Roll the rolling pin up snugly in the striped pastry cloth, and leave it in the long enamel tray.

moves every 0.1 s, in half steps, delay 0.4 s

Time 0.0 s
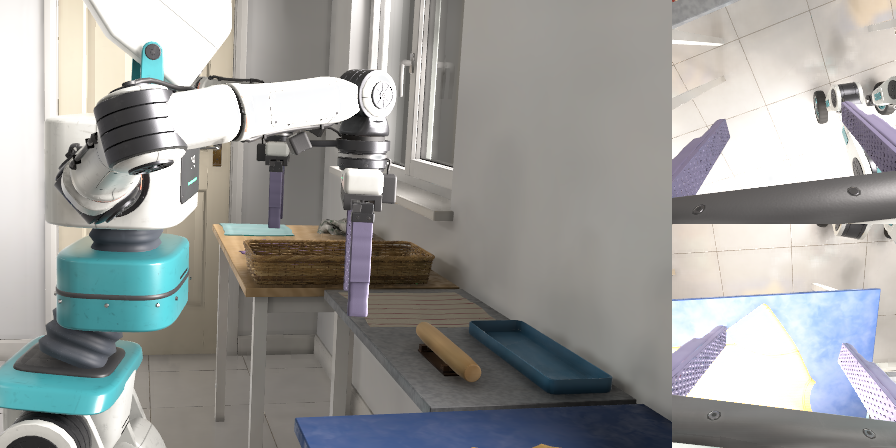C509 R510571522500600500497500600128e449516480 L471575705500600500503500400128e403508738

hold
B500500502
B500500507
B500500514
B500500521
B500500527
R501500502 B500500533
L498500501 B500500540
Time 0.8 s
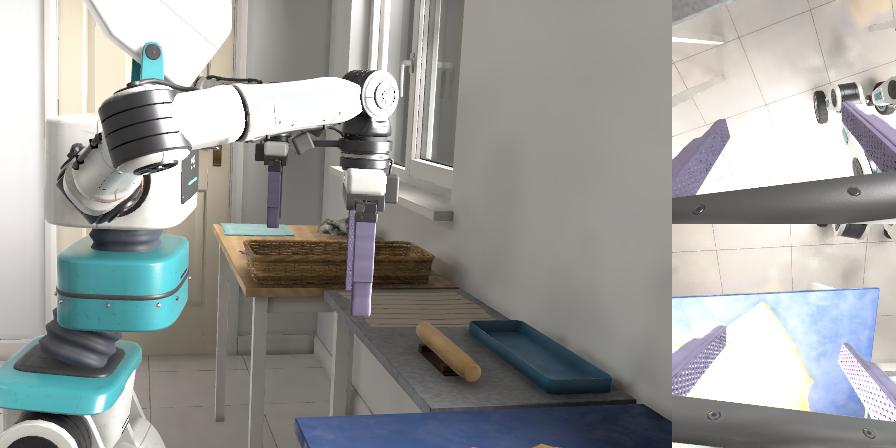C509 R512571523500600500496500600128e450516480 L469574705500600500504500400128e402508738

B500500546
B500500551
B500500556
B500500562
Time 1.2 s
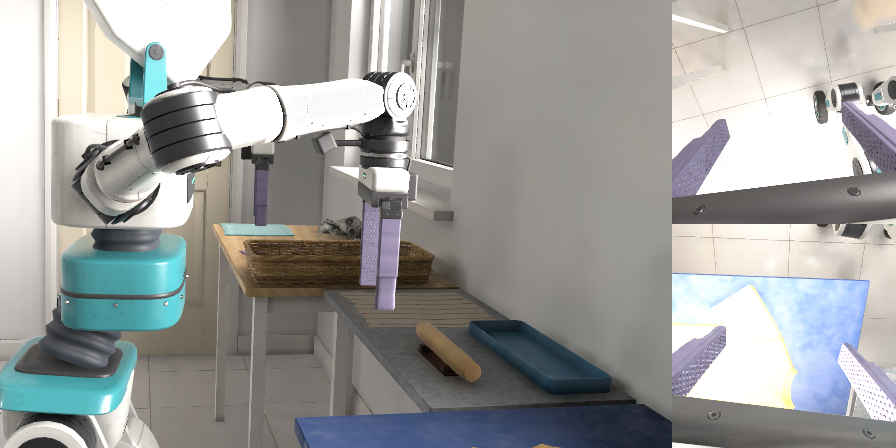C509 R520571536500600500485500599128e465516486 L458574712500600500515500401128e387508737

B500500566
B500500570
B500500573
R500500502 B500500576
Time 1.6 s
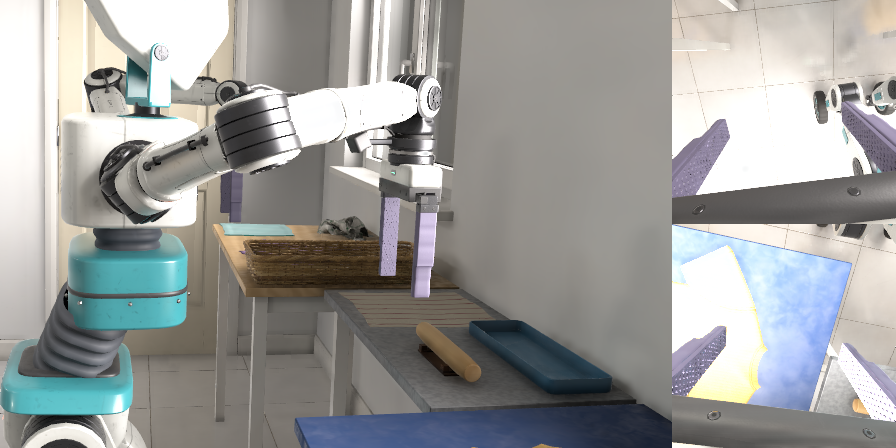C509 R531571557500600500468500595128e485516499 L439574720500600500532500405128e364508732

B500500578
B500500580
L498500500 B500500581
B500500582
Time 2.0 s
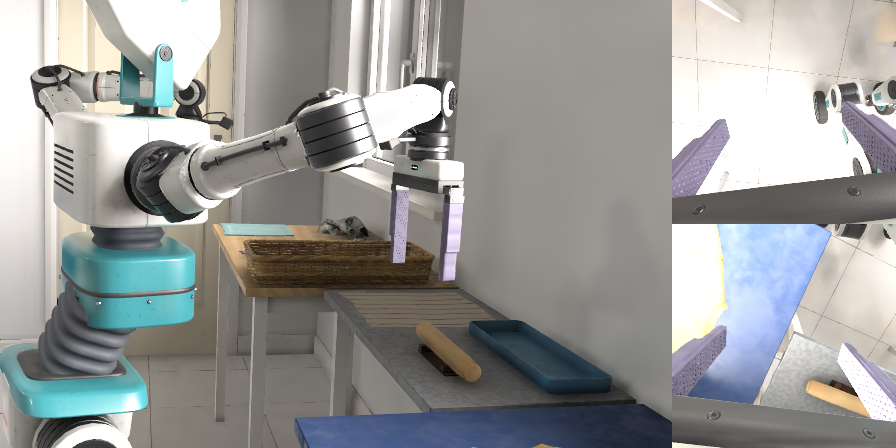C509 R538571583500600500450500587128e502516514 L416574724500600500550500413128e344508723

B500500582
B500500581
B500500580
B500500579
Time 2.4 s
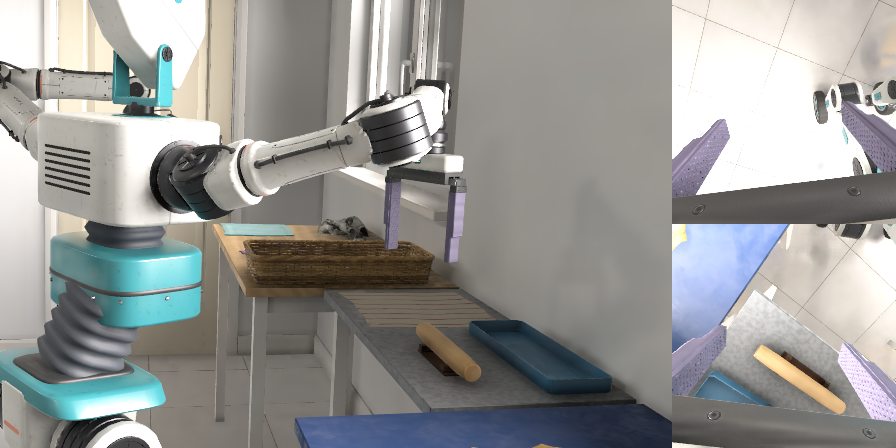C509 R540571621500600500428500569128e526516548 L383575723500600500572500431128e311508699

B500500577
B500500574
B500500571
L500500500 B500500567
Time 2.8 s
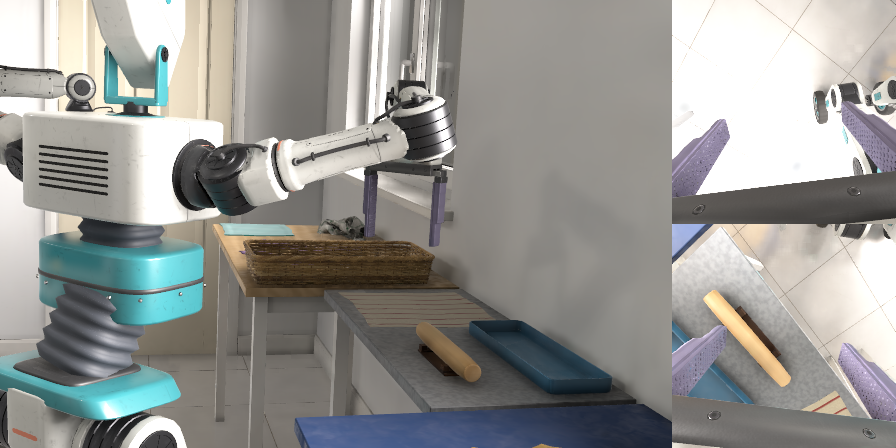C509 R532571655500600500413500549128e537516581 L354574714500600500587500451128e291508673

B500500563
B500500558
B500500553
R502500500 B500500548
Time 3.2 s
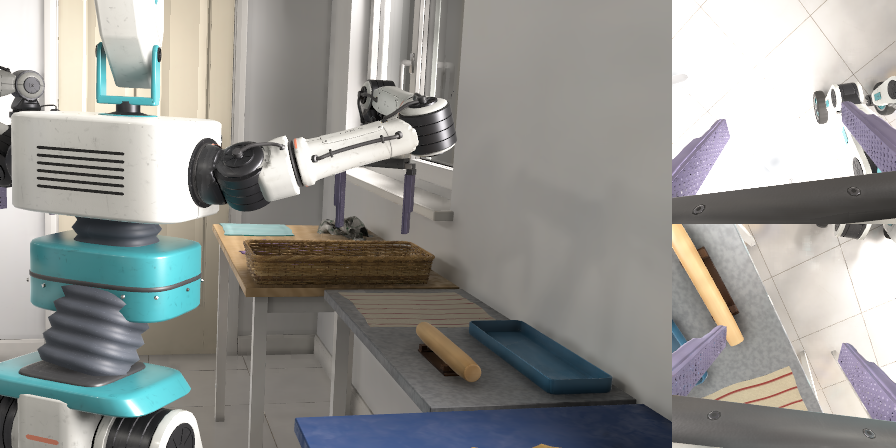C509 R518571682500600500404500528128e539516611 L332575700500600500596500472128e280508646

B500500542
R502500499 L502500500 B500500536
B500500529
B500500523
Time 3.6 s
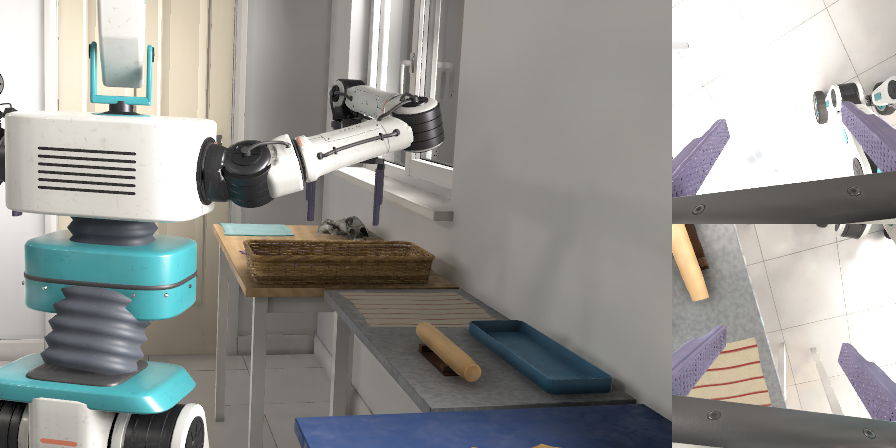C509 R505571698500600500401500513128e538516628 L319574688500600500599500486128e276508629

B500500516
R500500498 L500500502 B500500509
B501500502
B505500494
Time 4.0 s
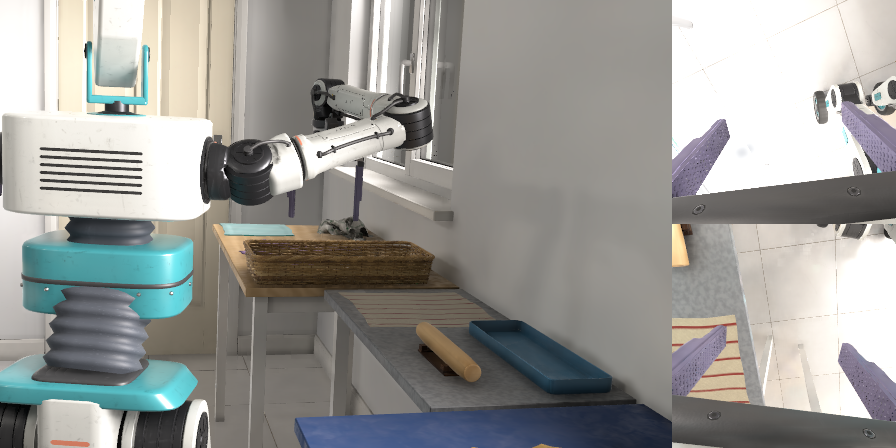C509 R496571708500600500400500503128e534516643 L311574679500600500600500497128e274508614

B513500484
B521500474
R501502502 B529499464
L501500502 B535498456
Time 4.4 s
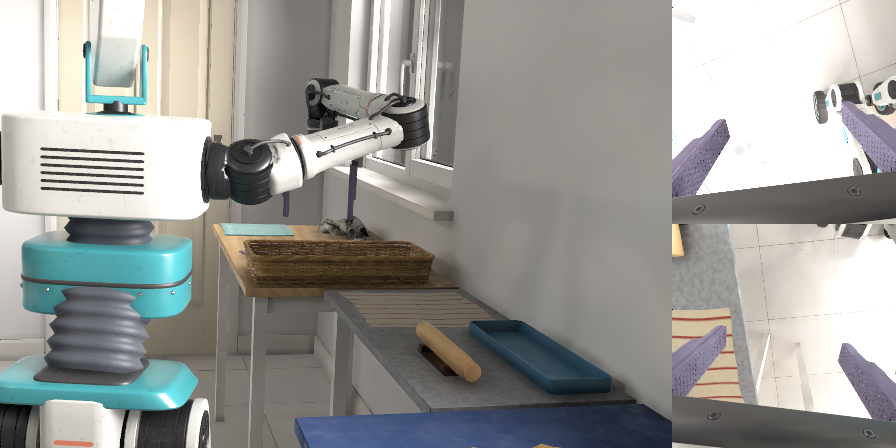C509 R494571710500600500400500501128e534516647 L310574678500600500600500499128e274508612

L503500503 B542498448
R502502500 B547498441
B552497434
R502500500 B556496429
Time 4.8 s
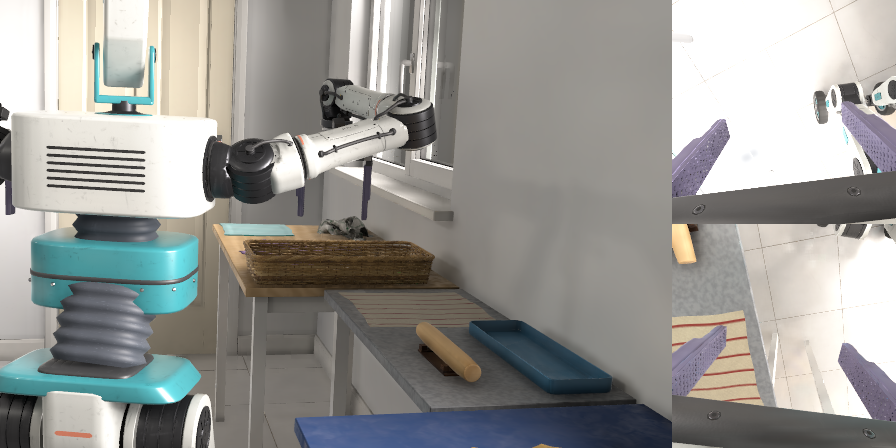C509 R505571712500600500401500512128e538516645 L319574700500600500599500488128e276508638

B559496426
B560496424
B561495422
R500500498 B562495422
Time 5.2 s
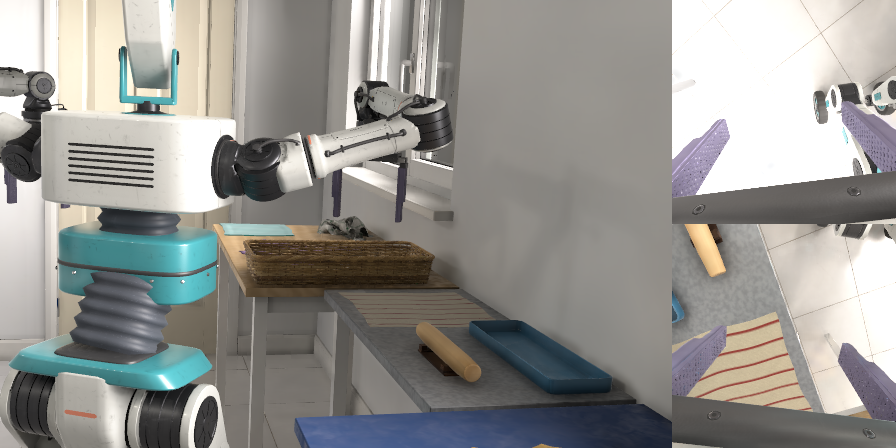C509 R527571712500600500405500532128e545516640 L342575738500600500595500468128e287508687

B561496424
L502500500 B558496427
B554496430
B551497435
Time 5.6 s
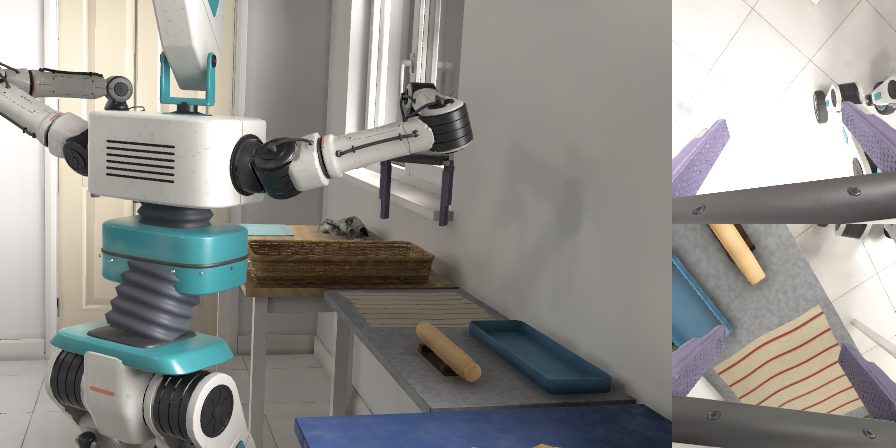C509 R552571707500600500415500553128e553516633 L379575777500600500584500446128e313508740

B546498442
L498500500 B540498449
B534498457
R498500500 B527499466
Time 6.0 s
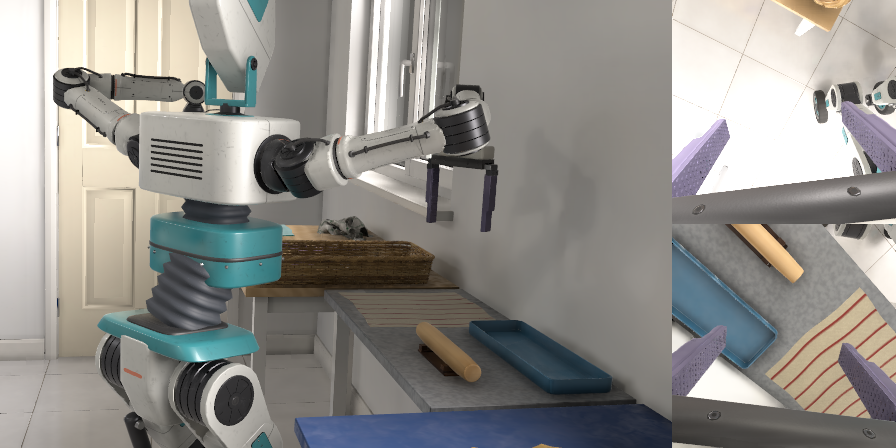C509 R573571697500600500429500571128e558516624 L419575803500600500571500429128e347508781

B519500476
B511500486
R498498501 L496498499 B504500494
hold
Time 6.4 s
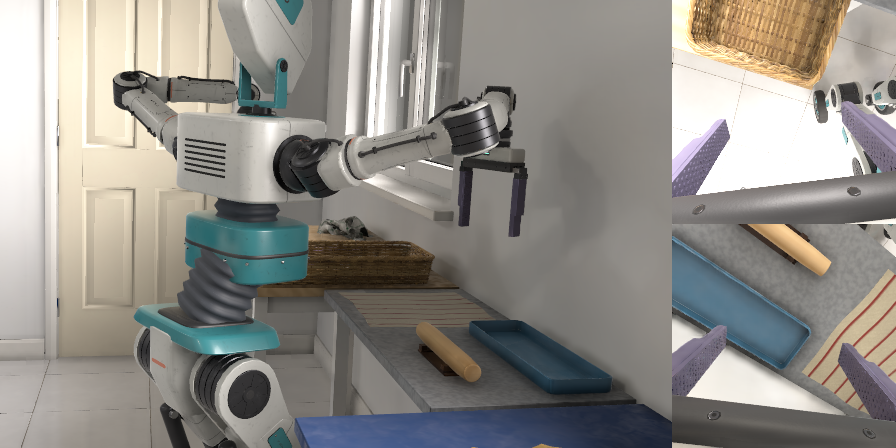C509 R586571689500600500439500580128e560516619 L447575815500600500560500420128e373508803

L498500500
hold
hold
hold
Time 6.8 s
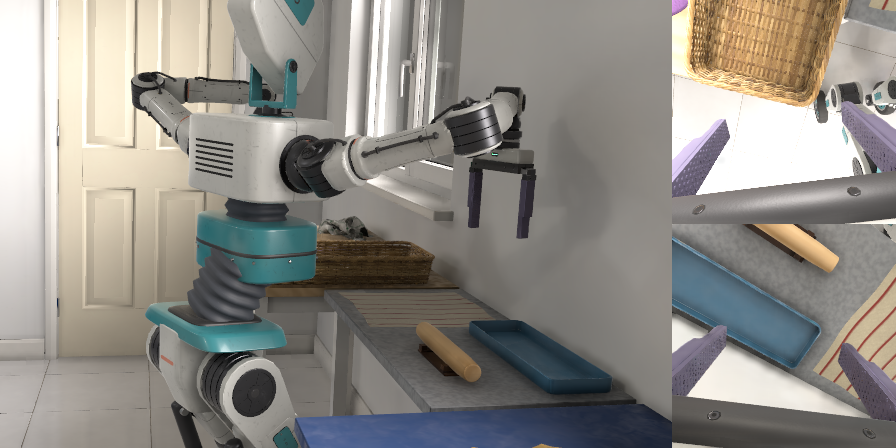C509 R587571687500600500442500581128e560516618 L453574817500600500558500419128e378508807

hold
R492512492500518500460 L518506492500504500460
R482524481500536500460 L539512483500510500460
R478534472500550500460 L556516475500514500460
R475538469500558500500 L568518470500518500500
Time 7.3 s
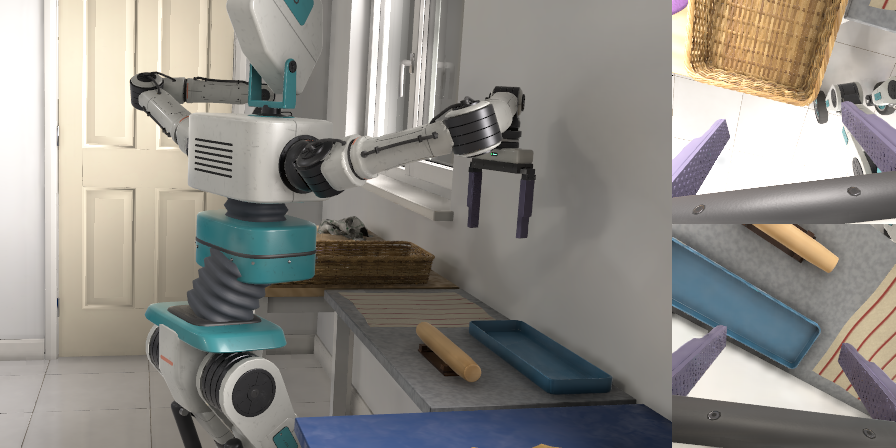C509 R587571687500600500442500581128e560516618 L452574816500600500558500419128e378508806

R471540466500560502500 L575520465500518498460
R471540466500560502472 L577520466499518498460
R471540466500560500500 L577520466499520498462
R471538468500562500500 L577520466499520498500
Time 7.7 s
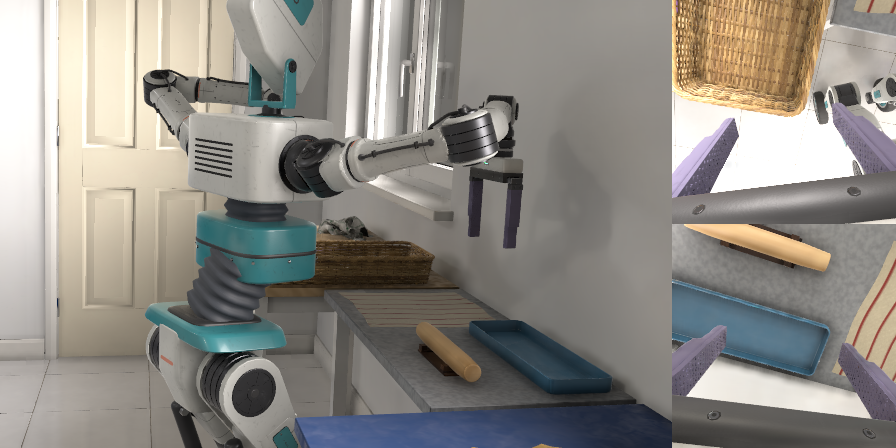C509 R582578682501600500474500597108e558521612 L464578811499600501549501413088e390503812

R471538468500562502500 L577520466499520498500
R471540468500560502500 L574524467499518498500e585498513
R471540468500560500500 L571532471499516496500e579528528
R471540468500562500500 L568540474499514496500e576544534
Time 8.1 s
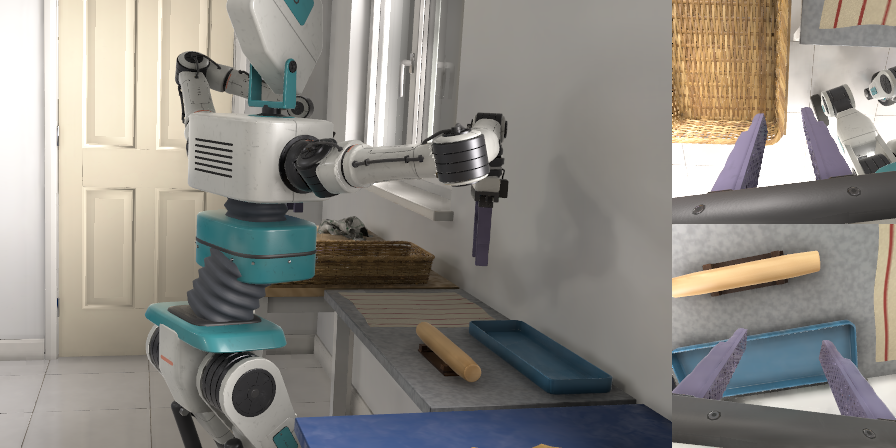C509 R576587674501600500521500598080e553530604 L480583803499600500536501407040e411491814

R471540466500562500500 L561552478500510498500e573550531
R471540466500560502500 L554562483500508498500e569542520
R471538468500560502500 L544568489
R473538468500560500500 L534568494
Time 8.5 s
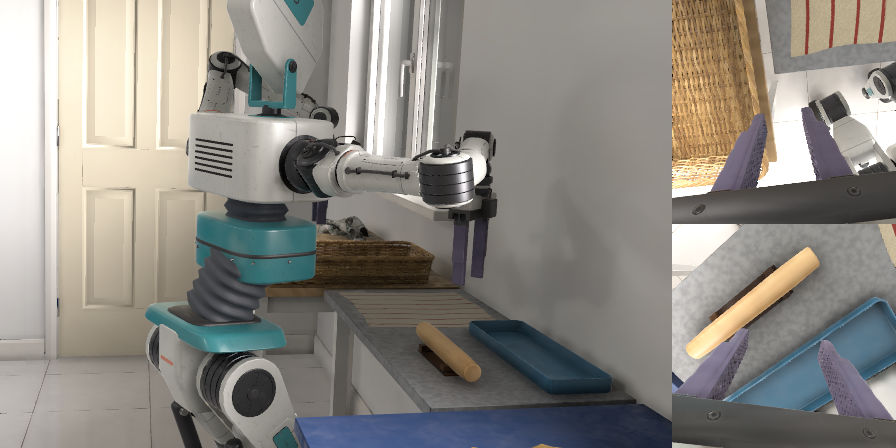C509 R569596667501600500564500577080e546539596 L496590796499600500524500403040e430495819

R476532473500550500500 L525558498
R482524481500538500500 L517542498
R490512489500520500500 L508522500
L504506501
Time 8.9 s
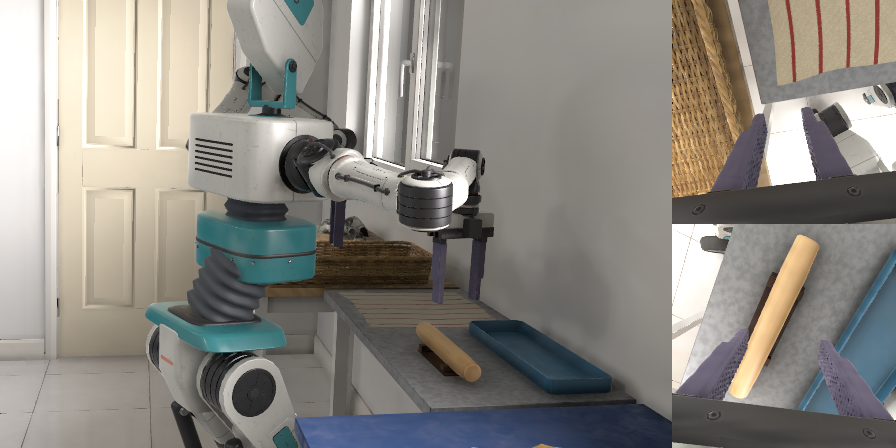C509 R563605660500600500592500540080e536548590 L506604793499600500520500402040e446502821

R500500500
hold
hold
L497498503
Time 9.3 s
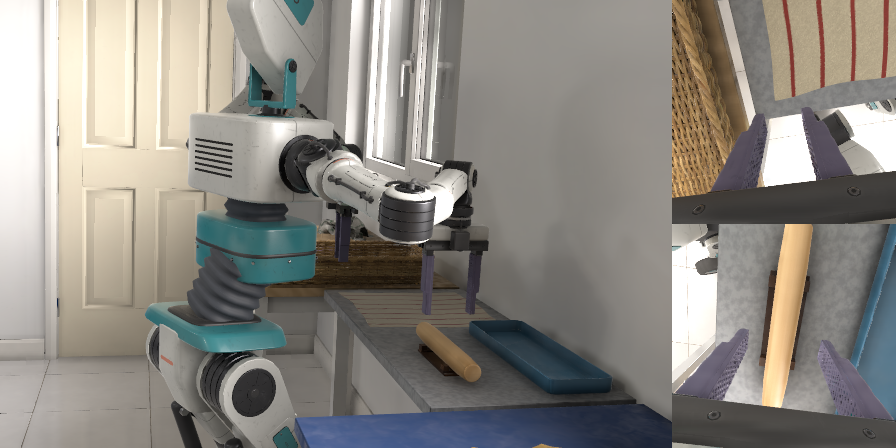C509 R561608657500600500597500523080e532550588 L508610793500600500520500402040e450505820

L495496511502498500500
L493492521504496501500
L488488532506494500500
L483482543506492500500
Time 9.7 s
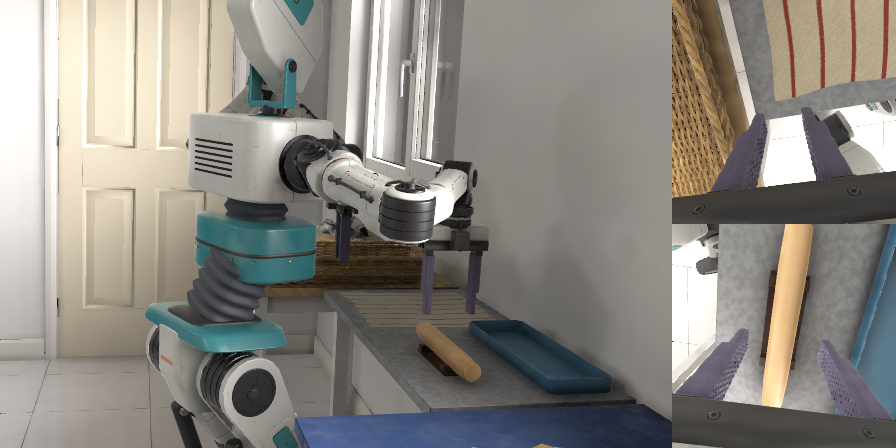C509 R561608657500600500597500523080e532550588 L508610793500600500520500402040e450505820

L479478550508490500500e465482499
L473474557510488501500e462478496
L466470561510486501500e455480497
L460466566512484501500e448480495
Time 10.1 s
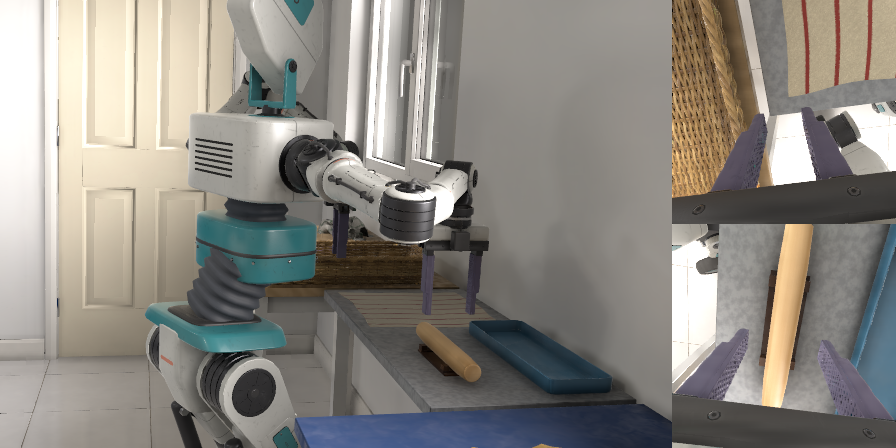C509 R561608657500600500597500523080e532550588 L506607800500600504525504403040e445503821

Re500494500 L454464569512482501500e442482494
L446464567510480501500e436486494
L441464563508480500500e432488493
L436464558506480500500e430494491
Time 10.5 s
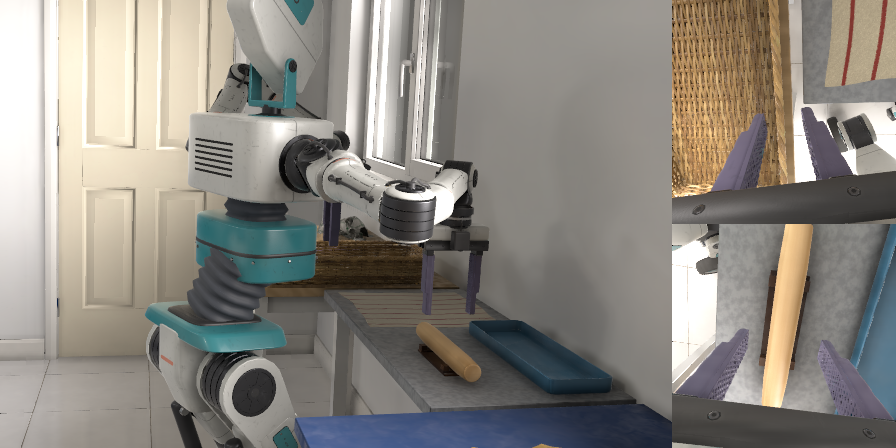C509 R561608657500600500597500523080e532550588 L498601814499599512535511407040e434499821

L433468551506478500500e426502490
L431474542504478499500e426510490
L432480532500480500500e424516489
L434486523496480499500e431522489
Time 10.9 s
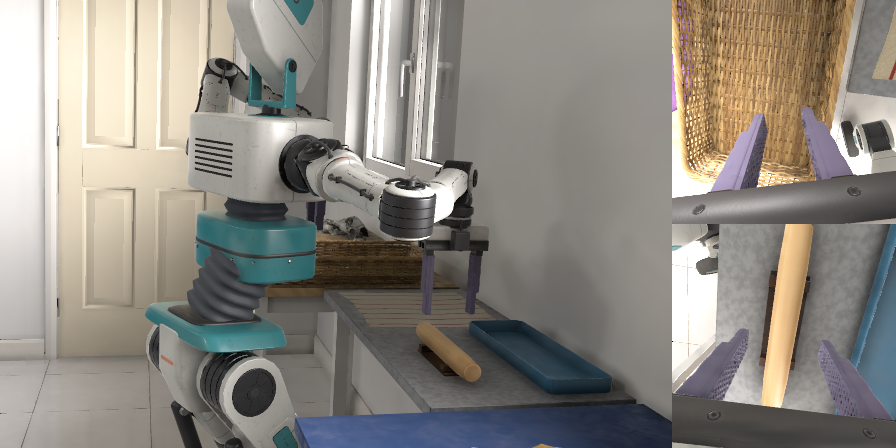C509 R561608657500600500597500523080e532549588 L487593826498599517547516413040e422497820

L439494513494482499500e432532491
L446500503493484496500e436540492
L454506493491488496500e444544492
L465512485488492497500e453552496
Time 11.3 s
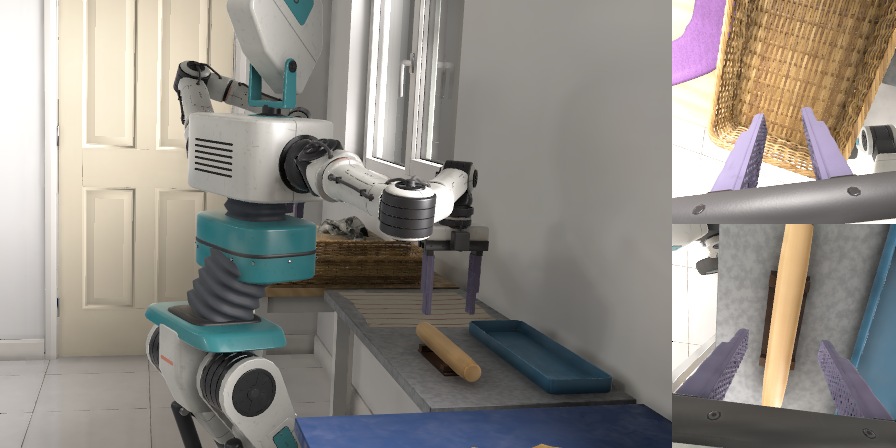C509 R561608657500600500597500523080e532549588 L472588835498598517561515422040e404499818

L474516479488494497500e463560501
L485518471486498497500e470564505
L496520466487504495500e482566508
L505520462487508495500e493568511
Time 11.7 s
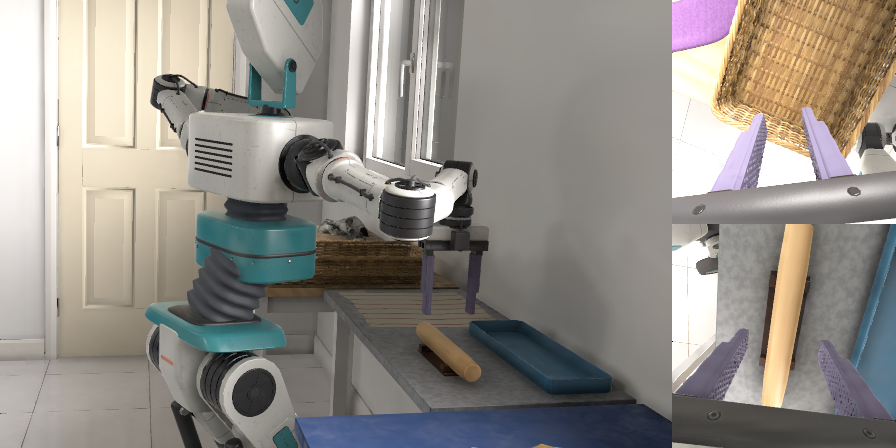C509 R561608657500600500597500523080e532549588 L461589834500600509570506428040e387512816

L514516460488510497500e502566515
L521512460488514497500e514564520
L525510459490516498500e520560519
L529506460494518499500e526554519
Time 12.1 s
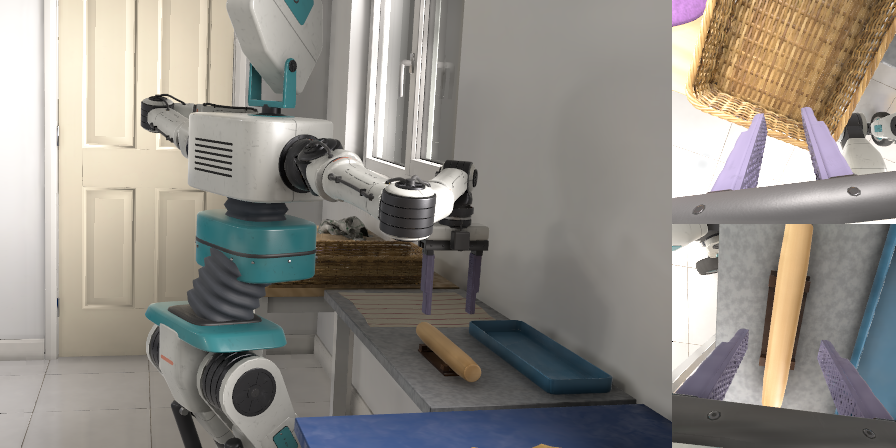C509 R561608657500600500597500523080e532549588 L459593828504600500569497427040e382523816

Re500496498 L528504462496520499500e534544521
L530500464496522499500e536534521
L529494468500522500500e542528521
L526494470502522500500e545518520
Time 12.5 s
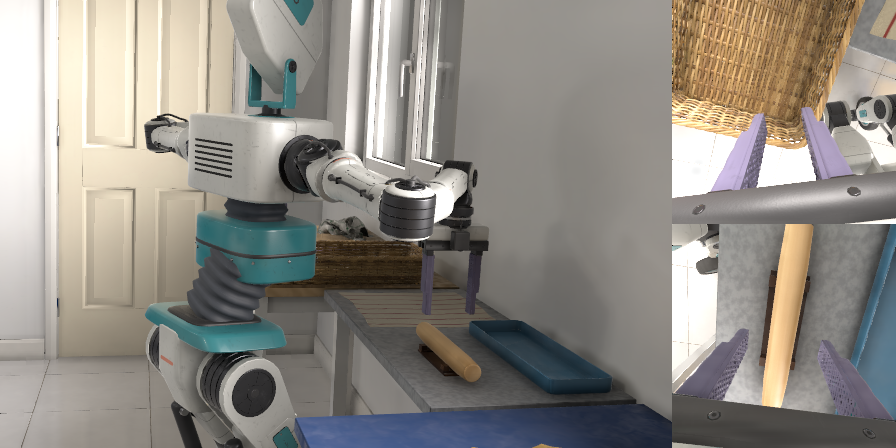C509 R561608657500600500597500523080e532549588 L464595819506599492560490421040e385537820

L525494473502522500500e543514517
L522490479504520501500e539510516
L519490482506518501500e540504514
L516490486508516502500e534500513
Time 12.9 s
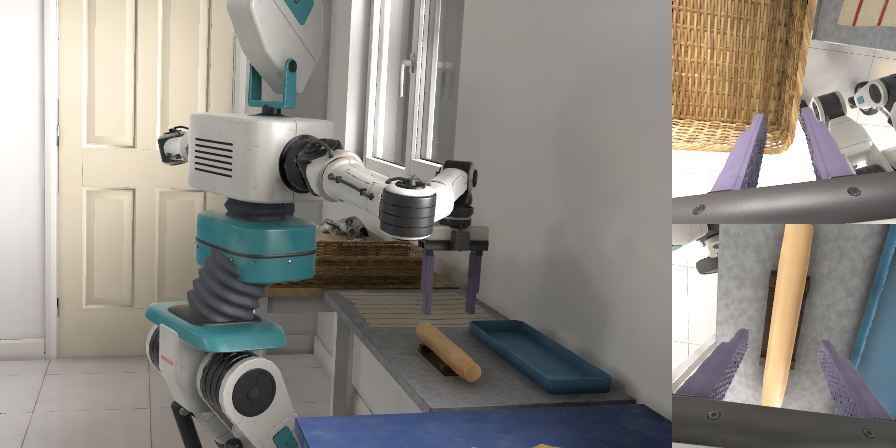C509 R561608657500600500597500523080e532549588 L470595811505599490546489412040e393545825

L514490487508516502500e532496510
L511492490506514501500e529496507
L510492492506510501500e527498507
L508492494504508501500e519494505
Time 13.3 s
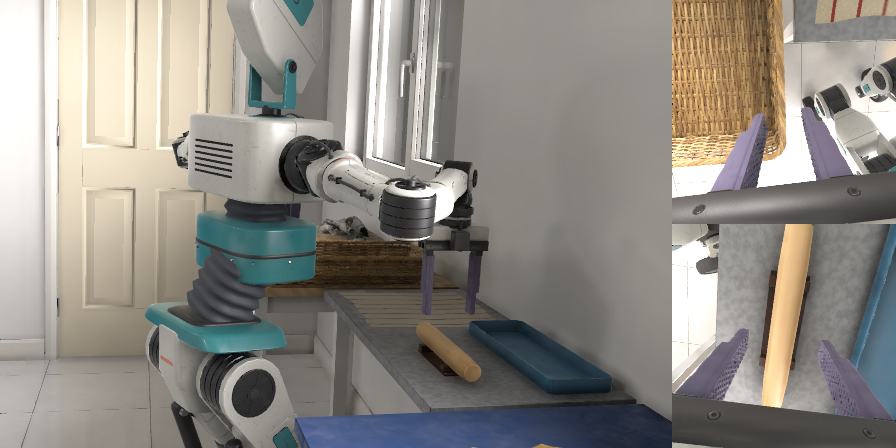C509 R561608657500600500597500523080e532549588 L476592806502600494531494405040e405547829

L505494495504508501500
L502498499
hold
L502498500500500500500
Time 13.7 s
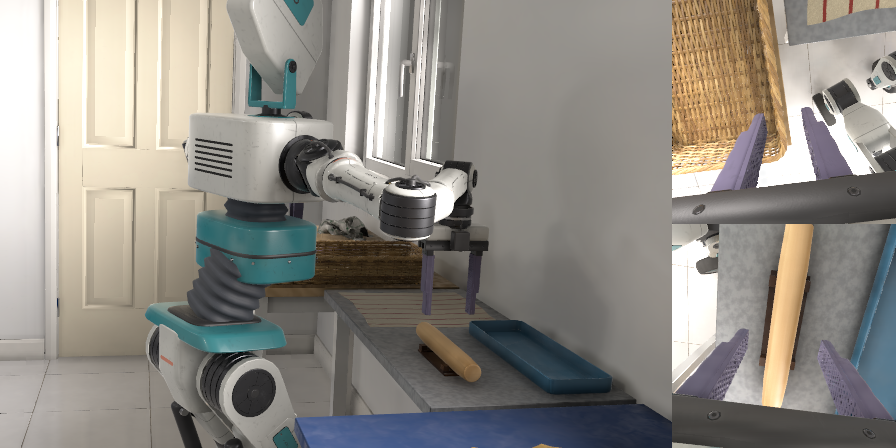C509 R561608657500600500597500523080e532549588 L478591804501600499522499403040e410546830

hold
L500500500
hold
hold
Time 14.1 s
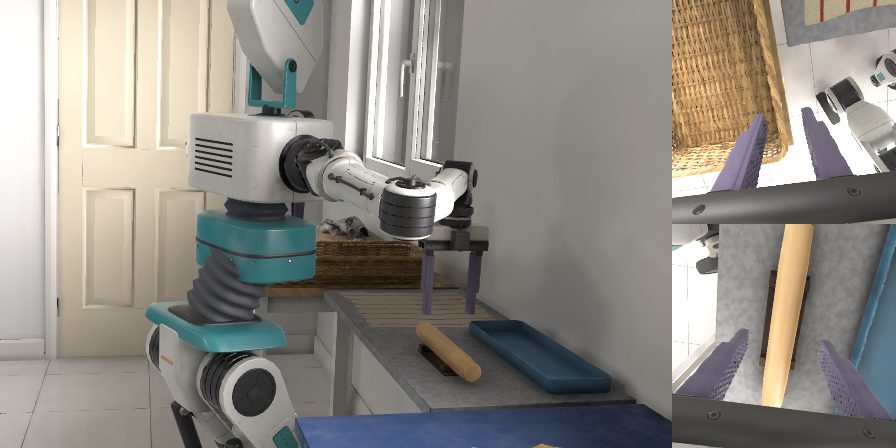C509 R561608657500600500597500523080e532549588 L478590804500600500520500402040e412546831

R500528500500500500486
R500556500
R500568498
R500568498
R500558500e510480502
R500544500e511482505
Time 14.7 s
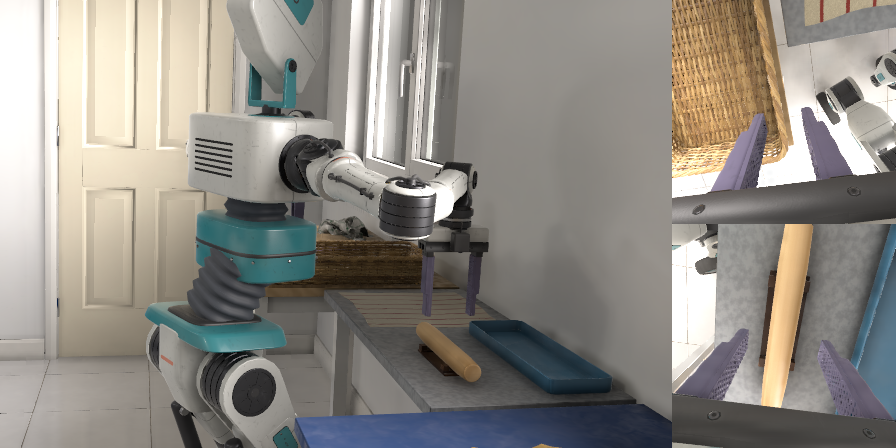C509 R561612657500600500597500523080e532548588 L478590804500600500520500402040e411546831

R500524500e504494501
Re498502500
hold
R500498500500500500460
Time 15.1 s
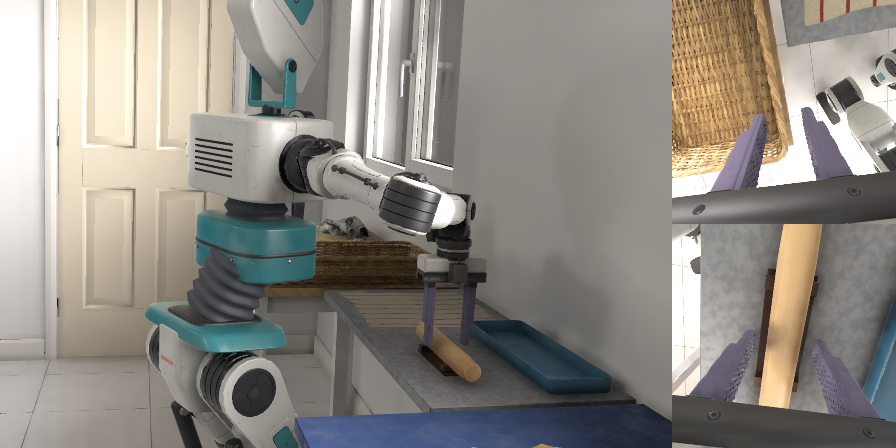C509 R561626657500600500597500523066e534545589 L478590804500600500520500402040e412546831

R498500500500500500460
R500500500500500500460
hold
R500500500500500500460
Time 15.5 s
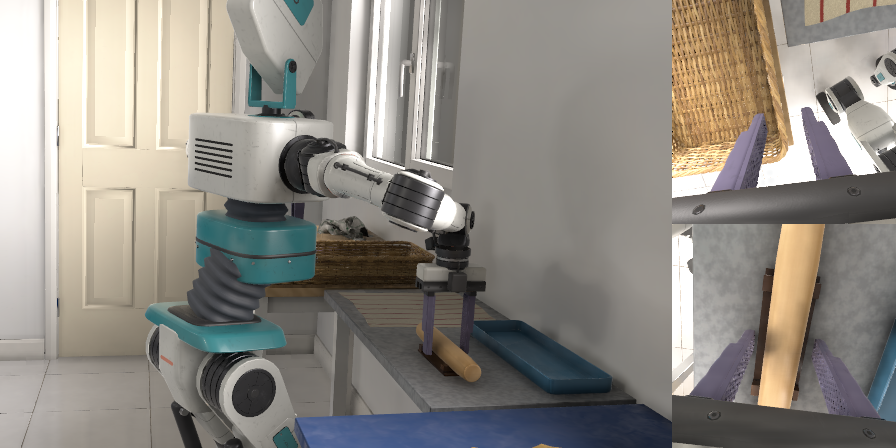C509 R561628657500600500597500523066e533545588 L478590804500600500520500402040e412546831

R500500500500500500462
hold
hold
hold
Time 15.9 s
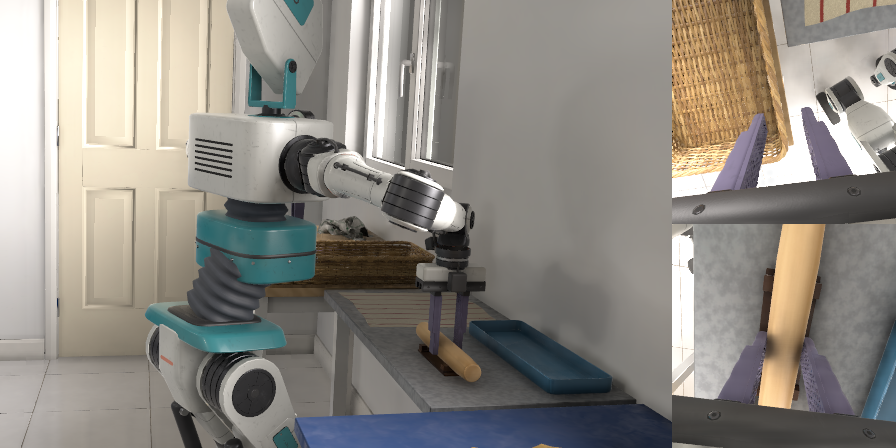C509 R561628657500600500597500523038e533545588 L478590804500600500520500402040e412546831

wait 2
R500472500 L523516491
R499444506 L548532481
R498436532 L568544474
R495444561 L580554471e586518501
R493468583500502500500 L584558470e585510497
R492490597500502500500 L582554471e583516490
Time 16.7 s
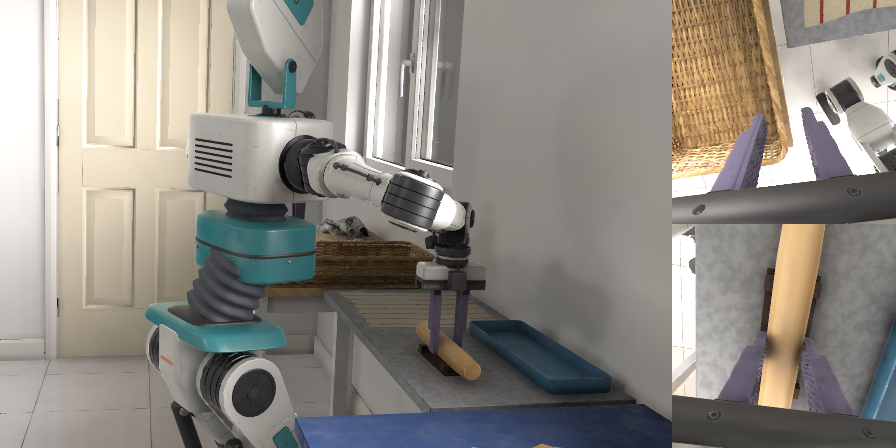C509 R561624657500600500597500523038e532545588 L482593803500600500520500402040e418548831

R490500603 L568544476500502498500
R490502603 L550534482
R490500603e569462608 L527518490500500498500
R490500603502502500500e558468614 L509504496
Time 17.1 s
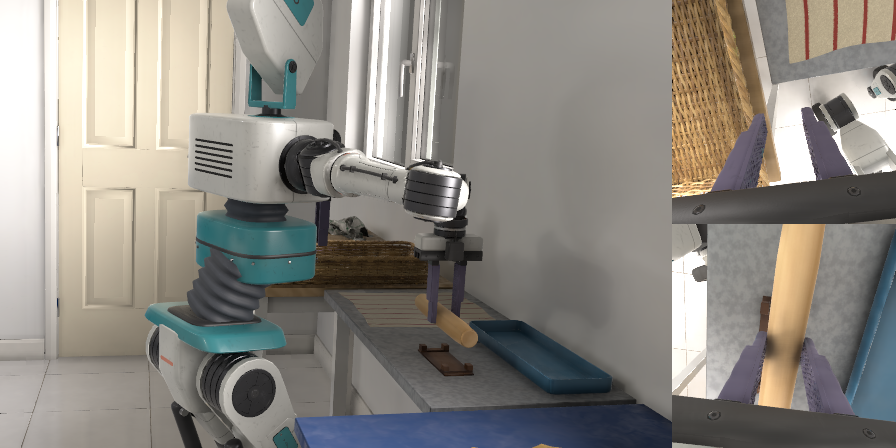C509 R559614672500600500598500522038e551538601 L499604796499600500520500402040e437553831

R492500603e545478615
R490500603e534486612 L500500500
R490500603e523488605
R492500603502502499500
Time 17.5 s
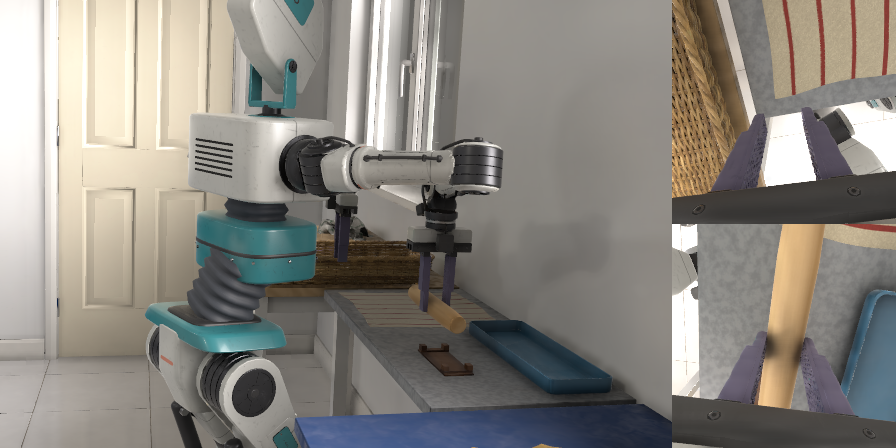C509 R558615692500600499597500522038e564531619 L508610793499600500520500402040e444555829

R492500603
R490500605
R490500603
R492502603
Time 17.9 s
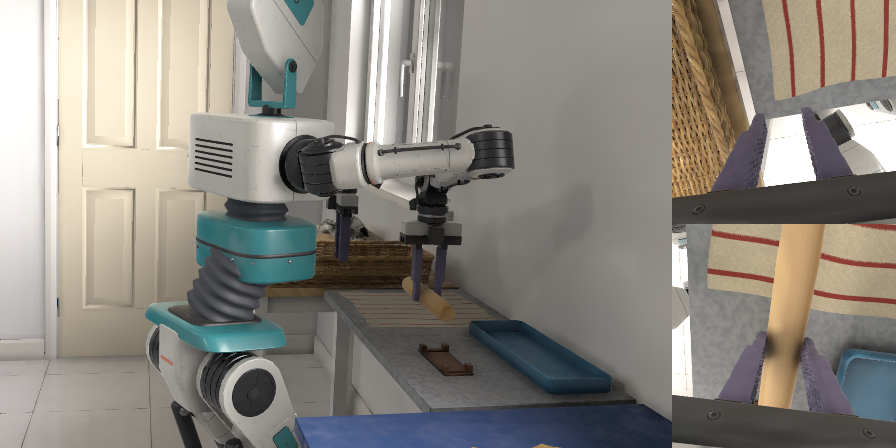C509 R555615715500600499598501521038e573527645 L508610793500600500520500402040e444555829

R493510601
R494520596e476518587
R495524577e476516568
R498520555
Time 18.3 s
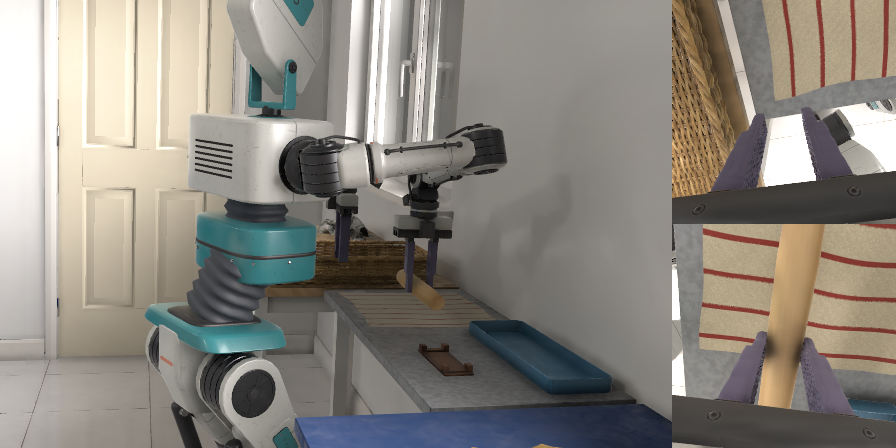C509 R553616740500600499598501520038e572529674 L508610793500600500520500402040e444555829

R501512529
hold
hold
hold
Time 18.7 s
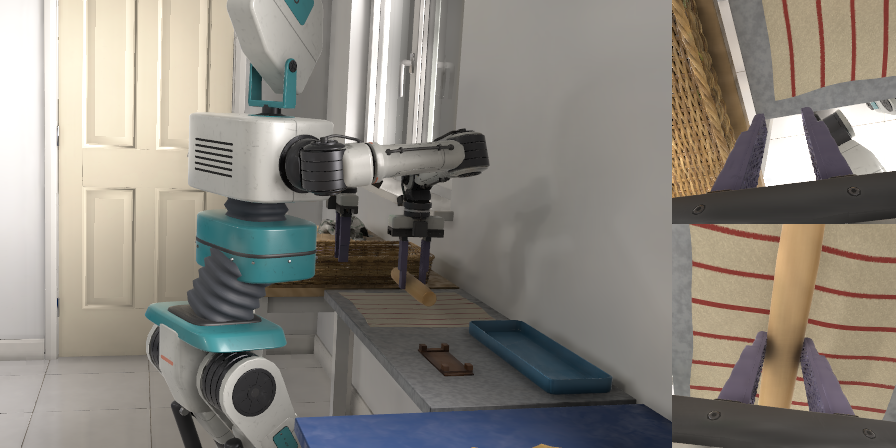C509 R551619758499600499598501520038e568532688 L508610793500600500520500402040e444555829

hold
hold
R500518500500502500500
R500536500
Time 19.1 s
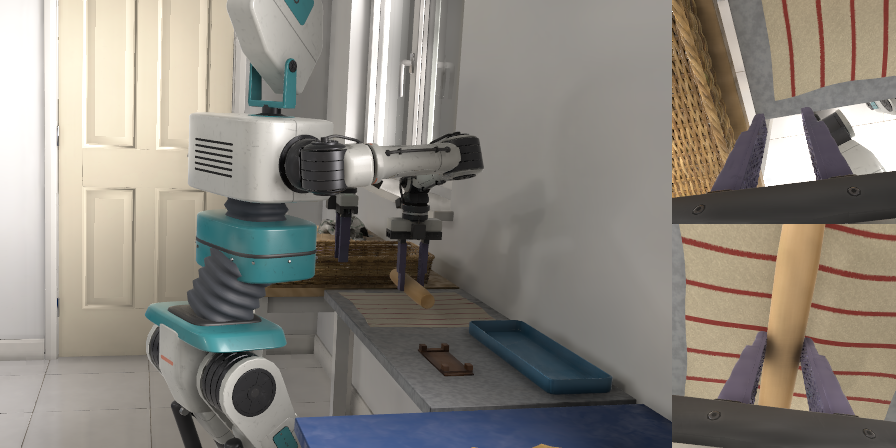C509 R551621762500600500598500520038e567533691 L508610793500600500520500402040e444555829

R500538500
R500530502
R498522500
R500516500
hold
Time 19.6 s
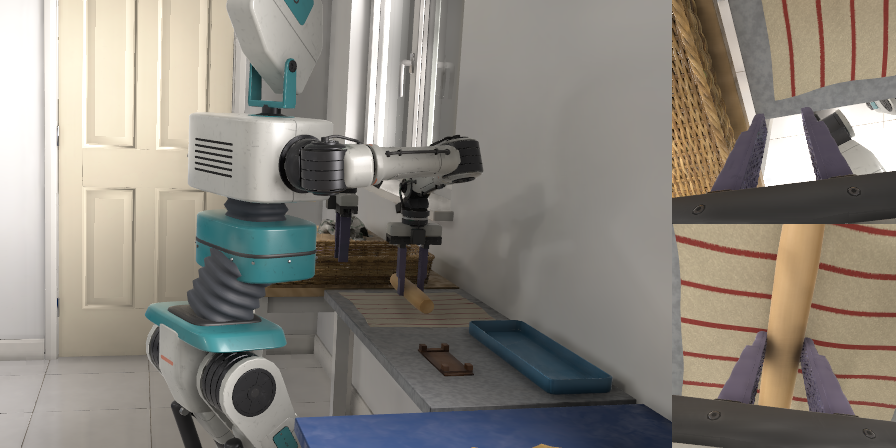C509 R551626762500600500598500520038e566536692 L508610793500600500520500402040e444555829

R500510498
hold
hold
R500510498500500500517
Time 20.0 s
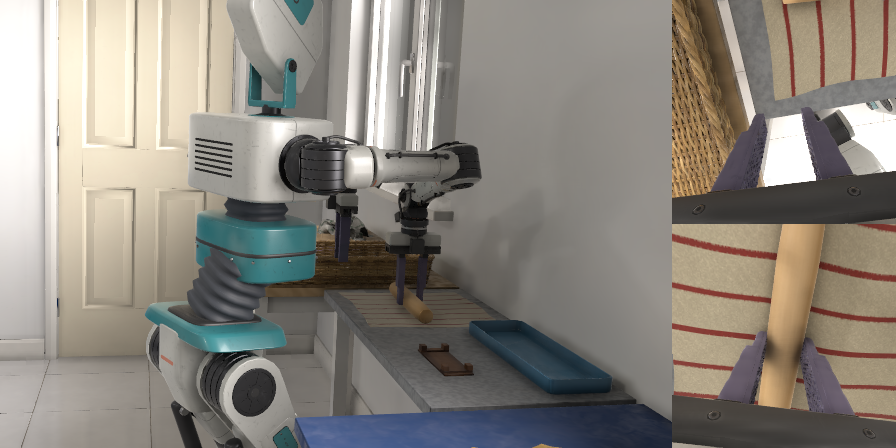C509 R551630762500600500598500520038e566538693 L508610793500600500520500402040e444555829

hold
hold
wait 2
R500500500
R500484500
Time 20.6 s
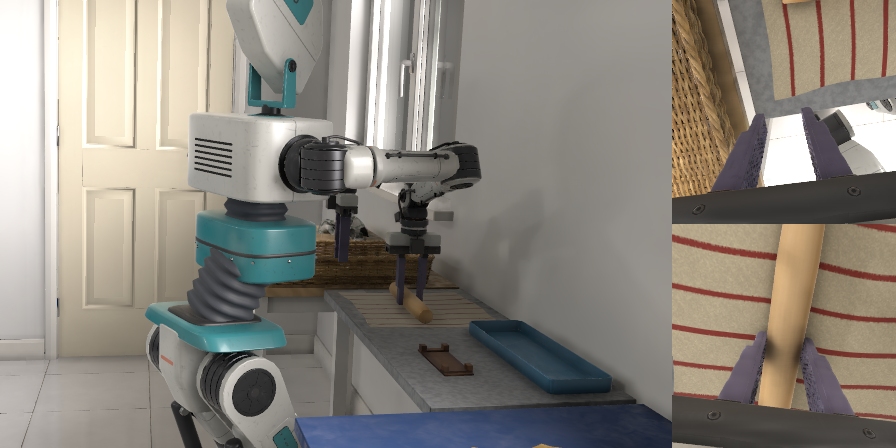C509 R551631762500600500598500520051e566539692 L508610793500600500520500402040e444555829

R500456500
R494440492500510500485
R484442475500528500500
R473458460500546500500
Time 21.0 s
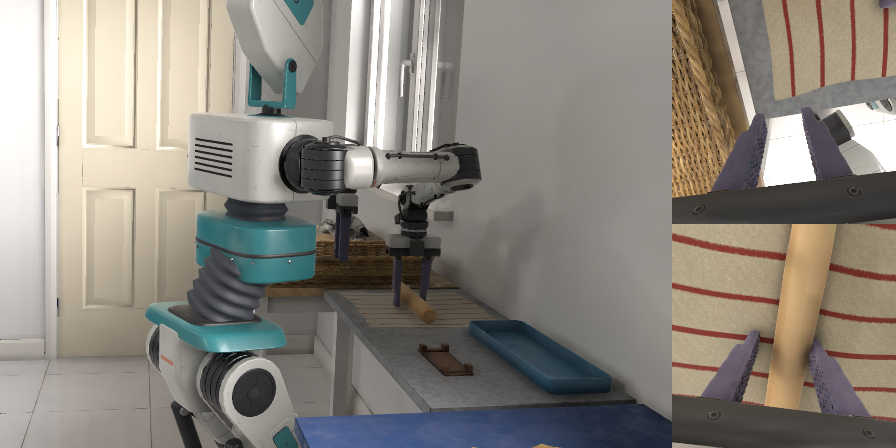C509 R551631762500600500598500520055e566538692 L508610793500600500520500402040e444555829

R465480450500558500500
R462494447498564501500e507474473
R462496447498566501500e507478473
R462500447500566502500e507486473
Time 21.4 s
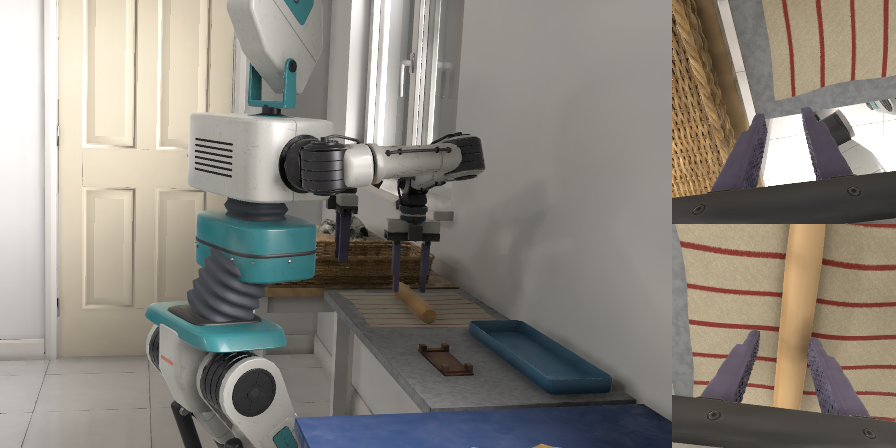C509 R549619758500600501600500505055e568530687 L508610793500600500520500402040e444555829

R462508445500566500500
R462516445500566500500 L501510496
R462522447500564502500 L502530490
R462526447498564501500 L506546483
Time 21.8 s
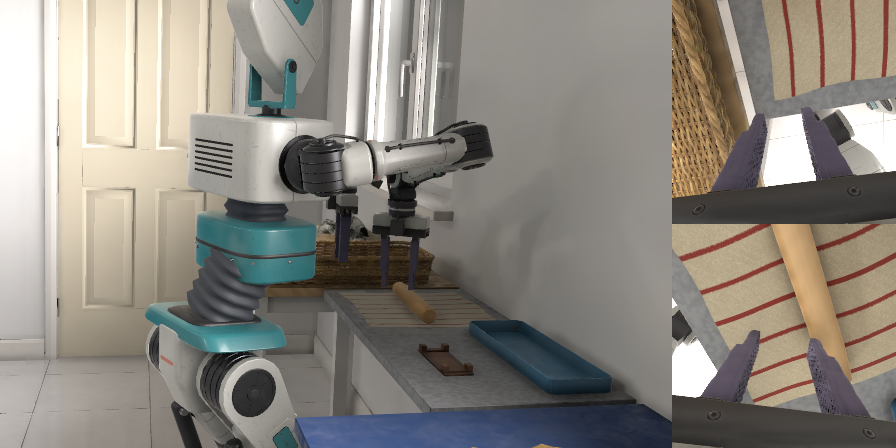C509 R540617747500600501590500457043e570526680 L508610793500600500520500402040e444555829

R460526447498566501500 L509550482
R465522452500558500500 L506550483
R474518463500546500500 L506546483
R484512475500530502500 L503532486
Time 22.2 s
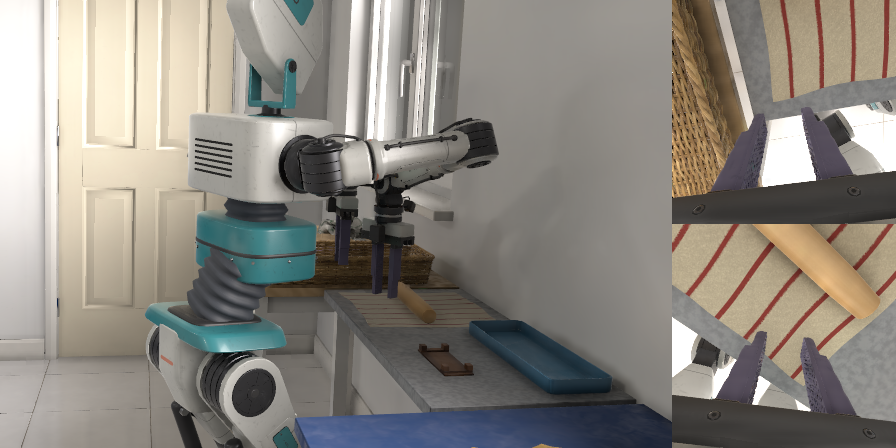C509 R533620736500600501564501423040e571526676 L508613792500600500520500402040e444557829

L501514494
R499500498
R500500500498500500500
hold
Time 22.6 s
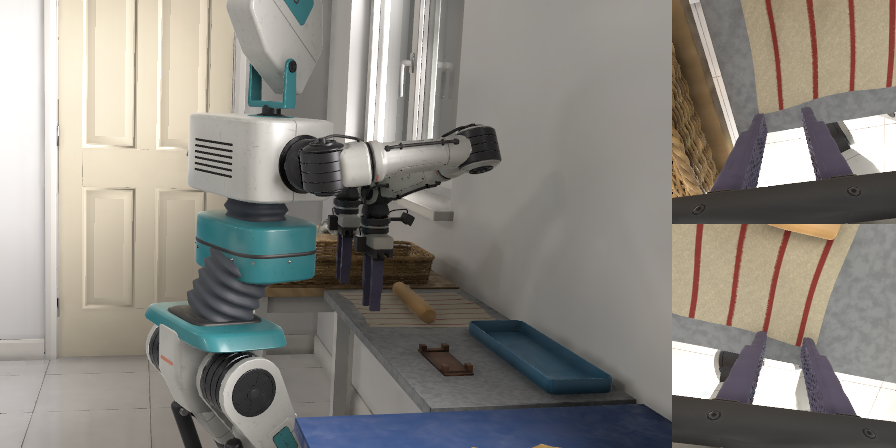C509 R525625726500600501525501403040e572528674 L510624788499600500520500402040e446562826

hold
R498520500e500506506 L502520500
R498538500e498516514 L502538500
R498538500 L500536500
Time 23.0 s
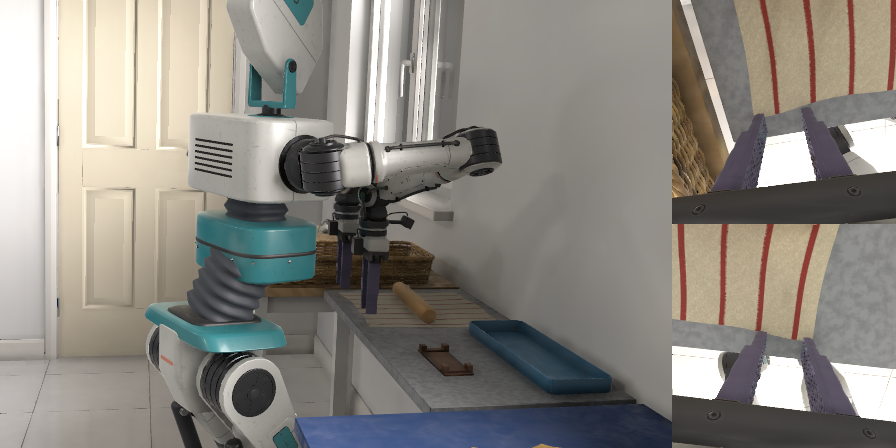C509 R524626724500600500520500402040e572529674 L510626787500600500520500402040e446563826

R498526500 L500524500
R500512498 L500512500
R500508498500500500491 L500508500500500500490
hold
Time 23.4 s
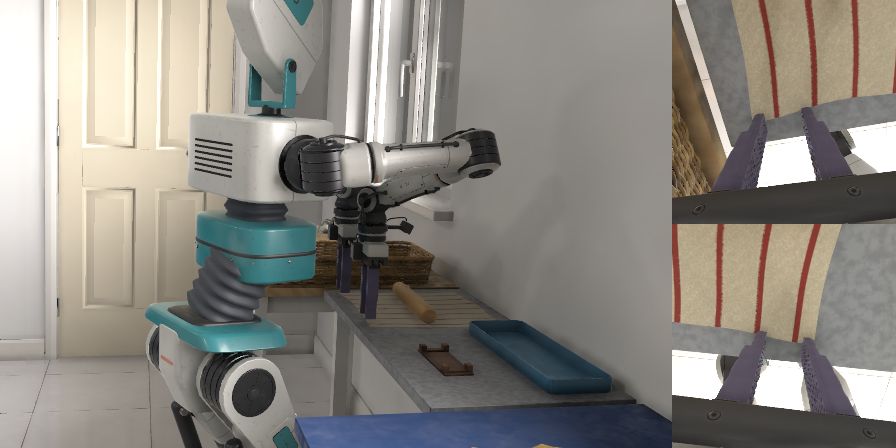C509 R524631724500600500520500402040e572532676 L510631787500600500520500402040e446566825

R500508500 L500508498
hold
hold
hold
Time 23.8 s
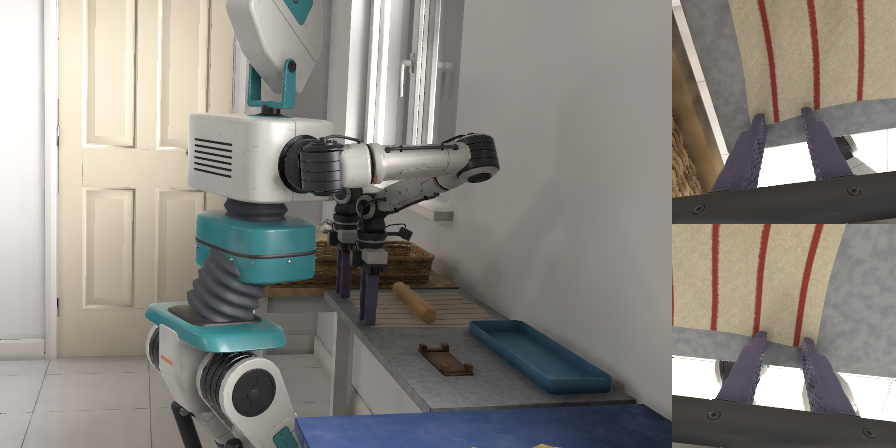C509 R524633724500600500520500402039e572532676 L510633787500600500520500402040e446566825

R500506498500500502490 L500508502500500502490
R500506500 L498508500
R500508502500500500491 L499508498500500500491
R499508504 L499508496
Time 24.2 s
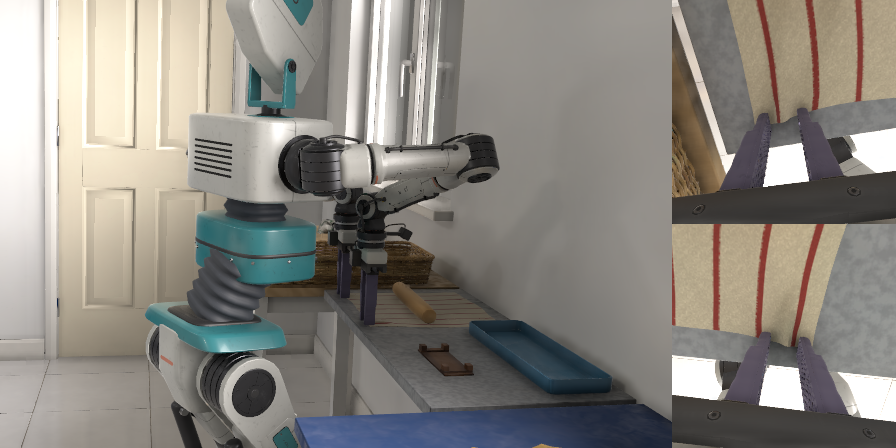C509 R524633724500600500520500402031e572532677 L511633787500600500520500402031e446566825

R499506504498500501493 L499508496500500502493
R499506506500500502494 L500508494500500502494
R499508504500500500495 L500508494
hold
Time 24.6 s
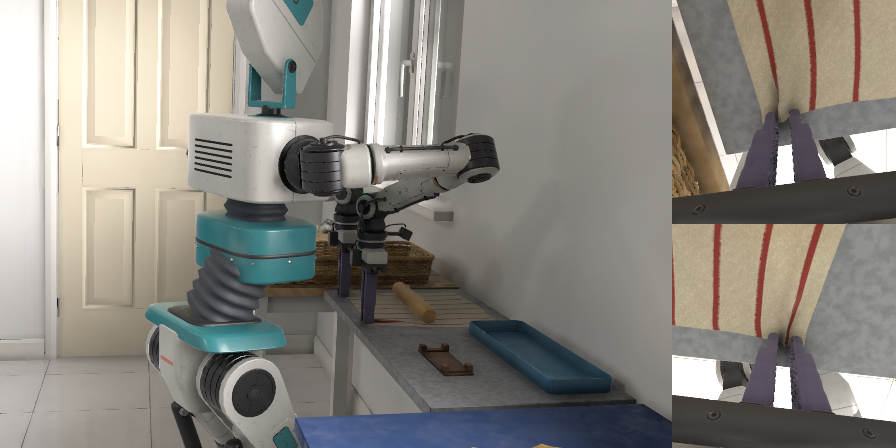C509 R524633725501600501520501402013e572533677 L511633786501600500520500402013e446566825

hold
hold
hold
hold
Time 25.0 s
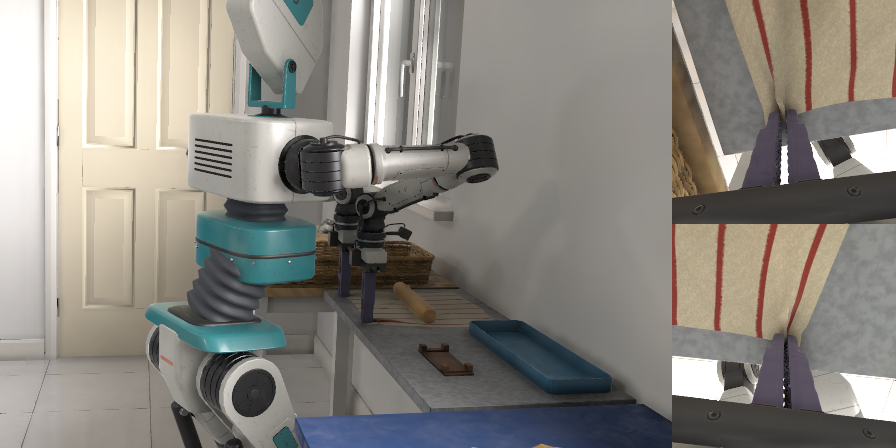C509 R524633726501600500520500402004e572533678 L511633785501600500520500402007e447566825

hold
R510482502 L510482501
R524456504 L524456504
R545438509 L547436510
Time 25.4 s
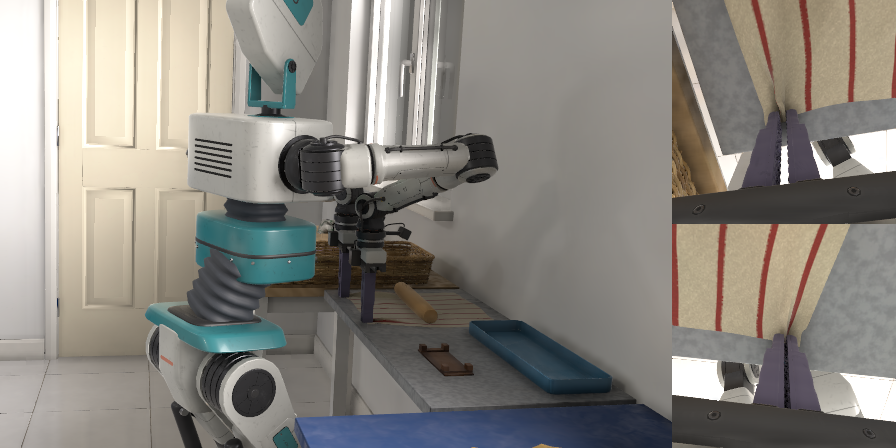C509 R524633726501600500520500402002e572533678 L511633785501600500520500402007e447566825

R565434512 L567436513e558464490
R580446516 L582448517
R590464519 L590464519
R592482519e502494476 L593482517
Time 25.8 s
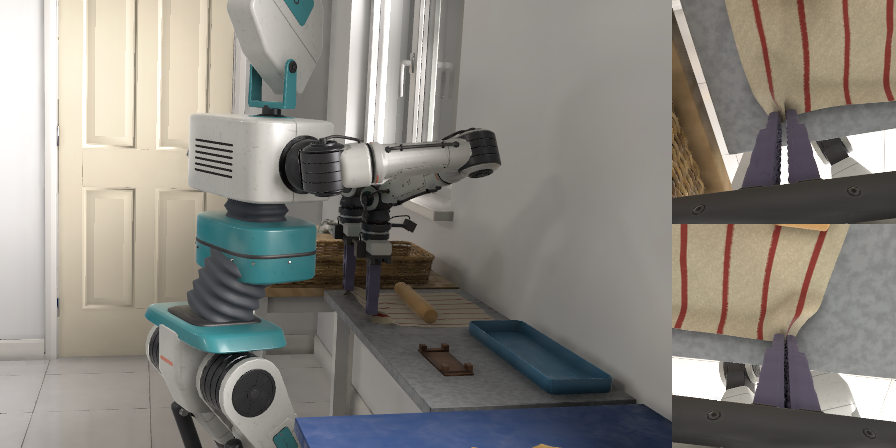C509 R529624727500600500520500402002e572528673 L517624786500600500520500402007e452563824

R588498518e502500486 L590498519
R580510516 L582510519
R571518514 L572518516
R559524513 L561526513
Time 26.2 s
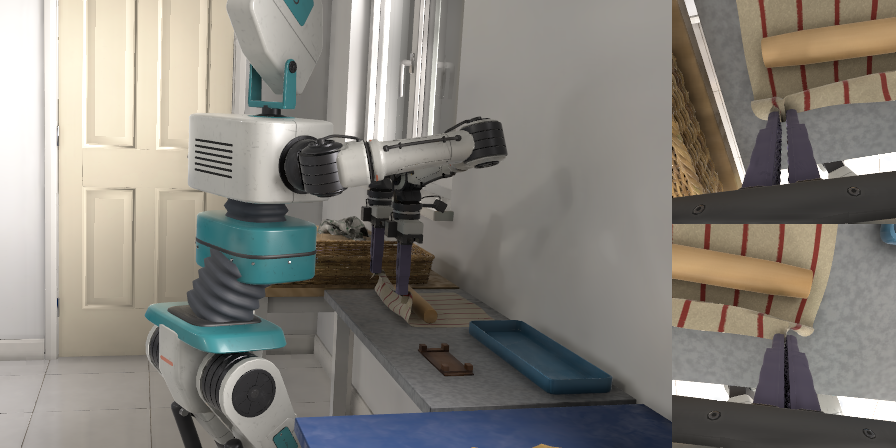C509 R546616731500600500520500402002e573524665 L534616789499600499520500402007e464558821

R549530510 L551532511
R533534506 L537536509
R519536505 L521538505
R510536502 L510538502
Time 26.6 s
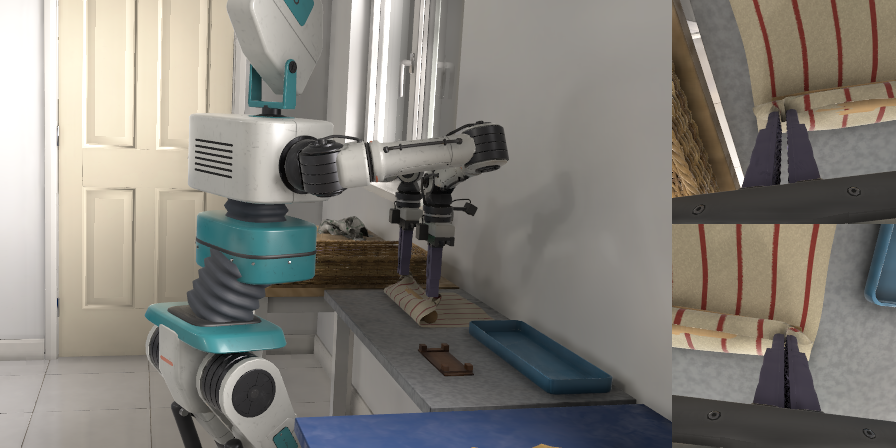C509 R564619734500600500520500402002e573527664 L552619793499600499520500402007e480556809

R504532501 L504536501
R502520500 L502522500
hold
hold
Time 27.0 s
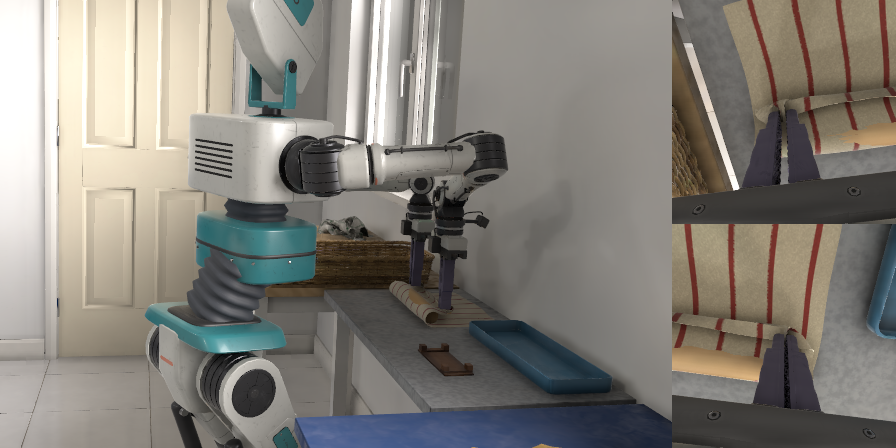C509 R569627735500600500520500402002e574532665 L558627794499600500520500402007e484559804

hold
hold
hold
R500500500500500500528 L500500500500500500523
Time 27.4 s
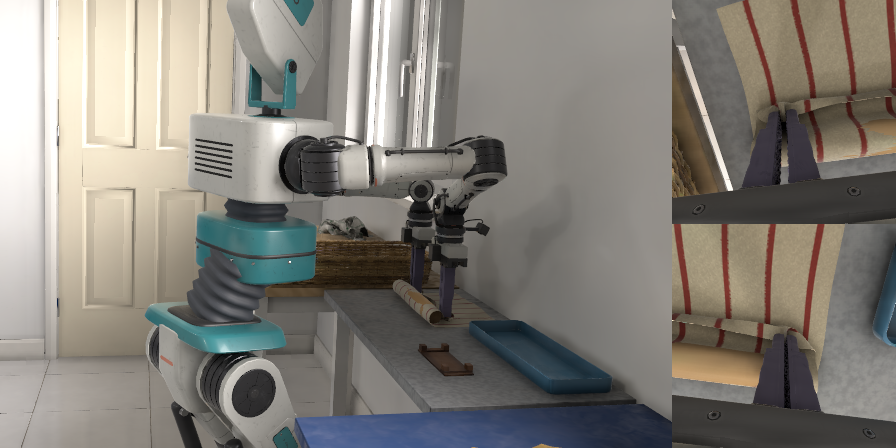C509 R570629735500600500520500402002e574533666 L558630794500600500520500402007e484560804

hold
hold
hold
hold
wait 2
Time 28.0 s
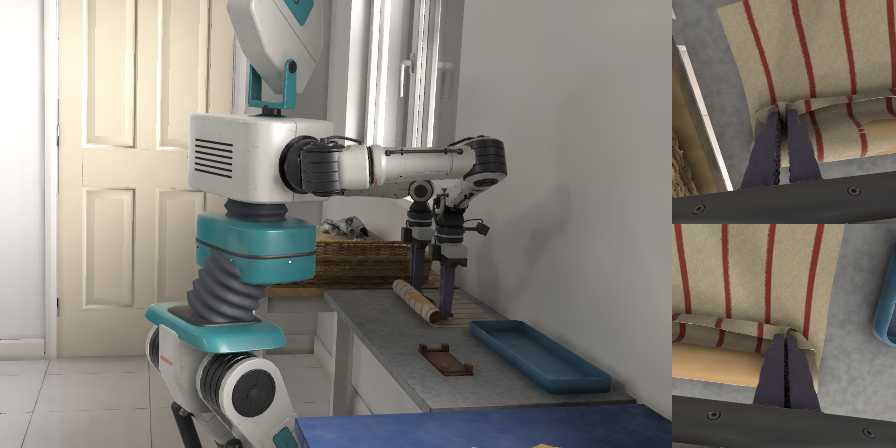C509 R570629735500600500520500402009e574533666 L558630794500600500520500402030e483560804

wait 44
R500480500 L500480500
R500454500 L500452500
R496436507502500492500 L497426503e501462513
R489432520505500479540 L493408504500500500540e496454517
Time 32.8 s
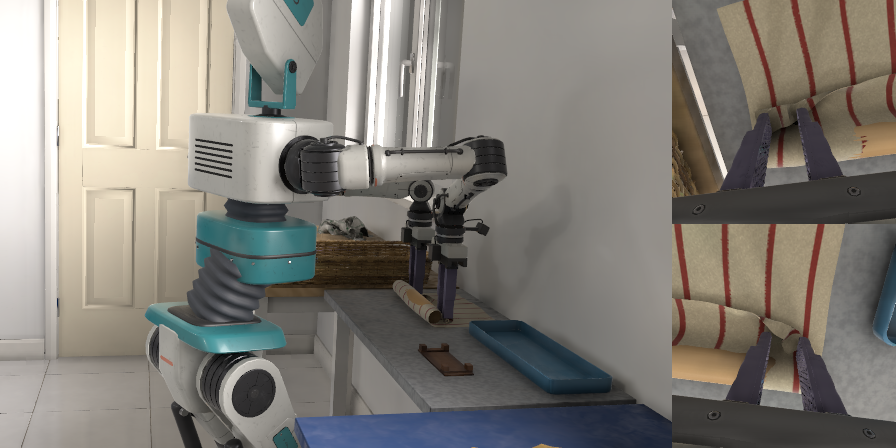C509 R570629735500600500520500402030e574533666 L558630794500600500520500402030e484560804

R483450533507500463540 L473410518500500500540e482460531
R477476542508500451540 L450424533500500502540e462466544
R476488547510500445540 L435444545500500502540
R476490547510500443523 L425462553500500502540
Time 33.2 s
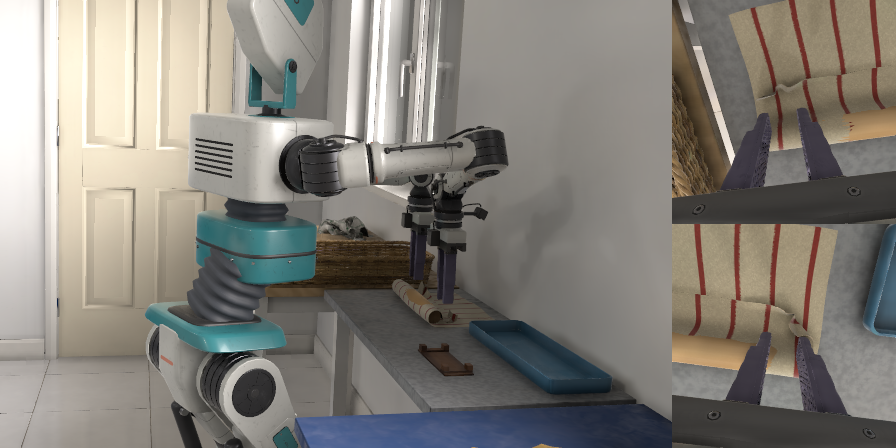C509 R569617737508600502520501402030e573526665 L557615795500600500520500402030e483553807

R474488547510502443500 L420472556500500502540
R472486546512502443500e433502625 L417474557500500502540
R472494546512500445500e419520626 L418474556500500502540e421486542
R472506546512500445500e412554618 L420474556500500502532e419472535
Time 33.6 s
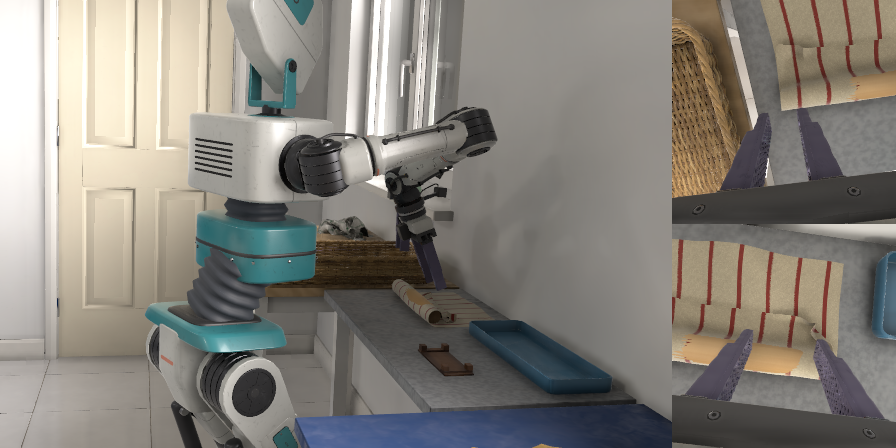C509 R563613747547588509520499402072e567519684 L544601804500600501520501402030e471548818

R471512540510500451500e427578591 L430478548e429476527
R476512531508498461500e448580557 L446482536
R485508519506498477500e467554531 L470488521
R494504507502500492500e489522510 L490496508
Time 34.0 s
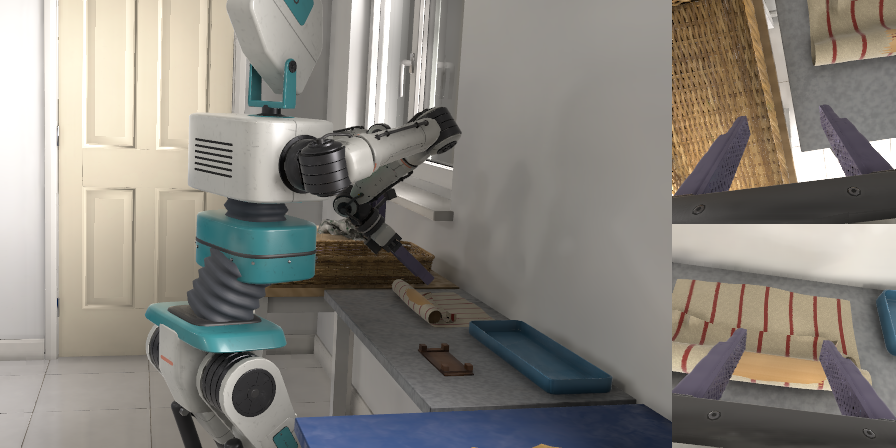C509 R557612758579559515519500402084e550525712 L526595817500600501520501402100e453544828

Re500506500 L498502500500500500500
L500502500
hold
R502514500
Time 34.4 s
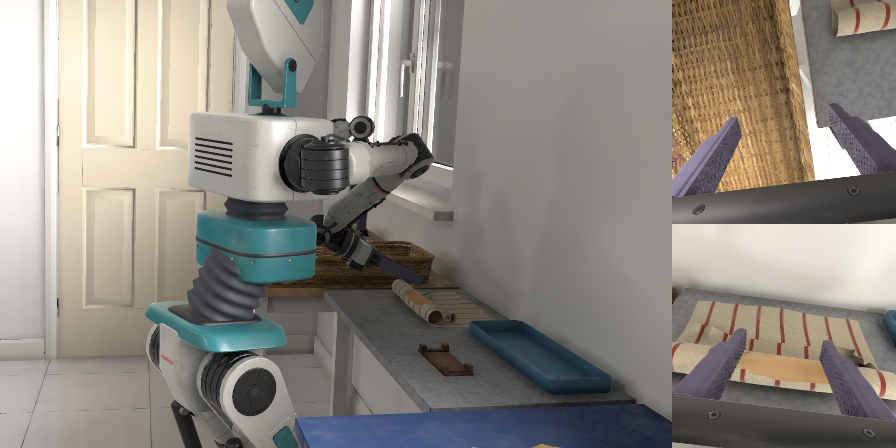C509 R553613762589542518519500402084e542536720 L518592822500600500519500402100e446542830

R504536501e505542495 Le500502500
R510538501e508546494
R522528502e511524490
R533516506500500500500e510504492
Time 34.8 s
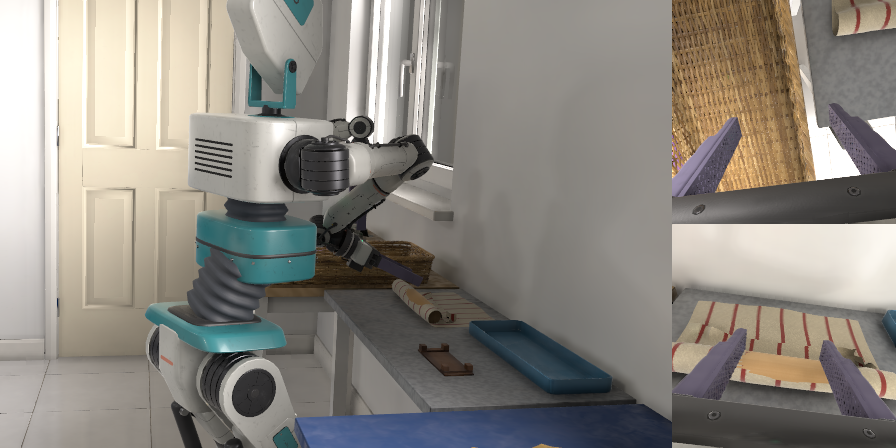C509 R554615762589542518520500402084e542538720 L518592822500600500519500402100e445543830

R547506510e518494486
R559512513e523496481
R567516513e521496483
R569516513e521500483
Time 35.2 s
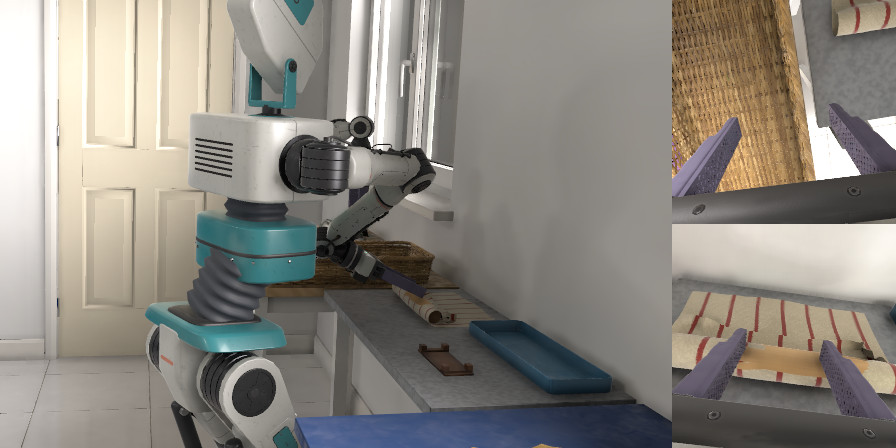C509 R558621763589541517519500402084e545543718 L518592822500600501519501402100e446543830

R570512516e521504481
R571514514e528518472
R569516513e526518471
R569518513
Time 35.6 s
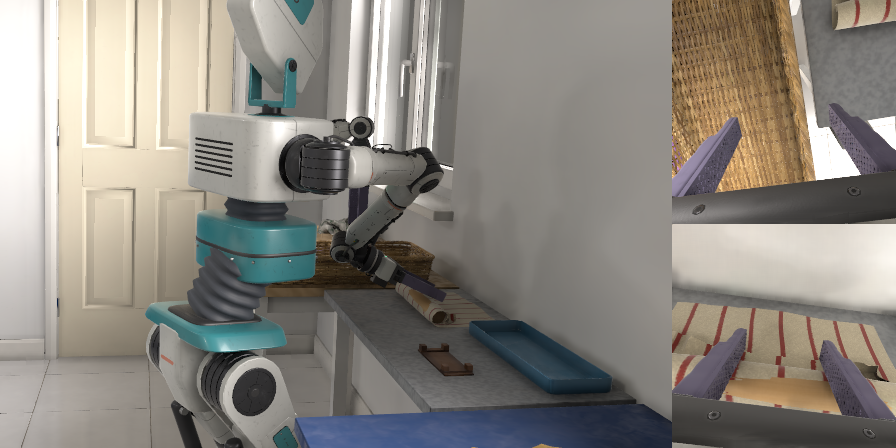C509 R573624766589542517519500402084e549543714 L518593822500600500519500402100e446544830

R571514514
R565514512
R557516510
R532500506
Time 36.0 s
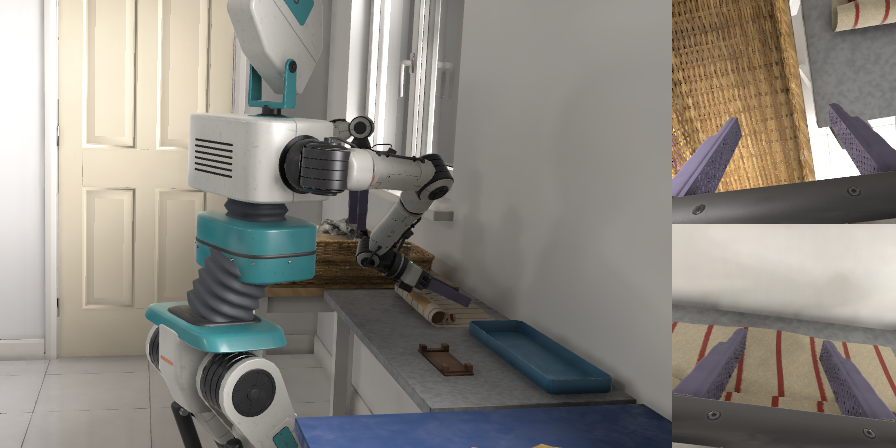C509 R589627769589542517519500402084e554547709 L518593822500600500519500402100e446543830

R500472498
R467448494
R437442488e499456506
R423448485e491458512 Le500500500
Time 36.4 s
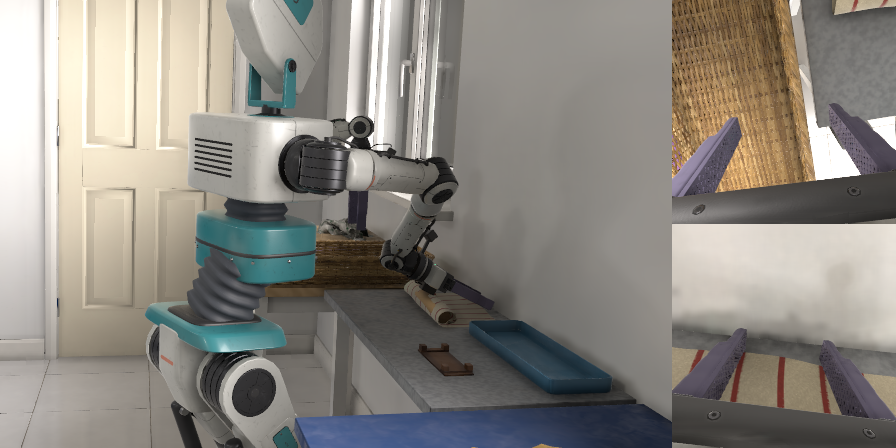C509 R600628771588544517519500402084e556547707 L518593822500600500519500402100e446543830

R419454486
R427472486
R441494487
R465504493
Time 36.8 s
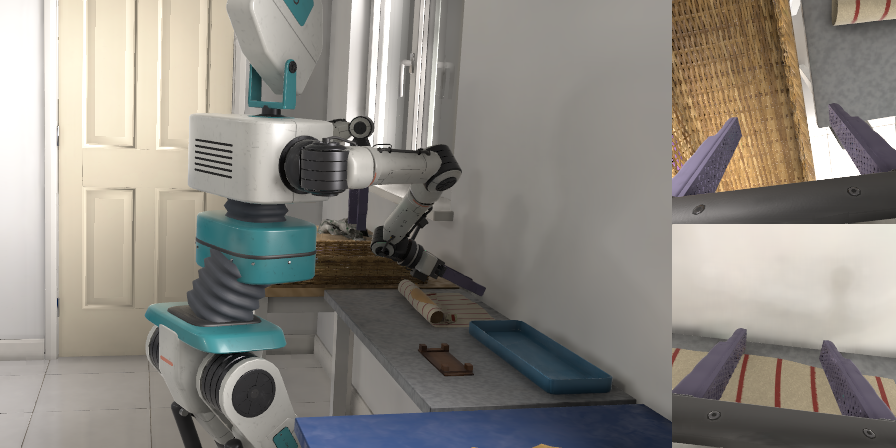C509 R589617769589542518520500402084e556538707 L518593822500600500520500402100e446543830

R486504498
L500500500
hold
hold
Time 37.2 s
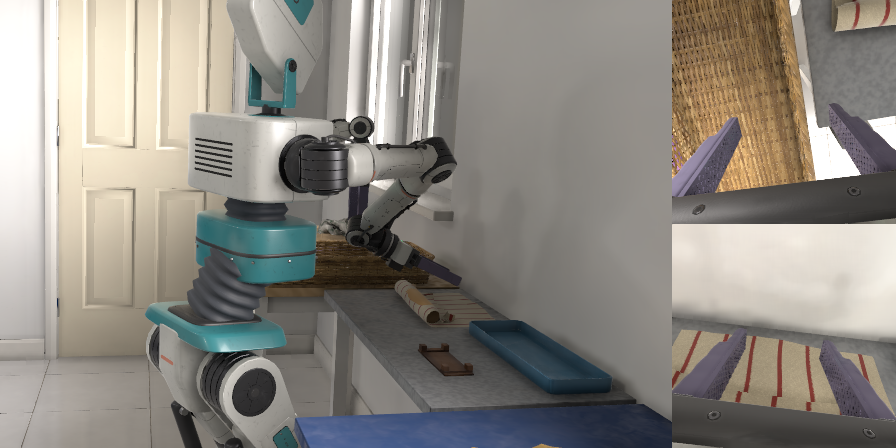C509 R576613767589542518520500402084e554537710 L518593822500600500519500402100e446543830

R496500499
R477500494
R451500490
R429500486
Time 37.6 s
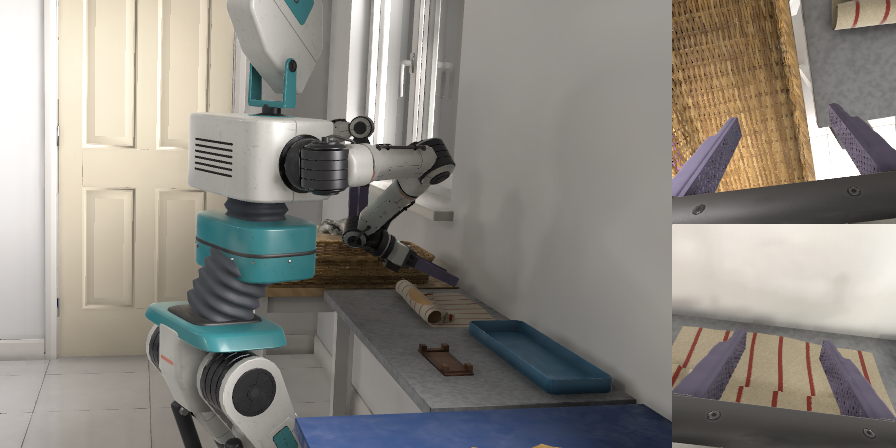C509 R576614767589542517519500402084e553538710 L518593822500600500519500402100e446543830

R420500484
R427500486e471514526
R447500491500500500500e474508522
R472500495
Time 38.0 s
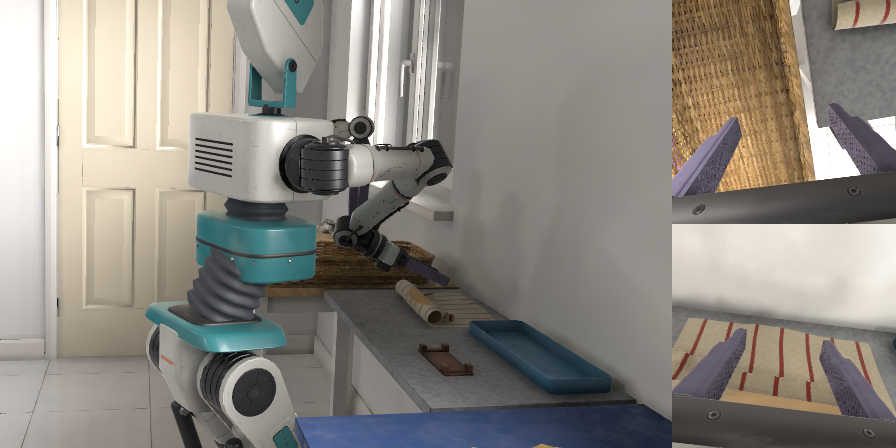C509 R568614765589542518519500402084e552538712 L518593822500600500519500402100e446543830

hold
hold
hold
R506524501500504500500
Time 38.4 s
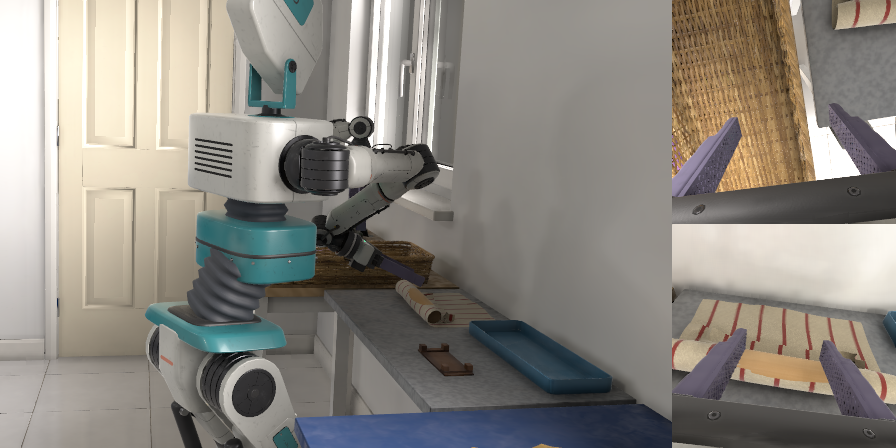C509 R554614762589542518520500402084e546541717 L518593822500600500519500402100e446544830

R512544503500508500500
R512540503500506500500
R510526501
R518512502
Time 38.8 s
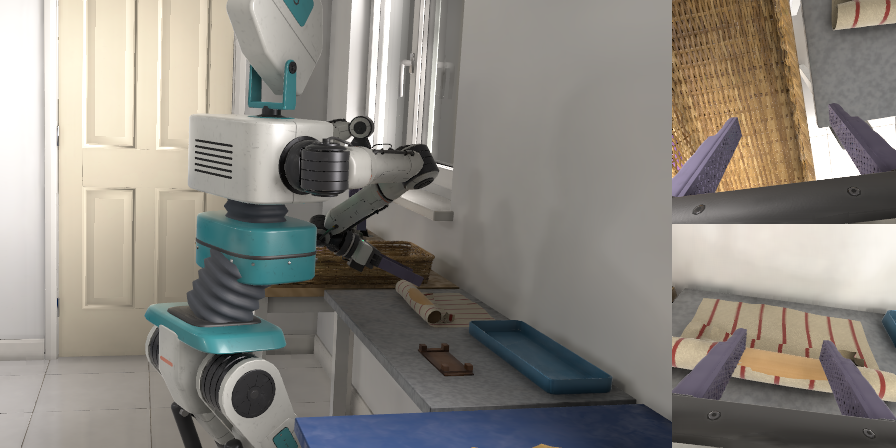C509 R554615762589542517518500402084e545543718 L518593822500600500520500402100e446544830

R526508503
R534510504
R536512505
R540514504
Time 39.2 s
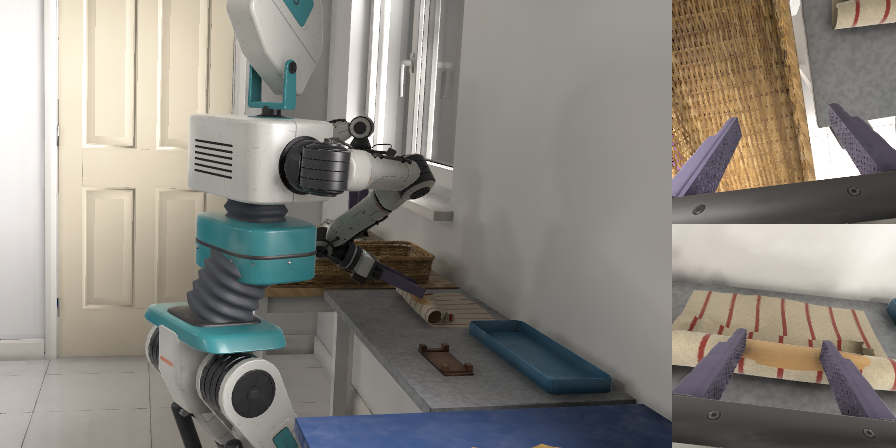C509 R557621763590541515515501401084e545547718 L518592822500600501519501402100e446544830

R546518505
R550516506
R544518507
R526514503
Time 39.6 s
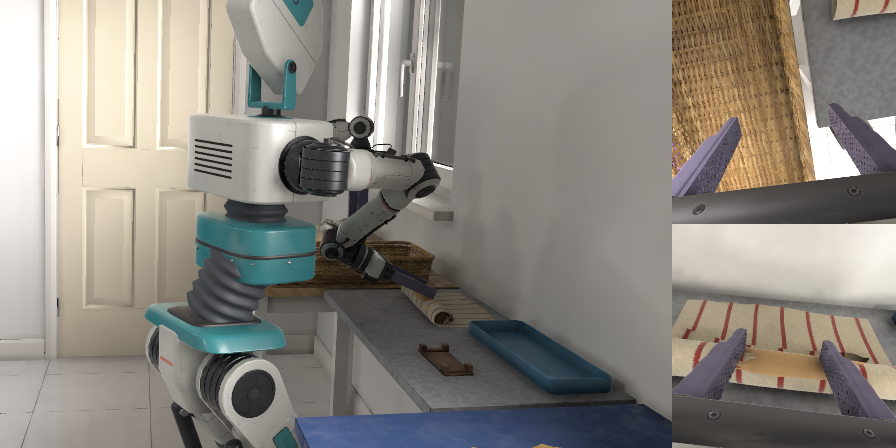C509 R566622764590541514515501401084e548546715 L518593822500600500519500402100e446544830

R506510500
hold
hold
hold
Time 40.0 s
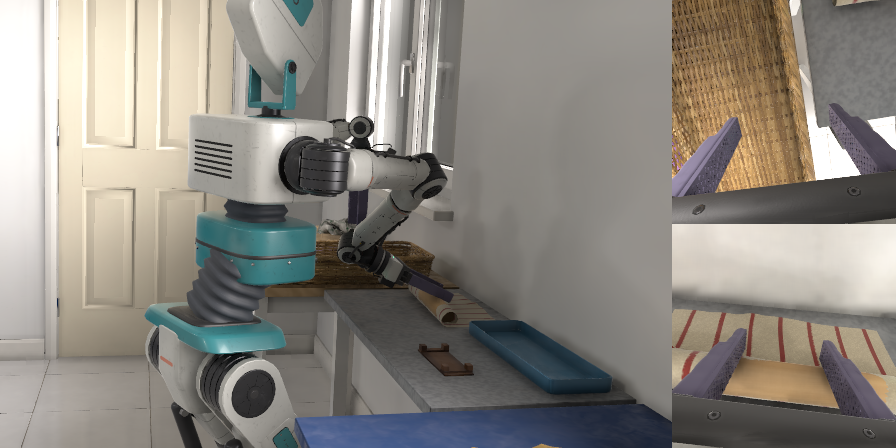C509 R575623766590541514515501401084e551546713 L518593822500600500519500402100e446544830

hold
R520514501
R546520505
R558522508
R558522508e509504490
R558522508e506506493
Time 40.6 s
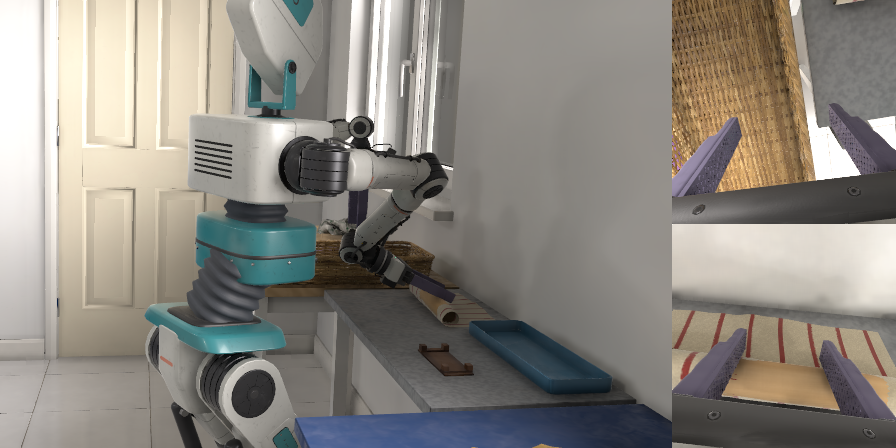C509 R575624766590542515515501401084e551546712 L518593822500600500520500402100e446544830

R558522508e506510491
R554520507e506510491
R546514505
R524490502
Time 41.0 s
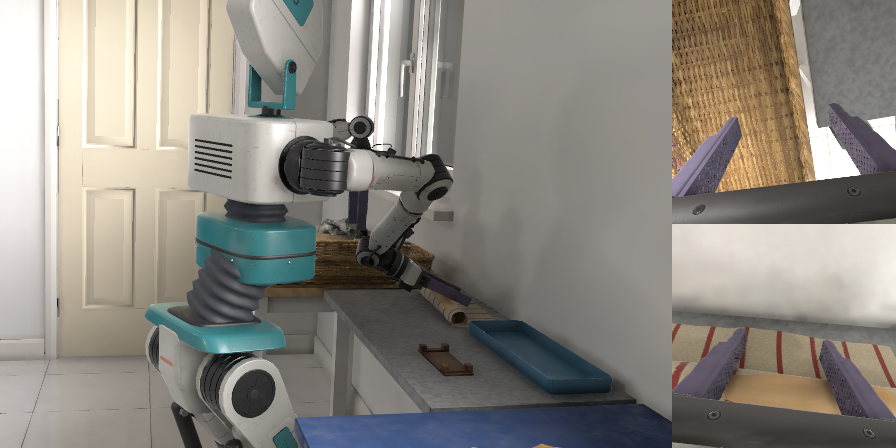C509 R588626768590542514515501401084e553547710 L518592822500600500519500402100e446543830

R496462499
R464444495
R441442489
R427450488
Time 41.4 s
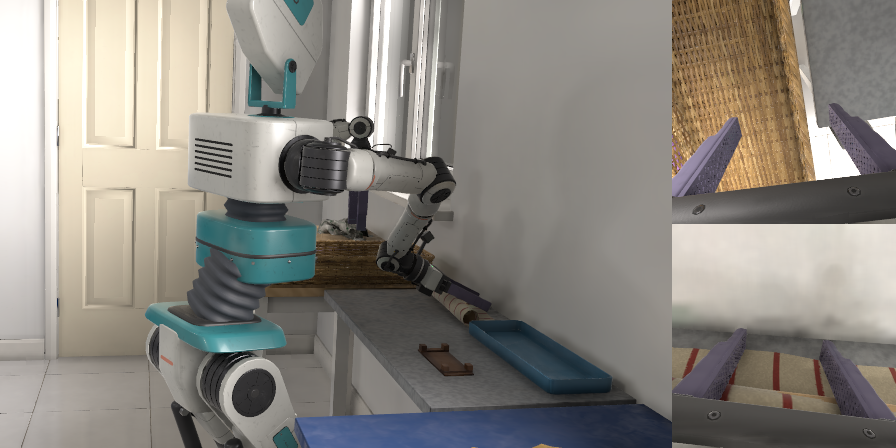C509 R599629769589543514515501401084e555547708 L518593822500600500519500402100e446544830

R424460489
R435482490e483490518
R451502492e483502518
R474508496
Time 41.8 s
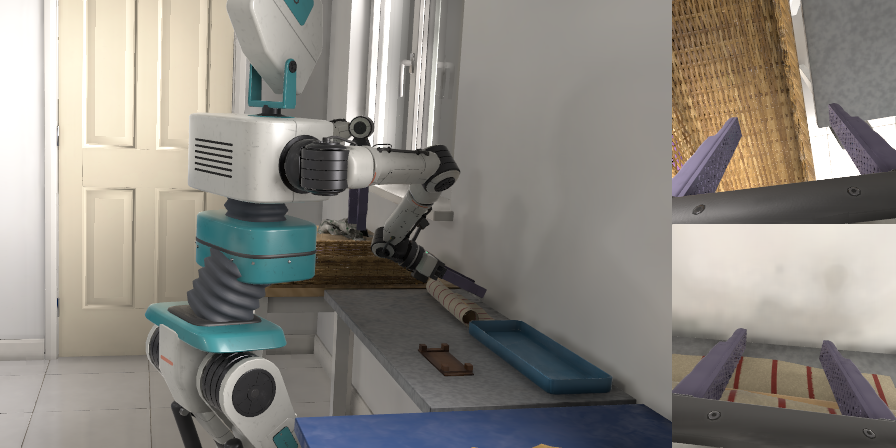C509 R590617768589542515516500401084e556538708 L518593822500600500520500402100e446543830

R492504498
R500500500
hold
R498500500
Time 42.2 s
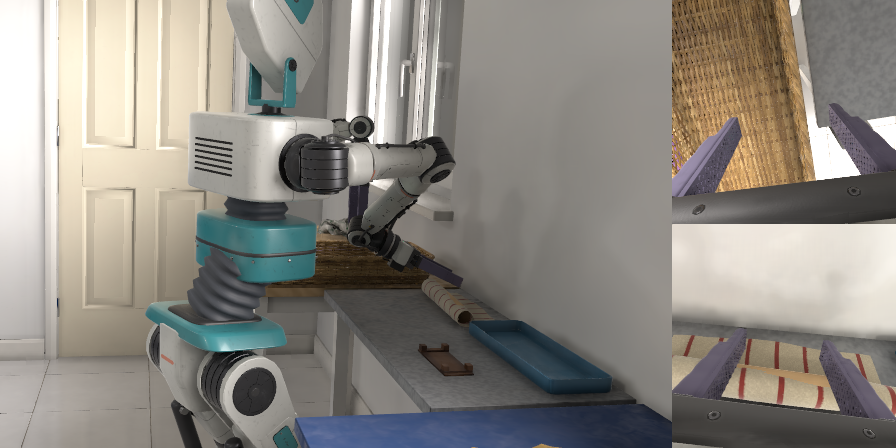C509 R577614766589542515516500401084e553538711 L518593822500600500519500402100e446543830

R492506500
R484514498500498500500
R486522498
R490530498
R498528500
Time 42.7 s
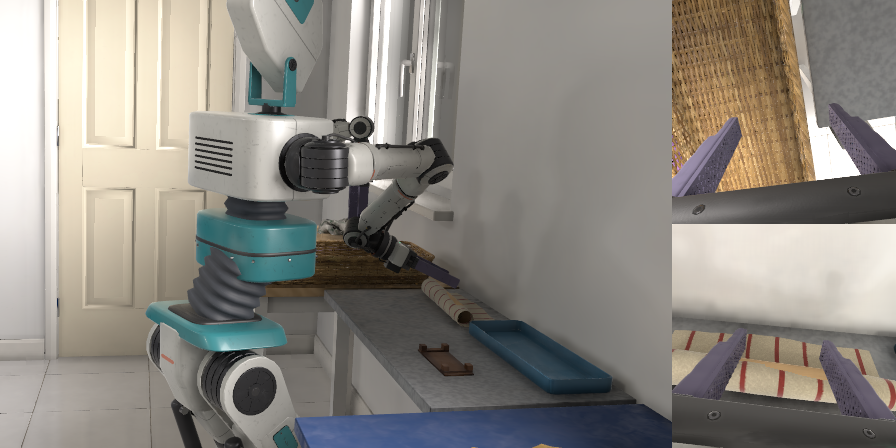C509 R577614766590542514516500401084e553538711 L518593822500600500519500402100e446543830

R504522501
R516512504
R526510504
R536510505
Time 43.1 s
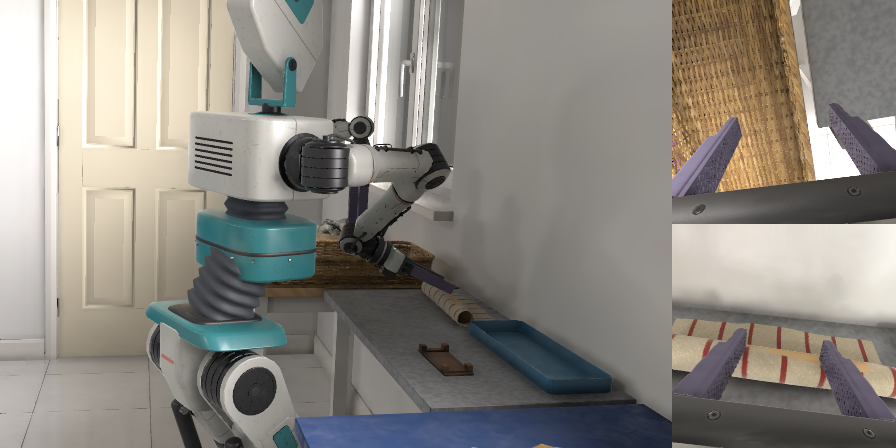C509 R574620765589542515516500401084e551542713 L518593822500600500519500402100e446543830

R540514506
R548518508
R554520507
R556520508
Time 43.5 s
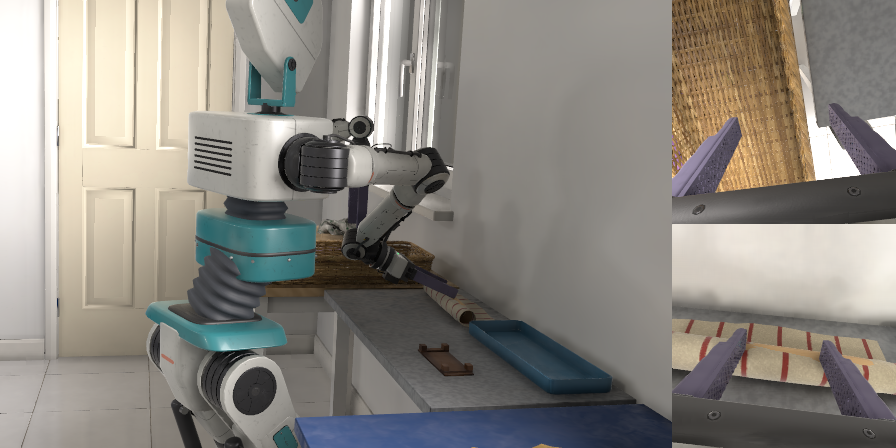C509 R578621766590541515516501401084e552543711 L518592822500600501519501402100e446543830

R556522508e505506495
R554522507
R546520507
R526516503
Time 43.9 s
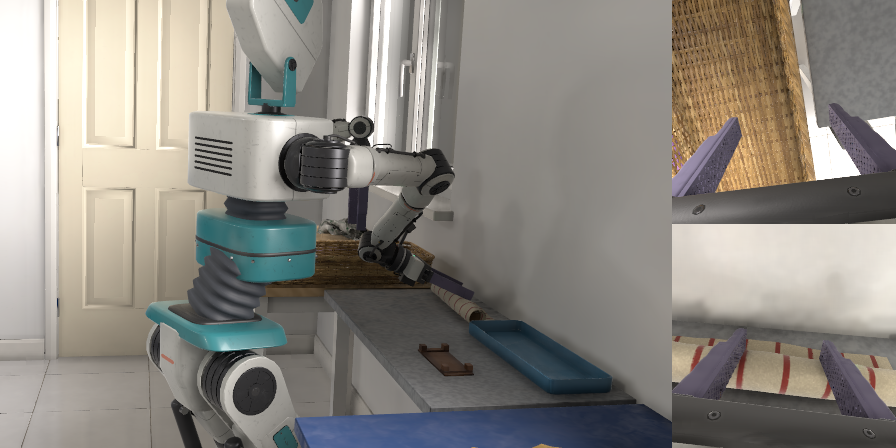C509 R588622768590541515516501401084e554544709 L518593822500600500519500402100e446543830

hold
R499508498
hold
hold
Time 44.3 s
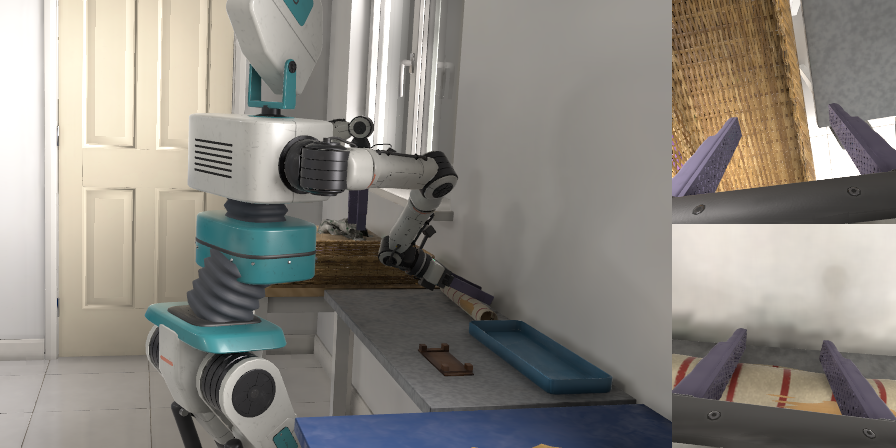C509 R601625770590541515516501401084e555545708 L518593822500600500520500402100e446544830

hold
hold
hold
hold
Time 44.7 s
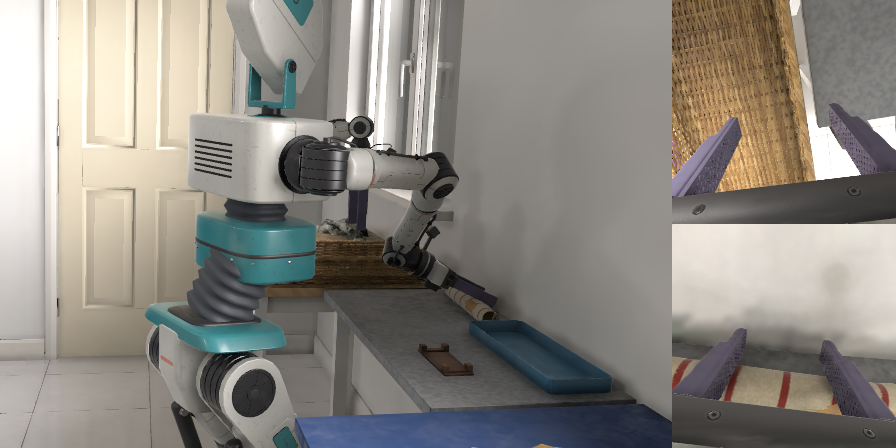C509 R601625770590542515516501401084e556545708 L518593822500600500519500402100e446544830

hold
R497482497
R488458497
R465444493
R435452488
R429472488
R438492491
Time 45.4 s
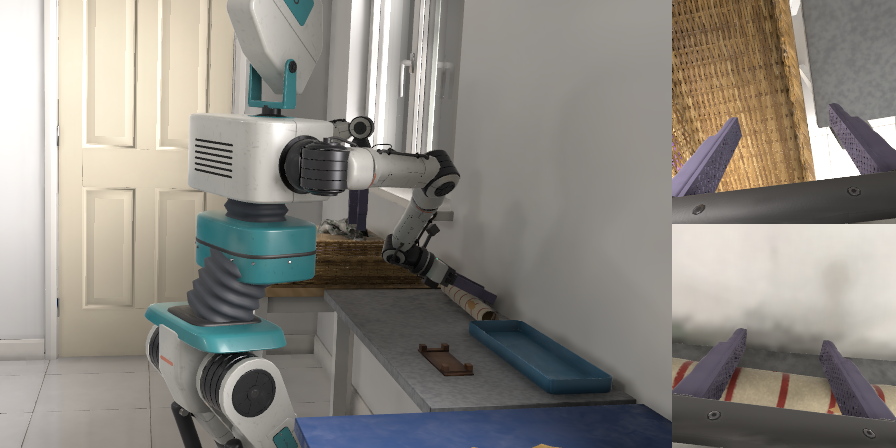C509 R600621770589542515517501401084e557541707 L518593822500600500519500402100e446544830

R466500496e488500514
Re491498510
hold
hold
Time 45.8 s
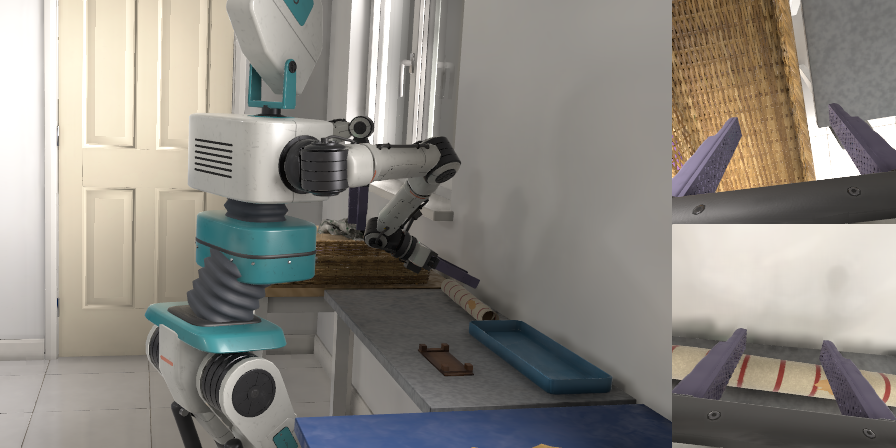C509 R586614768589542515517500401084e555537708 L518593822500600500519500402100e446544830

R510520501
R518538502
R516536502
R512524503
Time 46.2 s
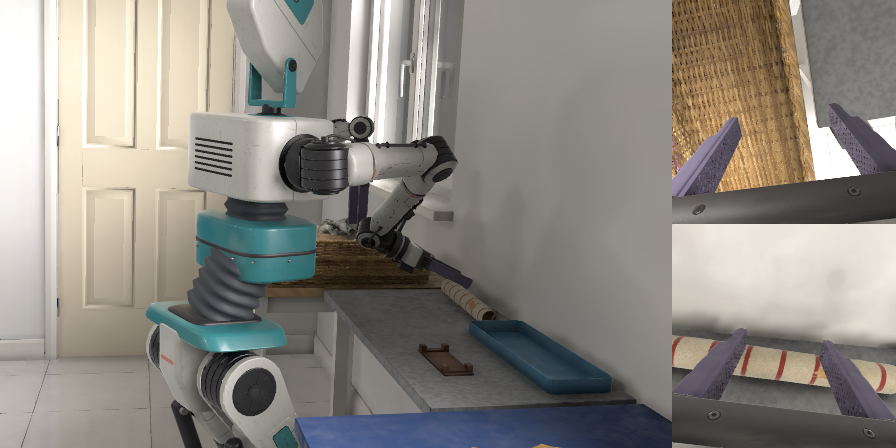C509 R585614767589542515516500401084e554536709 L518593822500600500519500402100e446543830

R518512502
R526510503
R532512504
R532512504
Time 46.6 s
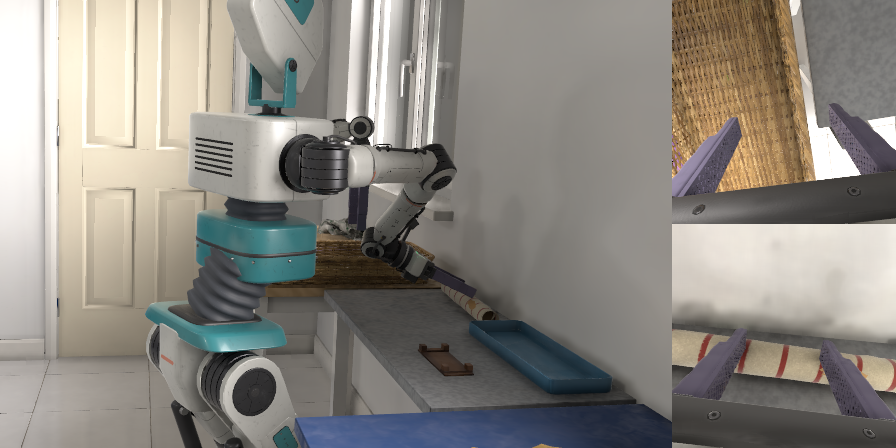C509 R588621768590541515516501401084e554541709 L518593822500600500519500402100e446543830

R530514503
R526510504
R512488501495498503500
R500466500493494504500
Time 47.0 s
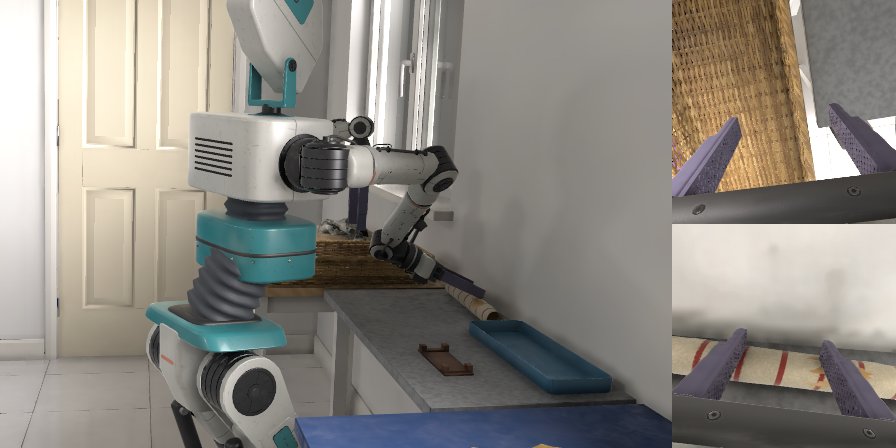C509 R595621769590541515516501401084e555542708 L518593822500600500519500402100e446543830

R492462500486486507500
R484476500477478509500e511448482
R481484501475474510500e506448485
R482486499475474510479e510454478
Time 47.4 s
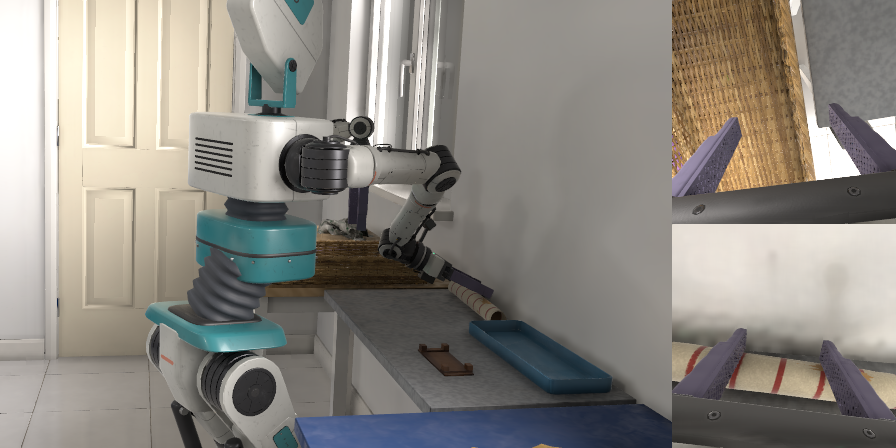C509 R598618770589543516518499402084e557539706 L518593822500600500520500402100e446543830

R485488500475476510500e518476469
R489494501475476510500e521486464
R494500500477474511500
R496502501477474511500e513486474
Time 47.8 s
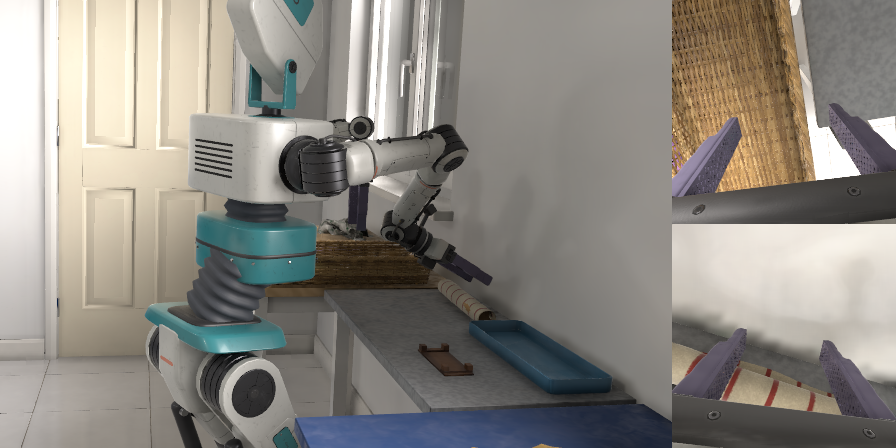C509 R594613770582552523537483409084e559528702 L518593822500600500520500402100e446543830

R496504501475476510500e515498473
R498504501475474510500
R498504500475474510500e510492478
R498502500475474510500e512502478
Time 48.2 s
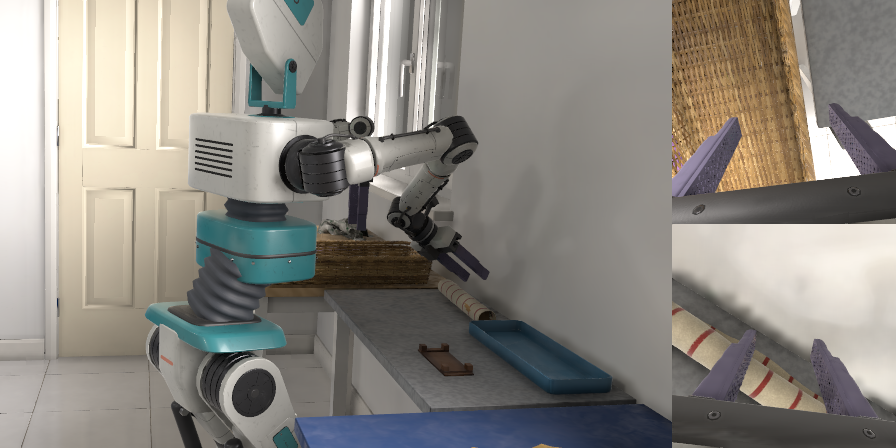C509 R592613770572563527555471422063e563524695 L518593822500600500519500402100e446543830

R496504499477474511500
R496506499477474511500
R498502500475474510500
R496502499475474510500
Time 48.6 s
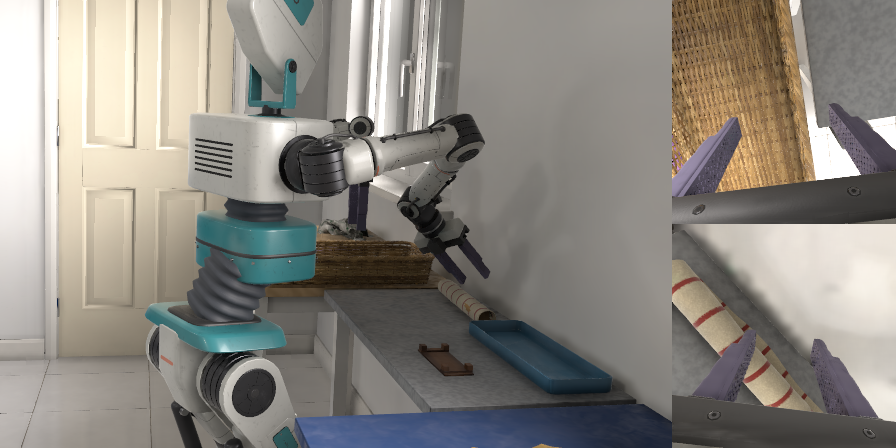C509 R592614770561574527572462442063e566524689 L518593822500600500519500402100e446543830

R496502499475474508500
R497502497475474508500
R497502497475474510500
R497504497475474510500
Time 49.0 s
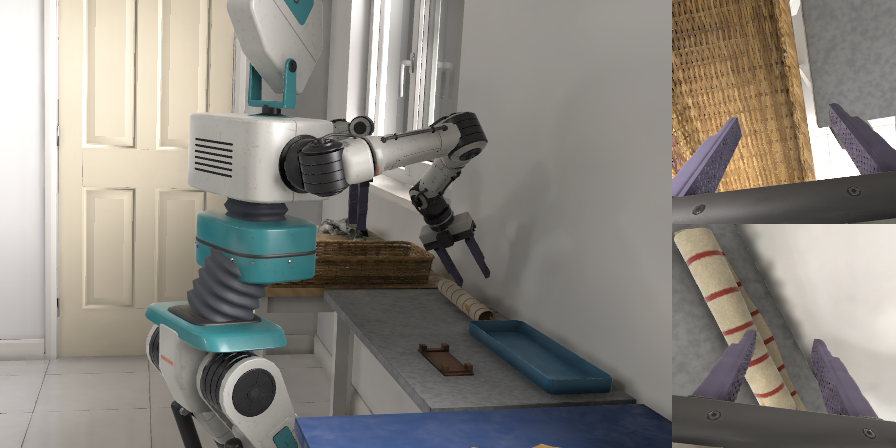C509 R591614770550583523584459465063e566522688 L518593822500600500519500402100e446543830

R497504497475474510500
R497502495475474510500
R497500495477476509500
R497500497482480508500
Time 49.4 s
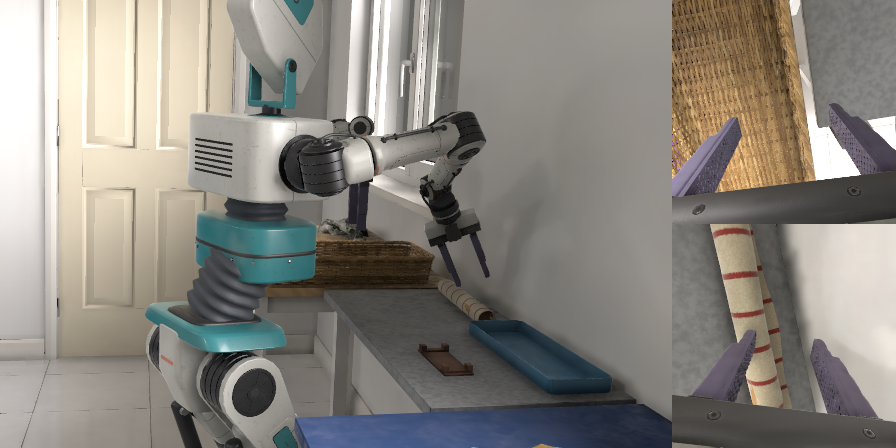C509 R590615769540590516592461490063e565523690 L518593822500600500519500402100e446543830

R499502498488488505500
hold
R500500500
hold
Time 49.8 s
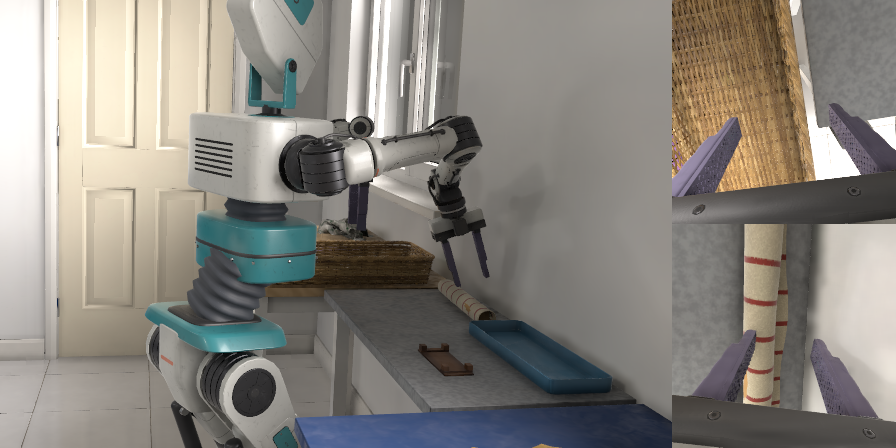C509 R590615768532595507594468511063e564524693 L518593822500600500519500402100e446543830

R496500499
R479510493
R464524489500498498500
R477542492
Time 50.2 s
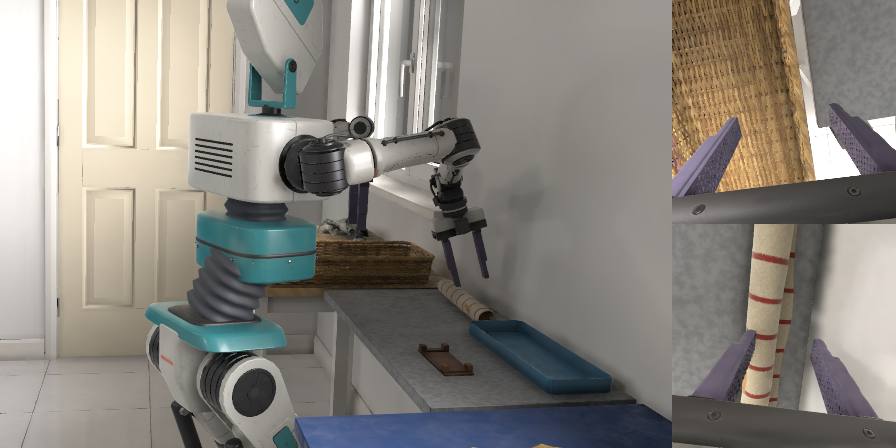C509 R589615768530595505594470515063e564525694 L518593822500600500519500402100e446543830

R502552499500498500500
R514550502
R512540503
R506522501
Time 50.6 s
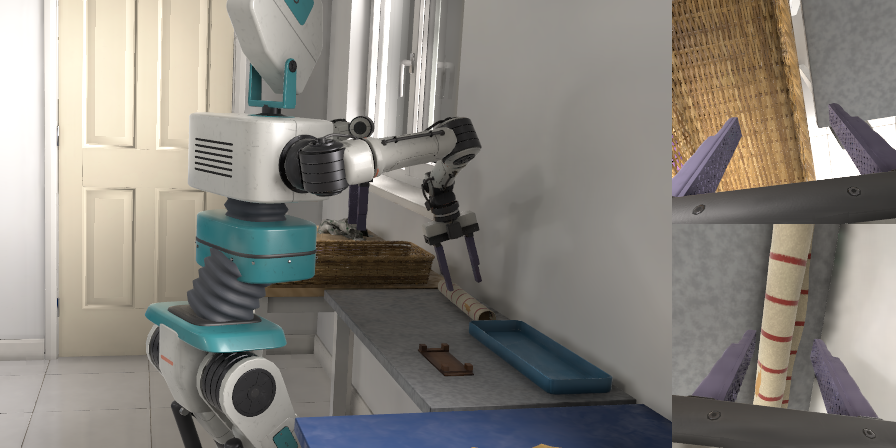C509 R584621767531595506593468516063e564526694 L518593822500600500519500402100e446543830

R502506500
hold
R500500500500500500460
R500500500500500500460
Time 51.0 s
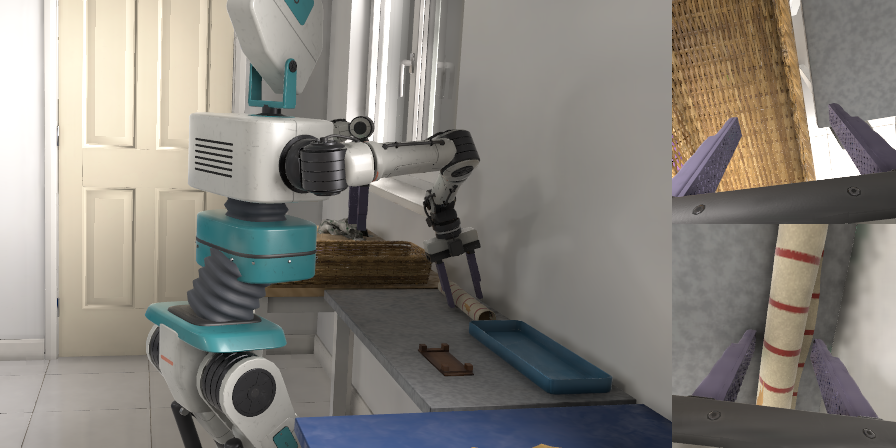C509 R587629767531595506594469517063e564532695 L518593822500600500519500402100e446543830

R500500500500500500460
R500500500500500500460
R500500500500500500460
hold
hold
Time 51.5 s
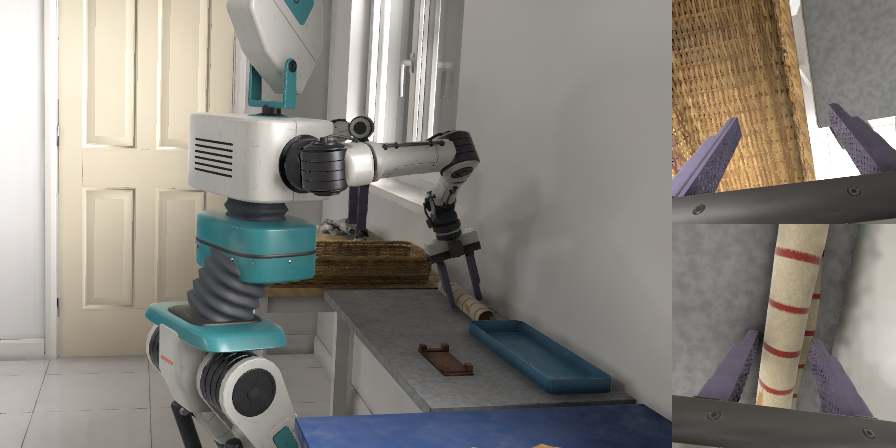C509 R587629767531595506594469517040e564532695 L518593822500600500519500402100e446543830

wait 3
R478496497
R457492491
R443494490
R439496489
R451502492
R470506495500500502516
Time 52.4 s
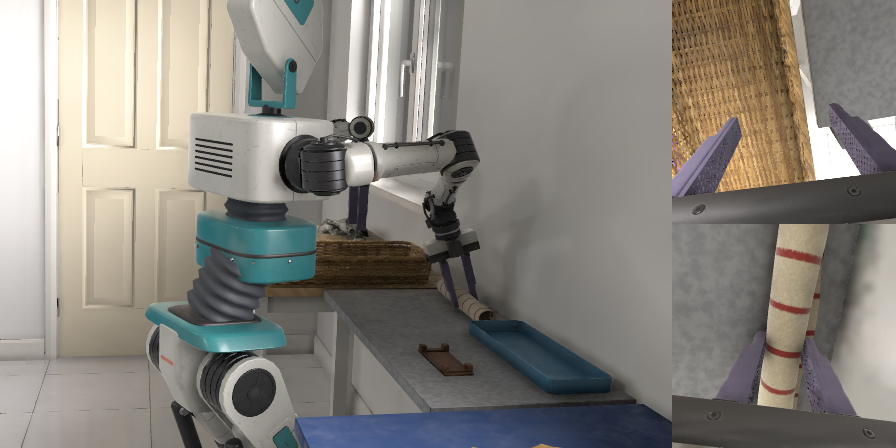C509 R585629767530595506594469517040e564531695 L518593822500600500519500402100e446543830

R486506497
hold
hold
R498496500e498492501
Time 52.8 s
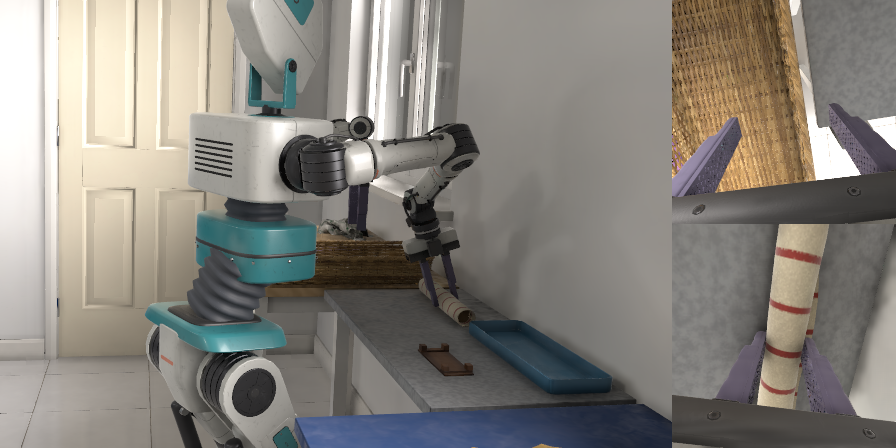C509 R572629764531595506593469517040e564529696 L518593822500600500519500402100e446543830

R492474500e496478501
R484448498500502498500
R482436498505506497500
R482442498511512497528
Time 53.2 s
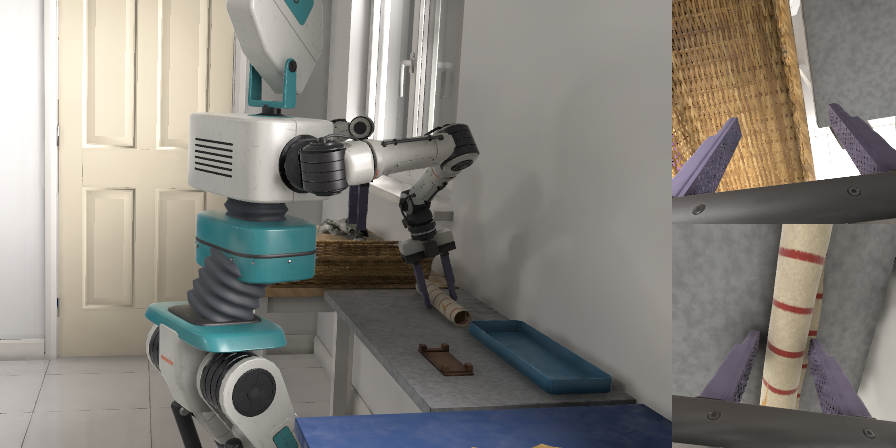C509 R571629764530595506594469517056e564529696 L518593822500600500519500402100e446543830

R490464499518518494500
R499488504523524491500
R503498505523526491500
R503498503523524491500
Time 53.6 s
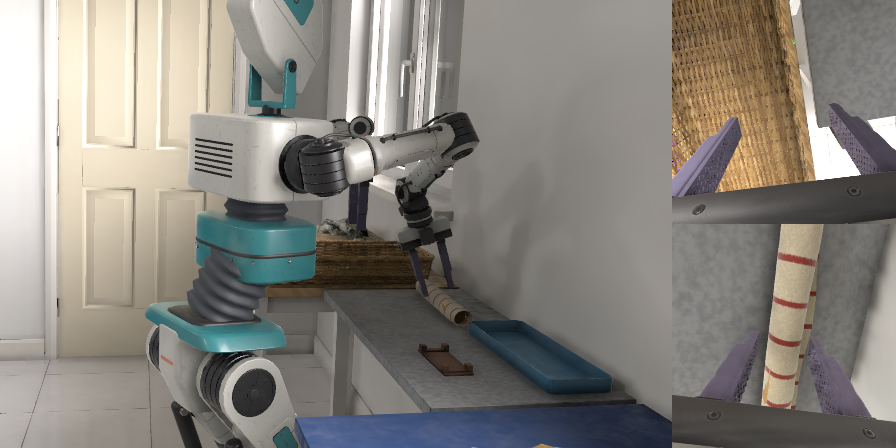C509 R568618764532594508594467513056e563519693 L518593822500600500519500402100e446543830

R503498503523524491500
R503498503525526492500
R503498503525526490500
R504498501523524489500
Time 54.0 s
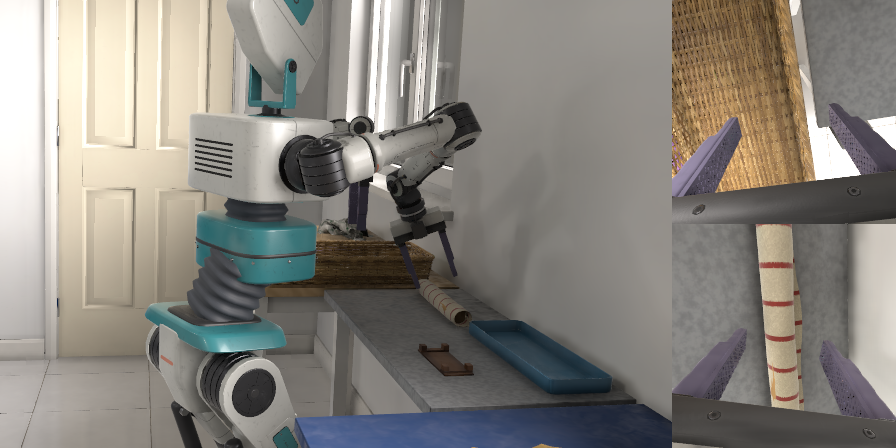C509 R567615764540590517592461490084e563517691 L518593822500600500519500402100e446543830

R501498502523524491500
R504498501525526492500
R504496501525526490500e494510517
R504496501523524489500
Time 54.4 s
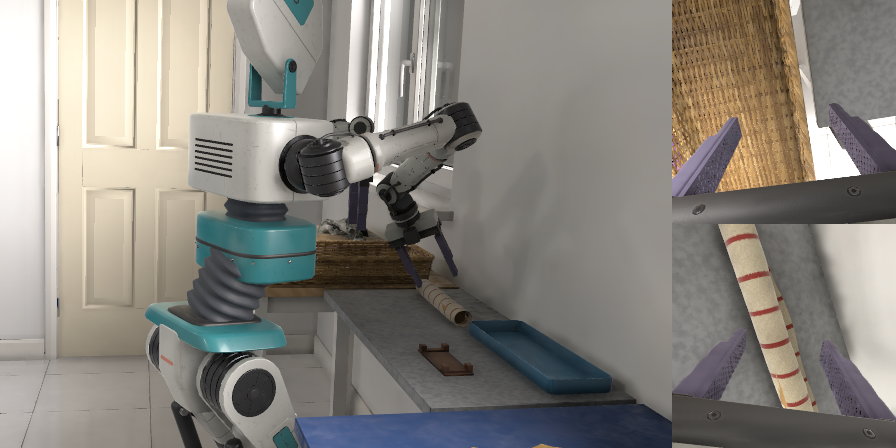C509 R568614765549584524585459468084e563518691 L518593822500600500519500402100e446543830

R502496500523524491500
R504498499525526492500
R504496499525526490500
R502496499523524489500
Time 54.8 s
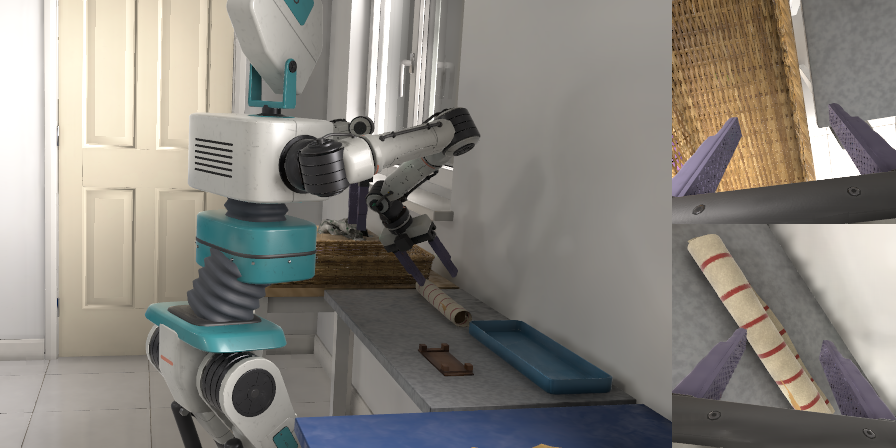C509 R569614765561574528572462442084e562521695 L518593822500600500519500402100e446543830

R502496499523524489500
R502498499523526489500
R500502498523526491500
R497504497525524492500
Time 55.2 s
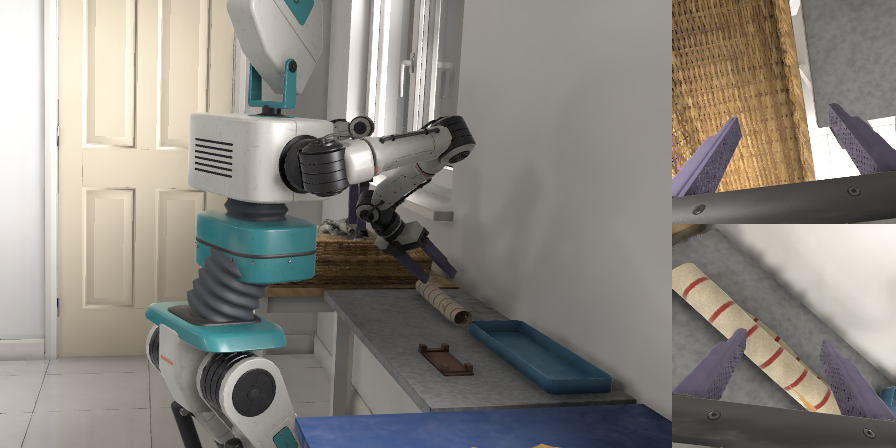C509 R569613765572564528557470423084e561527700 L518593822500600500519500402100e446543830

R497506497525524490500
R497508495523524489500
R495506497521522491500
R495506497518520492500
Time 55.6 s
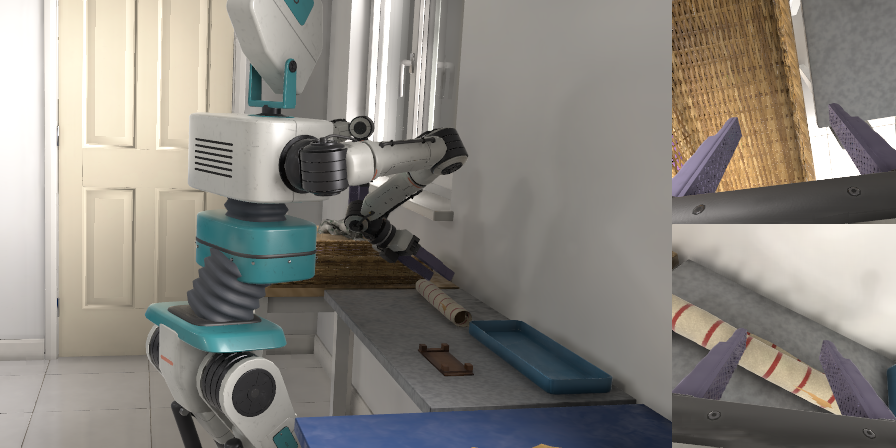C509 R570613765581554524539483409084e558534705 L518593822500600500519500402100e446543830

R497504497512512495500e489514512
hold
hold
hold
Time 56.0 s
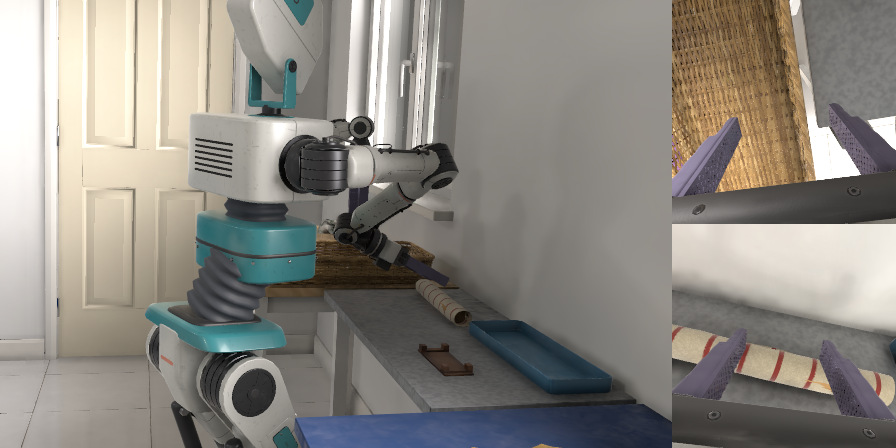C509 R569614764588544518521497402084e554543710 L518593822500600500519500402100e446543830

R510520502
R519536505
R516536504
R510526502
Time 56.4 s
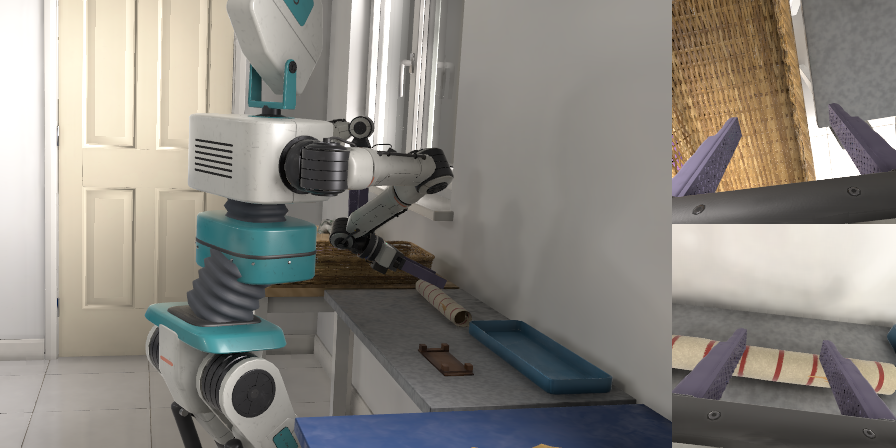C509 R568615763589542516518500402084e553543710 L518593822500600500520500402100e446544830

R516512502
R526512503
R534514504
R538514505
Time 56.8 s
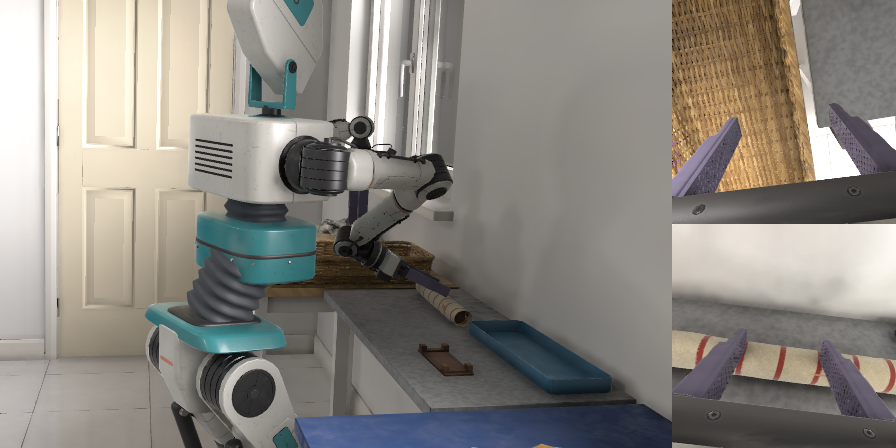C509 R572620764590541516517500402083e553547711 L518593822500600500519500402100e446544830

R544516507
R549518508
R551520509
R550520506e506500493
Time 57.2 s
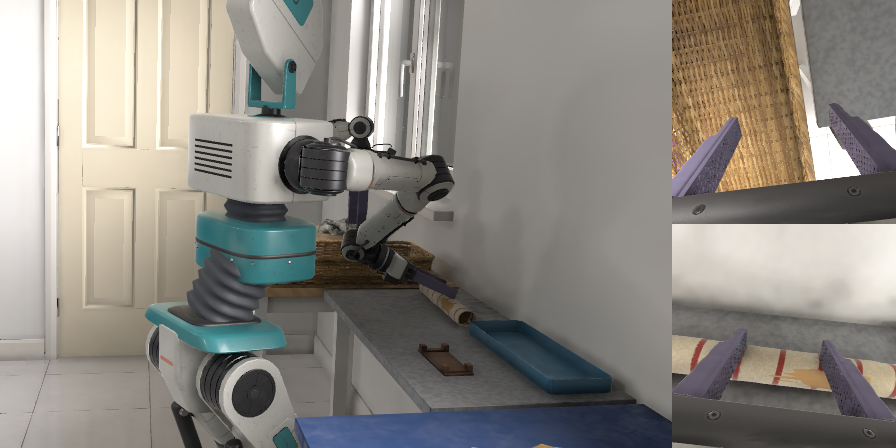C509 R578621765590540516517501401084e555547708 L518593822500600500519500402100e446544830

R542520506
R532518504
R516510500
R504504499
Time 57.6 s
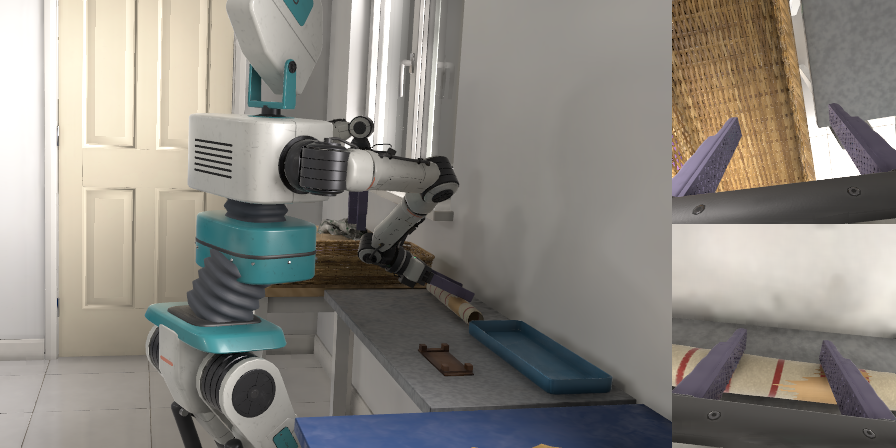C509 R589623768590541516517501401084e557547706 L518593822500600500519500402100e446544830

R499498498
R497490497
R492472498
R488462499
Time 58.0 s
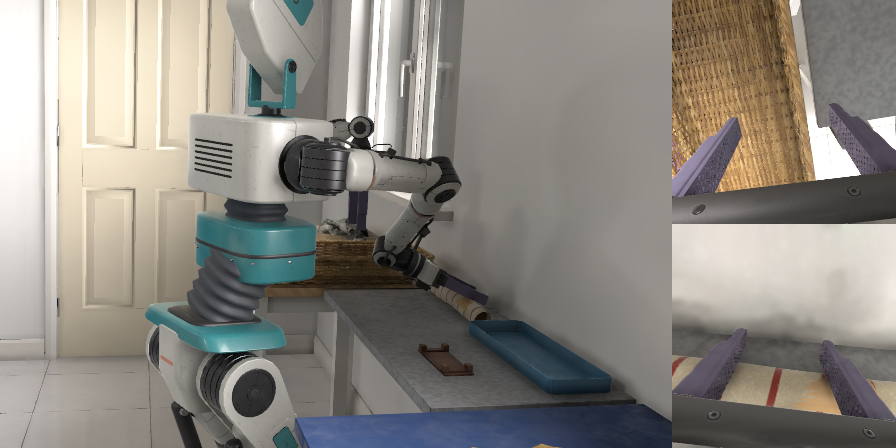C509 R595625768590542516517501402084e557547705 L518593822500600500519500402100e446544830

R490474499
hold
hold
hold
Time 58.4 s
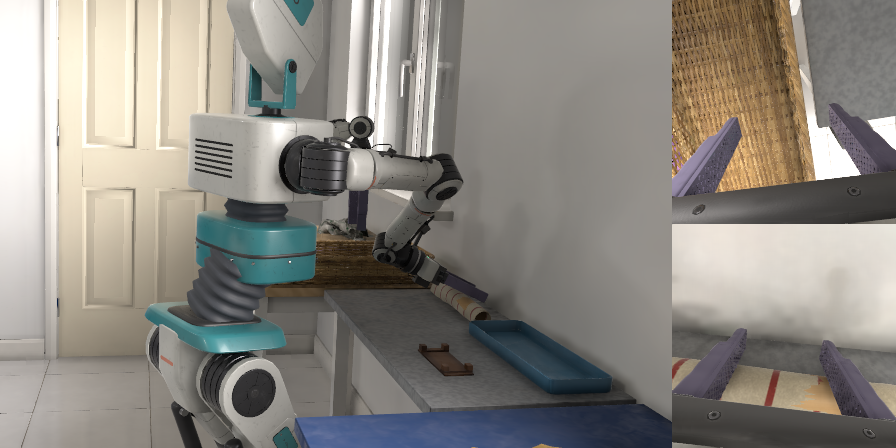C509 R594622768589542516518500402084e558544705 L518593822500600500520500402100e446544830

R490490499491490504500
R480478499480480507500
R478472498477476511500
R477476500475474510483
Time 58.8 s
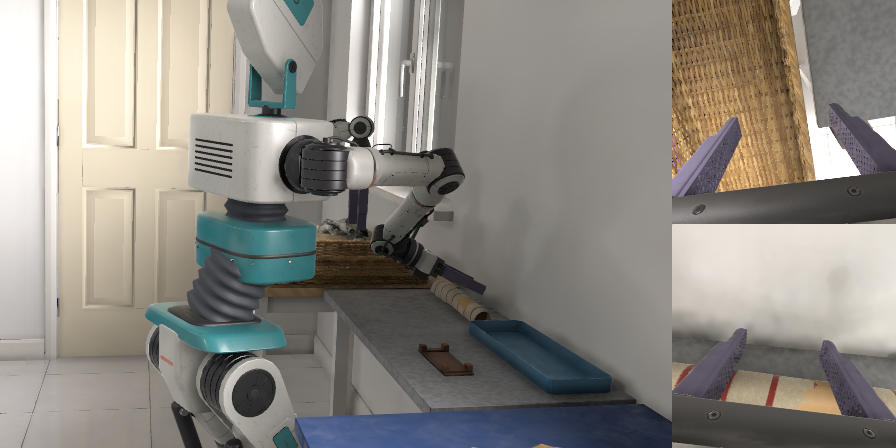C509 R593618768589542516518500402084e558542705 L518593822500600500520500402100e446544830

R482484499475474510500
R487494501475474510500
R491500502475474510500e504464483
R494502500475474510500
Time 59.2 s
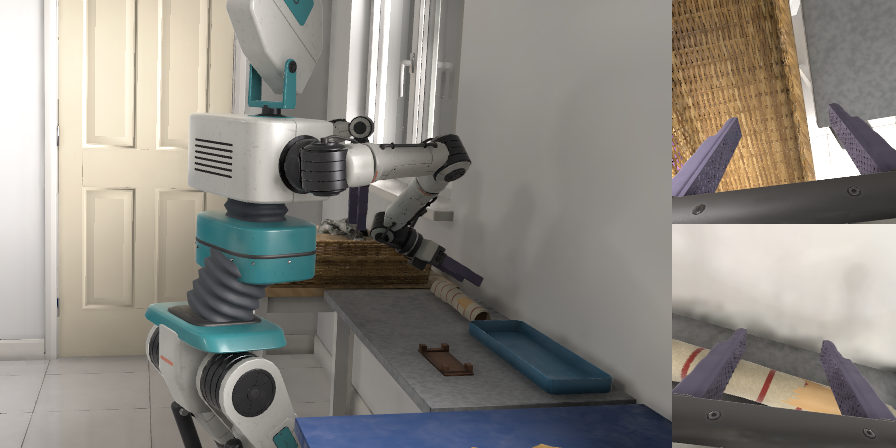C509 R588613768583551524535485408084e561532700 L518593822500600500519500402100e446544830

R494504500475474510500
R494506499475474510500
R492504498475474510500e513494474
R492504500475474510500e512498476
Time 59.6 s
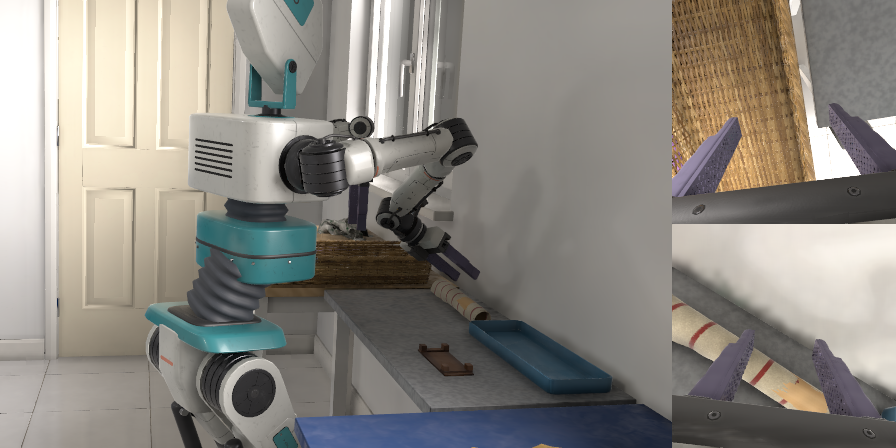C509 R586612768573562528555472421067e563524695 L518593822500600500519500402100e446544830

R494504499475474510500e506492485
R494502499475474510500
R492504498475474510500
R492504498473474510500
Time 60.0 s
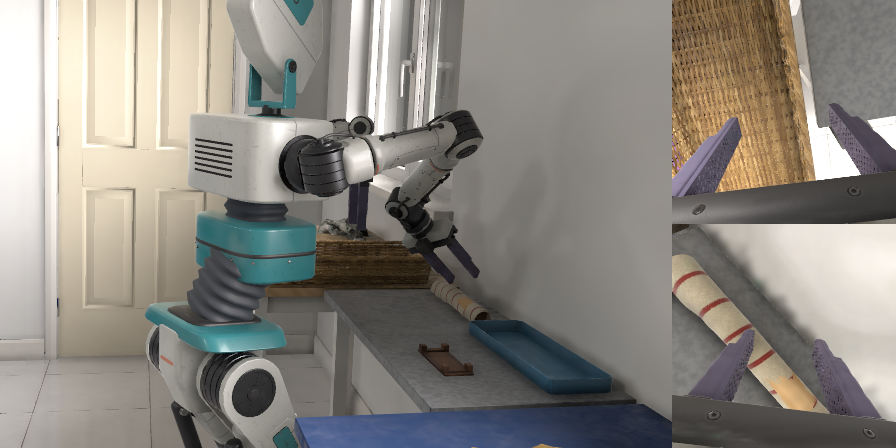C509 R584614768562573529571463441067e565522690 L518593822500600500519500402100e446543830

R494502499473474510500
R492502498475474510500
R493504496475474510500
R493504496475472510500
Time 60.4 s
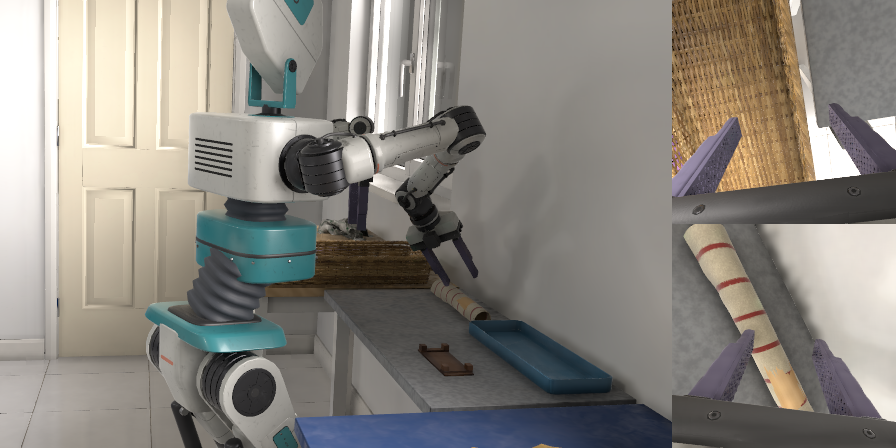C509 R583614767551583524584459465067e565519689 L518593822500600500519500402100e446543830

R493504496475472510500
R495502495475474510500
R495502495475476508500
R495502497480478507500
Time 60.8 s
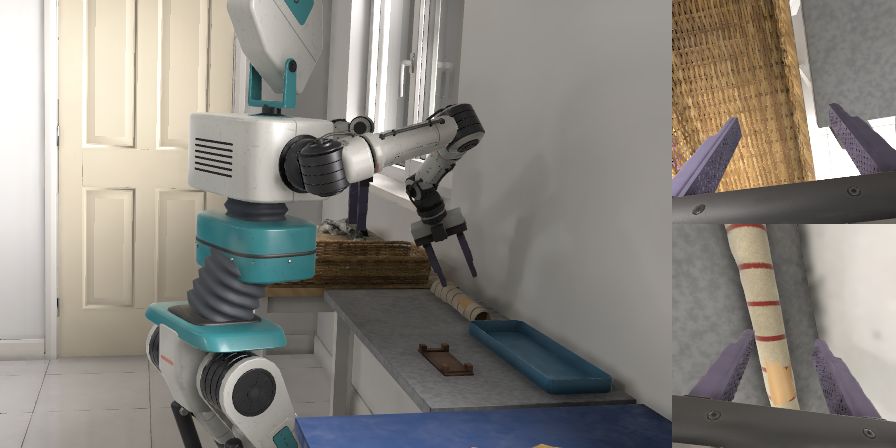C509 R581615767540590517592461491067e564519690 L518593822500600500519500402100e446543830

R497502497488488505500
hold
R500498500
hold
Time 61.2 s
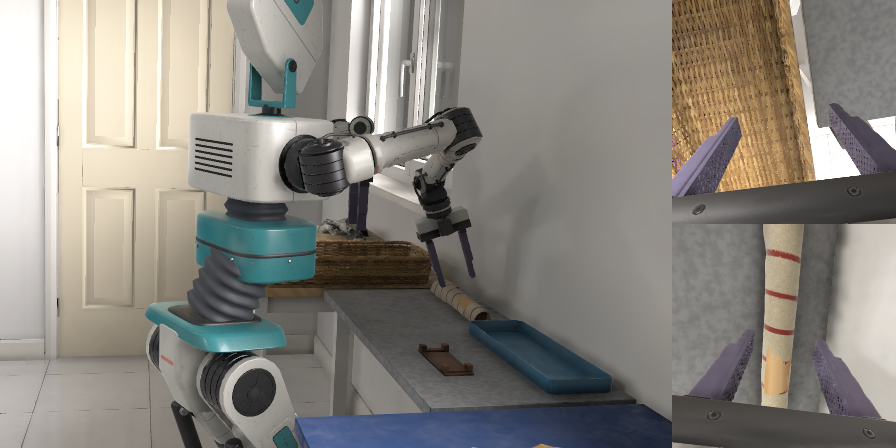C509 R580615766531595507594468515067e564521693 L518593822500600500520500402100e446543830

hold
hold
R506522501500498500500
R510542501500496500500
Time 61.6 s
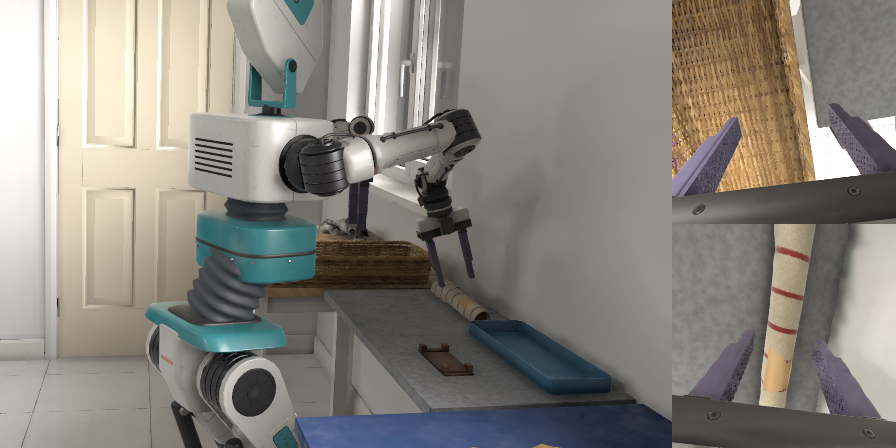C509 R580615766530595505594469516067e563521693 L518593822500600500519500402100e446543830

R510548501
R510544502500498498500
R510538502
R510532502
R508518502500500500500
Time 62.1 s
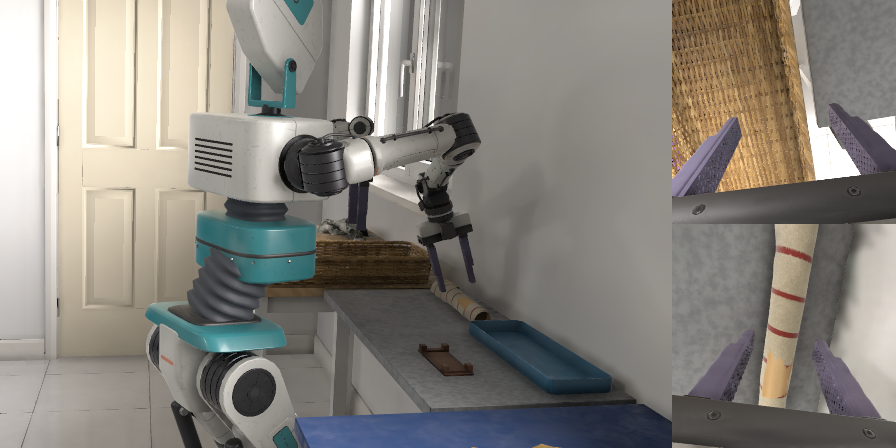C509 R581621766530595506594470518067e564525694 L518593822500600500519500402100e446543830

R502506499
hold
R500500500500500500460
R500500500500500500460
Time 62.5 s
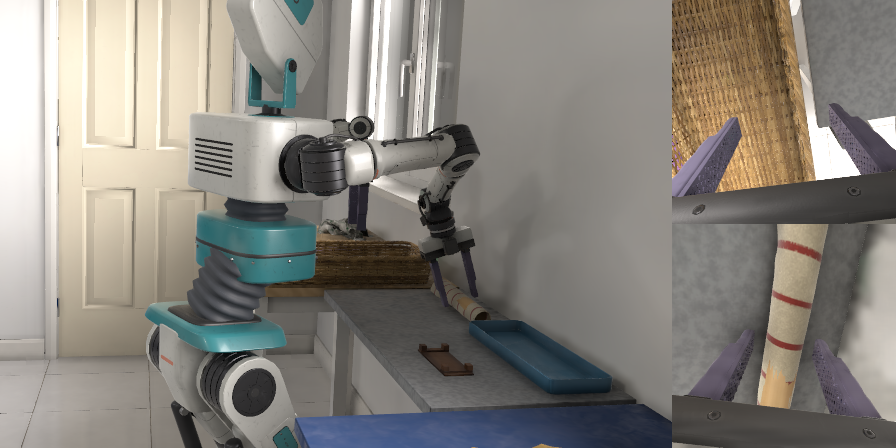C509 R583629766530595506593469518067e564530696 L518593822500600500519500402100e446543830

R500500500500500500460
hold
R500500500500500500460
R498500500500500500490
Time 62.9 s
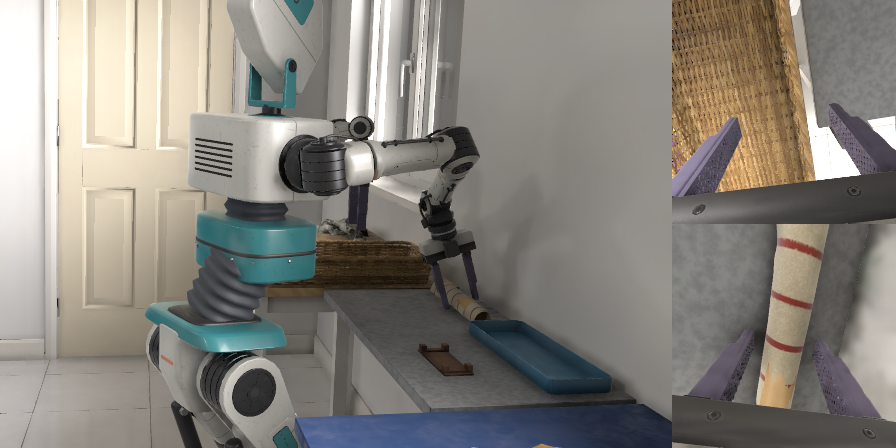C509 R584629766530595506593469518067e564530695 L518593822500600500519500402100e446543830

R498500500500500500490
R500500500500500500490
hold
hold
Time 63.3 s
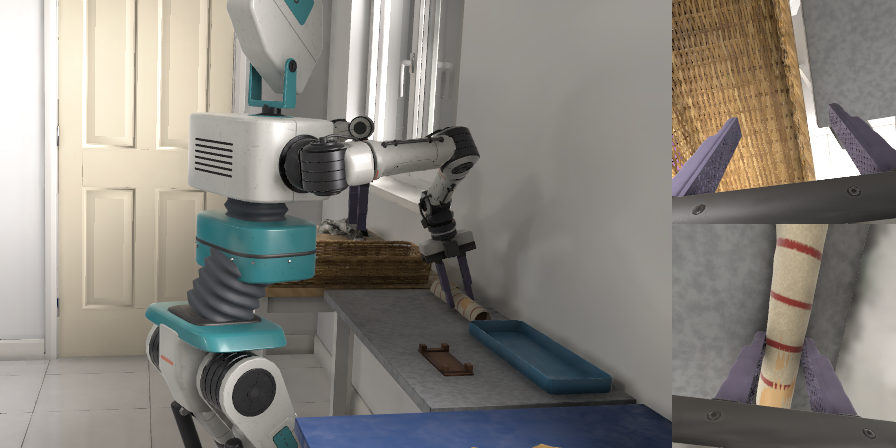C509 R583629766530595506593469518040e564530695 L518593822500600500519500402100e446543830

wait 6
R496472499
R491442496
R491420485
R498416468e506440458
R511444439e514448437
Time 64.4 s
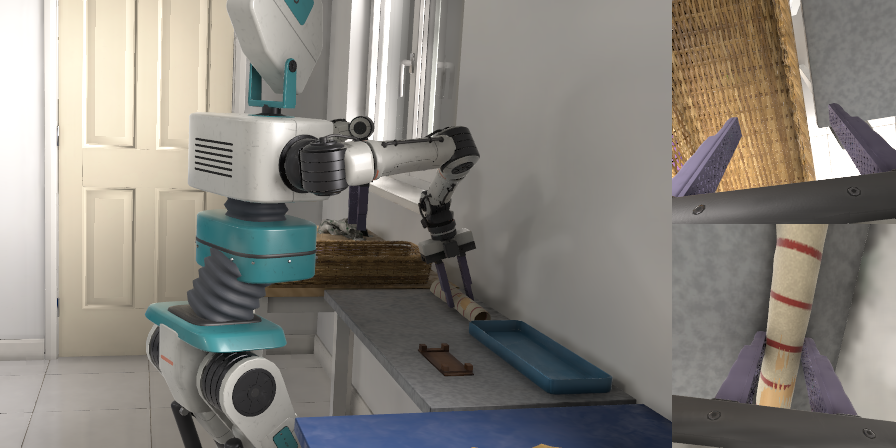C509 R583629766530595506593469518040e564530695 L518593822500600500519500402100e446543830

R526478412
R533496401500498502500
R533500403
R533500403e519510402
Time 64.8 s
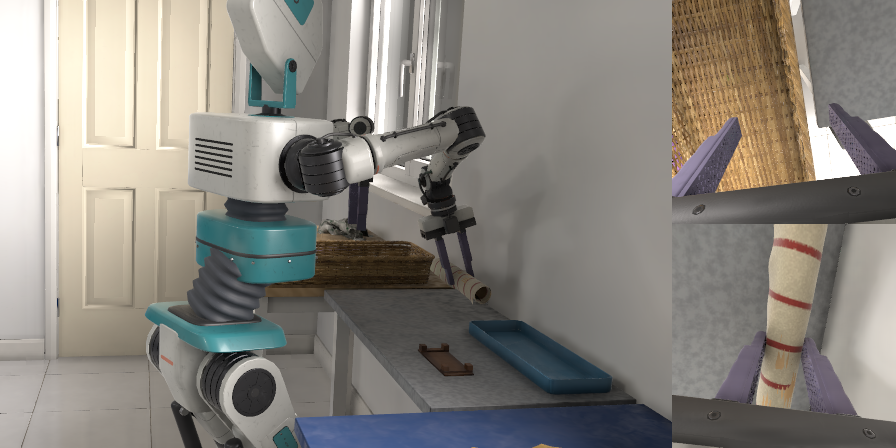C509 R583612758531595507593469519040e566517685 L518593822500600500519500402100e446543830

R533500403498500500500e513516398
R533500403e508524397
R533498403e499528397
R533500403e491526399
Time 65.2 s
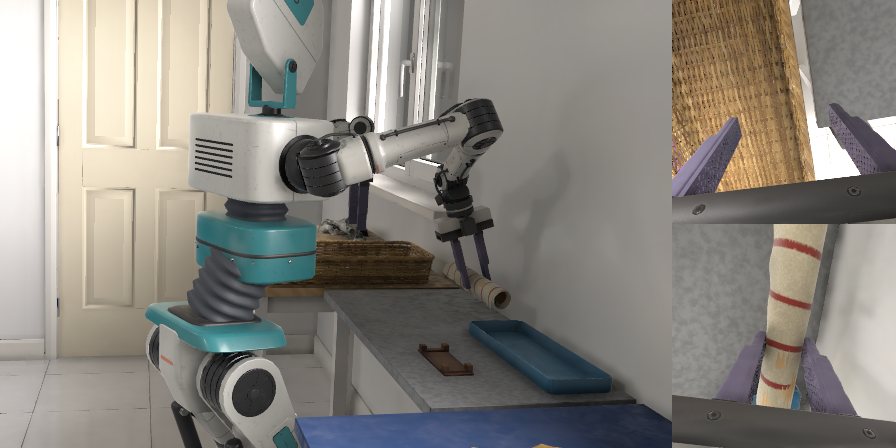C509 R590611737530595507593469520040e571516663 L518593822500600500519500402100e446543830

R533500403500498500500e482532399
R533500403e475532403
R533500403
R535498404498500500500
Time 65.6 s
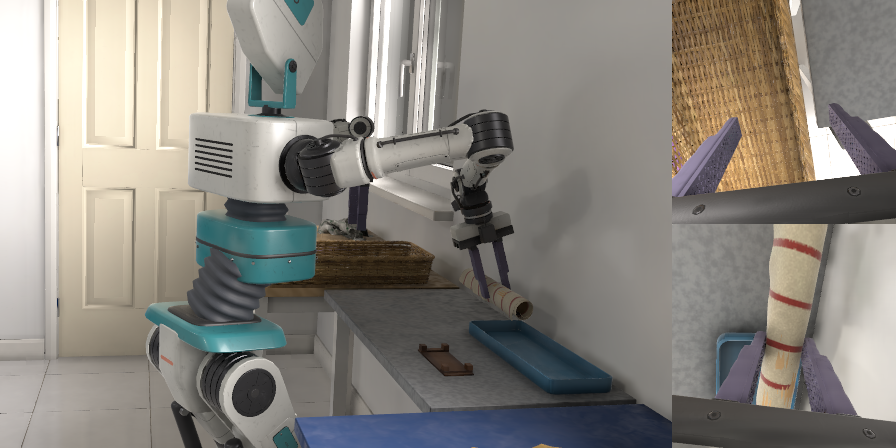C509 R598612715530595507593469520040e571522639 L518593822500600500519500402100e446544830

R533500403498498500500e460538422
R533500403
R532500405
R527498424500500500500
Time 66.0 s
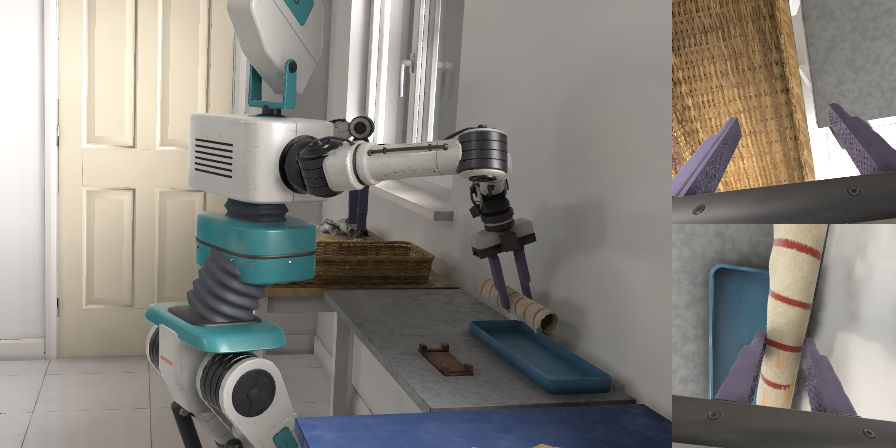C509 R606611693530595508593469521040e564529618 L518593822500600500519500402100e446544830

R520498445
R510498469
hold
hold
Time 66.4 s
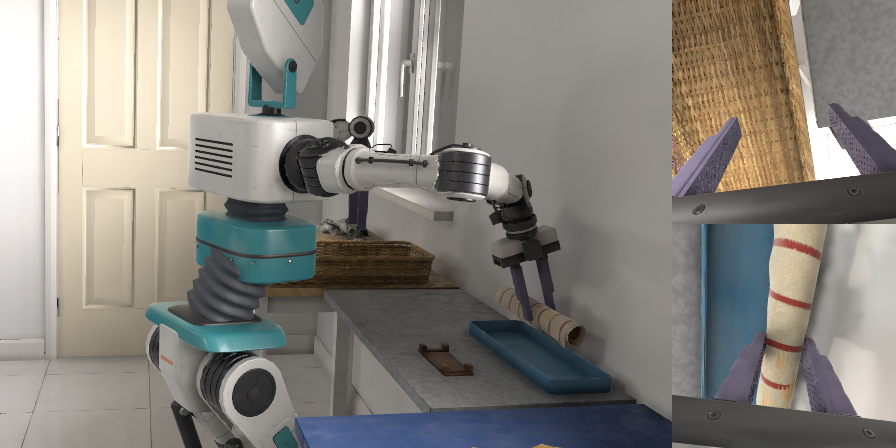C509 R612612674530595508593469522040e556535606 L518593822500600500519500402100e446543830

hold
hold
R498524500
R496548499
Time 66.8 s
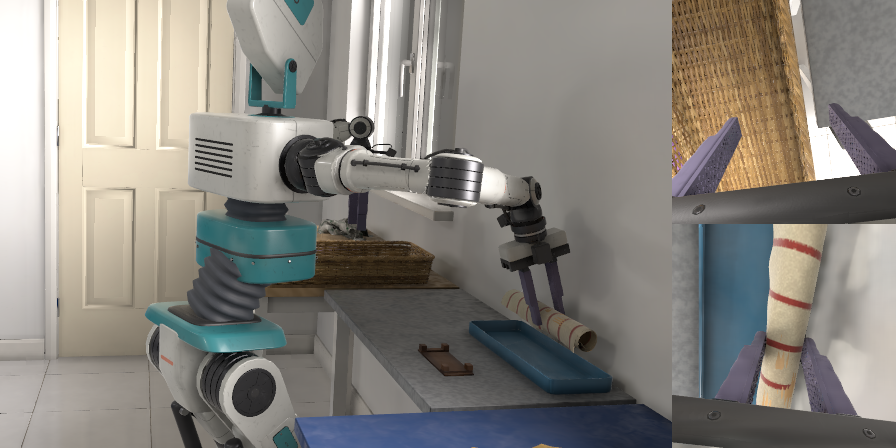C509 R614612669530595507592469522040e552537602 L518593822500600500520500402100e446543830

R494558499500498500500
R488554497500498502500
R479538495499500504500
R470522495499500504500
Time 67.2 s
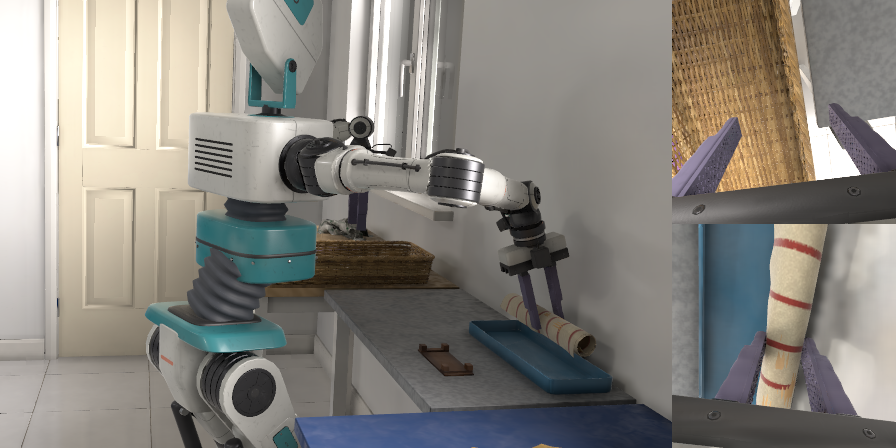C509 R613617669530595507593469522040e553537602 L518593822500600500519500402100e446543830

R472516495
R481514495500500502500
R490508498
R495504497
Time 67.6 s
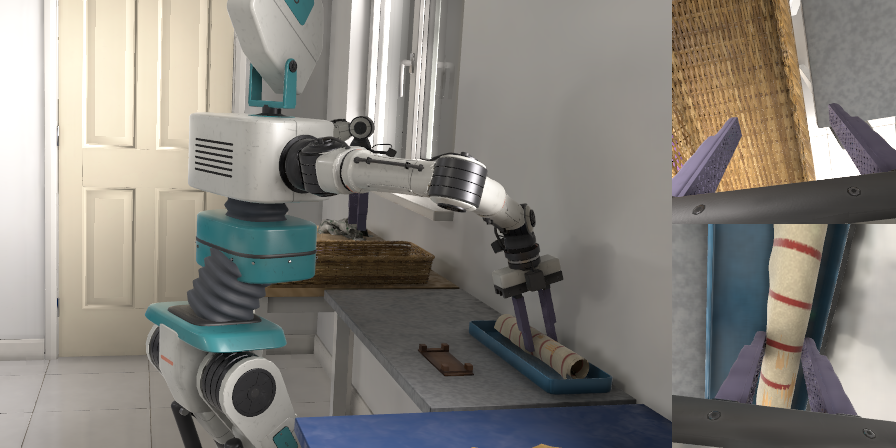C509 R610626668528596507593471523040e553538603 L518593822500600500519500402100e446543830

R497504497500500502500
hold
hold
hold
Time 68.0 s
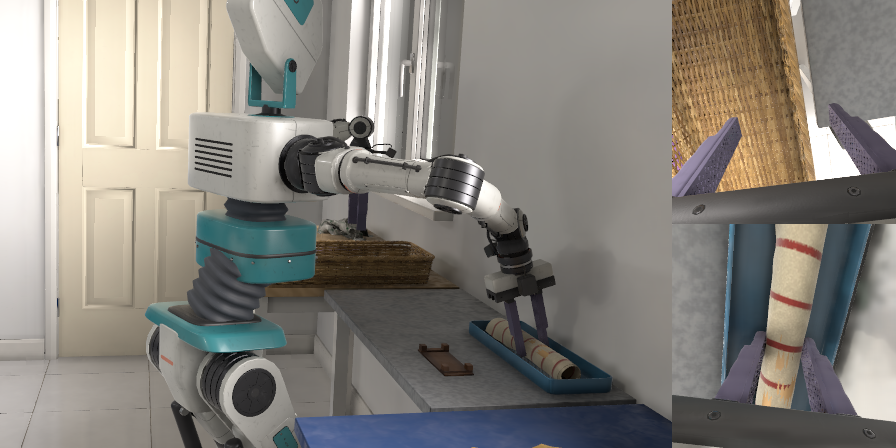C509 R607628668528596507593471523040e552539602 L518593822500600500519500402100e446543830

R499504498500500502515
hold
hold
hold
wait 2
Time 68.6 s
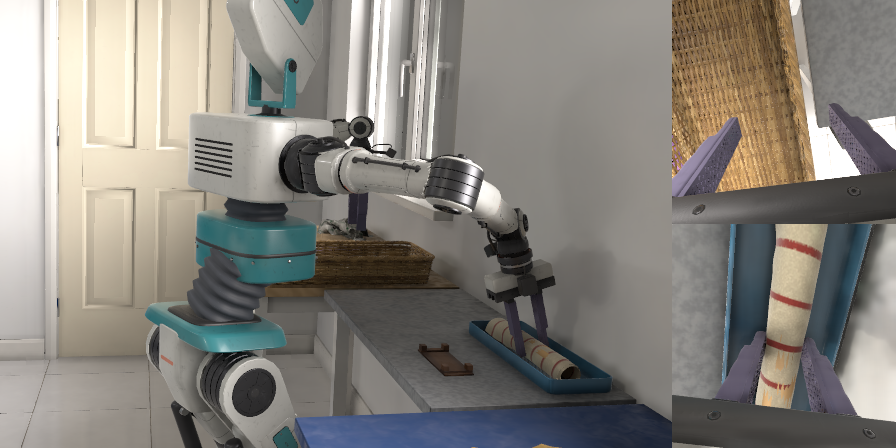C509 R607628667527596507593472523040e552539601 L518593822500600500519500402100e446543830

R498496500
R492472498
R483444496500500500540
R467422494500500500540
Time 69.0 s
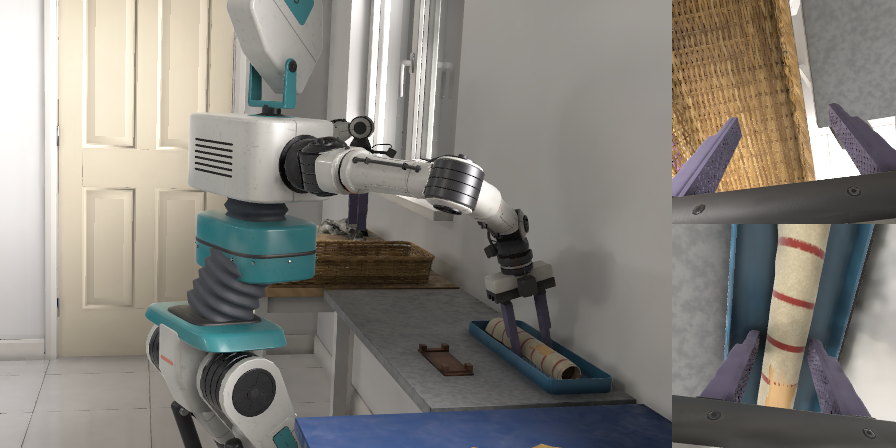C509 R606629667527596507593472523055e552539602 L518593822500600500519500402100e446543830

R453414490500500500540
R439416489500500502535
R431424487
R441438487
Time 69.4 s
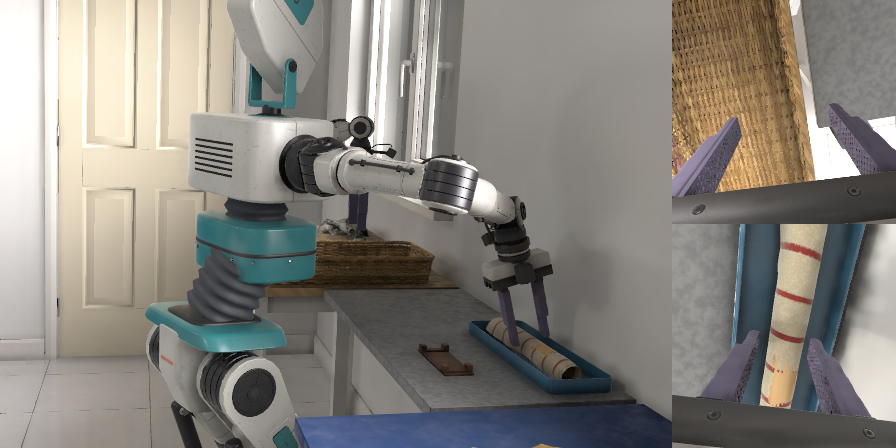C509 R603620666527596507593472523056e549539599 L518593822500600500519500402100e446543830

R455454491
R474476496
hold
hold
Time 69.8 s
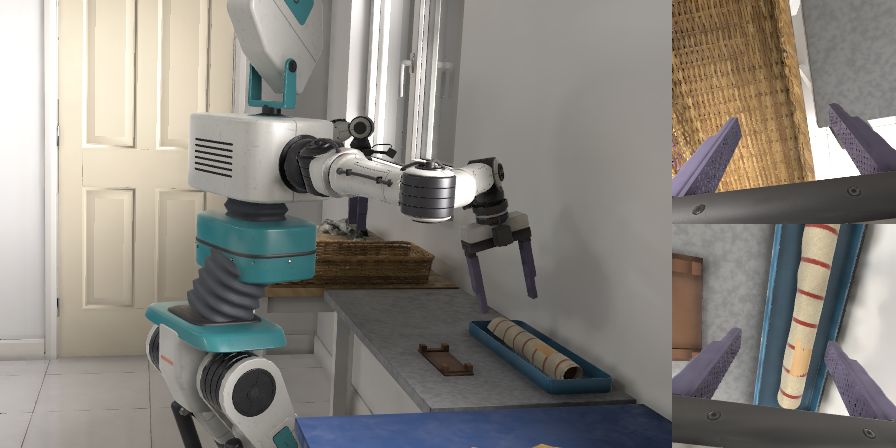C509 R589600663527596507593472523095e538543591 L518593822500600500519500402100e446543830

hold
hold
hold
hold
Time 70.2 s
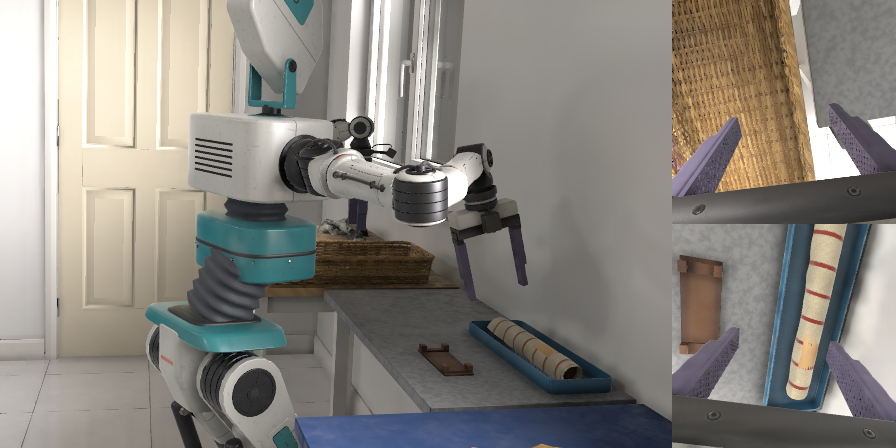C509 R586597663527596507593473523100e537543590 L518593822500600500519500402100e446543830

hold
hold
hold
hold
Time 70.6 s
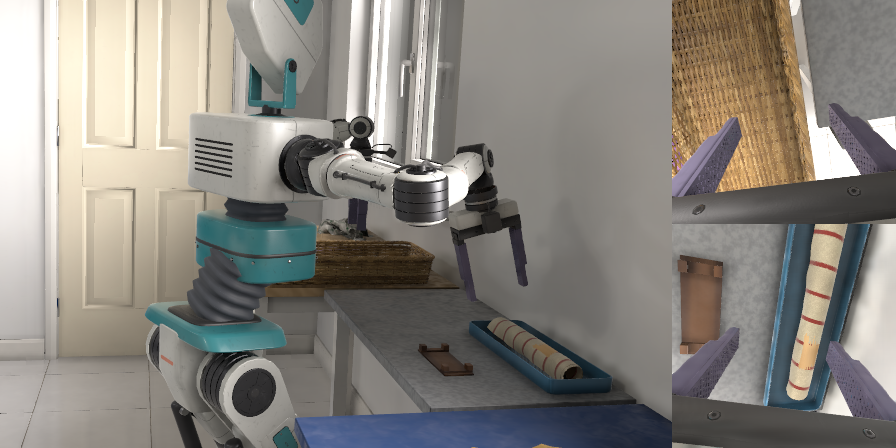C509 R586597663526596507593473523100e537543590 L518593822500600500519500402100e446543830

hold
hold
hold
hold
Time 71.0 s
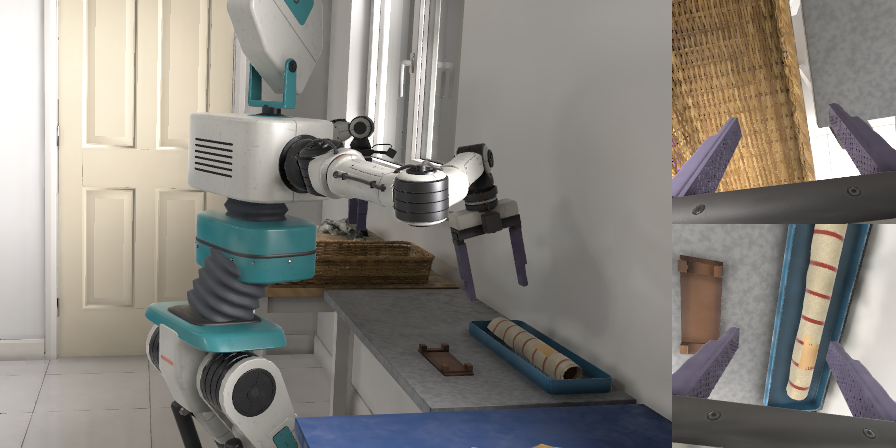C509 R586597663526596507593473523100e537543590 L518593822500600500519500402100e446543830

done
